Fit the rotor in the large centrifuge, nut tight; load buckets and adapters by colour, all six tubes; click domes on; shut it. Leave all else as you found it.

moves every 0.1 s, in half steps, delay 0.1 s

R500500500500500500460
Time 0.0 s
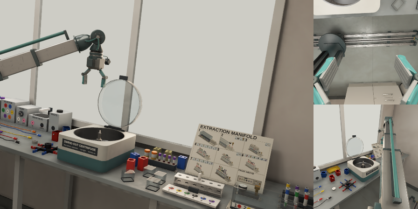C508 R430541618501600500591500458096e408495613

R505514507500496500460
R514536518500492500460
R516564536500486500461
R508588553500480500500
R488600567500476500500
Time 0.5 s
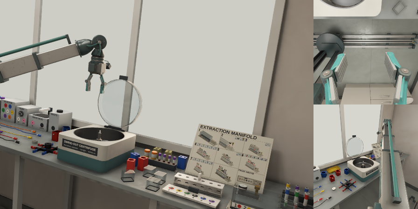C508 R432549621500600500593500463060e409500615

R467602572500476500500
R448598575500476500500
R438592574500478500500
R428586573500480500500
R423580573500482500500
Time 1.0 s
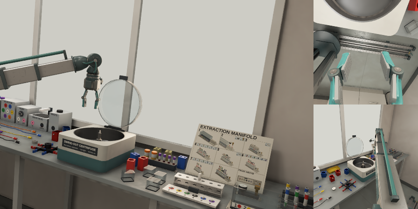C508 R423571637500600500598500480052e402519629

R417576573501482501500
R413574572501482501500
R411572571503482500500
R410572569501484499500
R410570569500484500500
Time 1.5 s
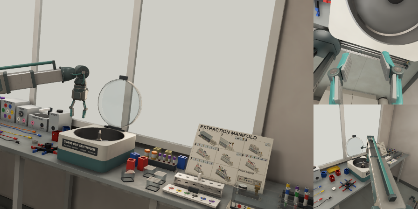C508 R404588654500600500600500494052e384535641

R408570571500484500500
R410568572501484501500
R408568571501486501500
R408568571501486501500
R408570571500486500500
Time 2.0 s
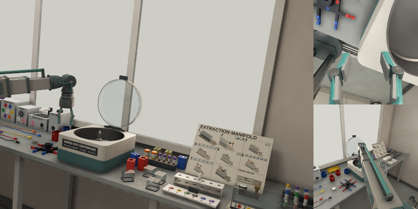C508 R384603669500600500600500506052e366548654

R411570571500484500500
R413572572500484500500
R417574570501484501500
R423574570501486501500
R436568558501488501500
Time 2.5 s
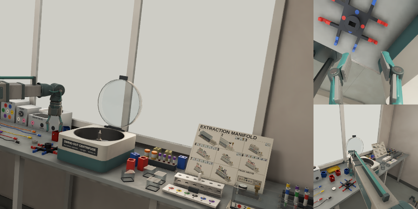C508 R365619685500600500598500518052e348562666

R454562542501492501500
R473558524
R488556510500498500500
R496542504
R499524501
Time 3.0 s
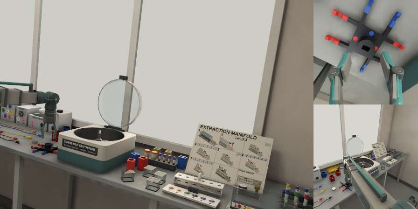C508 R357633692500600500597500522052e340574674

R500508500
hold
hold
R500512500
R500528500
R501540501
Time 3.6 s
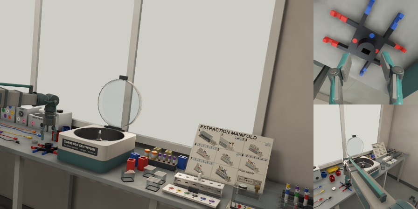C508 R357635692500600500597500522052e340576674

R501544501
R501542501
R500534500
R500522500
hold
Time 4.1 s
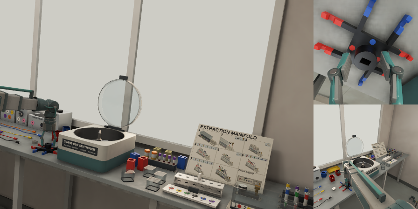C508 R357644693500600500597500522053e341584674

hold
hold
R500500500500500500460
R500500500500500500460
R500500500500500500460
hold
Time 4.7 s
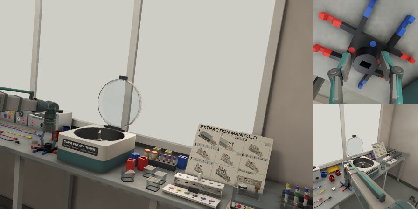C508 R357645693500600500597500522049e341585674

R500500500500500500460
R500500500500500500490
R500496500500500500490
R500474500500500500490
R500446500
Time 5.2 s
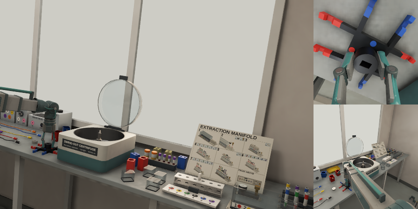C508 R357645693500600500597500522039e340585674

R500410500
R500384500
R504370498
R511368497
R531376493500502500500
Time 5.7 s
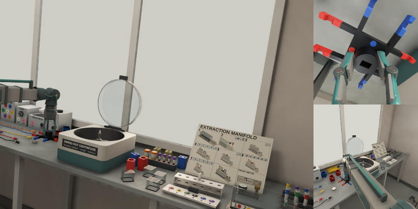C508 R357626693500600500597500522039e341569674

R552386491
R577402486500504500500
R597416483500506500500
R610434481500508500500
R619450479500508500500
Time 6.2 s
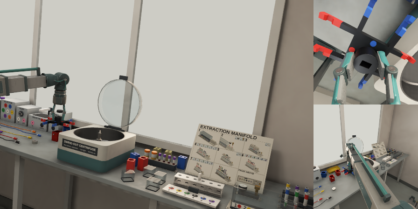C508 R372601690500600500598500520039e352549673

R625466479500508500500
R629476477500508500500
R629486477499508499500
R628494476499508499500
R622504479500508497500
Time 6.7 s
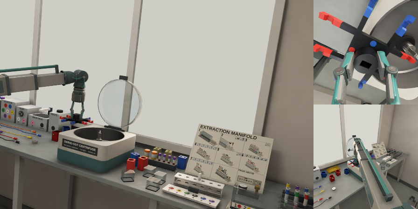C508 R397595686499600500599501514039e378542671

R614514479501508499500
R588522483
R559526489500504500500
R529518494
hold
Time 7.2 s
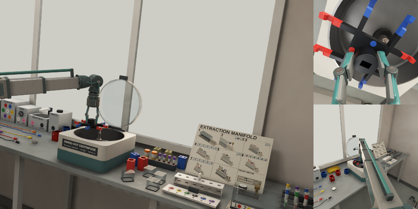C508 R420599681500600500600500509039e399545668

hold
hold
R521498495
R542500492
R560502490
R563504490
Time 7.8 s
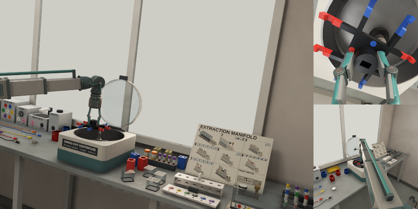C508 R423600681500600500600500509039e403546668

R546510494
R527518495
R510524498
R501526499
R500526500
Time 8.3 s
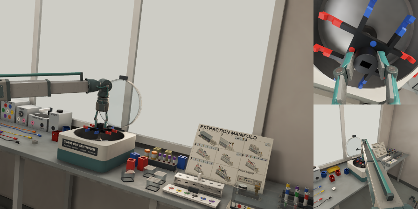C508 R433603679500600500600500509039e412549667

R500526500
R500518500
hold
hold
hold
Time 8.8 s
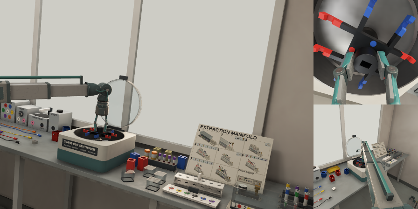C508 R433608679500600500600500509039e412553667

R500508500
R500520500
R500530500
R500534500
R500530500
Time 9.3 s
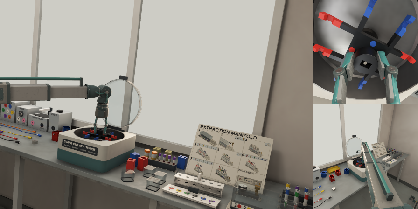C508 R433612679500600500600500509039e412556667

R500526500
R500514500
hold
hold
R500498500
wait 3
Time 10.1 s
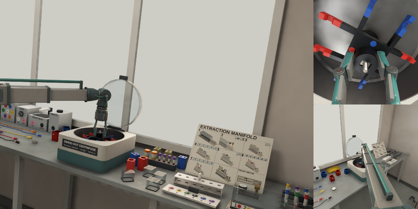C508 R433616679500600500600500509039e412560667

R500500500500500500512
hold
hold
hold
R500492500
R500472500
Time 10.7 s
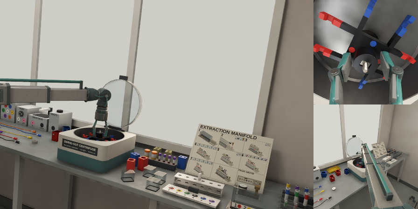C508 R433616679500600500600500509051e412560667

R493450502
R480434507
R458432513
R429444525
R402462533
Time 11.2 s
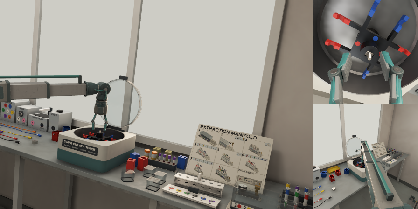C508 R431607680500600500600500509051e409551668

R384480541
R380494542
R380508542
R380516542
R380520542
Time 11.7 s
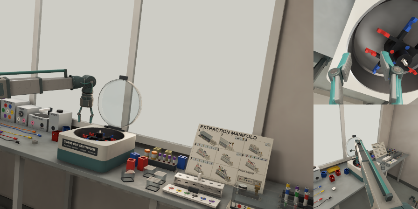C508 R406601689500600500600500509051e386547674

R379524541
R382528541
R382532541
R384534541
R384536541
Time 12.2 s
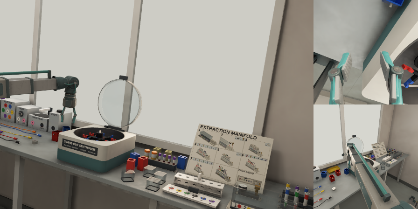C508 R380607698500600500600500509051e362552681

R384538541
R384542541
R386544539
R387548538
R390552538
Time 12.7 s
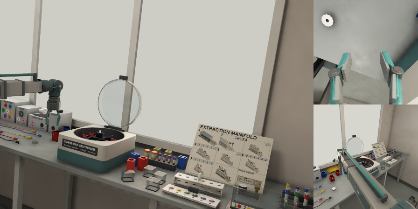C508 R354615707500600500600500509051e339560687

R394556536
R405560533
R425560526
R453562516
R476562508
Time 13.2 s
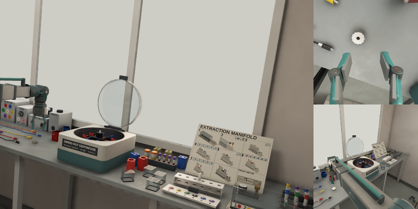C508 R333627714500600500600500509051e320570692

R492560503
R496548502
R499528501
R500512500
hold
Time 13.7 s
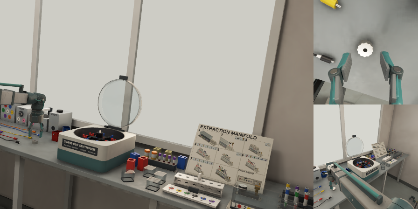C508 R329640715500600500600500509051e317580693

hold
R500518500500500500495
R499536501
R499548501
R499544501
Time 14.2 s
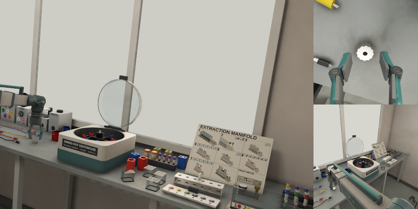C508 R329643715500600500600500509050e318583693

R497530500
hold
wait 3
R500500500500500500460
R500500500500500500460
R500500500500500500460
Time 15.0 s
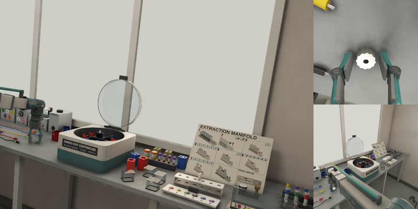C508 R328649716500600500600500509046e317588694

R500500500500500500460
R500500500500500500464
hold
hold
hold
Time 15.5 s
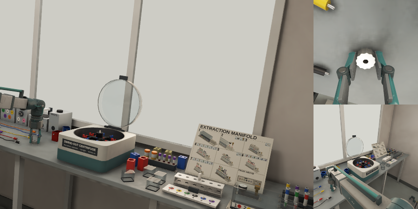C508 R328649716500600500600500509031e317588694

R501486499
R501460499
R507428498500494500500
R517398496500484500500
R532388494500472500500
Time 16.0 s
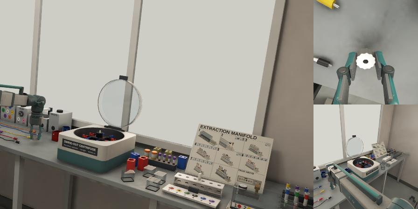C508 R329641715500600500599500511031e317583693

R549394488500462500500
R566410481500456500500
R577426478500454500500
R588438475500454500500
R595448470499454499500
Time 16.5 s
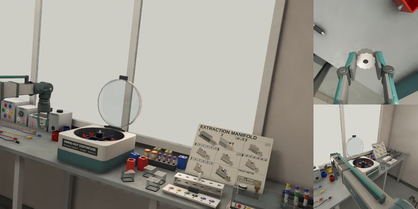C508 R342620712500600500592500540031e327565691

R602454466499454499500
R607458462499454499500
R611464461500452500500
R616466459500452500500
R618470456500452500500
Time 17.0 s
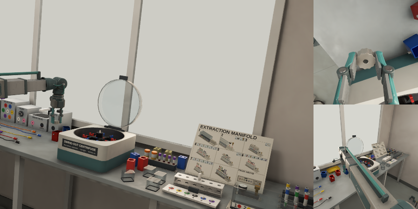C508 R365610704499600500572500569031e347556686

R622472455500454497500
R625476455500454497500
R625478455499454499500
R625480455500454500500
R624482453500454500500
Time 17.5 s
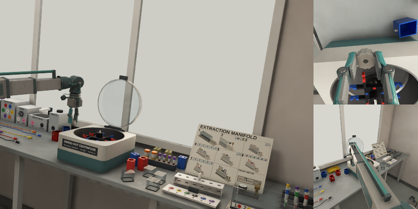C508 R392604694500600500543500590031e371550679

R625484452500454500500
R627486453499454499500
R622490455500454497500
R618496456501456499500
R600502461500462500500
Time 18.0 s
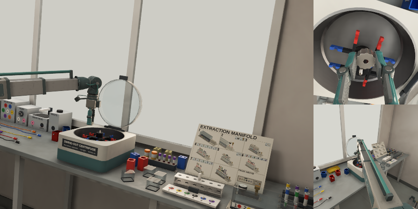C508 R420601684500600500509500600031e397547672

R578510471500470500500
R549512482499480499500
R524508492
hold
hold
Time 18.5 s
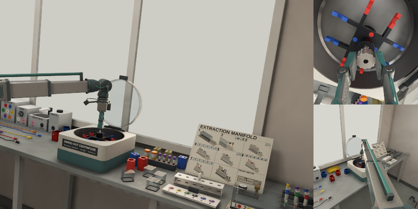C508 R433603679500600500491500600031e412548667

hold
R500508500
R500518500
R500524500
R500522500
R500520500
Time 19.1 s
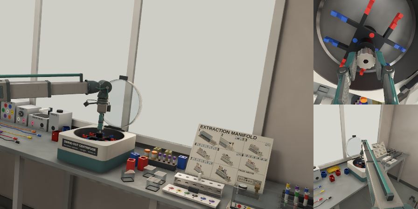C508 R433605679500600500491500600031e412551667

R500516500
R500512500
hold
hold
R500502500500544500500
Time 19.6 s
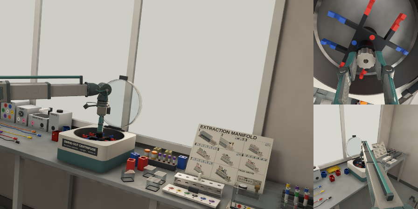C508 R433608679500600500492500600031e412553667

R500502500500588500500
R500502500500620500500
R500502500500630500500
R500502500500634500500
R501502501500634500500
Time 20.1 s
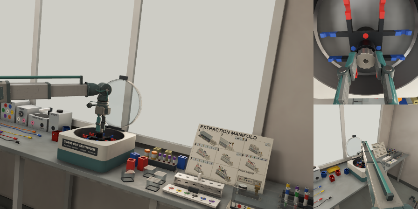C508 R433608679500600500550500587031e412553667

R501502501500634500500
R501502501501632499500
R501502501501632499500
R501502501500632500500
R501502501500634500500
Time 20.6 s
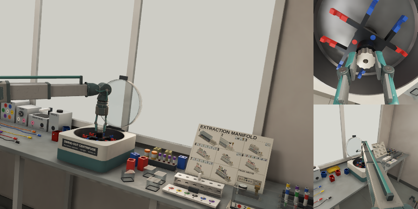C508 R433608679500600500600500504031e412553667

R501502501500634500500
R503502503500634500500
R503502503500632500500
R503502503500632500500
R503502503500632500500
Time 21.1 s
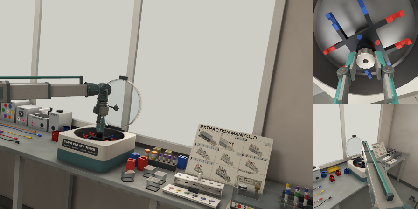C508 R433608679500600500557500418031e412553667

R504502501500634500500
R503502500500634500500
R503502500500632500500
R503502500499632499500
R503502500499632499500
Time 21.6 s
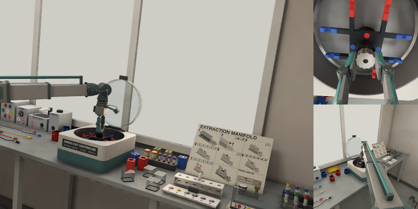C508 R433608679499600500470500405031e412553667

R503500500500634500500
R503500500500634500500
R503500500500634500500
R503500500500632500500
R501500499500632500500
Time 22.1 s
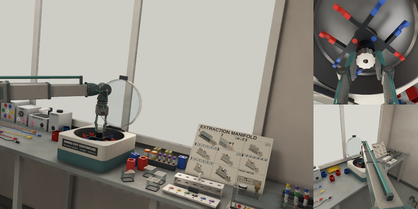C508 R433608679500600500401500484031e412553667

R501500499500632500500
R501500499500624500500
R501500499500588500500
hold
hold
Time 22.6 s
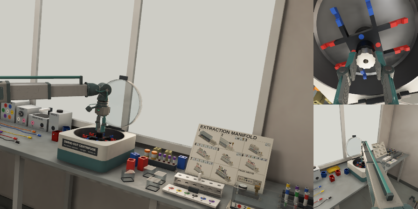C508 R433608679500600500424500565031e411553667

hold
hold
R500500500500500500513
hold
hold
hold
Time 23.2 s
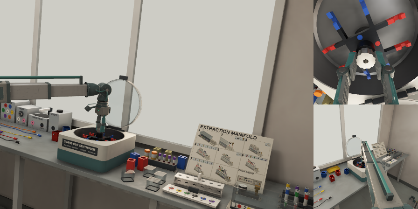C508 R433608679500600500432500574034e411553667

hold
hold
R500500500500494500500
R500500500500454500500
R500500500500410500500
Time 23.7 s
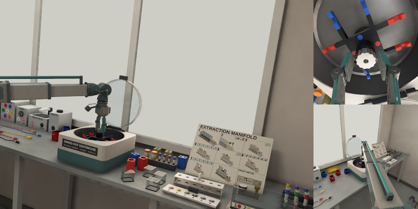C508 R433608679500600500430500572044e411553667

R500500500500378500500
R500500500500368500500
R500500500500364500500
R500500500500364500500
R500500500500364500500
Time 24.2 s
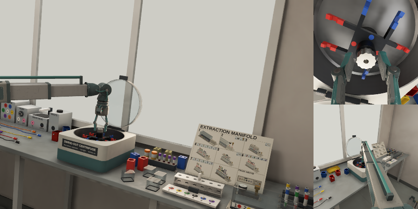C508 R433608679500600500400500498044e412553667

R500500500500364500500
R500500500500364500500
R500500500500364500500
R500500500500364500500
R500500500500362500500
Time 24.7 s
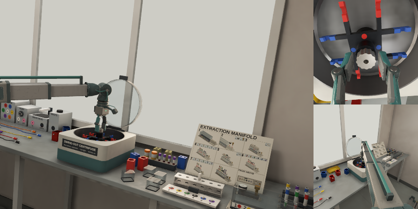C508 R433608679500600500460500408044e412553667

R500500500500362500500
R500500500500364500500
R500500500500364500500
R500500500500364500500
R500500500500364500500
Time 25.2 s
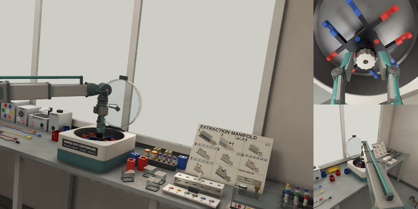C508 R433608679500600500559500419044e412553667

R500500500500364500500
R500500500501364499500
R500500500501364499500
R500500500500364500500
R500500500499362499500
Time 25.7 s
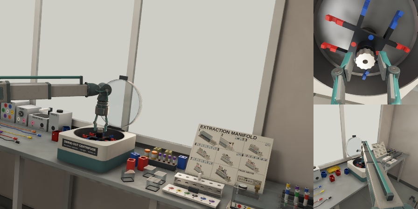C508 R433608679500600501599500510044e412553667

R500500500499362499500
R500500500500364500500
R500500500500364500500
R500500500500364500500
R500500500500364500500
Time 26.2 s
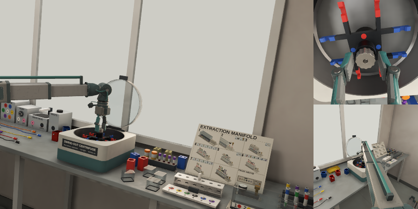C508 R433608679500600500551500586044e412553667

R500500500500370500500
R500500500500410500500
R500500500500454500500
hold
hold
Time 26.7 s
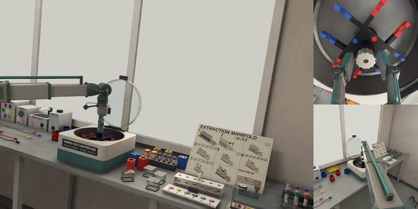C508 R433608679500600500473500596044e412553667

hold
R500500500500500500460
R500500500500500500460
R500500500500500500460
R500500500500500500460
R500500500500500500467
hold
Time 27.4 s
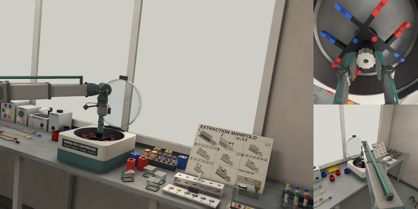C508 R433608679500600500472500596032e412553667

R500500500500508500500
R500500500500546500500
R500500500500590500500
R500500500500622500500
R500500500500632500500
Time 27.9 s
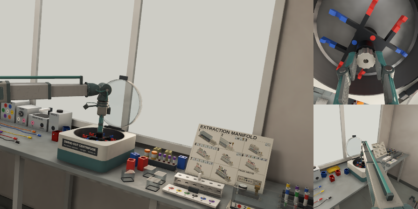C508 R433608679500600500495500600031e412553667

R500500500500636500500
R500500500500636500500
R501500501500636500500
R501500501500636500500
R501500501501638499500
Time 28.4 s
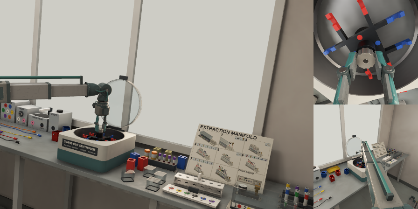C508 R433608679500600500583500556031e412553667

R501500501501638499500
R501500501500638500500
R501500501500636500500
R501500501500636500500
R503500503500636500500
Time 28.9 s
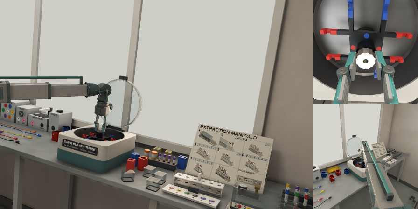C508 R433608679500600500590500457031e412554667

R503500503500636500500
R503500503500636500500
R501500501501638499500
R503500500501638499500
R501500501500638500500
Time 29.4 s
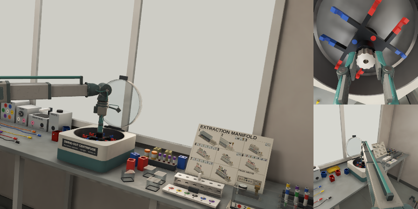C508 R433608679500600500508500400031e412554667

R500500500500636500500
R501500501500636500500
R501500501500636500500
R501498501500636500500
R501498501500636500500
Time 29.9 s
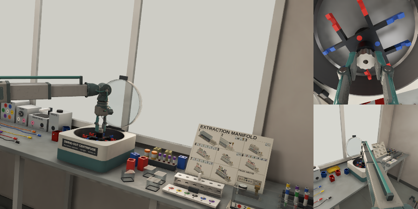C508 R433609679500600500418500443029e411554667

R501498501500638500500
R501498501500638500500
R501498501500636500500
R501498501500628500500
R501498501500590500500
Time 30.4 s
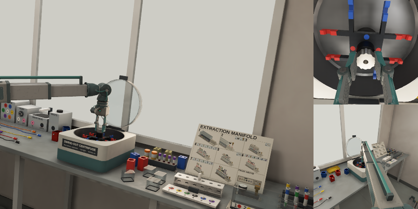C508 R433609679500600500409500542029e411554667

R503498503500548500500
hold
hold
hold
R500500500
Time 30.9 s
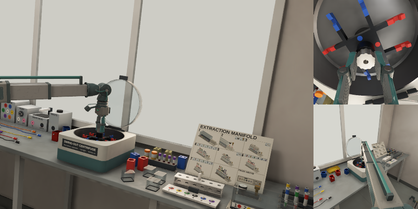C508 R433609679500600500433500574029e411554667

hold
hold
hold
R500500500500500500514
hold
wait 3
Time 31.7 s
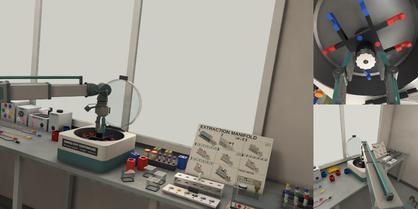C508 R433609679500600500433500574044e411554667

hold
R500500500500496500500
R501500501500462500500
R501498501501416501500
R501498501500382500500
R503498500500368500500
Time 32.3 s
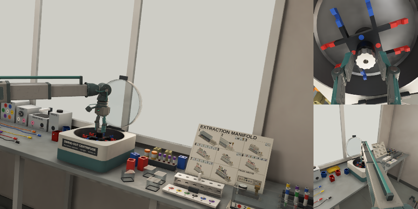C508 R433609679500600500424500565044e411554667

R500500500500364500500
R500500500500364500500
R500500500500364500500
R500500500500364500500
R500500500500364500500
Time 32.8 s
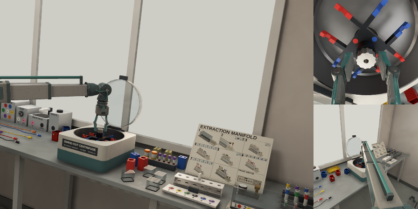C508 R433608679500600500408500462044e412553667

R500500500500364500500
R500500500500364500500
R500500500500364500500
R500500500500364500500
R500500500500364500500
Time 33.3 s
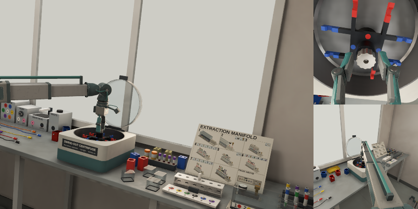C508 R433608679500600500486500401044e412553667

R500500500500362500500
R500500500500362500500
R500500500500364500500
R500500500500364500500
R500500500500364500500
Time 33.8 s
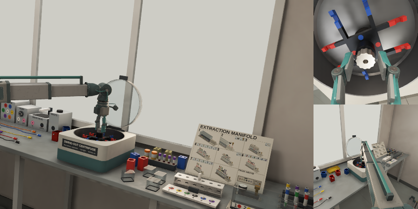C508 R433608679500600500579500438044e412553667

R500500500500364500500
R500500500500364500500
R500500500500364500500
R500500500501364499500
R500500500501362499500
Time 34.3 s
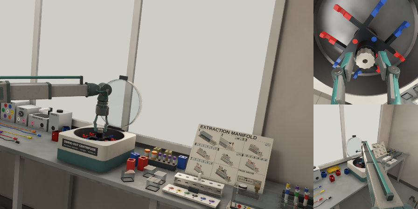C508 R433608679500600500593500536044e412553667

R500500500501362499500
R500500500499364499500
R500500500499364499500
R500500500500366500500
R500500500500400500500
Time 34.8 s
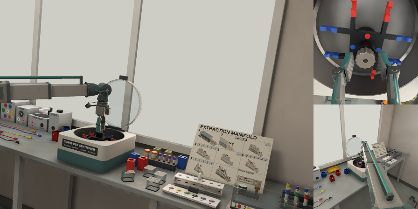C508 R433608679500600500516500599044e412553667

R500500500500446500500
hold
R500500500
hold
R500500500500500500460
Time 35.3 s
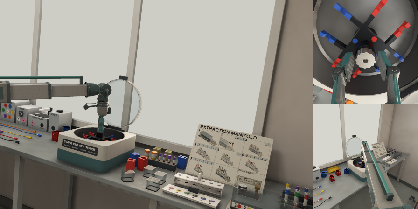C508 R433608679500600500472500596044e412553667

R500500500500500500460
R500500500500500500460
hold
R500500500500500500466
hold
R500500500500504500500
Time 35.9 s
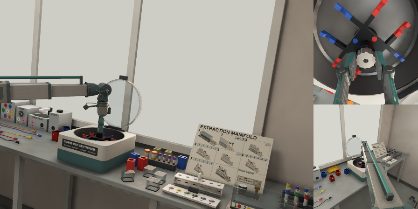C508 R433608679500600500472500596032e412553667

R500500500500538500500
R500500500500582500500
R500500500500616500500
R500500500500632500500
R500500500500636500500
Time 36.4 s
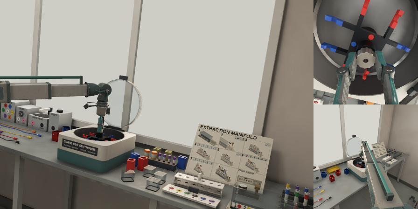C508 R433608679500600500511500599032e412553667

R500500500500636500500
R501500501500636500500
R501500501500636500500
R501500501500638500500
R501500501500638500500
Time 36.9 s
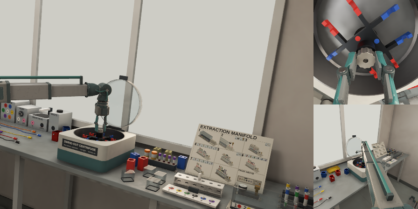C508 R433608679500600500591500542032e412554667

R501500501501638499500
R501500501501636499500
R503500503500636500500
R503500503500636500500
R503500503500636500500
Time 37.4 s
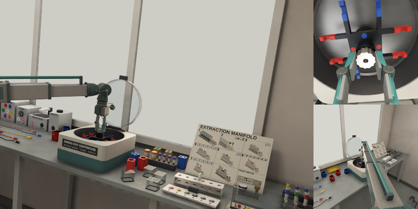C508 R433609679500600500582500442032e411554667

R503500503501636499500
R503500503501638499500
R504500501500638500500
R504498501500638500500
R503498500500636500500
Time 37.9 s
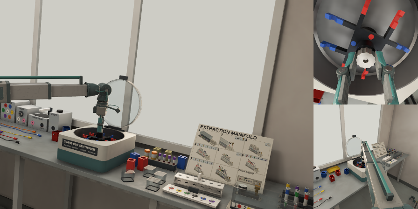C508 R433609679500600500491500400032e412554667

R503498500499636499500
R503498500499636499500
R503498500499636499500
R503498500500636500500
R503498500500638500500
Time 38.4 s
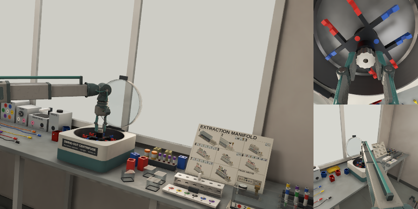C508 R433609679500600500410500457032e411554667

R501498499500638500500
R501498499500638500500
R501498499500634500500
R501498499500598500500
R501498499500554500500
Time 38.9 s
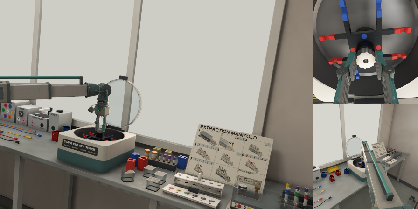C508 R433609679500600500417500556032e411554667

hold
hold
hold
R500498500500500500512
hold
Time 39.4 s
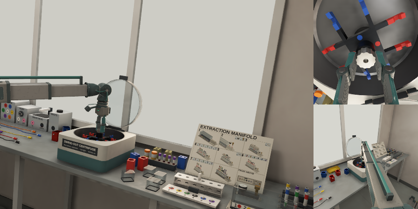C508 R433609679500600500433500574032e411554667

hold
hold
R500500500500496500500
R500500500500462500500
R500500500500418500500
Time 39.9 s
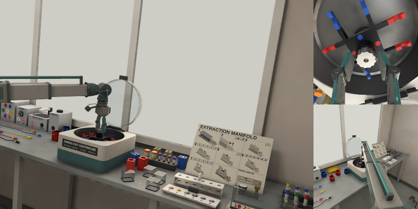C508 R433608679500600500432500574044e412553667

R500500500500384500500
R500500500500370500500
R500500500500364500500
R500500500500364500500
R500500500500364500500
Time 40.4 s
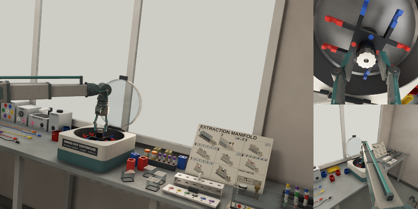C508 R433608679500600500400500503044e412553667

R500500500500364500500
R500500500500362500500
R500500500500362500500
R500500500500364500500
R500500500500364500500
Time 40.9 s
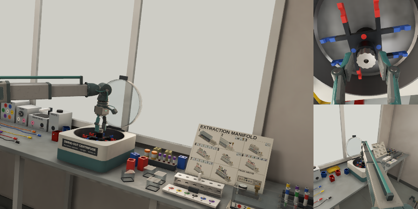C508 R433608679500600500457500410044e412553667

R500500500500364500500
R500500500500364500500
R500500500500364500500
R500500500500364500500
R500500500500364500500
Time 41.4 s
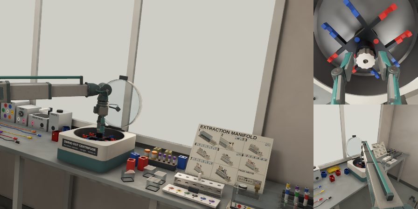C508 R433608679500600500546500411044e412553667

R500500500500364500500
R500500500501362499500
R500500500501362499500
R500500500500364500500
R500500500499364499500
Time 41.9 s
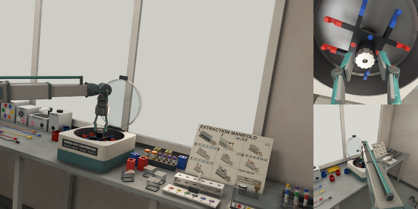C508 R433608679500600500600500496044e412553667

R500500500499364499500
R500500500500364500500
R500500500500364500500
R500500500500364500500
R500500500500364500500
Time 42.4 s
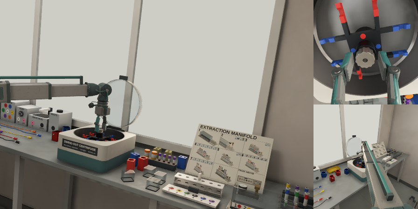C508 R434608679500600500555500584044e412553667

R500500500500366500500
R500500500500400500500
R500500500500446500500
hold
R500500500500496500500
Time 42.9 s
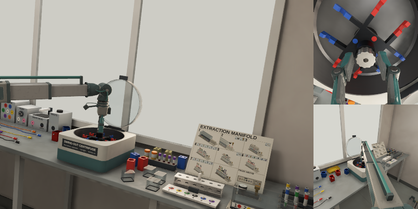C508 R433608679500600500474500597044e412553667

hold
R500500500500500500460
R500500500500500500460
R500500500500500500460
R500500500500500500461
hold
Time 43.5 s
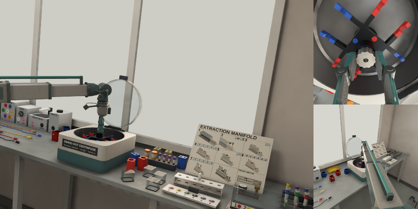C508 R433608679500600500472500596031e412553667

hold
R500500500500504500500
R500500500500538500500
R500500500500582500500
R500500500500616500500
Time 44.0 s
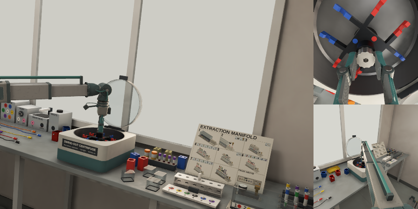C508 R433608679500600500474500597030e412553667

R500500500500632500500
R500500500500636500500
R499500501500636500500
R499500501500636500500
R500500503500636500500
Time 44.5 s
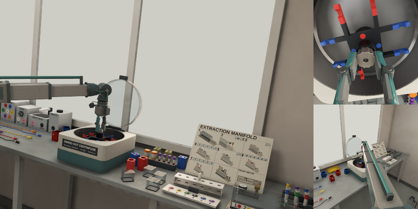C508 R433608679500600500567500574030e412554667

R500500503500636500500
R500500503500636500500
R501500501500638500500
R501500501500638500500
R501500501500636500500
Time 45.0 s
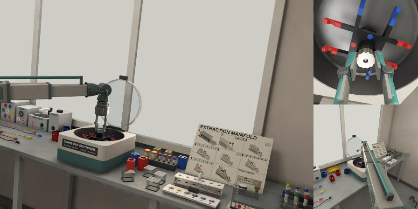C508 R433609679500600500598500480030e412554667

R501500501500636500500
R501498501500636500500
R501498501500636500500
R501498501500636500500
R501498501500638500500
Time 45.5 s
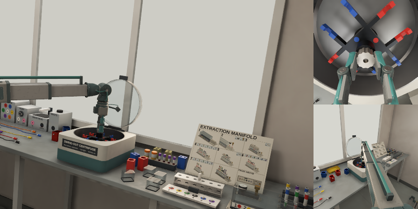C508 R433609679500600500533500406030e412554667

R501498501500638500500
R503498500500638500500
R503498500500636500500
R503498500500636500500
R503498500500636500500
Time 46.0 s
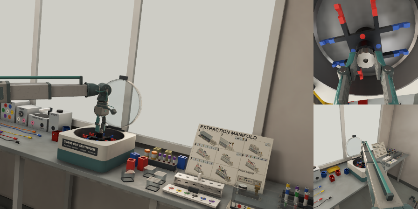C508 R433609679500600500443500418030e411554667

R503498500500636500500
R503498500500636500500
R503498500500638500500
R503498500500638500500
R503498500500634500500
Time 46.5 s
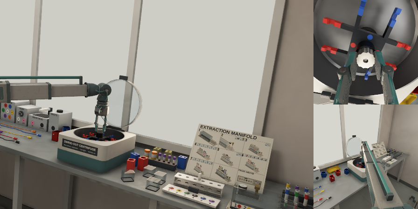C508 R433609679500600500402500518030e411554667

R501498501500598500500
R501498501500554500500
hold
hold
hold
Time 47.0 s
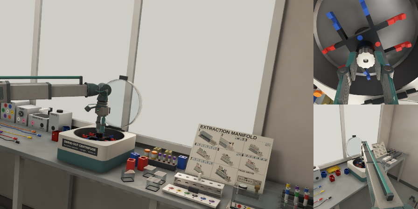C508 R433609679500600500432500574030e411554667

R503498500500500500514
hold
hold
hold
hold
hold
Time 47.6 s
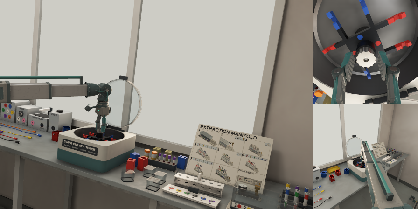C508 R434608679500600500433500574044e412553667

R499500499500496500500
R499500499500464500500
R500500500500424500500
R500500500500392500500
R500500500500378500500
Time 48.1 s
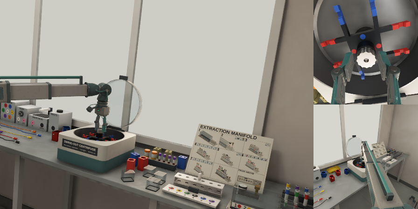C508 R433608679500600500415500553044e411553667

R500500500500374500500
R500500500500372500500
R500500500500372500500
R500500500500372500500
R500500500500372500500
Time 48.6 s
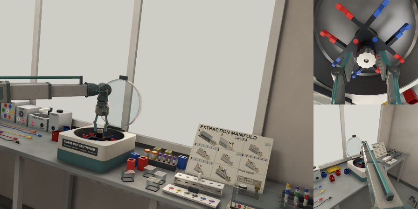C508 R433608679500600500408500460044e412553667

R500500500500372500500
R500500500500372500500
R500500500500374500500
R500500500500374500500
R500500500500372500500
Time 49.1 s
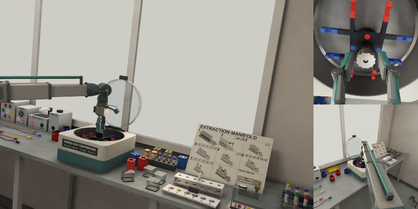C508 R433608679500600500481500402044e412554667

R500500500499372499500
R500500500499372499500
R499500501500372500500
R500500500500376500500
R500500500500408500500
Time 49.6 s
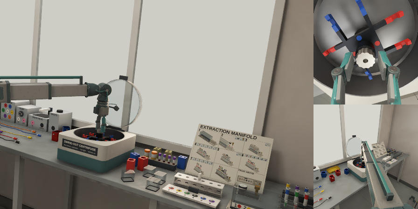C508 R433608679500600500571500429044e412554667

R500500500500450500500
hold
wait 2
R500500500500500500460
R500500500500500500460
R500500500500500500460
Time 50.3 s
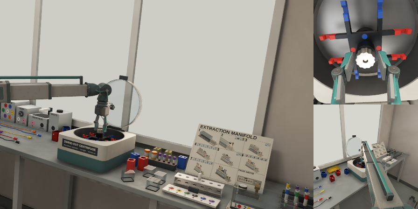C508 R433609679500600500589500455044e412554667

hold
R500500500500500500463
hold
R501500499500504500500
R501500499500536500500
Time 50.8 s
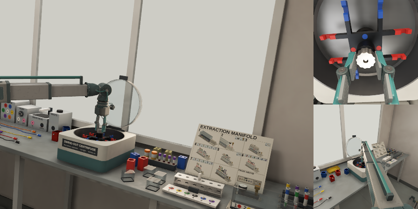C508 R433608679500600500589500455032e412554667

R500500500500576500500
R500500500500608500500
R500500500500622500500
R500500500500626500500
R500500500500628500500
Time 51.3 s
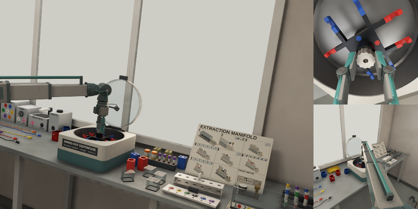C508 R433609679500600500552500414032e412554667

R500500500500628500500
R500500500500628500500
R500498500500628500500
R501498501500628500500
R501498501500628500500
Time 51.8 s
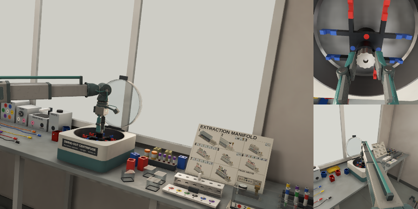C508 R433609679500600500467500406032e411554667

R501498501500628500500
R501498501500628500500
R501498501500626500500
R501500501500606500500
R501500501500578500500
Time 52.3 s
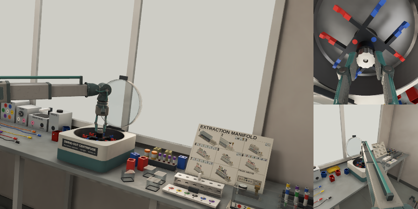C508 R433608679500600500401500483030e411554667

R500500500500476500500
hold
hold
hold
hold
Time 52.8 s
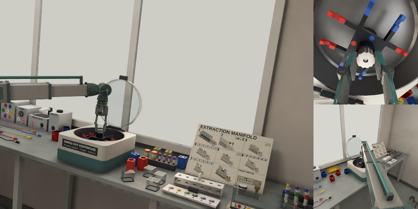C508 R433608679500600500401500490030e412554667

R500500500500538500500
R500500500500572500500
R500500500500572500500
hold
hold
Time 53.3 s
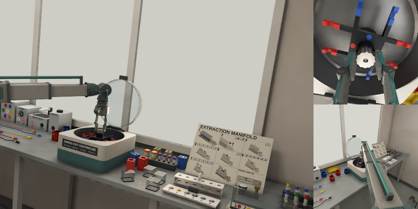C508 R433608679500600500401500512032e412554667

hold
R500500500500504500500
hold
R500500500500504500525
hold
hold
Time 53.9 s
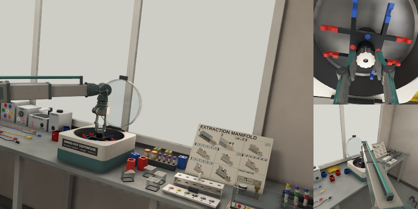C508 R433608679500600500403500524033e412554667

hold
hold
hold
R500498500
R500482500
R497464500
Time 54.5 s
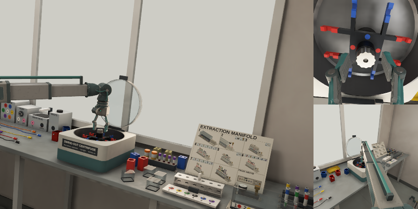C508 R433608679500600500403500525057e412553667

R480458504
R458466510
R429480525
R406490538500502500500
R395502553
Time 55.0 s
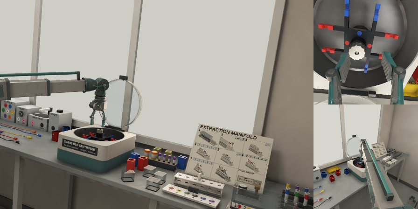C508 R427601681500600500403500525057e406547668

R395510564500504500500
R403516577
R412520588500504500500
R424524596
R432528601
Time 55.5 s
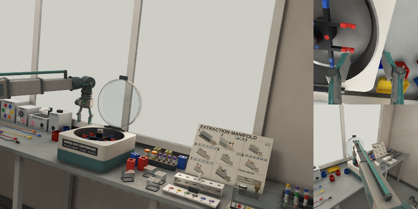C508 R405603696500600499404500527057e385549680

R440532605501502501500
R446534607
R451538610500504500500
R456542611
R460546609
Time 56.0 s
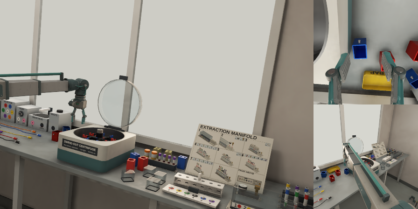C508 R391610719500600499404500529057e374555701

R464552605
R469560596503502500500
R474564582
R483562557
R489552533
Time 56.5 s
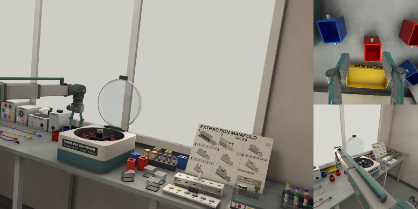C508 R384621739501600499405501530057e368566721

R495534514
hold
hold
hold
R500518503
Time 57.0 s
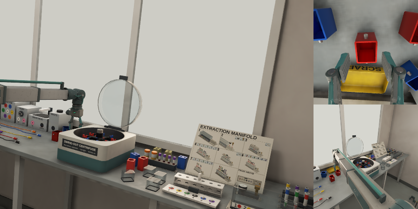C508 R382630746500600500405500530057e367572725

R499536504499500501500
R499548504
R500546503
R500528500
R500514500
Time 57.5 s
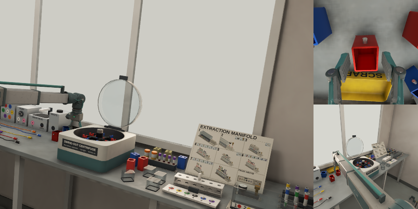C508 R382637746500600499405500530057e367578726

hold
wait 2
R500500500500500500460
R500500500500500500460
R500500500500500500460
R500500500500500500460
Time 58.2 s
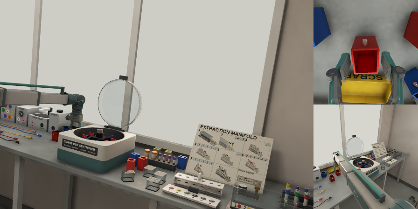C508 R382638746500600500405500530052e367580726

R500500500500500500460
R500500500500500500490
R500496500500500500490
R500476500500500500490
R501452499
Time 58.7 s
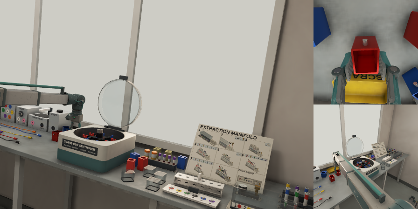C508 R382638746500600500405500530043e367580726

R502420491
R505398480
R507390460500502500500
R511396440
R518408421500502500500
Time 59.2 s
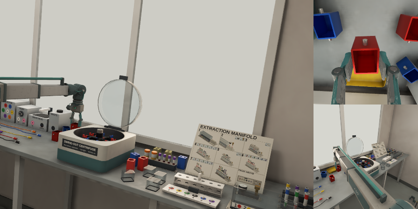C508 R383619742500600500405500531043e368565723

R521420411500502500500
R527430402500504500500
R532438399500504500500
R539444398500506500500
R545450397
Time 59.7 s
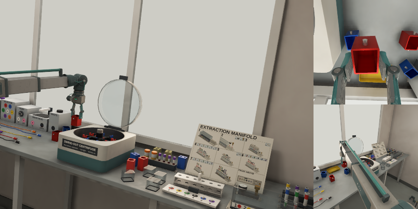C508 R389602721500600500406500533043e371549705

R553458397497506500500
R565468399497506500500
R575480406499508499500
R582496413500508500500
R581514423500508500500
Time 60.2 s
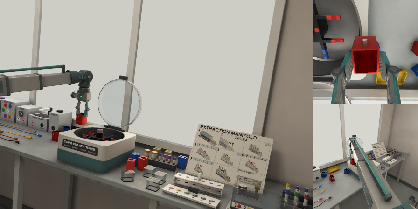C508 R401595701500600500407500537043e382542685

R575528433500508500500
R554538452
R533538470
R515526487
hold
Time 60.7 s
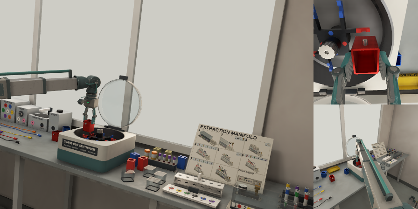C508 R415601688500600500409500542043e395547674

R501502499
hold
hold
R500510500
R499522501
R499536501
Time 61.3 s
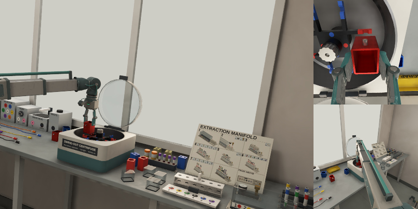C508 R416603687500600500409500542043e395549673

R500544500
R500552500
R500554500
R500550500
R500544500
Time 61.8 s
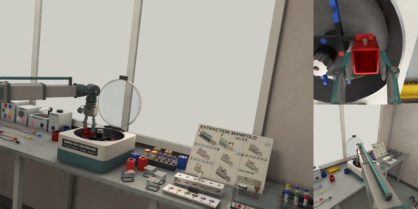C508 R416613687500600500409500542043e395557673

R499528499
hold
hold
R500502500500500500512
hold
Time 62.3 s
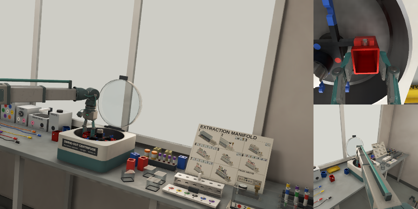C508 R416618687500600500409500542043e395562673

hold
hold
R500496500
R500478500
R499458501
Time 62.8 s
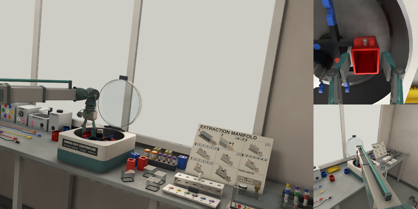C508 R416618687500600500409500542055e395562673

R492448509501498499500
R481450524501494499500
R460462550506488497500
R443472578508480497500
R431482597513474495500
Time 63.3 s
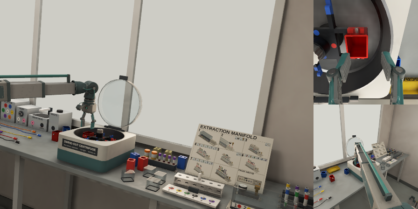C508 R411609693501600502407500537055e392554676

R427488607514472497500
R429496611514470497500
R433502615515466498500
R436508618518464498500
R439512620520464499500
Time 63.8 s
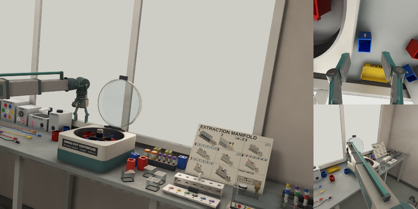C508 R396607717502599513401500515055e377552691

R440514619520464499500
R442518620518464501500
R442522617517464502500
R442526617519464503500
R436530615519464503500
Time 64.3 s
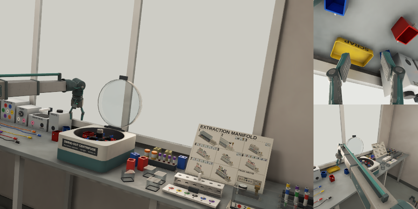C508 R383611743497597526401500487055e369557708

R436532612517466505500
R431536608516470504500
R430540604514472505500
R429546595512474505500
R436550585510478504500
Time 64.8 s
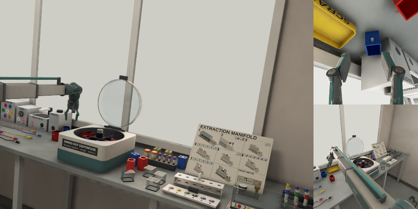C508 R368619768486593535407500463055e362565725

R452552562507484504500
R469548537506490503500
R485530516
hold
hold
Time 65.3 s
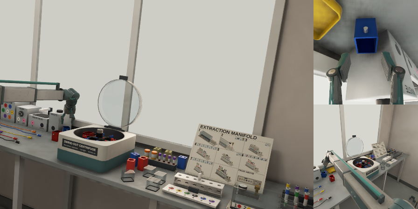C508 R359628778481591538411500454055e357575736

R500500500
hold
R500504500
R500522500
R499542499
R499554499
R500552500500502500500
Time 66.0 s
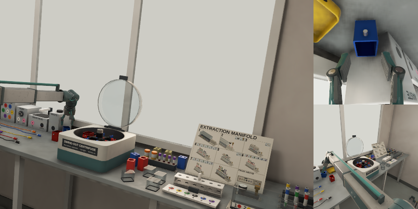C508 R359632778481591538411500454055e357578736

R500536500
hold
hold
hold
hold
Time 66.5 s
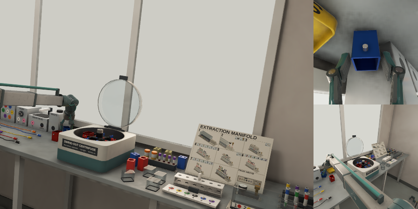C508 R359639778481591538411500455055e357585736

R500500500500500500460
R500500500500500500460
R500500500500500500460
R500500500500500500460
R500500500500500500490
R500500500500500500490
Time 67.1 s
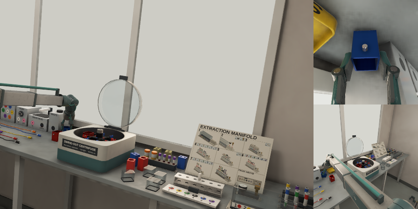C508 R359639778481591538411500455043e356585736

R500486500500500500490
R500460500
R504426493500498500500
R511396483
R525384463500494500500
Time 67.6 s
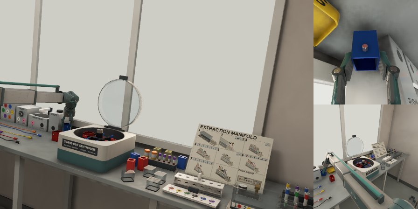C508 R359631778481591538411500455043e357580735

R540390442500492500500
R553404424500488500500
R562418411500486500500
R565428405500484500500
R568438399500482500500
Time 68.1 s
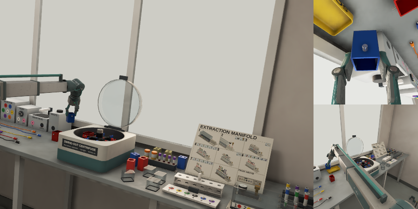C508 R369609763478591536415500448043e365559724

R570446396500482500500
R574452395499480501500
R577456394499478501500
R580462394500478500500
R582468396500476500500
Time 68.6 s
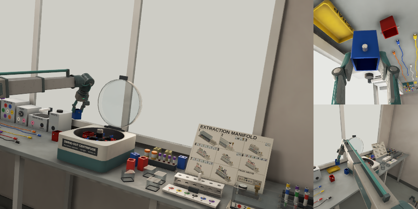C508 R386597740473591532423500436043e382549706

R586474397500476500500
R592480402500474500500
R598486405500474500500
R603492410499474499500
R608500417499474499500
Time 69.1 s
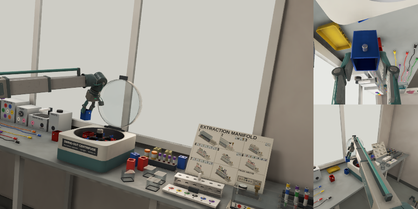C508 R406592718467590527437501422043e402544689

R613508424499476499500
R617516431500476500500
R616524435500480500500
R611534444500482500500
R591540456499486499500
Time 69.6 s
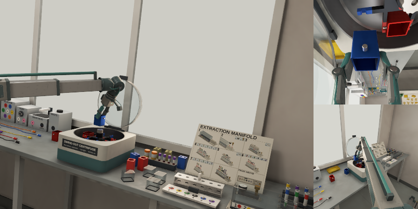C508 R431595702463590521452501412043e428546678

R565544470499490499500
R536536484500494500500
R517522494
hold
hold
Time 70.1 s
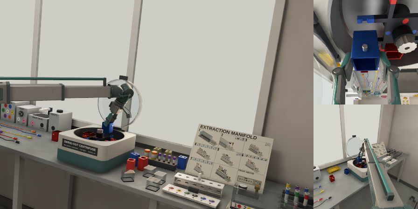C508 R442603697462590518458500409043e442553675

hold
R501510499499500499500
R506522497
R506536497499500499500
R504544498
R500550500
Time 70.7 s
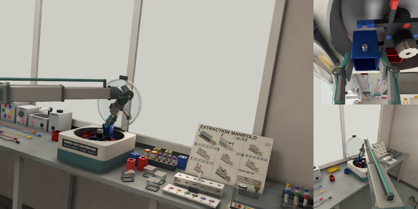C508 R443606696462591518458500409043e442556675

R500554500
R500552500
R500546500
R500528500
hold
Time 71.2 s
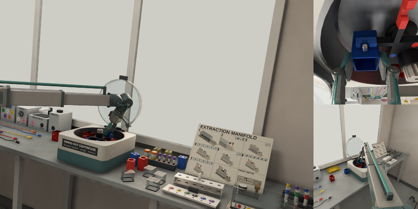C508 R443617696462591518458500409043e442566675

hold
R500504500500500497512
hold
hold
hold
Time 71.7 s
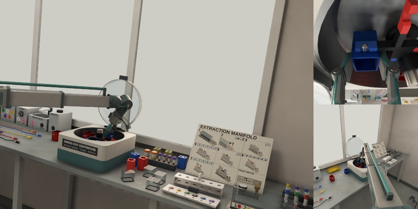C508 R443619696463591518457501410047e442567675

R499496499
R499474499
R497450500500498500500
R486426501499488499500
R469416501497478494500
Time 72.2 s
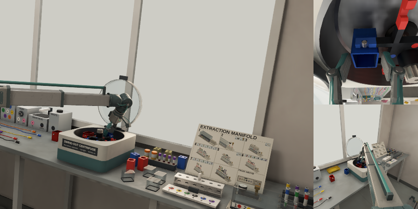C508 R443616696463591518458501409055e441564675

R449428505497468492500
R432448509495462490500
R421470515498458490500
R415484522498456490500
R411494527499456489500
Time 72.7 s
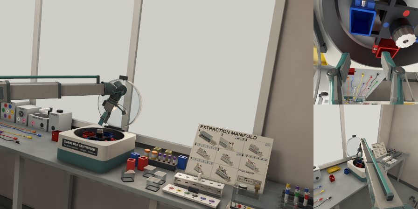C508 R433602697465593509477500403055e430550681

R405502533499458489500
R401508537499458489500
R397512542499458489500
R396516546499456489500
R395518550502456489500
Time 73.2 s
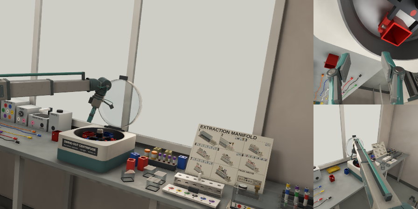C508 R413602704473596498510500400055e406549692

R395522553504456490500
R395524553504458490500
R396526557505458491500
R399528560507456490500
R402530563507456490500
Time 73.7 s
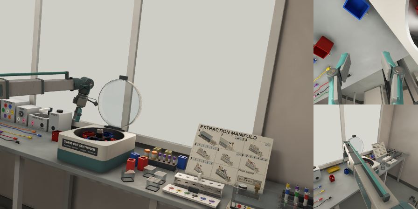C508 R390606715483598492542500409055e379553703

R407532561507456490500
R412536564508458491500
R418540563510458492500
R425544562508458494500
R432546560508458494500
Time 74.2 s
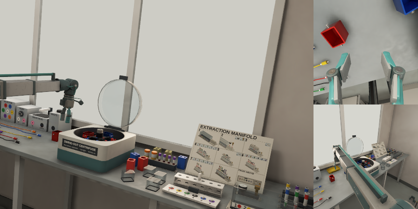C508 R369613729493599493570500428055e356559714

R445550558508458494500
R454554553510462495500
R468552541508470497500
R481546526507480498500
R491532513
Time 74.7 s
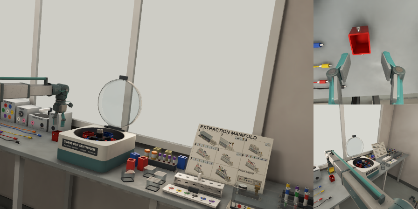C508 R355625742500600498589500455055e342568722

hold
R500504503500498500500
hold
R500500500
R500502500
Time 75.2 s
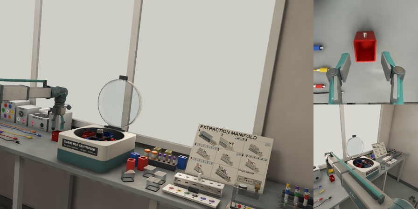C508 R354629744500600500592500460055e341572723

R500518500
R500536500
R500548500
R500546500500502500500
R500530500
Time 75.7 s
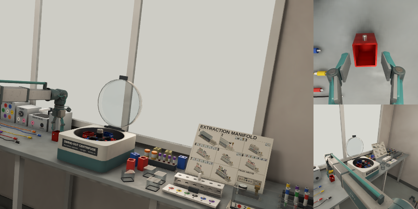C508 R354635744500600500592500460055e341576723

hold
hold
hold
R500500500500500500460
R500500500500500500460
R500500500500500500460
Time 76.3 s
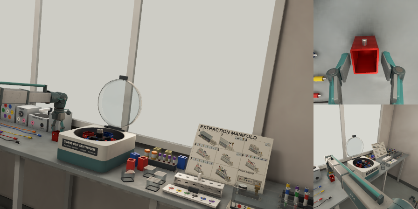C508 R354638744500600500591500459055e341580723

hold
R500500500500500500460
R500500500500500500490
R500496500500500500490
R500474500500500500490
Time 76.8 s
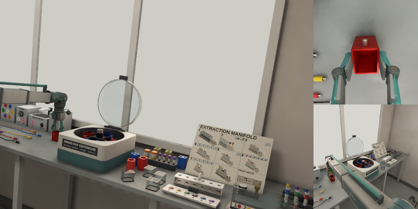C508 R354638744500600500591500459043e341580723

R501446499
R511414491
R525396482
R545392465
R563400452
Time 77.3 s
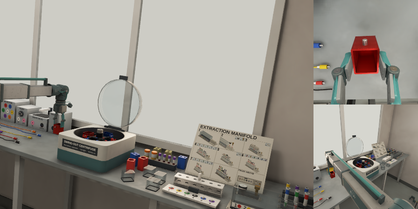C508 R356623742500600500591500459043e343568722

R578414441
R588424436
R595434432
R597440429
R599448427
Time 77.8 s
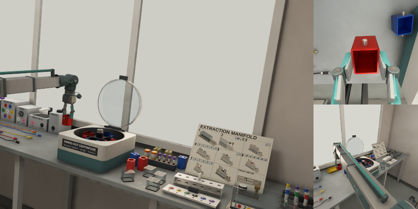C508 R374605729500600500591500459043e357552711

R600452426
R601456425
R603460423
R603464423
R603466423
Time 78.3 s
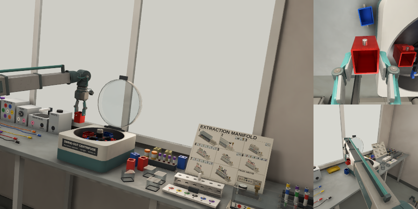C508 R397595712500600500591500459043e377543697

R604470422
R605472420
R605476420
R605480420499502499500
R605488420
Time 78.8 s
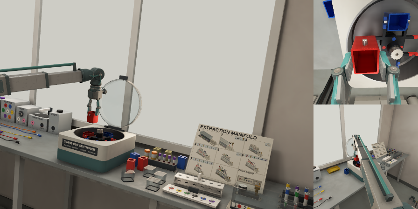C508 R420589695500600500591500459043e398537682

R607496419
R604508419
R600522420
R587544431
R570560444
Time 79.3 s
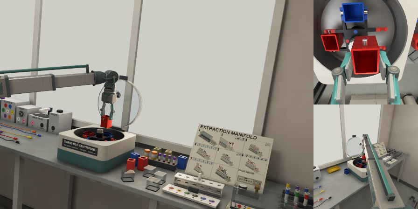C508 R443590677500600500591500458043e419537667

R545566465
R522558482
R508538494
hold
hold
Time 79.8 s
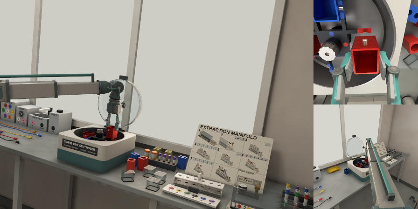C508 R451602671500600499591500458043e428548661

hold
R499510499
R499522499
R500536500
R500544500
R500552500
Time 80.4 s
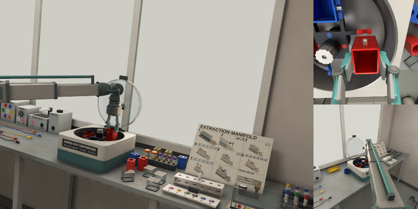C508 R451606671500600499591499458043e428551661

R500554500
R500552500
R500544500
R500526500
R500512500
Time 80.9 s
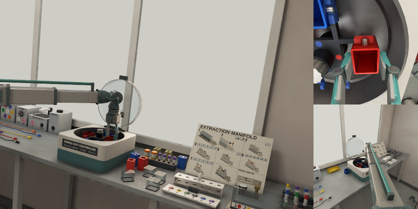C508 R451617671500600499591500458043e428561661

hold
hold
R500504500500502500512
hold
hold
R500502500
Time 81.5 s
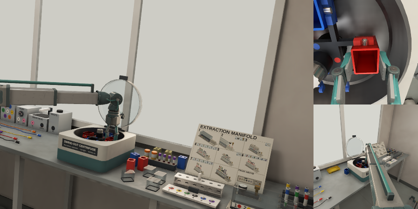C508 R451619671500600499591499458045e428562661

hold
hold
R500486500
R500462500
R494434503503506500500
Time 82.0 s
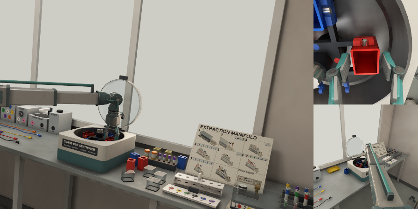C508 R451618671500600499590499457055e428562661

R489412509504518498500
R480412519506530497500
R469430531506538497500
R458454543506542497500
R450472552507544495500
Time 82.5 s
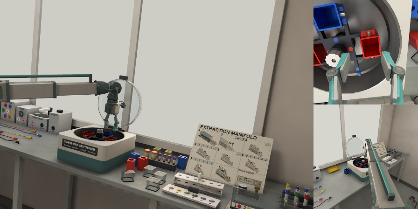C508 R448602674502600502583500444055e424548662

R445482561507544495500
R438490568505544494500
R435496574505544494500
R430502580504544493500
R429506581505544491500
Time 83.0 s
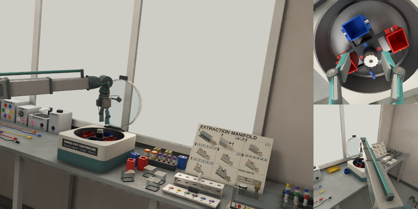C508 R435598687507600505560500420055e410544672

R427510583505544491500
R426514581504544493500
R426516581504544493500
R429520578504544493500
R433524574502544491500
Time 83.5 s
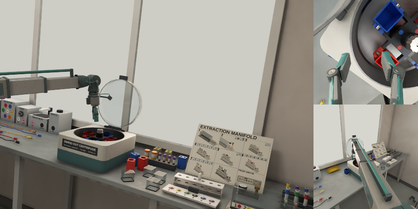C508 R419600706515599504530499404055e391547688

R437528569501544493500
R442532564501544493500
R449538556501546493500
R455548546500546492500
R466562534500540492500
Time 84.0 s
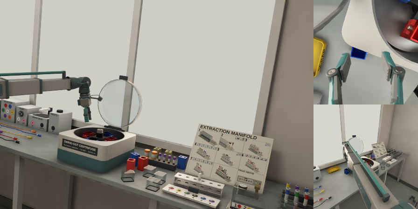C508 R406606721522598499496500400055e376553703

R477580522500532494500
R488586510500522497500
R493576505
R497554500
hold
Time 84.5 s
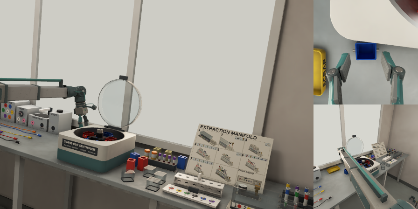C508 R401621725525597493474500404055e370568711

hold
hold
hold
R500500500500500500510
hold
hold
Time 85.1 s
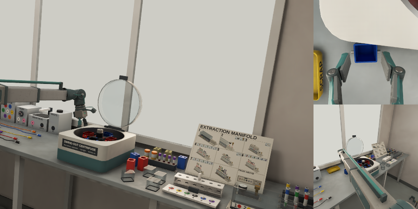C508 R400626725525597493473500404055e370571710

hold
hold
hold
R500510500
R500530500
R500546500
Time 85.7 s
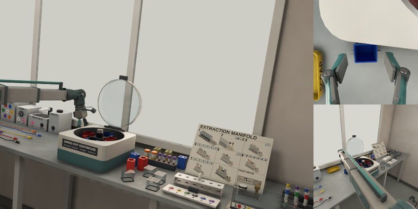C508 R400626725525597493473500404065e370571710

R499554501
R499542501
R499524501
hold
hold
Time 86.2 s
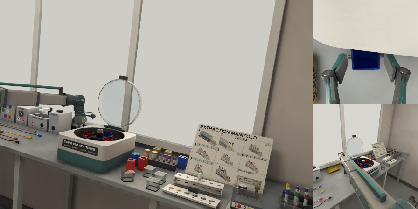C508 R400636726525597493473500404065e370579711

hold
R500500500500500500460
R501500499500500500460
R501500499500500500460
hold
R500500500500500500460
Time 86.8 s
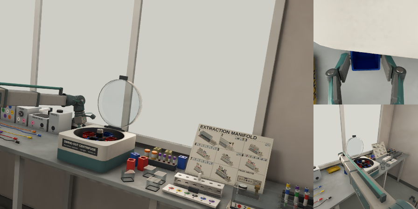C508 R400636725525597493473500404052e370579711

R500500500500500500490
R500496500500500500490
R499476501500498500490
R494450500500494500500
R486418498500484500500
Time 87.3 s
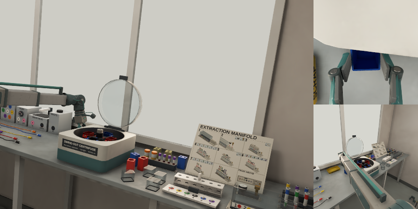C508 R400635726525597493473500404051e370578710

R477400493500472500500
R467398486501464499500
R459410479500458500500
R455426472500456500500
R452436467500456500500
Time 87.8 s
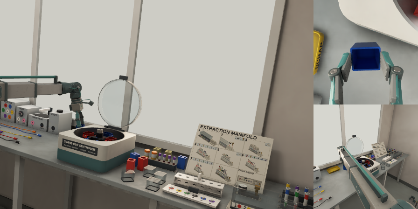C508 R394614723526597499497500400051e364561705

R449442459500456500500
R445448453500456500500
R445452450500456500500
R444456449500456500500
R444458446500456500500
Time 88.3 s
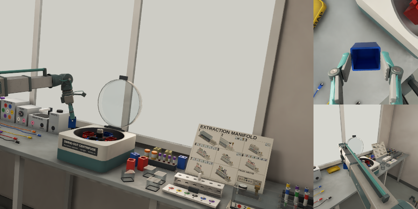C508 R382601713525597508531500405051e353550691

R444462446500456500500
R442464447499454499500
R442466450500454500500
R445468453500456500500
R447470457500456500500
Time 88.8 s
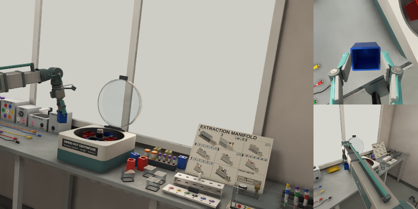C508 R371594703521597515559500419051e342544676

R450474463500456500500
R452478467500456500500
R456484474500458500500
R464488480500460500500
R473498491500468500500
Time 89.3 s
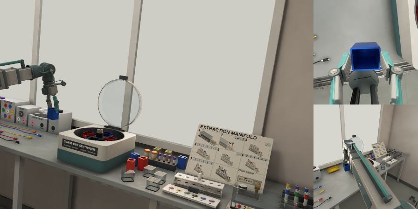C508 R359588694514596522584500446051e335539664

R481506497500478500500
R490508499499488501500
R496504499
hold
hold
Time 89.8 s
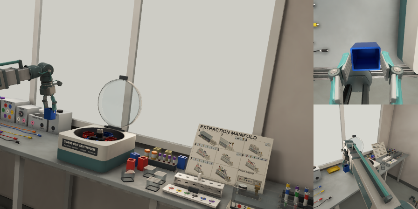C508 R356589693511597523591500458051e333540662

B500497500
B500489500
B500478500
B500467499
B500457499
B500448499
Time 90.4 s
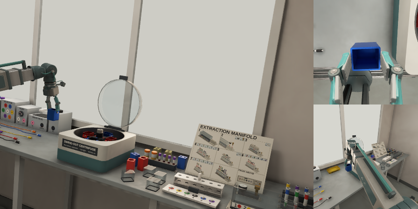C508 R363589690511597523590500457051e341540658

B500442499
B501437499
B501435499
B500436499
B500439499
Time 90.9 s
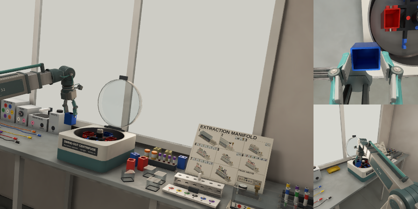C508 R393589676511597523590500457051e371540645

B500443499
B501449499
B501456499
B500466499
B500477500
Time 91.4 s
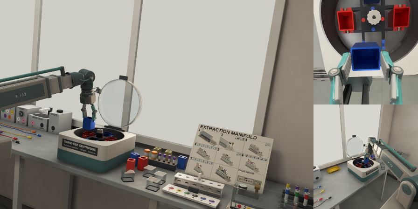C508 R422589663511597523590500457051e398540631

B500489500
R497498503500500497500
hold
hold
hold
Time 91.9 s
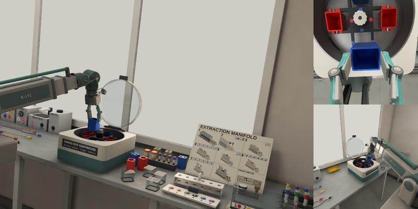C508 R427589660512597523590500457051e404540629

hold
R499500499
hold
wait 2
R499504501
R493522505500498500500
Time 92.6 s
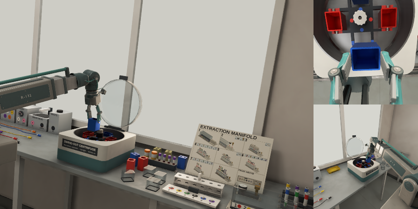C508 R427589660512597523590499457051e404540629

R489544509
R489558509
R492556506
R496536502
hold
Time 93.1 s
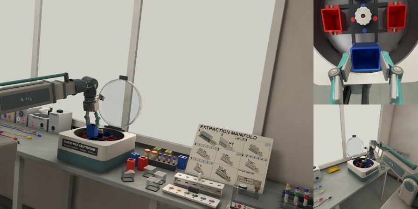C508 R425599661512597523590499457051e402547629

hold
R500500500
hold
R500502500
R500510500501498501500
R499522501
R500534500
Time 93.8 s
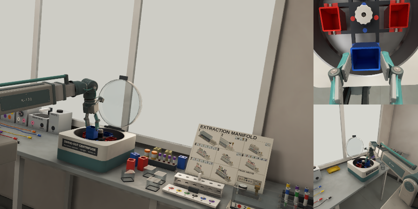C508 R425601661511596524591500458051e402550629

R500544500
R500550500
R500554500
R500550500
R500544500
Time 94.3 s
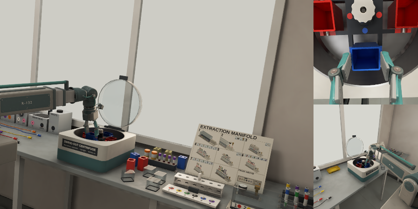C508 R425610661511596524591500458051e402558629

R500528500
hold
hold
hold
R500500500
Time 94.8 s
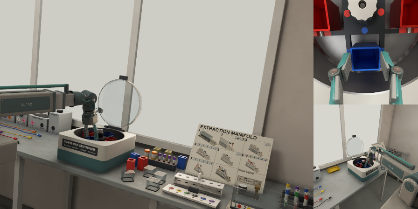C508 R425616661511596524591500458051e402562629

hold
hold
hold
hold
hold
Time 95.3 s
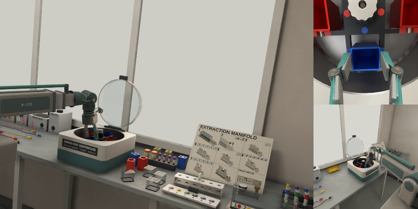C508 R425616661511596524591500458051e402562629

hold
hold
R500500500500500500512
hold
hold
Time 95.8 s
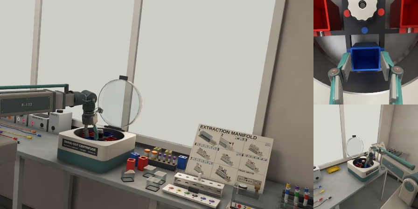C508 R425616661511596524591500458051e402562629

hold
hold
hold
R500496500
R500482500
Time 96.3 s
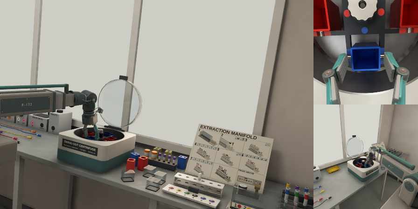C508 R425616661511596524591500458063e402562629

R504468498
R524460492496496502500
R549460485494492503500
R581462476490488505500
R602470468487486505500
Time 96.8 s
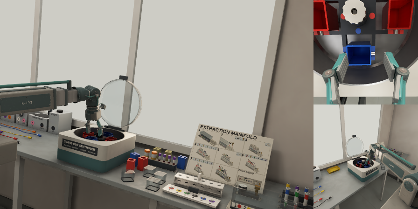C508 R429609660510597523592500460063e406557629

R613478465485486505500
R617486463485484505500
R619494462485484505500
R619504462486484503500
R619516462486484503500
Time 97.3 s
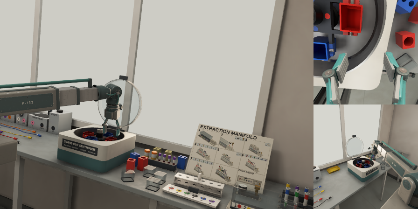C508 R455605652503599512596500472063e431551629

R614528464486484503500
R609544467487486502500
R596560469487486502500
R574578475489490501500
R550584484493492499500
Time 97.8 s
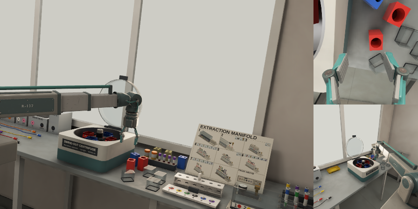C508 R477612645500600504598501482063e456557629

R527576492496496499500
R511558497
R503534500
hold
hold
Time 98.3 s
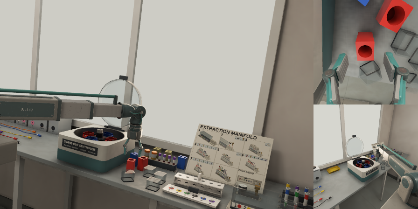C508 R484627643500600500599500486063e463570630

hold
R500514500500500500487
R499530499
R499540499500502500500
R499538499
R499524499
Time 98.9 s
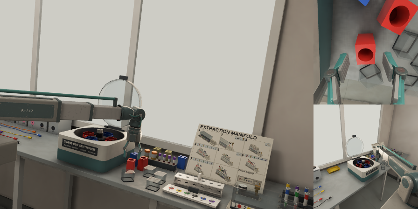C508 R484631643500600500599500486055e463573630

hold
R500504500
hold
hold
hold
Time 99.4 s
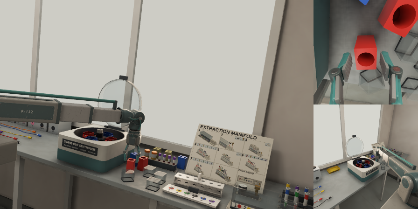C508 R484635642500600500599500485050e462576629

hold
R500500500500500500460
R500500500500500500460
R500500500500500500460
R500500500500500500460
R500500500500500500490
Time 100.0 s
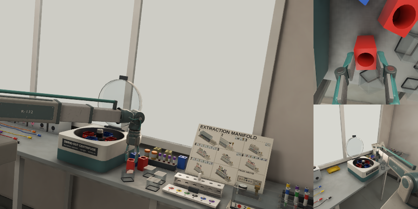C508 R484635642500600500599500485036e463576629

R500500500500500500490
R500486500500500500490
R500462500
R500428500
R500398500
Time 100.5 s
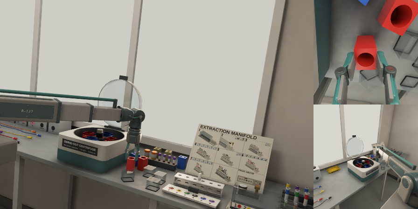C508 R484631642500600500599500485036e463574629

R496380502
R486374509500502500500
R471378520500504500500
R454388536500508500500
R437400551500514500500
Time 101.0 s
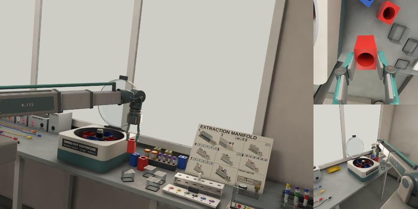C508 R482607644500600500599500484036e461553631

R427414566500520500500
R420434576500524500500
R415458585500526500500
R413486583500526503500
R413512578501524501500
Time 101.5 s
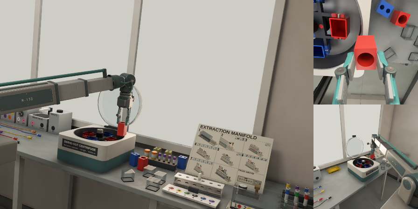C508 R466590658501600500595499470036e446538643

R426530560501518501500
R447540541
R471536523
R488522510500502500500
hold
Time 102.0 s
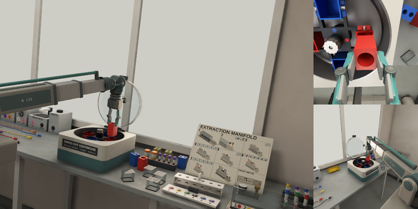C508 R451596671500600500591500458036e434542653

hold
hold
R501508499
R501518499
R501530499
R500536500
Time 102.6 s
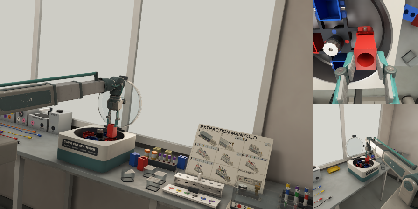C508 R451597671500600500591500458036e433544653

R500542500
R500546500
R500548500
R500548500
R500544500
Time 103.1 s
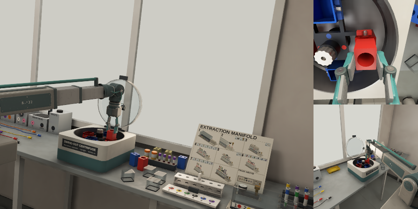C508 R451606671500600500591500458036e433552653

R499538499
R500522500
R500510500
hold
hold
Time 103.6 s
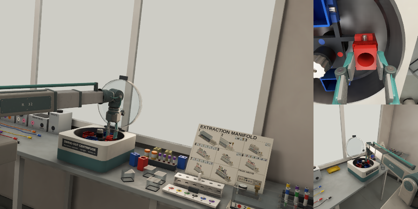C508 R451614671500600500591500458036e433558653

R500502500501500501514
hold
hold
hold
hold
hold
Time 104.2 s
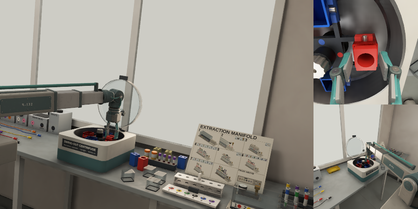C508 R451614671500600501591500458050e434559653

R501490499
R504472498
R524458492500502500500
R553454483500506500500
R585464475500510500500
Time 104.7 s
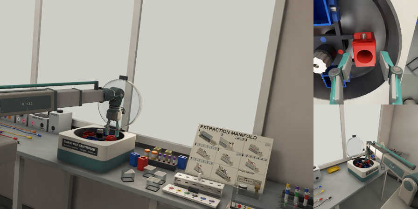C508 R452610670500600501591500457050e435555653

R609482469500512500500
R620502466499514499500
R624518464499514499500
R623534466500514500500
R617550466500512500500
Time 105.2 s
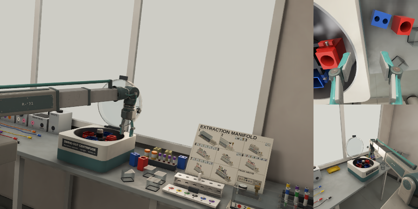C508 R475607664500600500586500449050e455552648

R606564470500512500500
R589576473499510499500
R567576480
R541568488
R520548493500502500500
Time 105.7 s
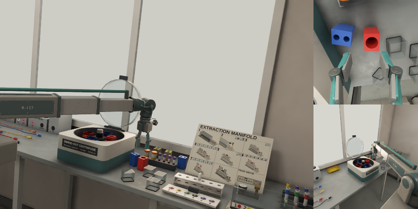C508 R497621658500600500582500443050e476564644

R506526497
R501510499
hold
hold
R500514500
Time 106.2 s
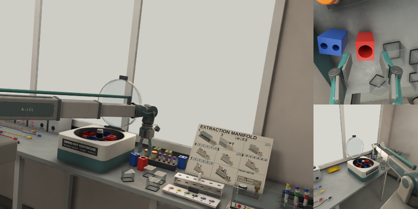C508 R500627657500600500581500442050e479570643

R500530500
R499540501
R499538501
R497526500
R499512499
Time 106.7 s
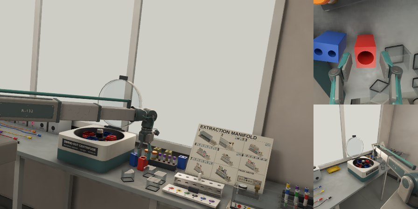C508 R499634657500600500581500442050e479575643

hold
hold
R500500500500500500460
R500500500500500500460
R500500500500500500460
R500500500500500500460
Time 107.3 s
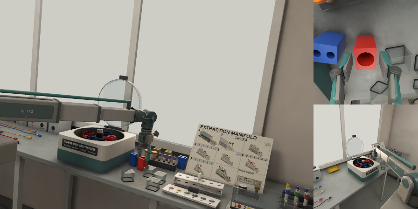C508 R499635657500600500581500442043e478576643

R500500500500500500463
hold
R500496500
R500476500
R500448500
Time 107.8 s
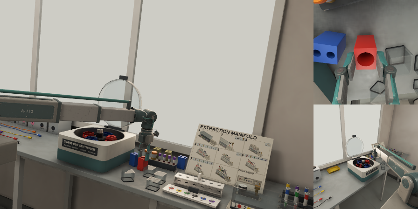C508 R499634657500600500581500442036e478576643

R500414500
R497390500
R483380506500498500500
R464380513
R440392521500496500500
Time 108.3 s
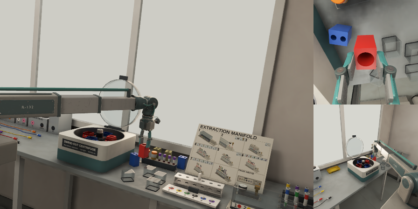C508 R498614657500600500582500442036e478560643

R423404528500494500500
R408418533500494500500
R400428536500494500500
R393440538500492500500
R389448539500492500500
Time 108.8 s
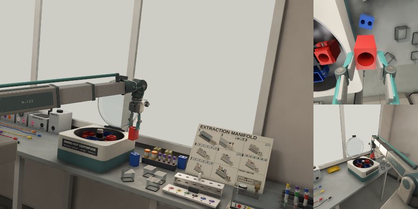C508 R479594664500600500584500446036e462542648

R386456542500492500500
R383462542500492503500
R380472542500492503500
R380480542501492501500
R379490544500492500500
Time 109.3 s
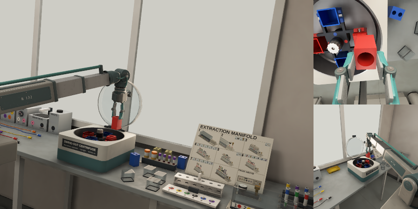C508 R456585672500600500587500451036e439534655

R379498544500492500500
R380508545500492500500
R382518544501494501500
R392534542501494501500
R405546536
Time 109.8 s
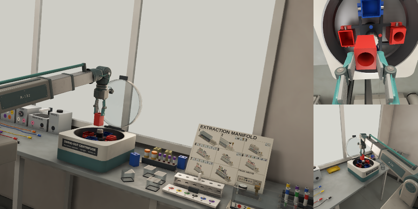C508 R427586683500600500590500456036e415534662

R435552524499496501500
R462550514
R485532508
R496516502
hold
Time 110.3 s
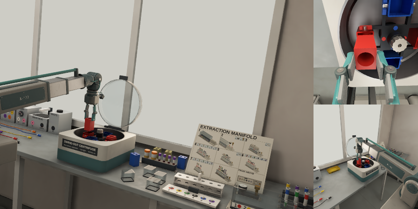C508 R416596687500600499591500458036e403543667

hold
hold
R500508500
R500518500
R500530500
R500536500
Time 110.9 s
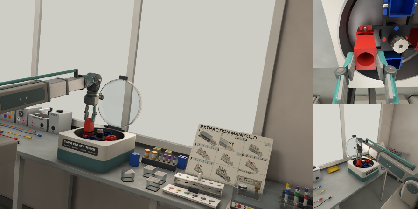C508 R416597687500600499591500458036e403544666

R500542500
R500546500
R500548500
R500548500
R500544500
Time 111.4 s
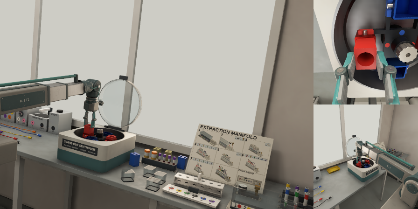C508 R416607687500600499591500458036e403553666

R499538499
R499524499
hold
hold
R500502500500500500500
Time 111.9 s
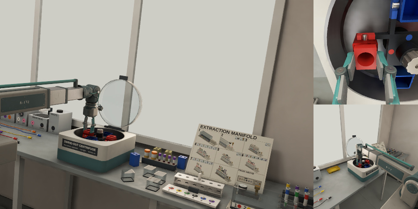C508 R415614687500600500591500458036e402558666

hold
R500500500
hold
hold
hold
R500500500500500500522
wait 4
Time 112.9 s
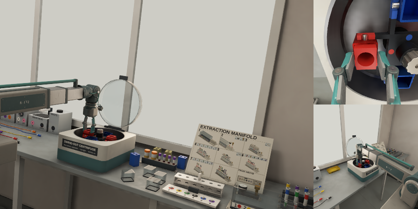C508 R415614687500600500591500458047e402558666

hold
hold
R500482500
R501460501
R507446498
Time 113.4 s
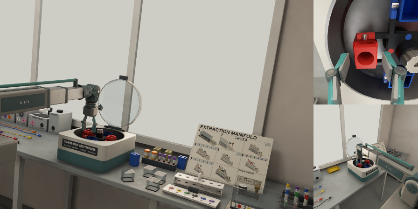C508 R415612687500600500591500458058e402558666

R518444495500502500500
R548452486500506500500
R582460478500510500500
R609472472500516500500
R623484469500518500500
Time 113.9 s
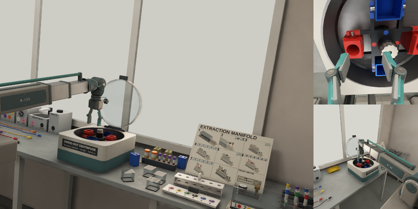C508 R425601684500600500589500454058e409548665

R627494470500520500500
R630500470500522500500
R632508471500524500500
R630514473499524499500
R629522471500522497500
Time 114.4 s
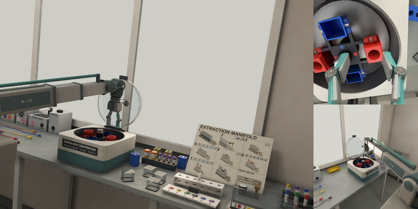C508 R454601678499600500580501440058e434547660

R626528471500520497500
R622536470501518499500
R616540471500516500500
R594546474500514500500
R567552480
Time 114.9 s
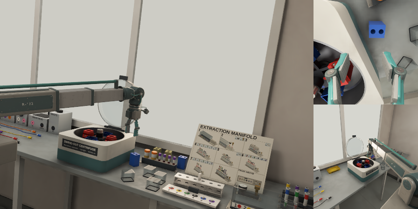C508 R478607672500600501572501430058e459552656

R535564488
R515580495499502499500
R503580500
R501570501
R499544501
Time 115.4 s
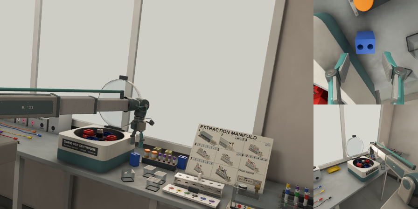C508 R487623670500600500569500427058e468565654

hold
hold
R500500500
hold
R500500500500500500496
hold
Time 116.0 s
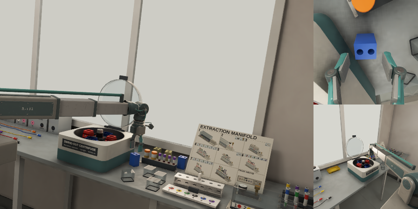C508 R487627670500600500568500427058e468570655

hold
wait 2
R500512500
R500528500
R500538500
R500540500501502499500
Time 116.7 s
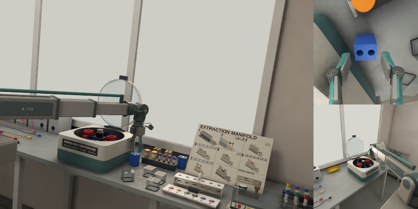C508 R487629670500600500568500427054e468572655

R499530499
hold
R500504500500500500500
hold
hold
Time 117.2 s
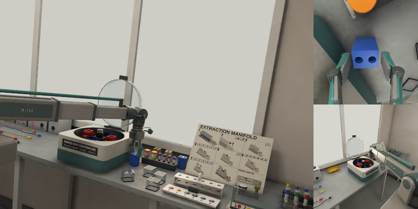C508 R487635670500600500568500427054e467576654

R500500500500500500460
R500500500500500500460
R500500500500500500460
R500500500500500500460
R500500500500500500490
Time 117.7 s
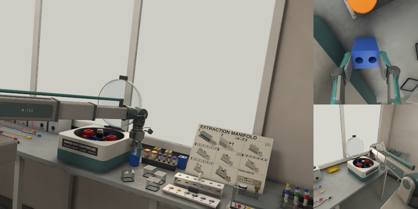C508 R487635670500600500568500427045e467576654

R500500500500500500490
R500490500500500500490
R500466500
R500436500
R500402500
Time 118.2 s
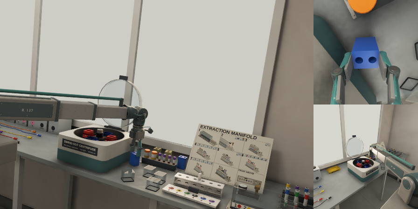C508 R487634670500600500568500427044e467575654

R499382499
R500370500
R500374500
R500388500
R494406503500498500500
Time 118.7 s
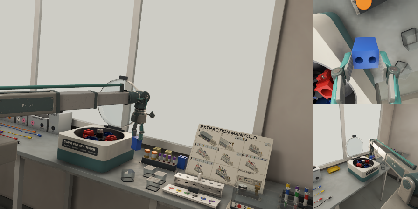C508 R487611670500600500568500427044e467553654

R479430511500496500500
R459450525500490500500
R430466541500484500500
R406476555500478500500
R390484565500474500500
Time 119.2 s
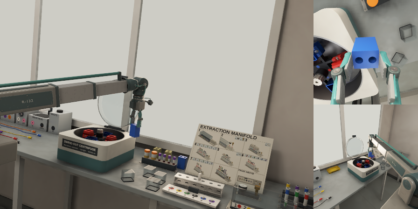C508 R483593672501600500571500429044e462540657

R387492568500472500500
R387498568500470500500
R390506567501470501500
R394514563501472501500
R406522555501478501500
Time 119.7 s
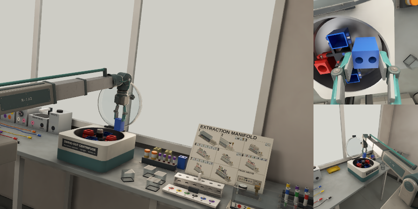C508 R456591688501600500585499447044e439538670

R430526541500484500500
R454524526500490500500
R477516514
hold
hold
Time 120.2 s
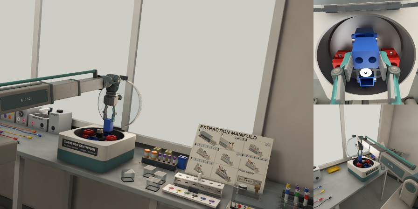C508 R442596697501600500591499458044e426543677

hold
R501510499
R501518499
R501530499
R501534501
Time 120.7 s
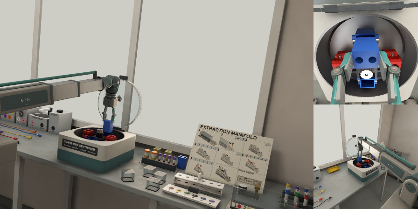C508 R442598697500600500591500458044e426544677

R500540500
R500546500
R500550500
R500548500
R500544500
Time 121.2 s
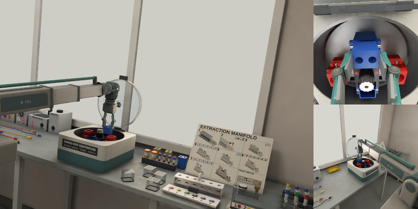C508 R442608697501600500591500458044e426552677

R500536500
R500522500
hold
hold
R500502500500500500511
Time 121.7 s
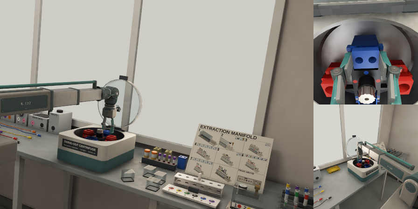C508 R442614697501600501591500458044e426558676

hold
hold
hold
R500498500
R503482497500502500500
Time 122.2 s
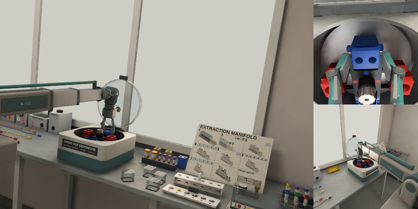C508 R442614697501600501591500458056e426559676

R510466495500506500500
R535460483501516499500
R561464472504526498500
R587476461506536497500
R603486458506542497500
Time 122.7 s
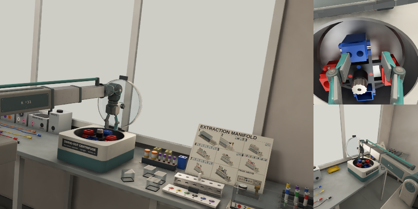C508 R449607693501600502585500448056e430553674

R613496459504546496500
R620500463505546494500
R624504467505546494500
R626508471505546494500
R628512476504546493500
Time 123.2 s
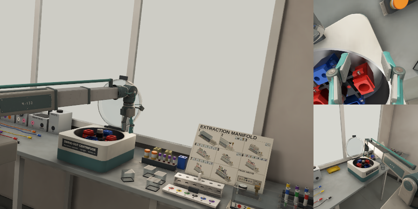C508 R474607685506600505563500422056e451552666

R631512478504546493500
R632514483504544493500
R632514485502544491500
R631518490502546491500
R630520491501546493500
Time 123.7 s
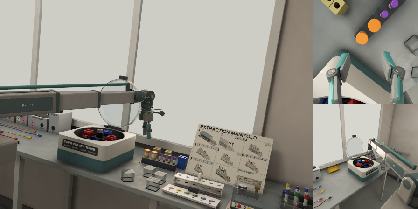C508 R503610681513599504532500405056e474555663

R628522493501546493500
R626522496501546493500
R622524500501546490500
R616524503500544492500
R611528503500544492500
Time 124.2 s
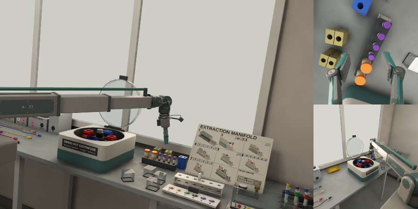C508 R531615680519598500497500400056e498559666

R603532502500544492500
R591534504498544493500
R577536505498542493500
R557536506497534494500
R538534502498524496500
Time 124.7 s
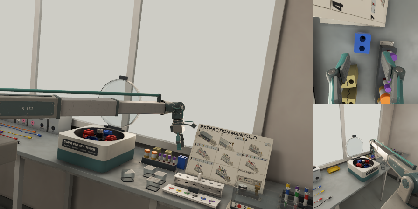C508 R552622681522597492464500407056e517566672

R520524502
R508510500500506497500
hold
hold
R499500501
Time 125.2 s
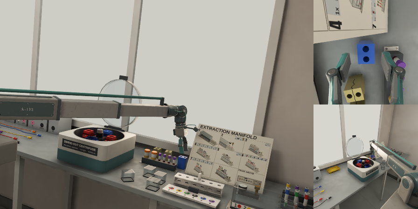C508 R556626681523597489456500410056e522570674

hold
hold
R500518500500500500494
R500534500
R499546501
R497542500
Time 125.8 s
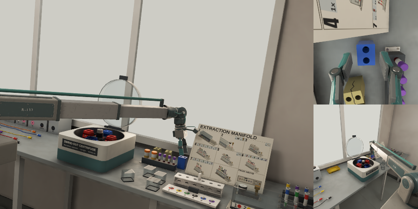C508 R556628681524597489457500410049e521573674

R497530500
hold
hold
hold
R500498500500500500460
R500498500500500500460
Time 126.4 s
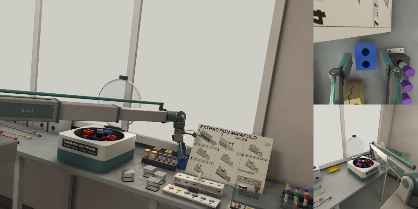C508 R555634681524597489457500410050e521578674

R500500500500500500460
R500500500500500500460
R500500500500500500490
R500500500500500500490
R500496500500500500490
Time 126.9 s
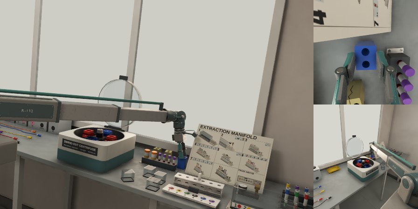C508 R555634681524597489457500410036e521578674

R500474500
R497446500
R484414499
R464396497
R437392494
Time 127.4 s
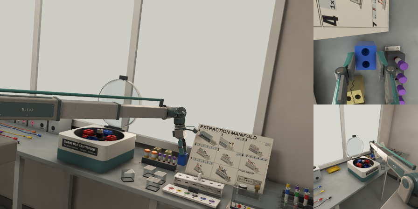C508 R555626681524597489456500410036e520571674

R415402493
R396418489
R386432488
R380442486
R377450483
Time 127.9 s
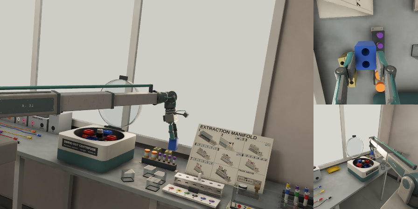C508 R536606680524596489457501410036e502552671

R375456480
R373462476
R372468478
R371472475499498501500
R370476473
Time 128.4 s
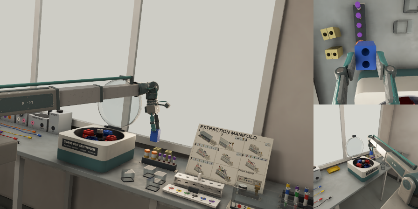C508 R511597676524596489457501410036e475544666

R370480473
R368482472500500500500
R369486475
R369490475
R369494475
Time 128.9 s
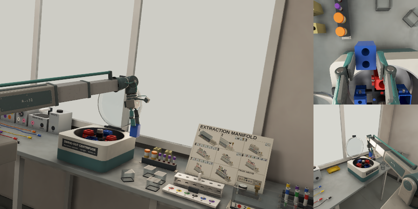C508 R479591669524596489457500410036e448541659

R369496475
R367498476
R366502481
R369508483500498500500
R372512486
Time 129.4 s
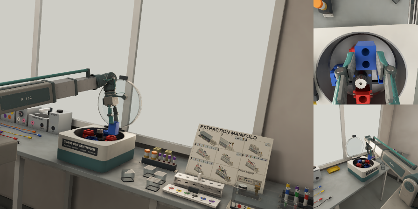C508 R450591664524596489457500410036e420541652

R382516487
R406520490
R435524495
R464518497
hold
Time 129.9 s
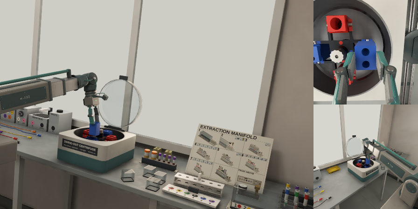C508 R427594662525596489458500409036e398544648

hold
hold
R501508501
R500518503501500501500
R500530503
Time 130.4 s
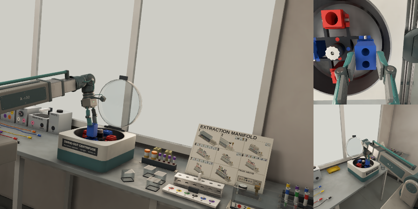C508 R424596662524596489458500409036e397546647

R500536500
R500542500
R500546500
R500546500
R500548500
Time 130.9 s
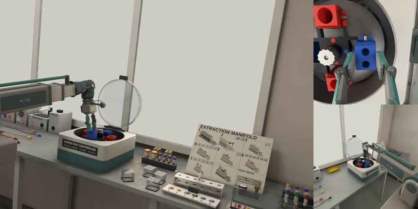C508 R425604662524597490458501409036e397552647

R500542500
R500536500
R500522500
hold
hold
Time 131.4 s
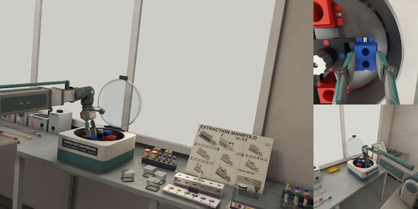C508 R425613662524597490458501409036e397560647

R500504500499500501512
hold
hold
hold
hold
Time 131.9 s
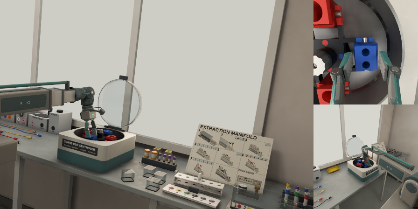C508 R425614662523597489458500409048e397560647

hold
R500496500
R503478500
R510458501501498501500
R534444504502494504500
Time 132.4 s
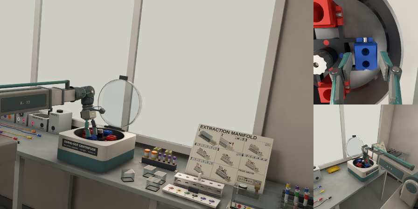C508 R425612662523597489458500409048e397559647

R561444507503488506500
R593456511503482508500
R613470516503478511500
R623486523503476511500
R624496527503474511500
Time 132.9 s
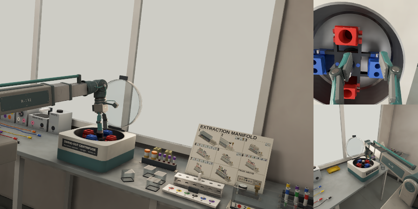C508 R442602664518598494469500405048e412550648

R625506530502474510500
R623512531502476510500
R622520535502478510500
R619524538502478510500
R618530540502478510500
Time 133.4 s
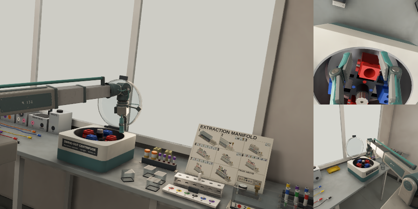C508 R466603670511599498486500401048e442549655

R615534543502478510500
R612542543502480510500
R607548543500482508500
R597558539499484507500
R581566536499486507500
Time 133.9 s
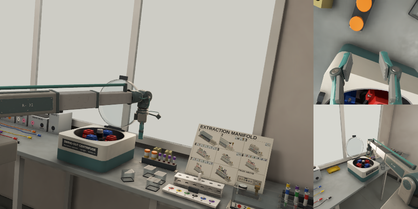C508 R494612681503600500503500400048e471556664

R556564527
R533554514500494503500
R514532505
R504514501
hold
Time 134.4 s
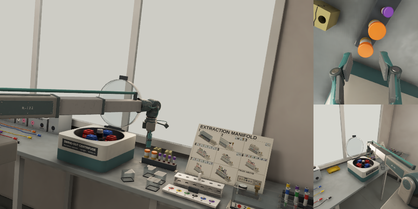C508 R504624685500600500509500400048e484567670

hold
hold
R500518500
R499534499
R499544499
R499542499
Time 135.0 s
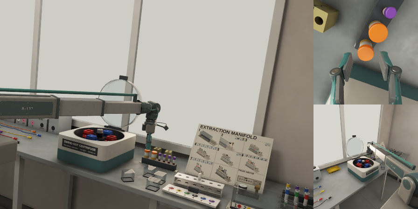C508 R504628685500600500509500400048e484570670

R500528500
hold
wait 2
R500500500500500500481
hold
hold
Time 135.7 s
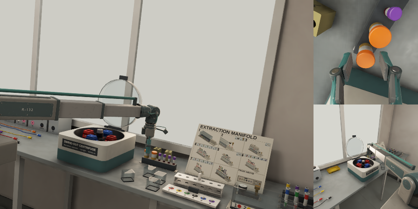C508 R504632685500600500509500400048e484575670

hold
hold
hold
R500496500
R500480500
R500460500
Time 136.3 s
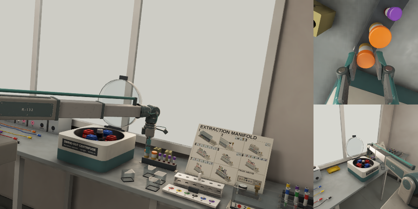C508 R504632685500600500509500400032e484574670

R500440500
R499424499
R493404496
R484390494500496500500
R463386488500492500500
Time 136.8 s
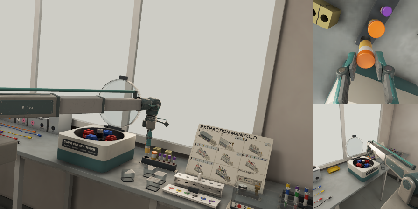C508 R504621685500600500509500400032e484563669

R441392479500486500500
R419406473500480500500
R404418472500474500500
R391432477500468500500
R383446480500462500500
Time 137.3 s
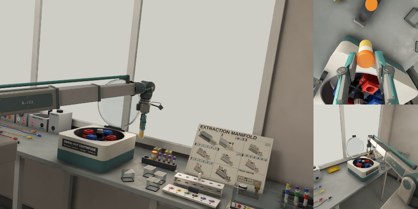C508 R490596680500600500520500402032e471542665

R379462479499460501500
R377480477499460501500
R381496473499464501500
R391510468500470500500
R415518471500478500500
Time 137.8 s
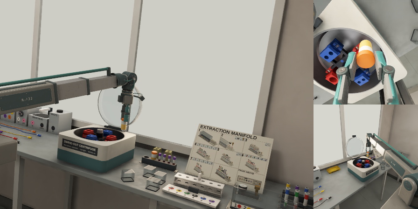C508 R464588675500600500548500412032e446536659

R441522479500486500500
R470518489
hold
hold
R500500500
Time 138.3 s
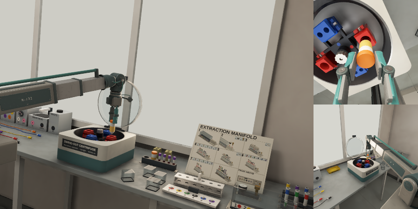C508 R451592671501600500557499418032e434540654

hold
R500502500
R500512500
R500524500
R500536500
R500546500500498500500
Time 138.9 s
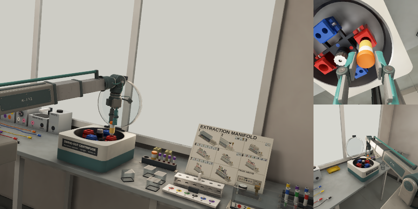C508 R451594671500600500557499418032e434541654

R500552500
R500556500
R500552500
R500546500
R500530500
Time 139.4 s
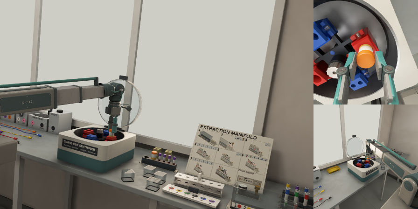C508 R451606671500600499558499418032e434551654

hold
hold
hold
R500502500500500500514
hold
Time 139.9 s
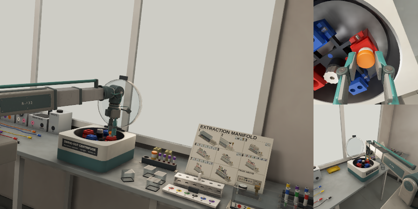C508 R451608671500600500558499418032e433554654

hold
hold
hold
hold
R500490500
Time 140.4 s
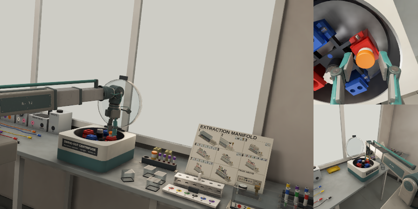C508 R451609671500600500558499418046e433554654

R503472500
R519460503500504500500
R549460509500506500500
R580470516500510500500
R609488520500512500500
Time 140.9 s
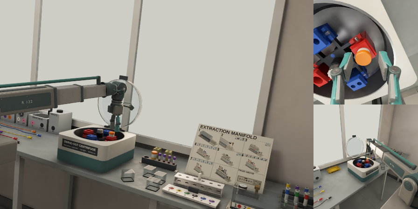C508 R456602672500600500556499417046e436549654

R624504524500514500500
R631516522500514500500
R630526521500516500500
R628534520500516500500
R627540518500516500500
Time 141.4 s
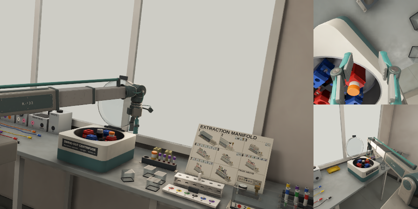C508 R483604677500600500546500411046e462549660

R624548515501514499500
R617558512501514499500
R605566509501512499500
R582568507500510500500
R554562506
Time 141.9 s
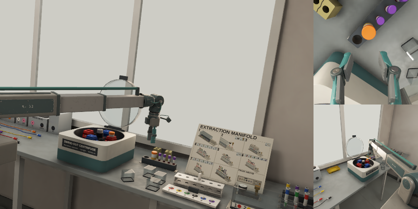C508 R507615680500600500537500407046e487559665

R528546502
R510524501
hold
hold
hold
R500518500
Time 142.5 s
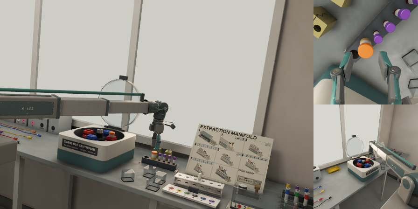C508 R514624680500600500535500406046e494567666

R497536500
R497546500
R497542500
R500526500
R500514500
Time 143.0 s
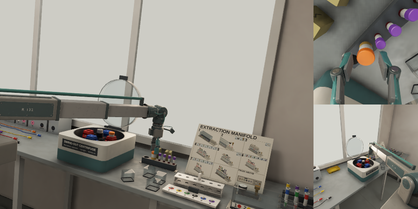C508 R514631680500600500535500406046e494573666

hold
hold
hold
R500500500500502500483
hold
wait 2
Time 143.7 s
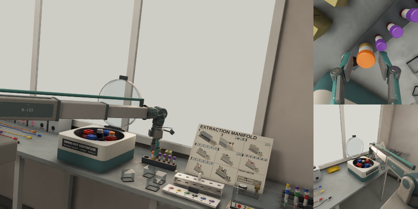C508 R514632680500600500534500406046e494575666

hold
hold
R500496500
R500480500
R500462500
R499442499
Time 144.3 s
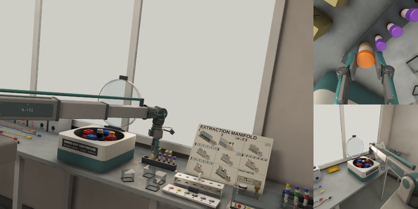C508 R514632680500600500534500406031e494574666

R496426499
R482408502
R466396504
R444394508
R427402509
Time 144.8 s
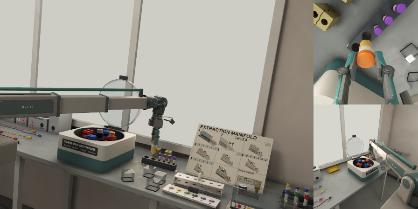C508 R511615681500600500534500406031e491559666

R410414510
R401422510
R393434508
R388442507
R383450507
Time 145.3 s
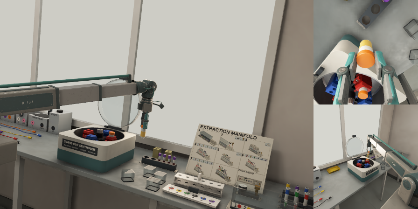C508 R492595683500600500534500406031e473542667

R381456506
R379464506500498500500
R378470503
R376476503
R374482504
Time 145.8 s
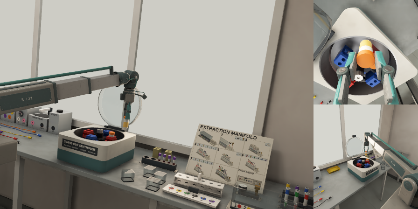C508 R466586684500600500535500406031e448534666

R374490504
R373498506
R373506509
R374514510
R382522511
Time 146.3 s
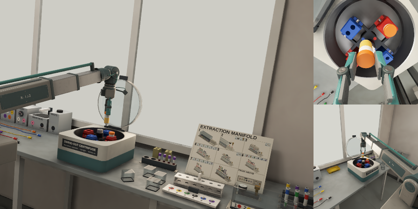C508 R440584685501600500535500406031e422533666

R396530511
R423536511
R451538507
R475526504
R492512500
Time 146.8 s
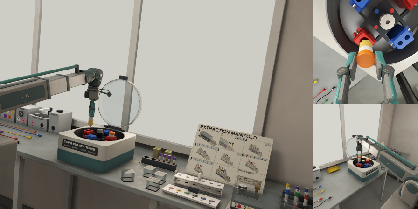C508 R417590687501600500535500406031e403539666

hold
hold
R500512500
R500524500501500501500
R500538500
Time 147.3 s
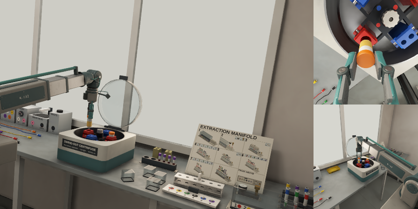C508 R415593687500600500535500406031e402540666

R500546500
R500552500
R500556500
R500554500
R500546500
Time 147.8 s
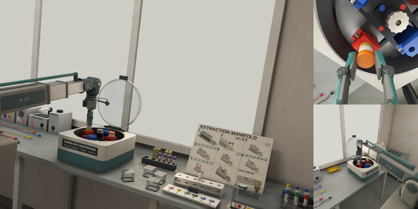C508 R415604687500600500535501406031e403549666

R500530500
hold
hold
R500502500500500500512
hold
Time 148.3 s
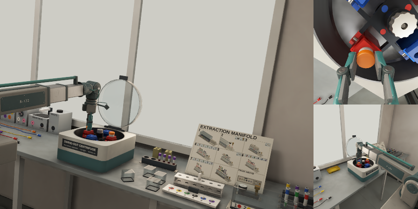C508 R415608687500600501535501406031e403554666

hold
hold
R500496500
R501482499
R507464498
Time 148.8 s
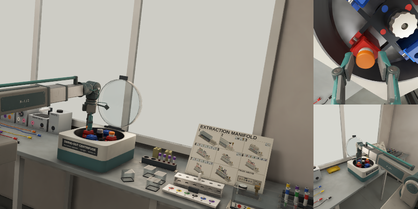C508 R415609687500600501535501406043e402554666

R529454494500502500500
R558454490500504500500
R590466487500506500500
R610478486500508500500
R624490486500508500500
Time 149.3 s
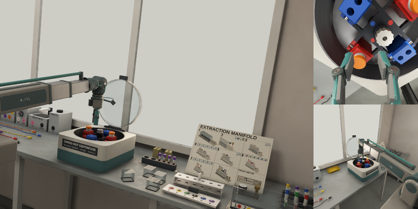C508 R427600685500600501532501405043e410547665

R627500486499508499500
R628508487499508499500
R627512488499510499500
R627518491500510500500
R626522493500510500500
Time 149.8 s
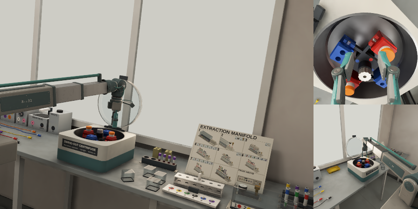C508 R455600683500600500526500403043e435546664

R624526491500510500500
R624528491499510499500
R624530491500510497500
R624534491500510497500
R623536490501510499500
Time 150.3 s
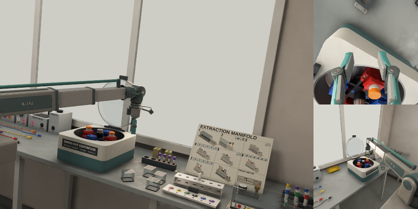C508 R482606681500600500518500402043e461551665

R620538490500508500500
R620540487500508500500
R618544486499508499500
R611546485499508499500
R600546485500506500500
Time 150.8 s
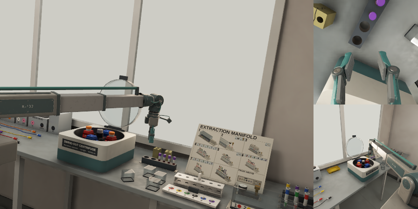C508 R506615679500600500512500401043e487559664

R576546488501504499500
R551542492
R525526496
R508512500500502500500
hold
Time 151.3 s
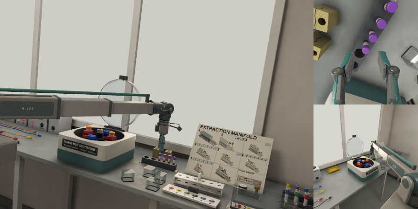C508 R522624676500600500509500400043e501567662

R500500500
hold
R500502500500500500486
R500518500
R500534500
R499544501
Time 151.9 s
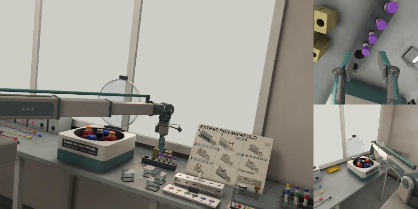C508 R523625676500600500509500400043e502568662

R499542501
R499528499
hold
hold
R500500500
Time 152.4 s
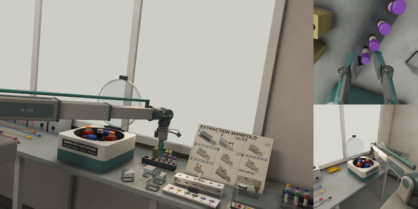C508 R522632676500600500509500400029e502575662

hold
R499500501500500500483
hold
R500500500
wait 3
R500496500
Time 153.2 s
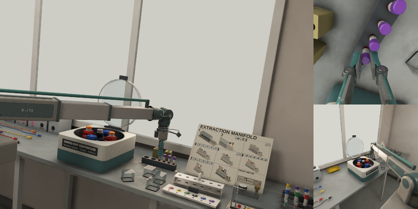C508 R522632676500600500509500400015e502575662

R500480500
R500462500
R499448501
R493440502500498500500
R475428501500496500500
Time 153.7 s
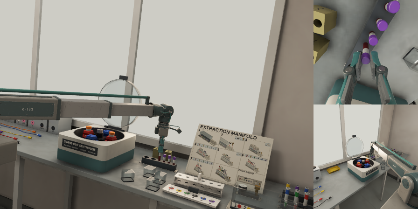C508 R522626676500600500509500400015e502570662

R455418502500492500500
R438406497500486500500
R430398493500482500500
R419402494500482500500
R409412501500482500500
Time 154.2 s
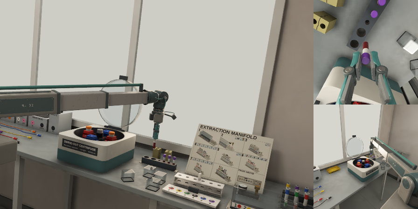C508 R511606676500600500518500402015e492553662

R395430515500484500500
R386446524500486500500
R380462531500490500500
R378472535500492500500
R377478540499492501500
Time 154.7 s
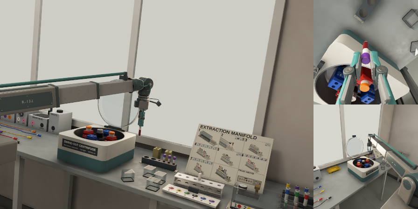C508 R487592680501600501528500404015e470540663

R377484543499494501500
R378488545500494500500
R378492545
R382496544501496501500
R392502542501496501500
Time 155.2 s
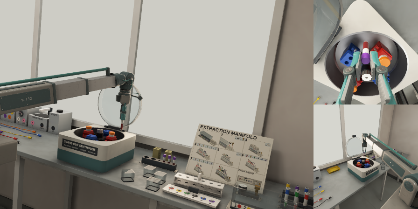C508 R460589690501600500532500405015e445537671

R415512534
R440518524
R467514513499498501500
hold
hold
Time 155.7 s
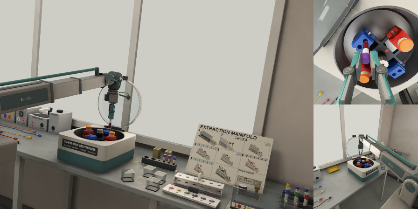C508 R444592695500600500534500406015e429539676

R500500500
hold
R500502500
R500512500
R500524500501500499500
R500536500
R500546500
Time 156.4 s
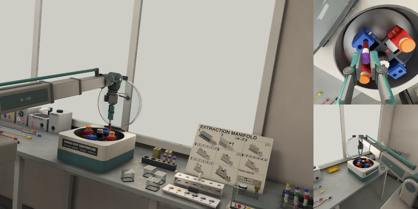C508 R444594696500600500534500406015e429541676

R500554500
R500556500
R500554500
R500546500
R500530500
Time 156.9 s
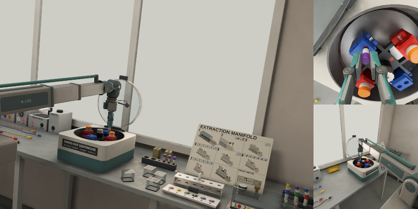C508 R444605696501600500534500406015e428551676

hold
hold
hold
hold
hold
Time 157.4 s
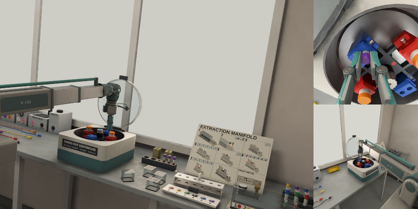C508 R444608696501600501534500406015e428554676

R500502500500500500514
hold
hold
hold
hold
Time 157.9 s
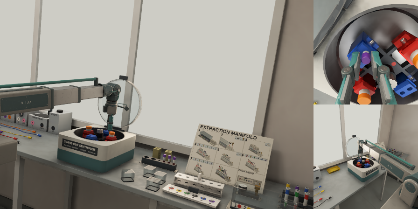C508 R444609696501600501534500406025e428554676

hold
R500496500
R500480500
R504462498
R521456489500502500500
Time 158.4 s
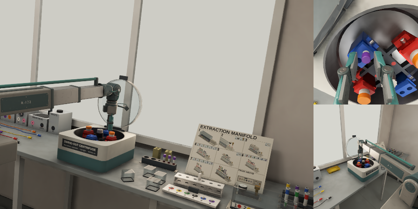C508 R444608696501600501534500406029e428553676

R544462478500504500500
R576476464500506500500
R600488453500508500500
R616504446499508501500
R622514449499510501500
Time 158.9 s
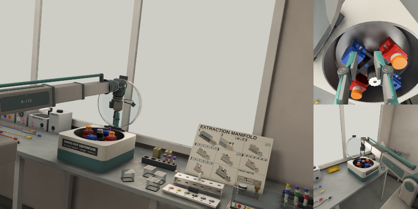C508 R456601690501600501531500405029e439547671

R625524455500512500500
R626530460500514500500
R624538467500514500500
R625542476499514499500
R625546481499514499500
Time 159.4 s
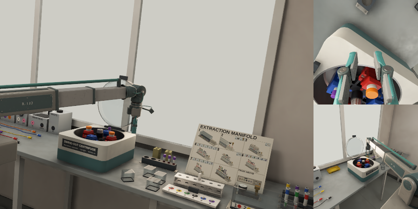C508 R480605681500600501524501403029e464551664

R627546483499514499500
R627546483500512500500
R625544481500510500500
R621542480500508500500
R611540482501508499500
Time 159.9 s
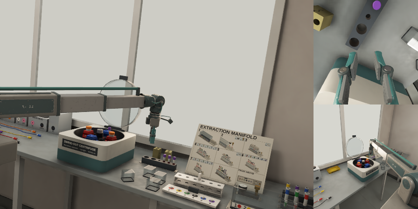C508 R511616676499600500513500401029e491560662

R589540486
R560534490
R532522494499502499500
hold
hold
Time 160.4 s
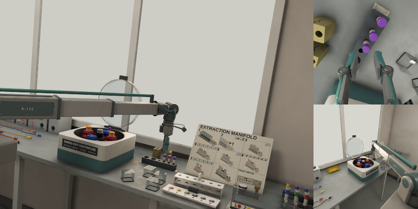C508 R529624673500600500509500400029e508567660

hold
R500518500
R500534500
R499546501
R497542500
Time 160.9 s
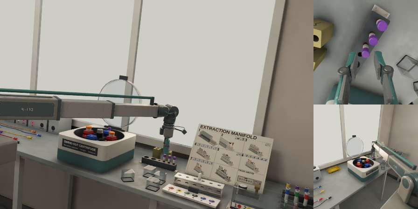C508 R529627673500600500509500400029e508570660

R497526500
R500512500
R500504500
hold
hold
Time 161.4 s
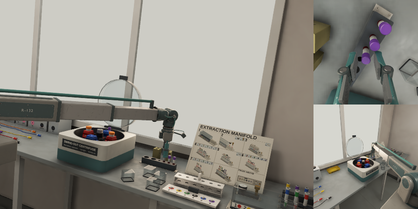C508 R529632673500600500509500400029e508574660

R500500500500500500483
hold
hold
hold
hold
hold
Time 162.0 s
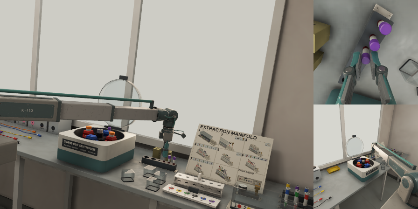C508 R529632673500600500509500400015e508575660

R500496500
R500480500
R500460500
R497440500
R492426500
R469414507500502500500
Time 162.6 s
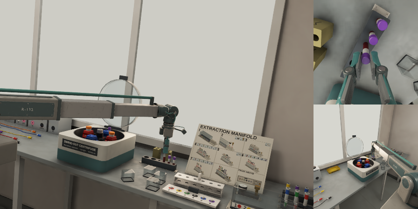C508 R529627673500600500509500400015e508569660

R444406511500504500500
R419408518500506500500
R405416519500508500500
R395424520500508500500
R391432525500510500500
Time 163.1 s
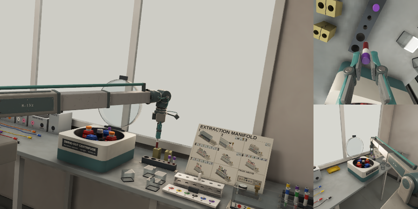C508 R514606676500600500505500400015e496552662

R387438527500510500500
R385442528500510500500
R384448529499510501500
R383452531500510503500
R380456534501510501500
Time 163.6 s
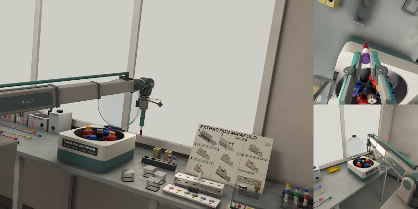C508 R489592682501600500497500400015e472540666

R378460535500510500500
R377466537500510500500
R377472537500510500500
R376482538500510500500
R377492540500510500500
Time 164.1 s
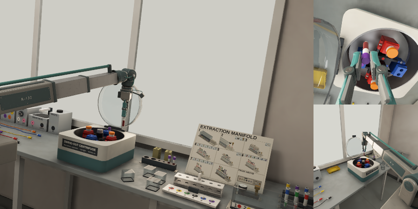C508 R464585690501600500490500400015e447533672

R387510538500510500500
R404530534500508503500
R433542523500506503500
R462546514
R483532506
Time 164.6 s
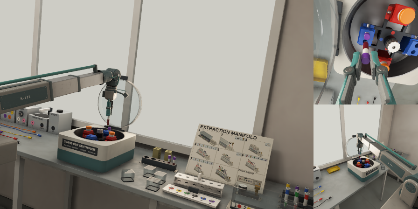C508 R440589697501600499483499401015e426535678

hold
hold
hold
R500512500
R500524500501500499500
R500538500
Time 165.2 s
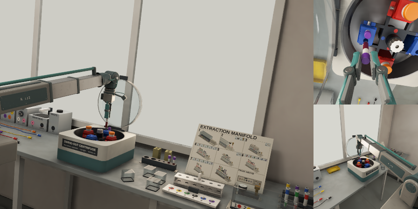C508 R439592698500600500483500401015e424539678

R500546500
R500554500
R500558500
R500554500
R500546500
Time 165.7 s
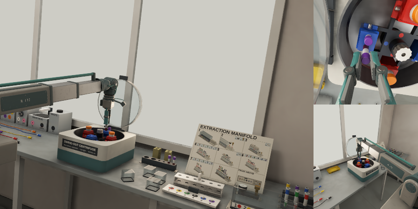C508 R439602698501600500483500401015e424548678

R500528500
R500514500
hold
hold
R500502500
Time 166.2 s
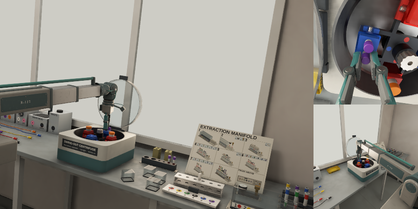C508 R439608698501600500483500401015e424554678

hold
R500502500500500500514
hold
hold
hold
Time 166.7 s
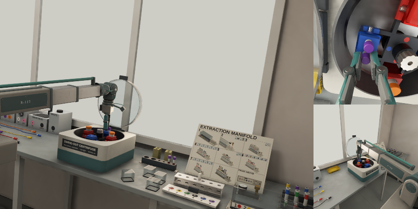C508 R439608698501600500483500401015e424554678

hold
hold
R501496499
R501482499
R508466497
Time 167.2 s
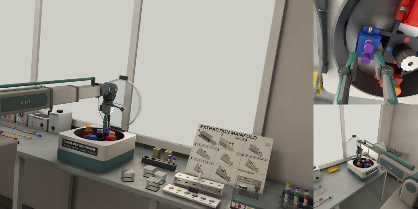C508 R439609698501600500483500401029e424554678

R529460489500498500500
R558464477
R588474466500494500500
R608486458500494500500
R620498455499492501500
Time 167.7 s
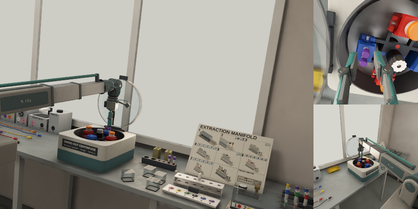C508 R448601695501600500484500401029e432547675

R624508456499490501500
R626516460500490500500
R626522463500488500500
R624528464500488500500
R623532469500488500500
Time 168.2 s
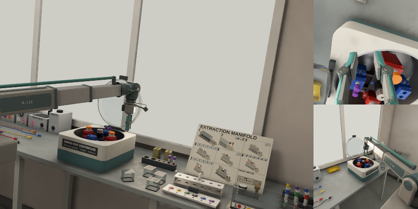C508 R475603685500600500492500400029e457549668

R623538472501488499500
R622540473500488497500
R623540472499490499500
R623540472499490499500
R622540470500490500500
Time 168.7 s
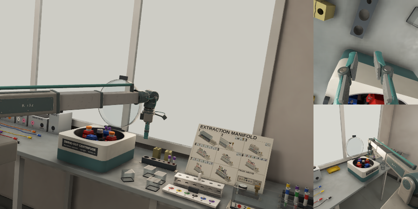C508 R502611679500600500501500400029e482556664

R620540469500492500500
R615538469500492500500
R608540471
R585536478500496500500
R560530484501496499500
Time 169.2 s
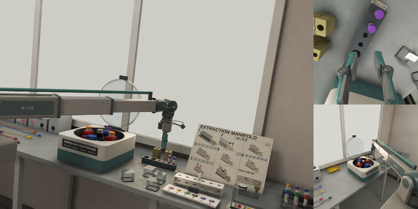C508 R528620672499600500507500400029e507563659

R532518491
R513510495
R501504499499500499500
hold
R500500500
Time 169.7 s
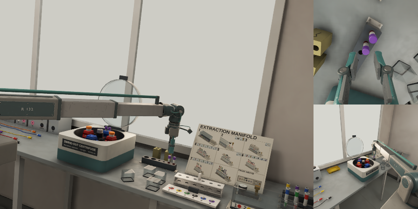C508 R536624670500600500509500400029e515567657

R500502500
R500516500
R500534500
R499544501
R499542501
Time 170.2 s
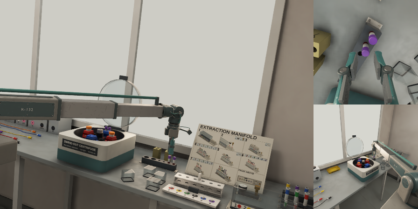C508 R536627670500600500509500400029e514569657

R499528501
hold
hold
hold
hold
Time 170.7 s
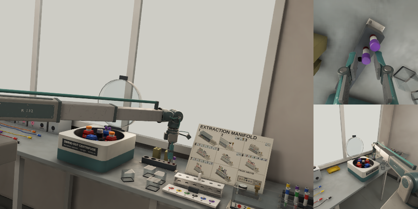C508 R536632670500600500509500400029e514575658

R499500499500500500483
hold
hold
hold
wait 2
R500490500
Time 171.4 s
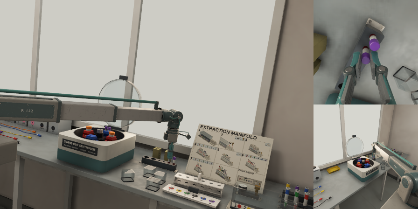C508 R536632670500600500509500400015e514575657

R500472500
R500450500
R499432499
R484418496500494500500
R460410491500486500500
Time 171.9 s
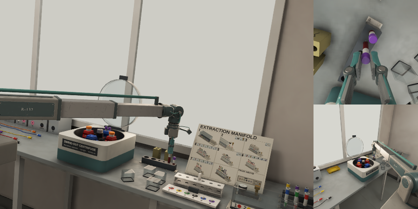C508 R536623670500600500509500400015e514568657

R434410483500476500500
R413416477500468500500
R400426474500464500500
R391438471499460501500
R385446471499460501500
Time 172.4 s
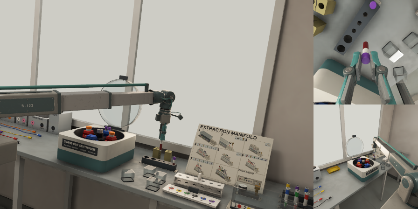C508 R519605666501600500530500404015e500551653

R381454473500458500500
R380460474500460500500
R377466477500460500500
R376472482499462501500
R375476486500462500500
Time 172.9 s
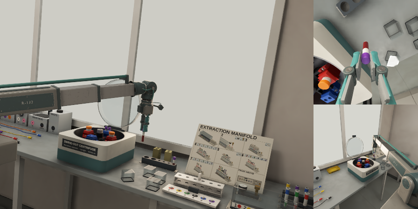C508 R493595660501600500558500418015e474543646

R373478487500464500500
R372482492501466501500
R371484496500468503500
R371488502499470501500
R370492503500472500500
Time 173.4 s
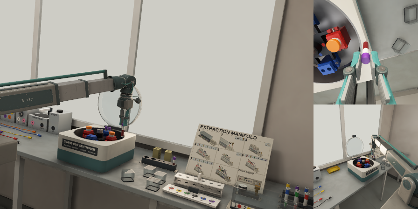C508 R467591658501600501576500435015e447539642

R370494506500474500500
R374498507501474501500
R380502510501476501500
R397506509500480500500
R421512507499486501500
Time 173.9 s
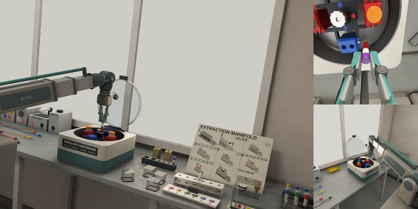C508 R436590660501600501588500453015e421539641

R449512505499492501500
hold
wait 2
R500500500
hold
R500506500
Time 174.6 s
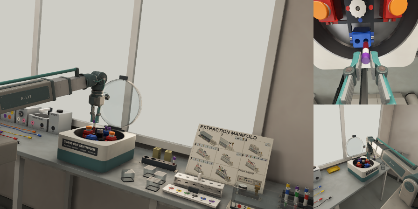C508 R428592660500600500591500458015e411540642

R501516499501500499500
R501530499
R500542497
R500550500
R500556500
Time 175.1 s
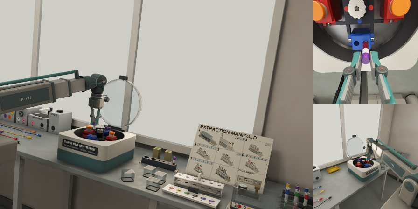C508 R428596660501600501591499457015e411544641

R500554500
R499552499
R500538500
R500522500
hold
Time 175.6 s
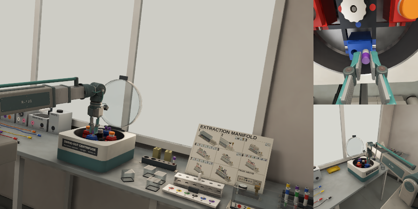C508 R428607660501600501591499457015e411554641

hold
R500500500
hold
hold
hold
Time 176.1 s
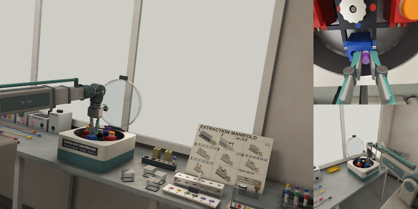C508 R428608660501600501591499457015e411554641

R500500500500500500514
hold
hold
hold
hold
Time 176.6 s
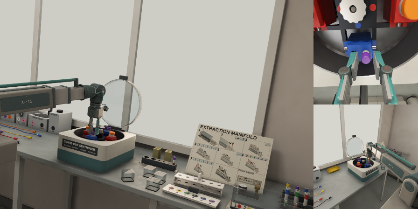C508 R428608660501600501591499457029e411554641

hold
hold
R503484500
R506466500
R528454502
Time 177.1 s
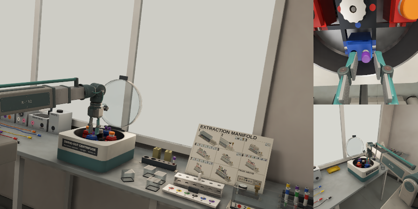C508 R428608660501600501591499457029e411554641

R557456503
R592468506
R616482509
R629498507
R633506508
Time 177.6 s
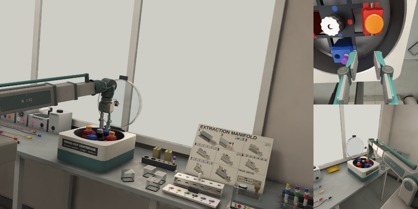C508 R445600661501600501591500458029e424547643

R633514508
R633516508500500500500
R633520508
R632522507
R632526507
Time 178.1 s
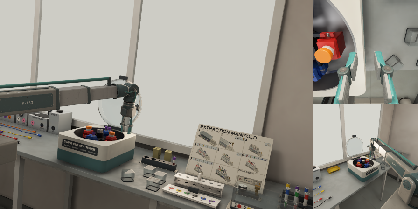C508 R474603663500600501591500457029e452548647

R632528507
R631530508
R629532507
R629532507
R629534507
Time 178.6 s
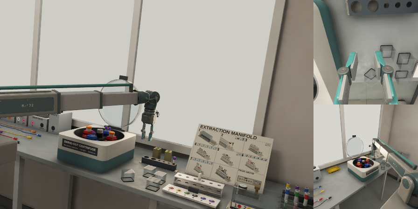C508 R503609664500600501591500458029e480554650

R628536508
R628540508
R623542507
R616544506
R594542504
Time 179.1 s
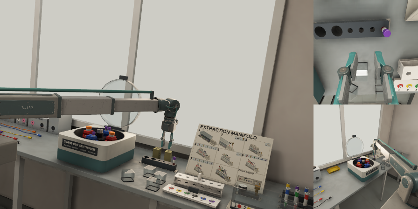C508 R532618666500600501591500458029e507561653

R567538504499500501500
R537524501
R516512501
hold
hold
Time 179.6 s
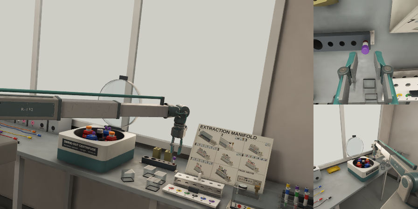C508 R543624667499600500591501458029e522567655

R499518501
R499536501
R499546501
R500542500
R500526500
R499514499
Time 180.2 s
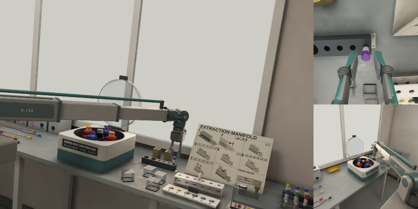C508 R543630667499600500591501458029e521573655

hold
hold
hold
R500500500499500499483
hold
hold
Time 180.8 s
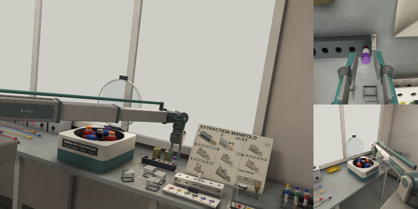C508 R543632667500600500591500458029e521575655

hold
hold
hold
R500496500
R500480500
R500460500
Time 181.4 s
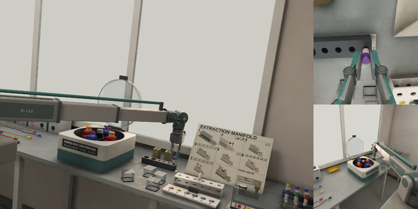C508 R543632667500600499591500458015e521575655

R497438500
R492422500500502500500
R469408499500510500500
R442404498500518500500
R416408497500526500500
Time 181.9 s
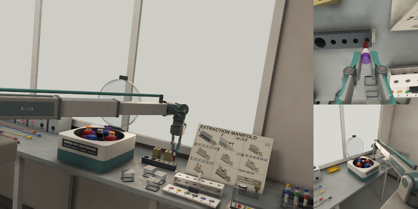C508 R541619667500600500590500456015e519562655

R398418496501530501500
R388428495501534501500
R382436496500536500500
R379442496500538500500
R378448497500538500500
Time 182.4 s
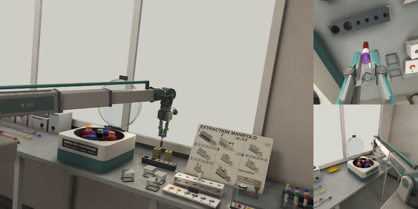C508 R522602666500600500579500439015e498546653

R375452497501540501500
R374456496500540503500
R372460495500540503500
R372464495499540501500
R371468496500540500500
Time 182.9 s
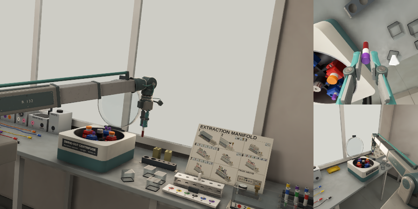C508 R491590665500600500554500416015e471537651

R370472495500540500500
R368476496500540500500
R370478495501542501500
R368484496501542501500
R367490495501542501500
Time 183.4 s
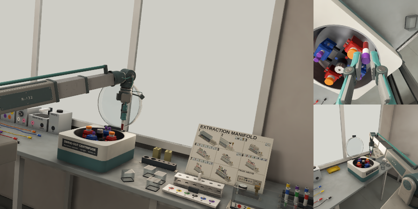C508 R462584664501600500526500403015e444532648

R367496495500542500500
R370506495500540500500
R377522496499538501500
R391536495500534503500
R422546497501524501500
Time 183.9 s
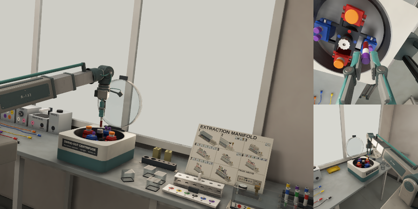C508 R433584663501600500495500400015e417533645

R453546498501514501500
R480532501
R494516500500504500500
hold
hold
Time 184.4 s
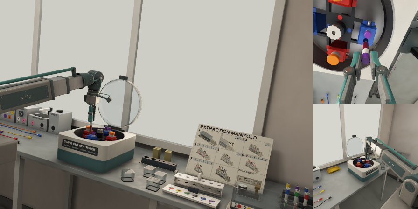C508 R423592663500600501483501401015e407540643

R500500500
R501502501
R500512503
R500524503
R499536501
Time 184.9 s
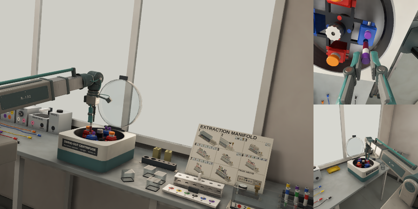C508 R423593663501600500483501402015e407541643

R500544500
R500552500
R500556500
R500554500
R500546500
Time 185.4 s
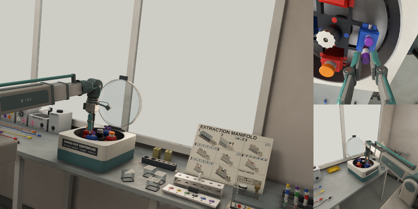C508 R423602663501600500483501402015e407549643

R500530500
hold
hold
hold
R500502500499500501500
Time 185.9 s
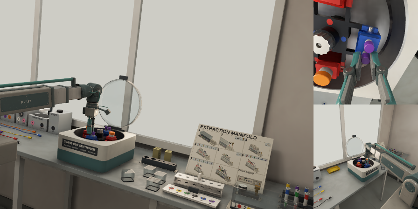C508 R422608663501600501483501402015e406554643

hold
hold
hold
hold
R500500500
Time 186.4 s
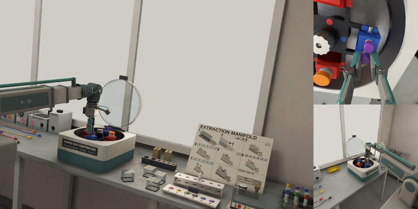C508 R422608663500600500483500402015e407554644

hold
hold
hold
R500500500500500500540
R500500500500500500540
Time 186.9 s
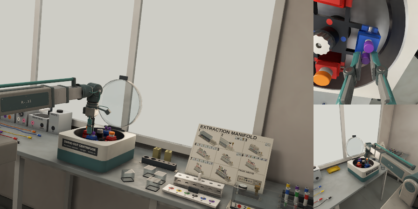C508 R422608663500600500483500402015e407554644

R500500500500500500540
R500500500500500500540
R500500500500500500532
hold
hold
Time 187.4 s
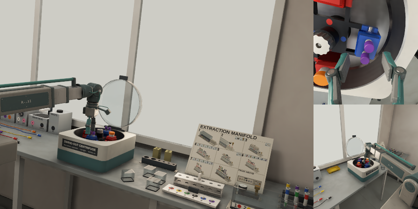C508 R422608663500600500483500402062e407554644

hold
hold
R501490499
R506474497500498500500
R522466485500496500500
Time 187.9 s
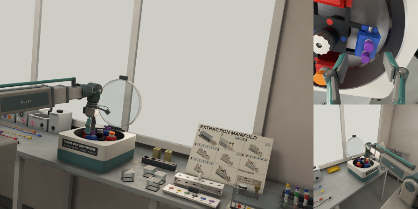C508 R423608663500600500483500402062e407554643

R545468468500490500500
R570478450500484500500
R589484438500480500500
R597492429500476500500
R598498422500472500500
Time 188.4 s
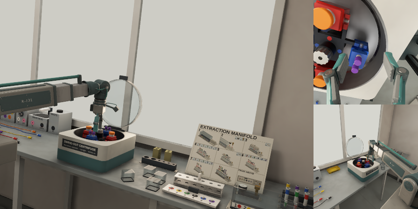C508 R433602655500600500491500400062e416549637

R597508420500468500500
R595516419499468499500
R593528419499468499500
R591536421499468499500
R590546425499470499500
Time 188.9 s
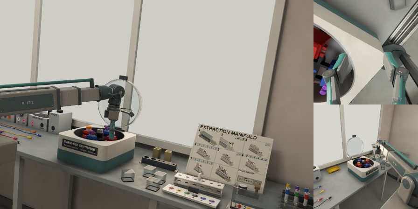C508 R455604638500600500514500401062e435550623

R589554429499472499500
R586562435499476499500
R583572438500480500500
R573580447500484500500
R560586458500488500500
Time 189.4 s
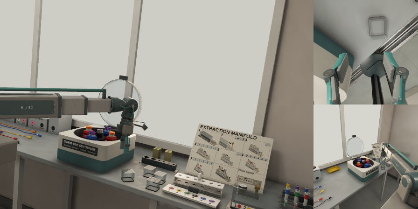C508 R474617622500600500534500406062e452561611

R538580473499492499500
R522566485
R508542494
R503520497
hold
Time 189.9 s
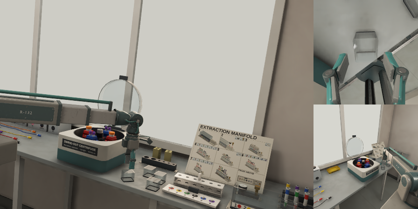C508 R483633616500600500540500408062e460574606

hold
R500500500
hold
R500516500
R500536500
R500552500
R500556500
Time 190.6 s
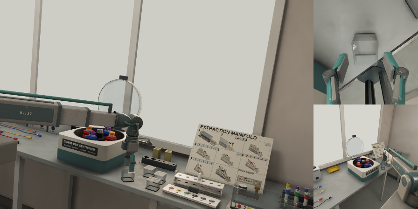C508 R483637616500600500540500408062e460577606

R497542500
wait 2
R500500500
hold
R500500500500500500460
R500500500500500500460
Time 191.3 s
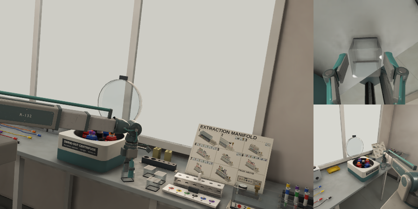C508 R483644616500600500540500408062e460584606

R500500500500500500460
hold
R500500500500500500460
R500500500500500500490
R500500500500500500490
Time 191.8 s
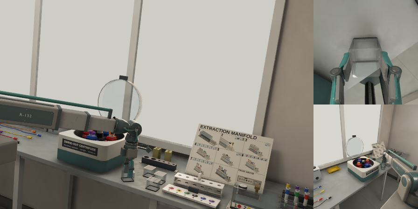C508 R483644616500600500540500408048e460584606

R500482500500500500490
R500456500
R500422503
R497394506500498500500
R488382522500492500500
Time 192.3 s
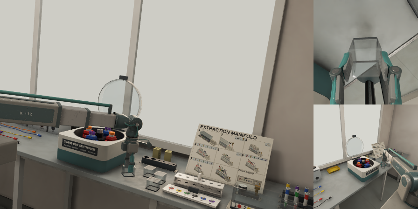C508 R483635616500600500540500408047e460578606

R476382538500484500500
R465390560500476500500
R457402574500472500500
R450416587500468500500
R445428596501464501500
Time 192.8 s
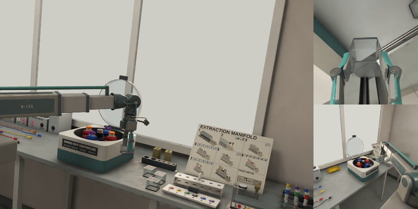C508 R476610627500600500553499415047e455557614

R441438600501462501500
R440444605500460500500
R437454608500458500500
R434462611500458500500
R436472609501458501500
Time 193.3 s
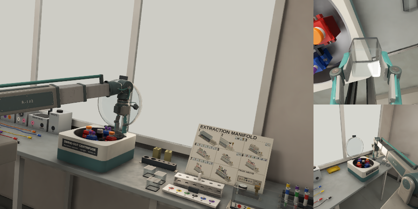C508 R463597650501600499576499435047e444545633

R440482605501460501500
R450496587501466501500
R463510564500474500500
R478514536
R489508517500494500500
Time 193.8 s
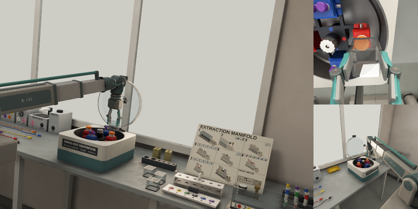C508 R452595669500600499590499457047e435542652

hold
hold
hold
R501510499
R501522499
R500534500
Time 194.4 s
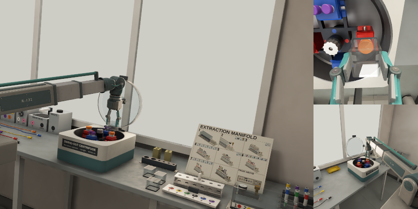C508 R451597671500600500591499458047e433543653

R500540500
R500542500
R500542500
R500540500
R500534500
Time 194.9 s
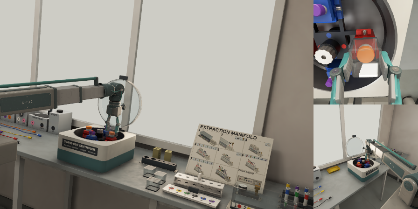C508 R451606671500600499591499458047e433551653

R500528500
R500526500
R500524500500498500500
R500530500
R501530499
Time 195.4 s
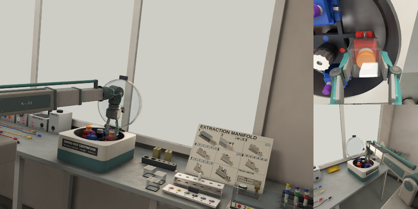C508 R451609671501600500591499458048e433555653

R501528499
R501516499
R501504499499500501500
R500502500
hold
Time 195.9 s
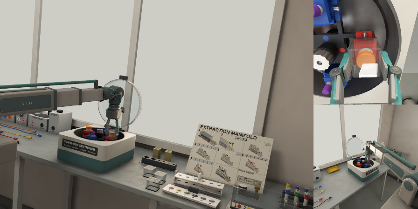C508 R451609671500600500591500458048e433555653

hold
hold
R501502499500500500514
hold
hold
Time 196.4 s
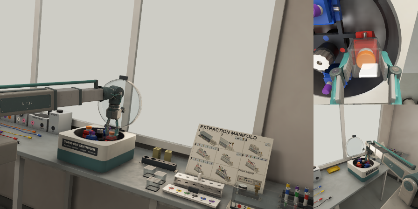C508 R451609671500600501591500458048e433555653

hold
hold
hold
R499496501
R500480500
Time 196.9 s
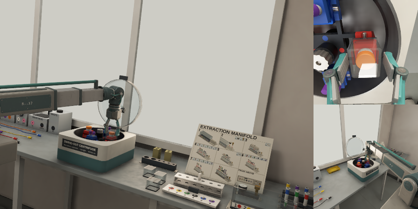C508 R451610671500600500591500458062e433555653

R501460499
R518450489
R539452478
R570466461
R592482446499502501500
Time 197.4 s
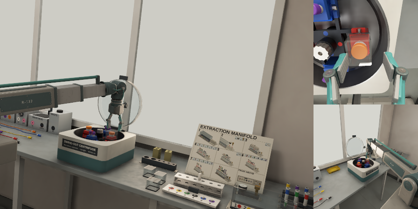C508 R455601668500600500591500458062e436548652

R607504436
R610524433
R606544434500502500500
R605554436
R603560440500502497500
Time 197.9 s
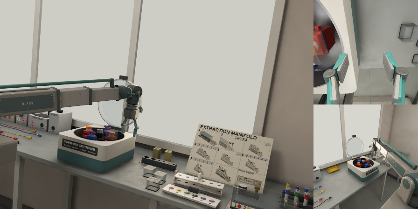C508 R476603656499600500590501457062e456549641

R602564441500502497500
R599568444
R598572446
R590578452
R576582461
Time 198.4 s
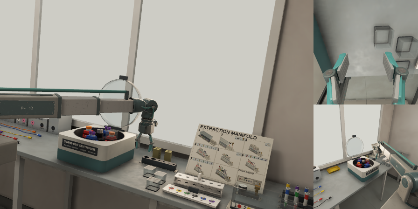C508 R498618643500600500590500456062e477562631

R551574474
R530562484
R511538494
hold
R500504500
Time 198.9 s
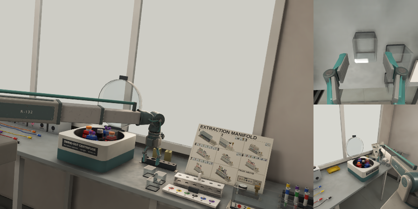C508 R510633637500600500590500456062e487575626

R500498500500502500500
hold
hold
R500522500
R500542500
R500556500
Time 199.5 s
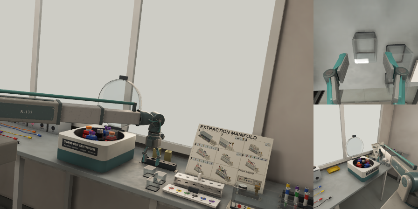C508 R510634637500600500589500455062e487576626

R499554501
R497536500
R500518500
hold
hold
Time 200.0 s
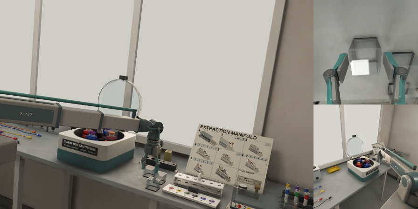C508 R509643637500600500589500455062e487584626

hold
R500500500500500500460
R500500500500500500460
R500500500500500500460
R499500501500500500460
R500500500500500500460
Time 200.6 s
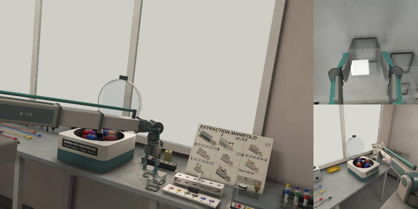C508 R510644637500600500589500455048e487584626

R500500500500500500490
R500496500500500500490
R500476500500500500490
R499448501
R496418502
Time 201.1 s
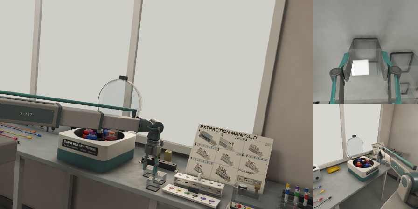C508 R510643637500600500589500455048e487583626

R487396505
R467392516
R446394527
R425406537
R414418544
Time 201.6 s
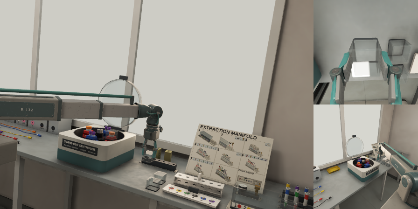C508 R505622640500600500589500455047e482565628

R406428547
R403434550
R401438553500498500500
R399440554
R399442554
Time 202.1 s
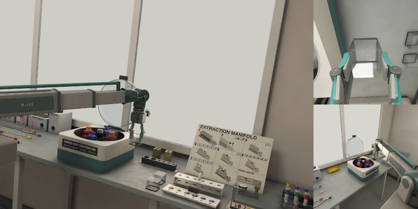C508 R484605650501600500589499455047e463551637

R399444554
R398450559500498503500
R397456560
R394468563
R391478563
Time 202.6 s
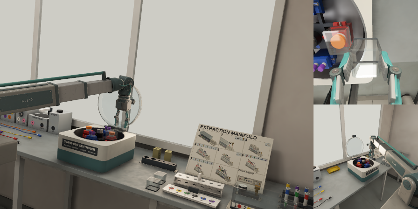C508 R464594661500600500590499456047e443541647

R388490560500498500500
R387498559
R387504559
R387508559
R392514556501500501500
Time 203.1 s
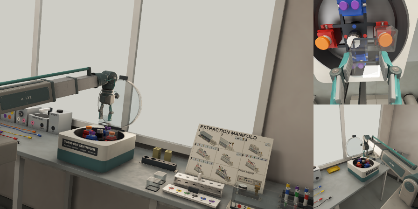C508 R437591676501600499591499457047e421539658

R400520550
R422524538
R446526527
R471518514
hold
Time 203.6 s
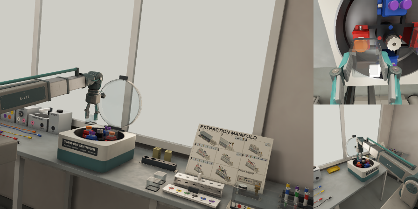C508 R417595686500600500590500457047e404542666

hold
hold
R501510501500498500500
R501522501
R501534501
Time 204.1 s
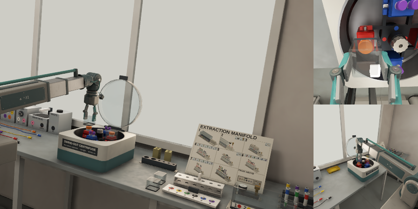C508 R415597687500600500591500458047e402544666

R500538500
R500542500
R500542500
R500540500
R499536499
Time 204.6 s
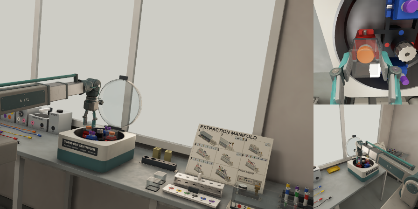C508 R416606687500600500591500458047e402551666

R500530500
R500526500
R500524500
R500530500500500500500
R500530500
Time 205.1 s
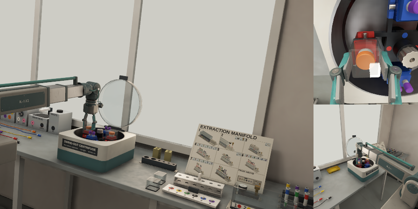C508 R416609687500600500591500458048e402555666

R500528500
R500516500
R500504500
R500502500
hold
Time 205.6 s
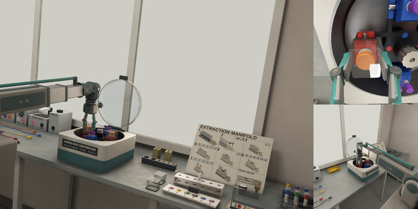C508 R416609687501600501591500458048e402555666

hold
hold
R500502500499500501522
hold
hold
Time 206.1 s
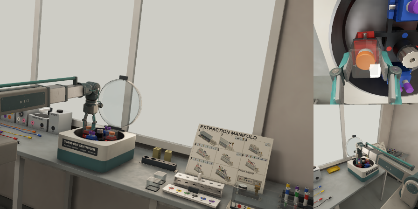C508 R416609687501600501591500458047e402555666

hold
hold
hold
R500496500
R500478500
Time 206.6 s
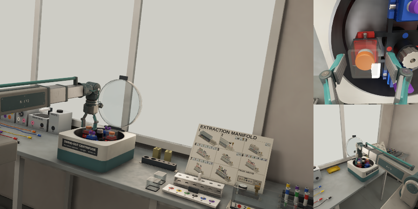C508 R416610687500600500591500458070e402555666

R503460497
R518454484
R540458468
R567468445
R587478428
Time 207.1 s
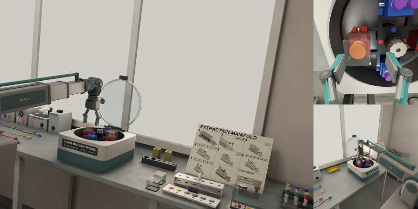C508 R420602684500600500591500458070e405549664

R598486416
R602494412
R602500409
R602504409
R600508408
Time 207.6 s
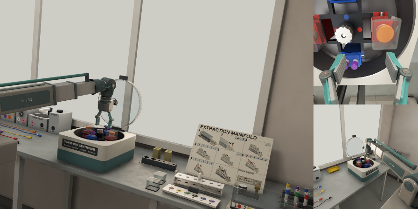C508 R441599665500600501591501458070e423546649

R600510408
R599514406
R599516406
R598520408
R599524409
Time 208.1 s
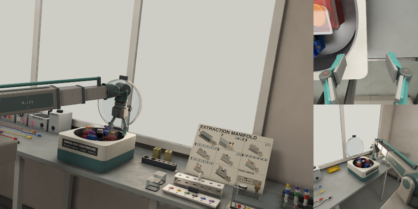C508 R464602645499600501591501458070e442548631

R599528409
R598530408
R596534409
R596536412
R598542413
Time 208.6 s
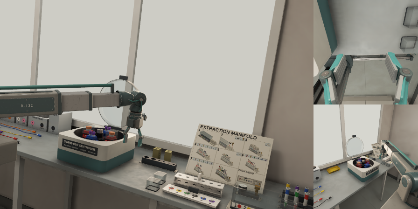C508 R485609624500600501591501458070e461553615

R597546415
R595552416499502499500
R591560421
R583570430
R572578441
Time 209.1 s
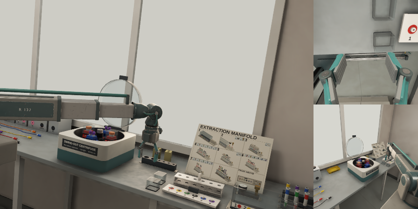C508 R507620606500600500591500458070e481562599

R549572461
R527560476
R511536491
R504518496
hold
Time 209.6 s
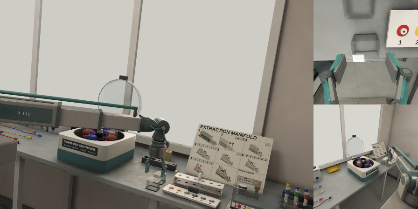C508 R515633599500600500591500458070e491575592

hold
hold
R499520501
R497542500
R497556500500498500500
R497554500
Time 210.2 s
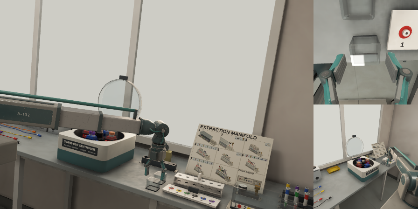C508 R515637599500600500591500457070e491578592

R500536500
R500518500
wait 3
R500500500500500500460
R500500500500500500460
R500500500500500500460
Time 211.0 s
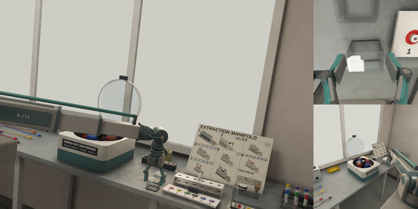C508 R515644599500600500591500458070e491584592

hold
R500500500500500500460
R500500500500500500490
R500500500500500500490
R500500500500500500490
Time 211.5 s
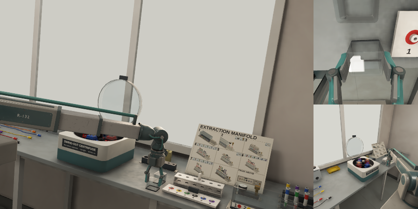C508 R515644599500600500591500458056e491584592

R500486500
R500464500
R499434501
R494408503
R481394515
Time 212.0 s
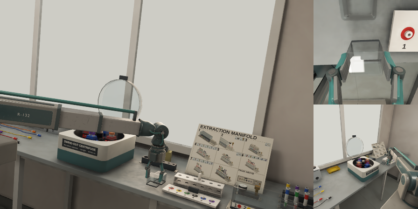C508 R515637599500600500591500458056e491580592

R460396529
R438406544
R423418555
R415430561
R410440566
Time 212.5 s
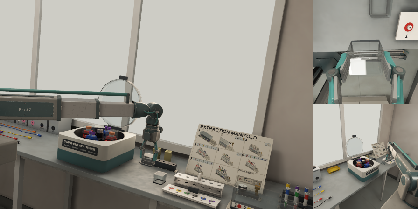C508 R503615607500600500591500458056e481561598

R405448568
R404454570
R401458570
R400462571
R400466571
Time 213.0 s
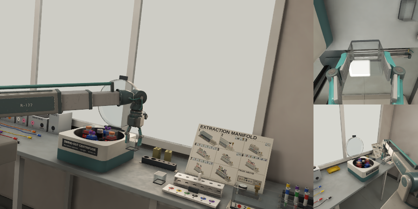C508 R482604622501600500591499458056e462551610

R397470571
R397474571
R397476571
R397478571
R396480573
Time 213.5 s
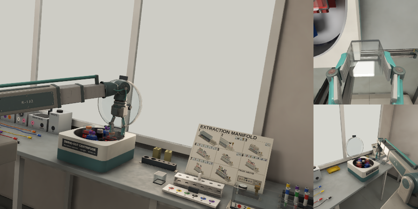C508 R460598638501600500591499458056e441545623

R396484573
R394488571
R397492568
R401496567
R415502558
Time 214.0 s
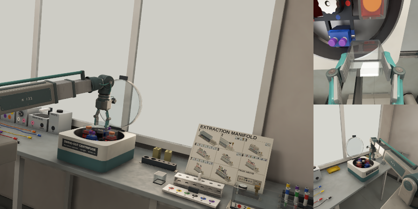C508 R436595654501600500591499458056e421543636

R436510544
R459512527
hold
hold
hold
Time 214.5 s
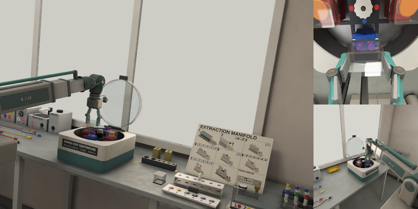C508 R425596662500600500591500458056e409544643

hold
R500510500
R500522500
R500532500
R500538500
R500540500
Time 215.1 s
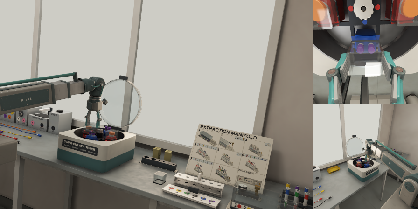C508 R425600662500600500591500458056e409547643

R500542500
R500540500
R500536500
R500530500
R500524500
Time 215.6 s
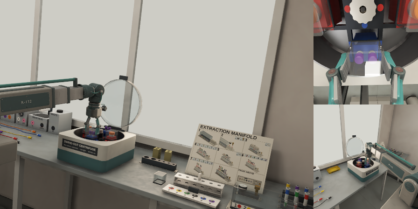C508 R425609662500600500591500458056e409554642

R500524500
R500530500
hold
hold
R501514501
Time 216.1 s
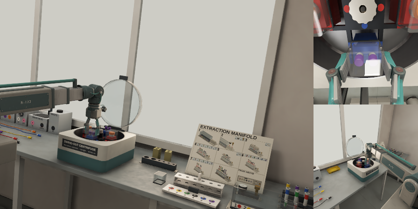C508 R425610661501600501591500458056e409556642

R501502501
R501500501
R500500500
hold
hold
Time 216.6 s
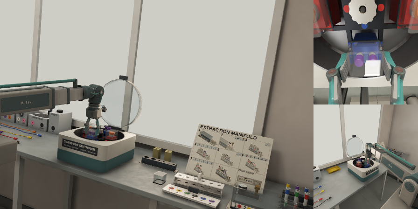C508 R425610661500600500591500458056e409555643

hold
hold
hold
hold
R500500500500502500512
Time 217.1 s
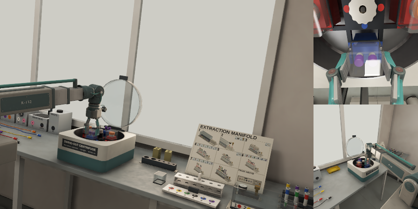C508 R425610661500600500591500458056e409555642

hold
hold
hold
hold
hold
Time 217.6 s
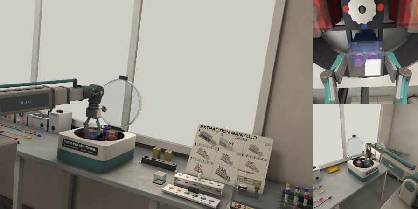C508 R425610661500600500591500458068e409555642

R500488500
R500468500
R511454497
R531450487
R561458475
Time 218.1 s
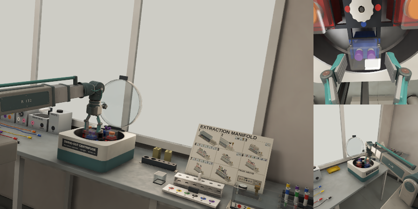C508 R426604661500600500591500457068e409552642

R592470462
R614482452
R624492448
R626498447
R626504447500502500500
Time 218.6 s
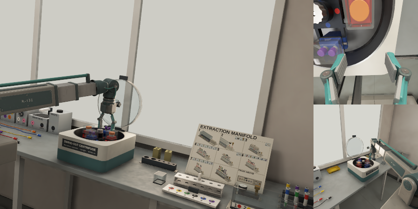C508 R448599652500600500591500457068e427546636

R626510447
R626516447
R626520447
R625524446499502499500
R624528448
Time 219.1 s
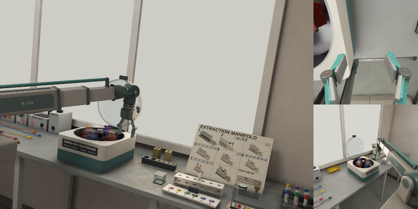C508 R473601642499600501590501457068e453548628

R622534449
R621538450
R619546449
R615556451
R610566454
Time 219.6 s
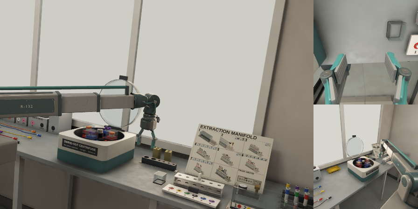C508 R503610629499600500590501456068e478554619

R599576460
R583588465499502499500
R561588475
R536576484
R515554492
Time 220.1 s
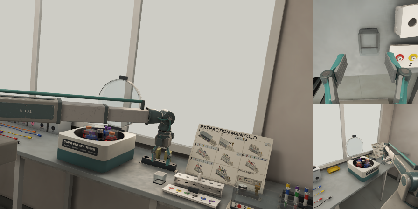C508 R522628621500600500589500455068e498569613

R506528497
hold
hold
hold
R499520501500500500494
R497542500
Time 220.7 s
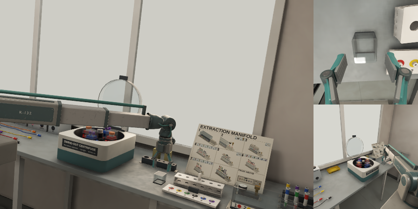C508 R523633621500600500589500455068e500575612

R497556500
R500554500
R500536500
hold
hold
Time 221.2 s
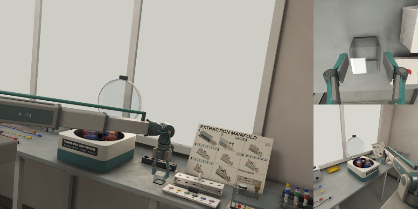C508 R523643621500600500589500455062e500584612

hold
R500500500500498500460
R500500500500498500460
R500500500500500500460
R500500500500500500460
R500500500500500500460
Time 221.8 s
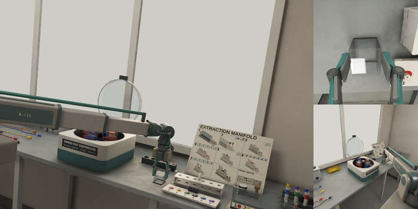C508 R523643621500600500590500456049e500584612

R500502500500500500490
R500498500500500500490
R500476500500500500490
R499450501
R496418507500506500500
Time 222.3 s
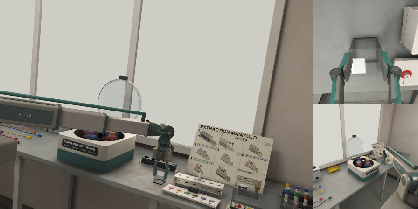C508 R523643621500600500590500456048e500583612

R494396516500512500500
R483390533500524500500
R471394549500534500500
R458408561500542500500
R448420566501544501500
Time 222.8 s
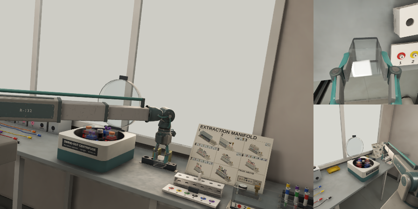C508 R520622626500600500584500445047e497565617

R438430571501544501500
R431436573500544500500
R424444577500544500500
R420448579500544500500
R414452579501544501500
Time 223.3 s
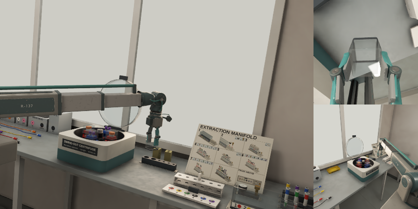C508 R509607640500600500563500422047e484551630

R412456579501544501500
R407458581501544501500
R407462581500544500500
R406466582500544500500
R405470581500546500500
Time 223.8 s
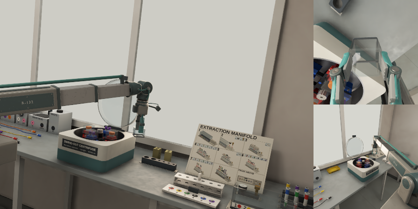C508 R487596659500600500530500405047e467542645

R403474580501546501500
R405476578501544501500
R405478578501544501500
R405482578500544503500
R405490578499544501500
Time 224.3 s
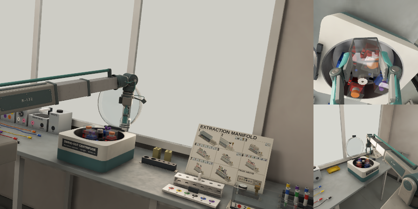C508 R468590675500600500500500400047e448537660

R409498576500544500500
R413512572500542500500
R424524563501538501500
R444536546501528501500
R467540527501518501500
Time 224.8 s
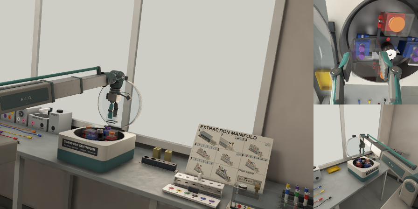C508 R446590693500600499464499407047e431538674

R485528513
R496514504
hold
hold
hold
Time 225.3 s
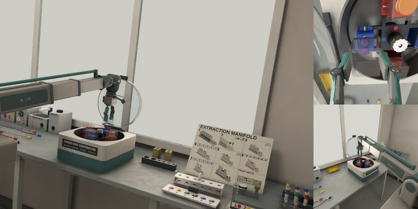C508 R442596697499600500457500410047e427543677

R500510500
R500522500499498499500
R500534500
R500538500
R500540500
R500542500
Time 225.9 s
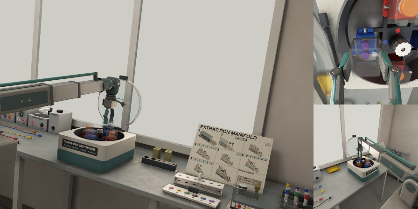C508 R442600697500600499458499409047e427547677

R500540500
R500536500
R500530500
R500526500
R500524500
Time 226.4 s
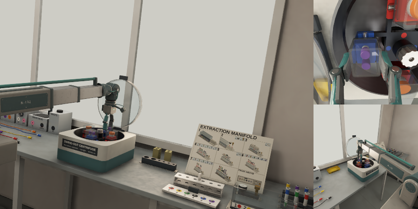C508 R442609697500600500458500409048e427554677

R500530500
hold
hold
R501516501499500501500
R501504501
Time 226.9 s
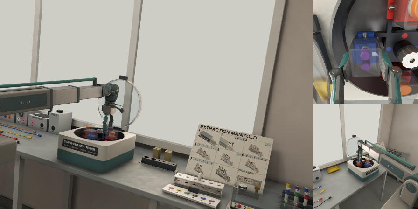C508 R442609697500600501458501409048e427555677

R501502501
R500502500
hold
hold
R500502500500500500530
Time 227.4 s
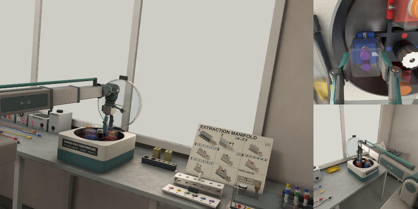C508 R442609697500600500458500409048e427554677

hold
hold
hold
hold
hold
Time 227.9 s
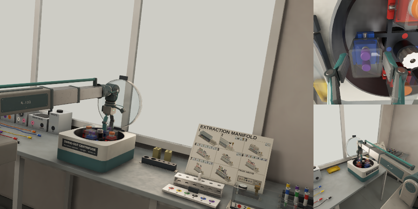C508 R442610697500600500458500409066e427555677

hold
hold
R500488500
R500468500
R498444496500494500500
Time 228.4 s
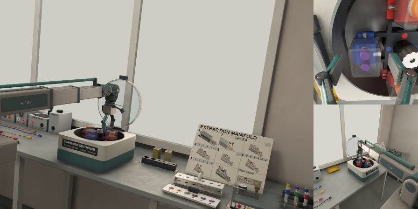C508 R442609697500600500458500409078e427554677

R495424487499482499500
R491412481500470497500
R489404476498460496500
R489404479498456496500
R494406483498454496500
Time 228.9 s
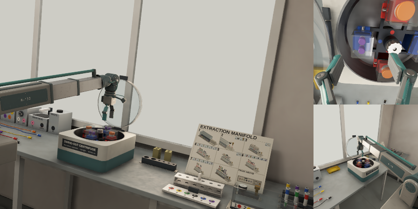C508 R441595695501600500469500405078e425540674

R495408490500454494500
R498410496500454494500
R501412501500454494500
R503414508500454494500
R506414514500454494500
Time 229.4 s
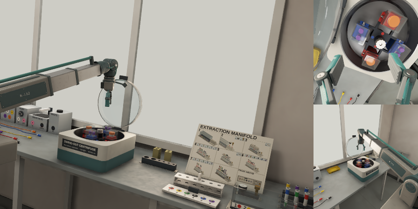C508 R439572692506600501508500400078e422522672

R509416519501454496500
R512418525501454496500
R514418532501454496500
R517420537503454494500
R519420544503456494500
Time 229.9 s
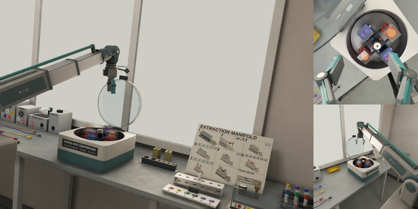C508 R442553696509600504542500409078e423506675

R523422548504456496500
R525424555503454497500
R528428561503454497500
R530430568504454496500
R533436571506456497500
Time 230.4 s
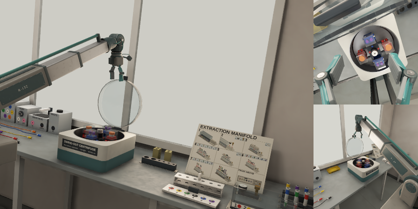C508 R446537706510599509568500427078e428490684

R534444572506456497500
R531460566504462498500
R524482554503472497500
R516498536501482499500
hold
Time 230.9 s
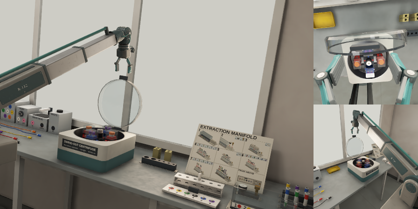C508 R453525722508599515589500454078e436480696

hold
hold
R500500500
hold
R500510500
R500528500
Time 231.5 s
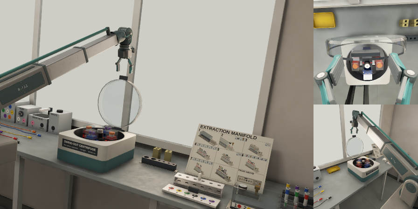C508 R454525725507599516591500458078e437480697

R500542500
R499548501
R500540500
hold
R500508500
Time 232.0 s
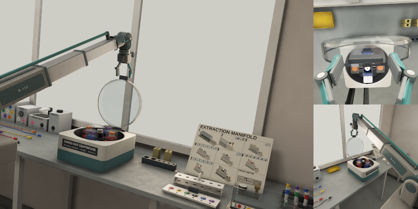C508 R454533725507599516591500458078e437487697

hold
hold
R500500500500500500460
R500500500500500500460
R500500500500500500460
hold
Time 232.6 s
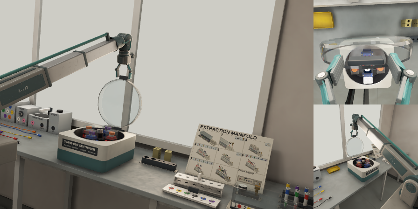C508 R454534725507598516591500458074e437488697

R500500500500500500460
R500500500500500500460
R500500500500500500490
R500500500500500500490
R495500487500500500490
R483498465
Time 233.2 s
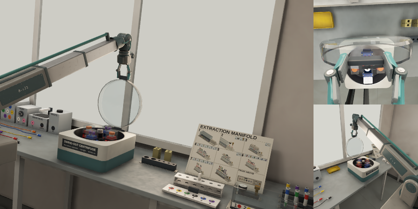C508 R454534725507598516591500458060e437488697

R470496435
R458498410
R451504396
R448512391
R450520389
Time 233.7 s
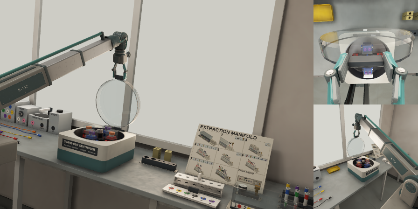C508 R448533711507598517591500458060e430488684

R448528391
R450536392
R451542396
R453550397
R454558402
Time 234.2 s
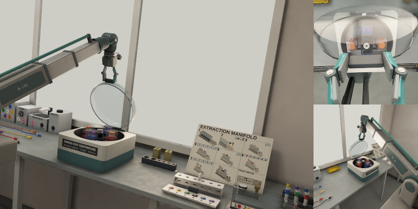C508 R437539688508598517591500458060e419495661

R456564406
R459570411
R462576417
R464582421
R467588427
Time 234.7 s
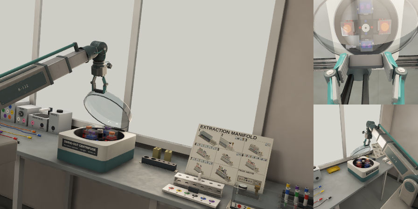C508 R428553667508598517591500458060e409509641

R467594432
R472598439
R473600446
R479598454
R483592463
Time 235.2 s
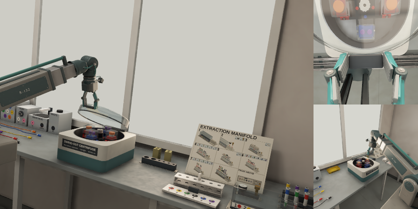C508 R421574652508598517591500458060e400527626

R486584471
R490574478
R492564482
R494558486
R495550490
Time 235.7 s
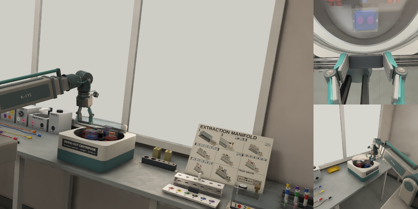C508 R418591646508598517591500458060e396543619

R495544493
R497538494
R497534494
R498530496
R498526496
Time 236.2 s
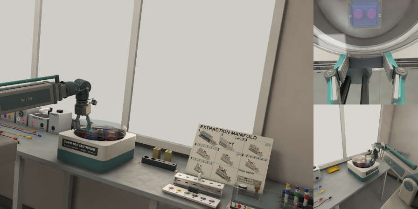C508 R417602644508598517591500458060e395551617

R499524499
R499522499
R499524499
R499526499
R499518499
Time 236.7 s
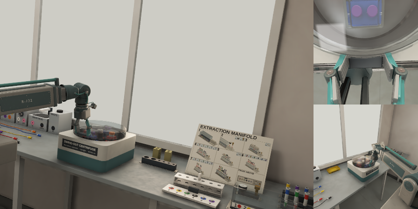C508 R417608644508598517591500458060e395555616

R499524499
R499526499
R499528499
R499522499
R499512499
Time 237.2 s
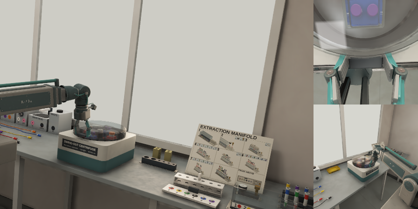C508 R417608644508598517591500458060e395555617

R499506499
hold
hold
hold
R500500500500500500500
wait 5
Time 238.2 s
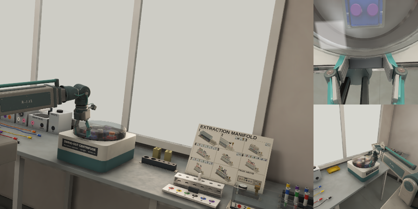C508 R417608644508598516591500458060e395555616

hold
hold
R500500500500500500520
hold
hold
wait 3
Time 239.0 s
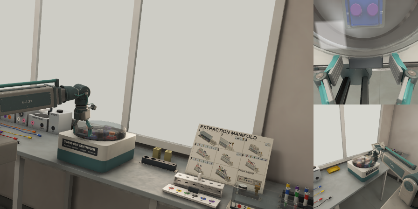C508 R417608644508598516591500458080e395555616

R500496500
R499482499499500501500
R498464496
R497436492
R497416492
R497408492
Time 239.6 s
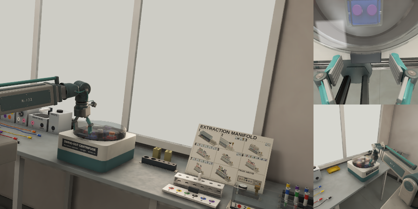C508 R417604643508598516591500458080e395551616

R495414493
R497432494
R498450496
R500472497
hold
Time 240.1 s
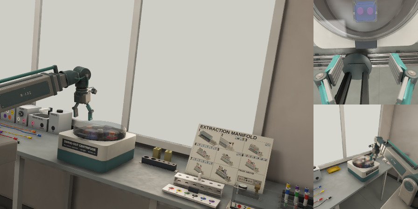C508 R416586642508598516591500458080e395537615

hold
hold
hold
hold
hold
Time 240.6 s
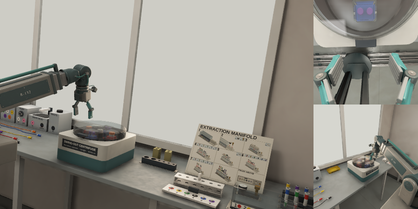C508 R416584641507598516591500458080e395536615

hold
hold
hold
hold
hold
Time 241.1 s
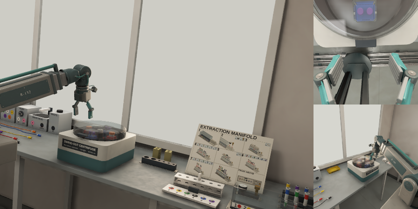C508 R416584641507598516591500458080e395536615

done
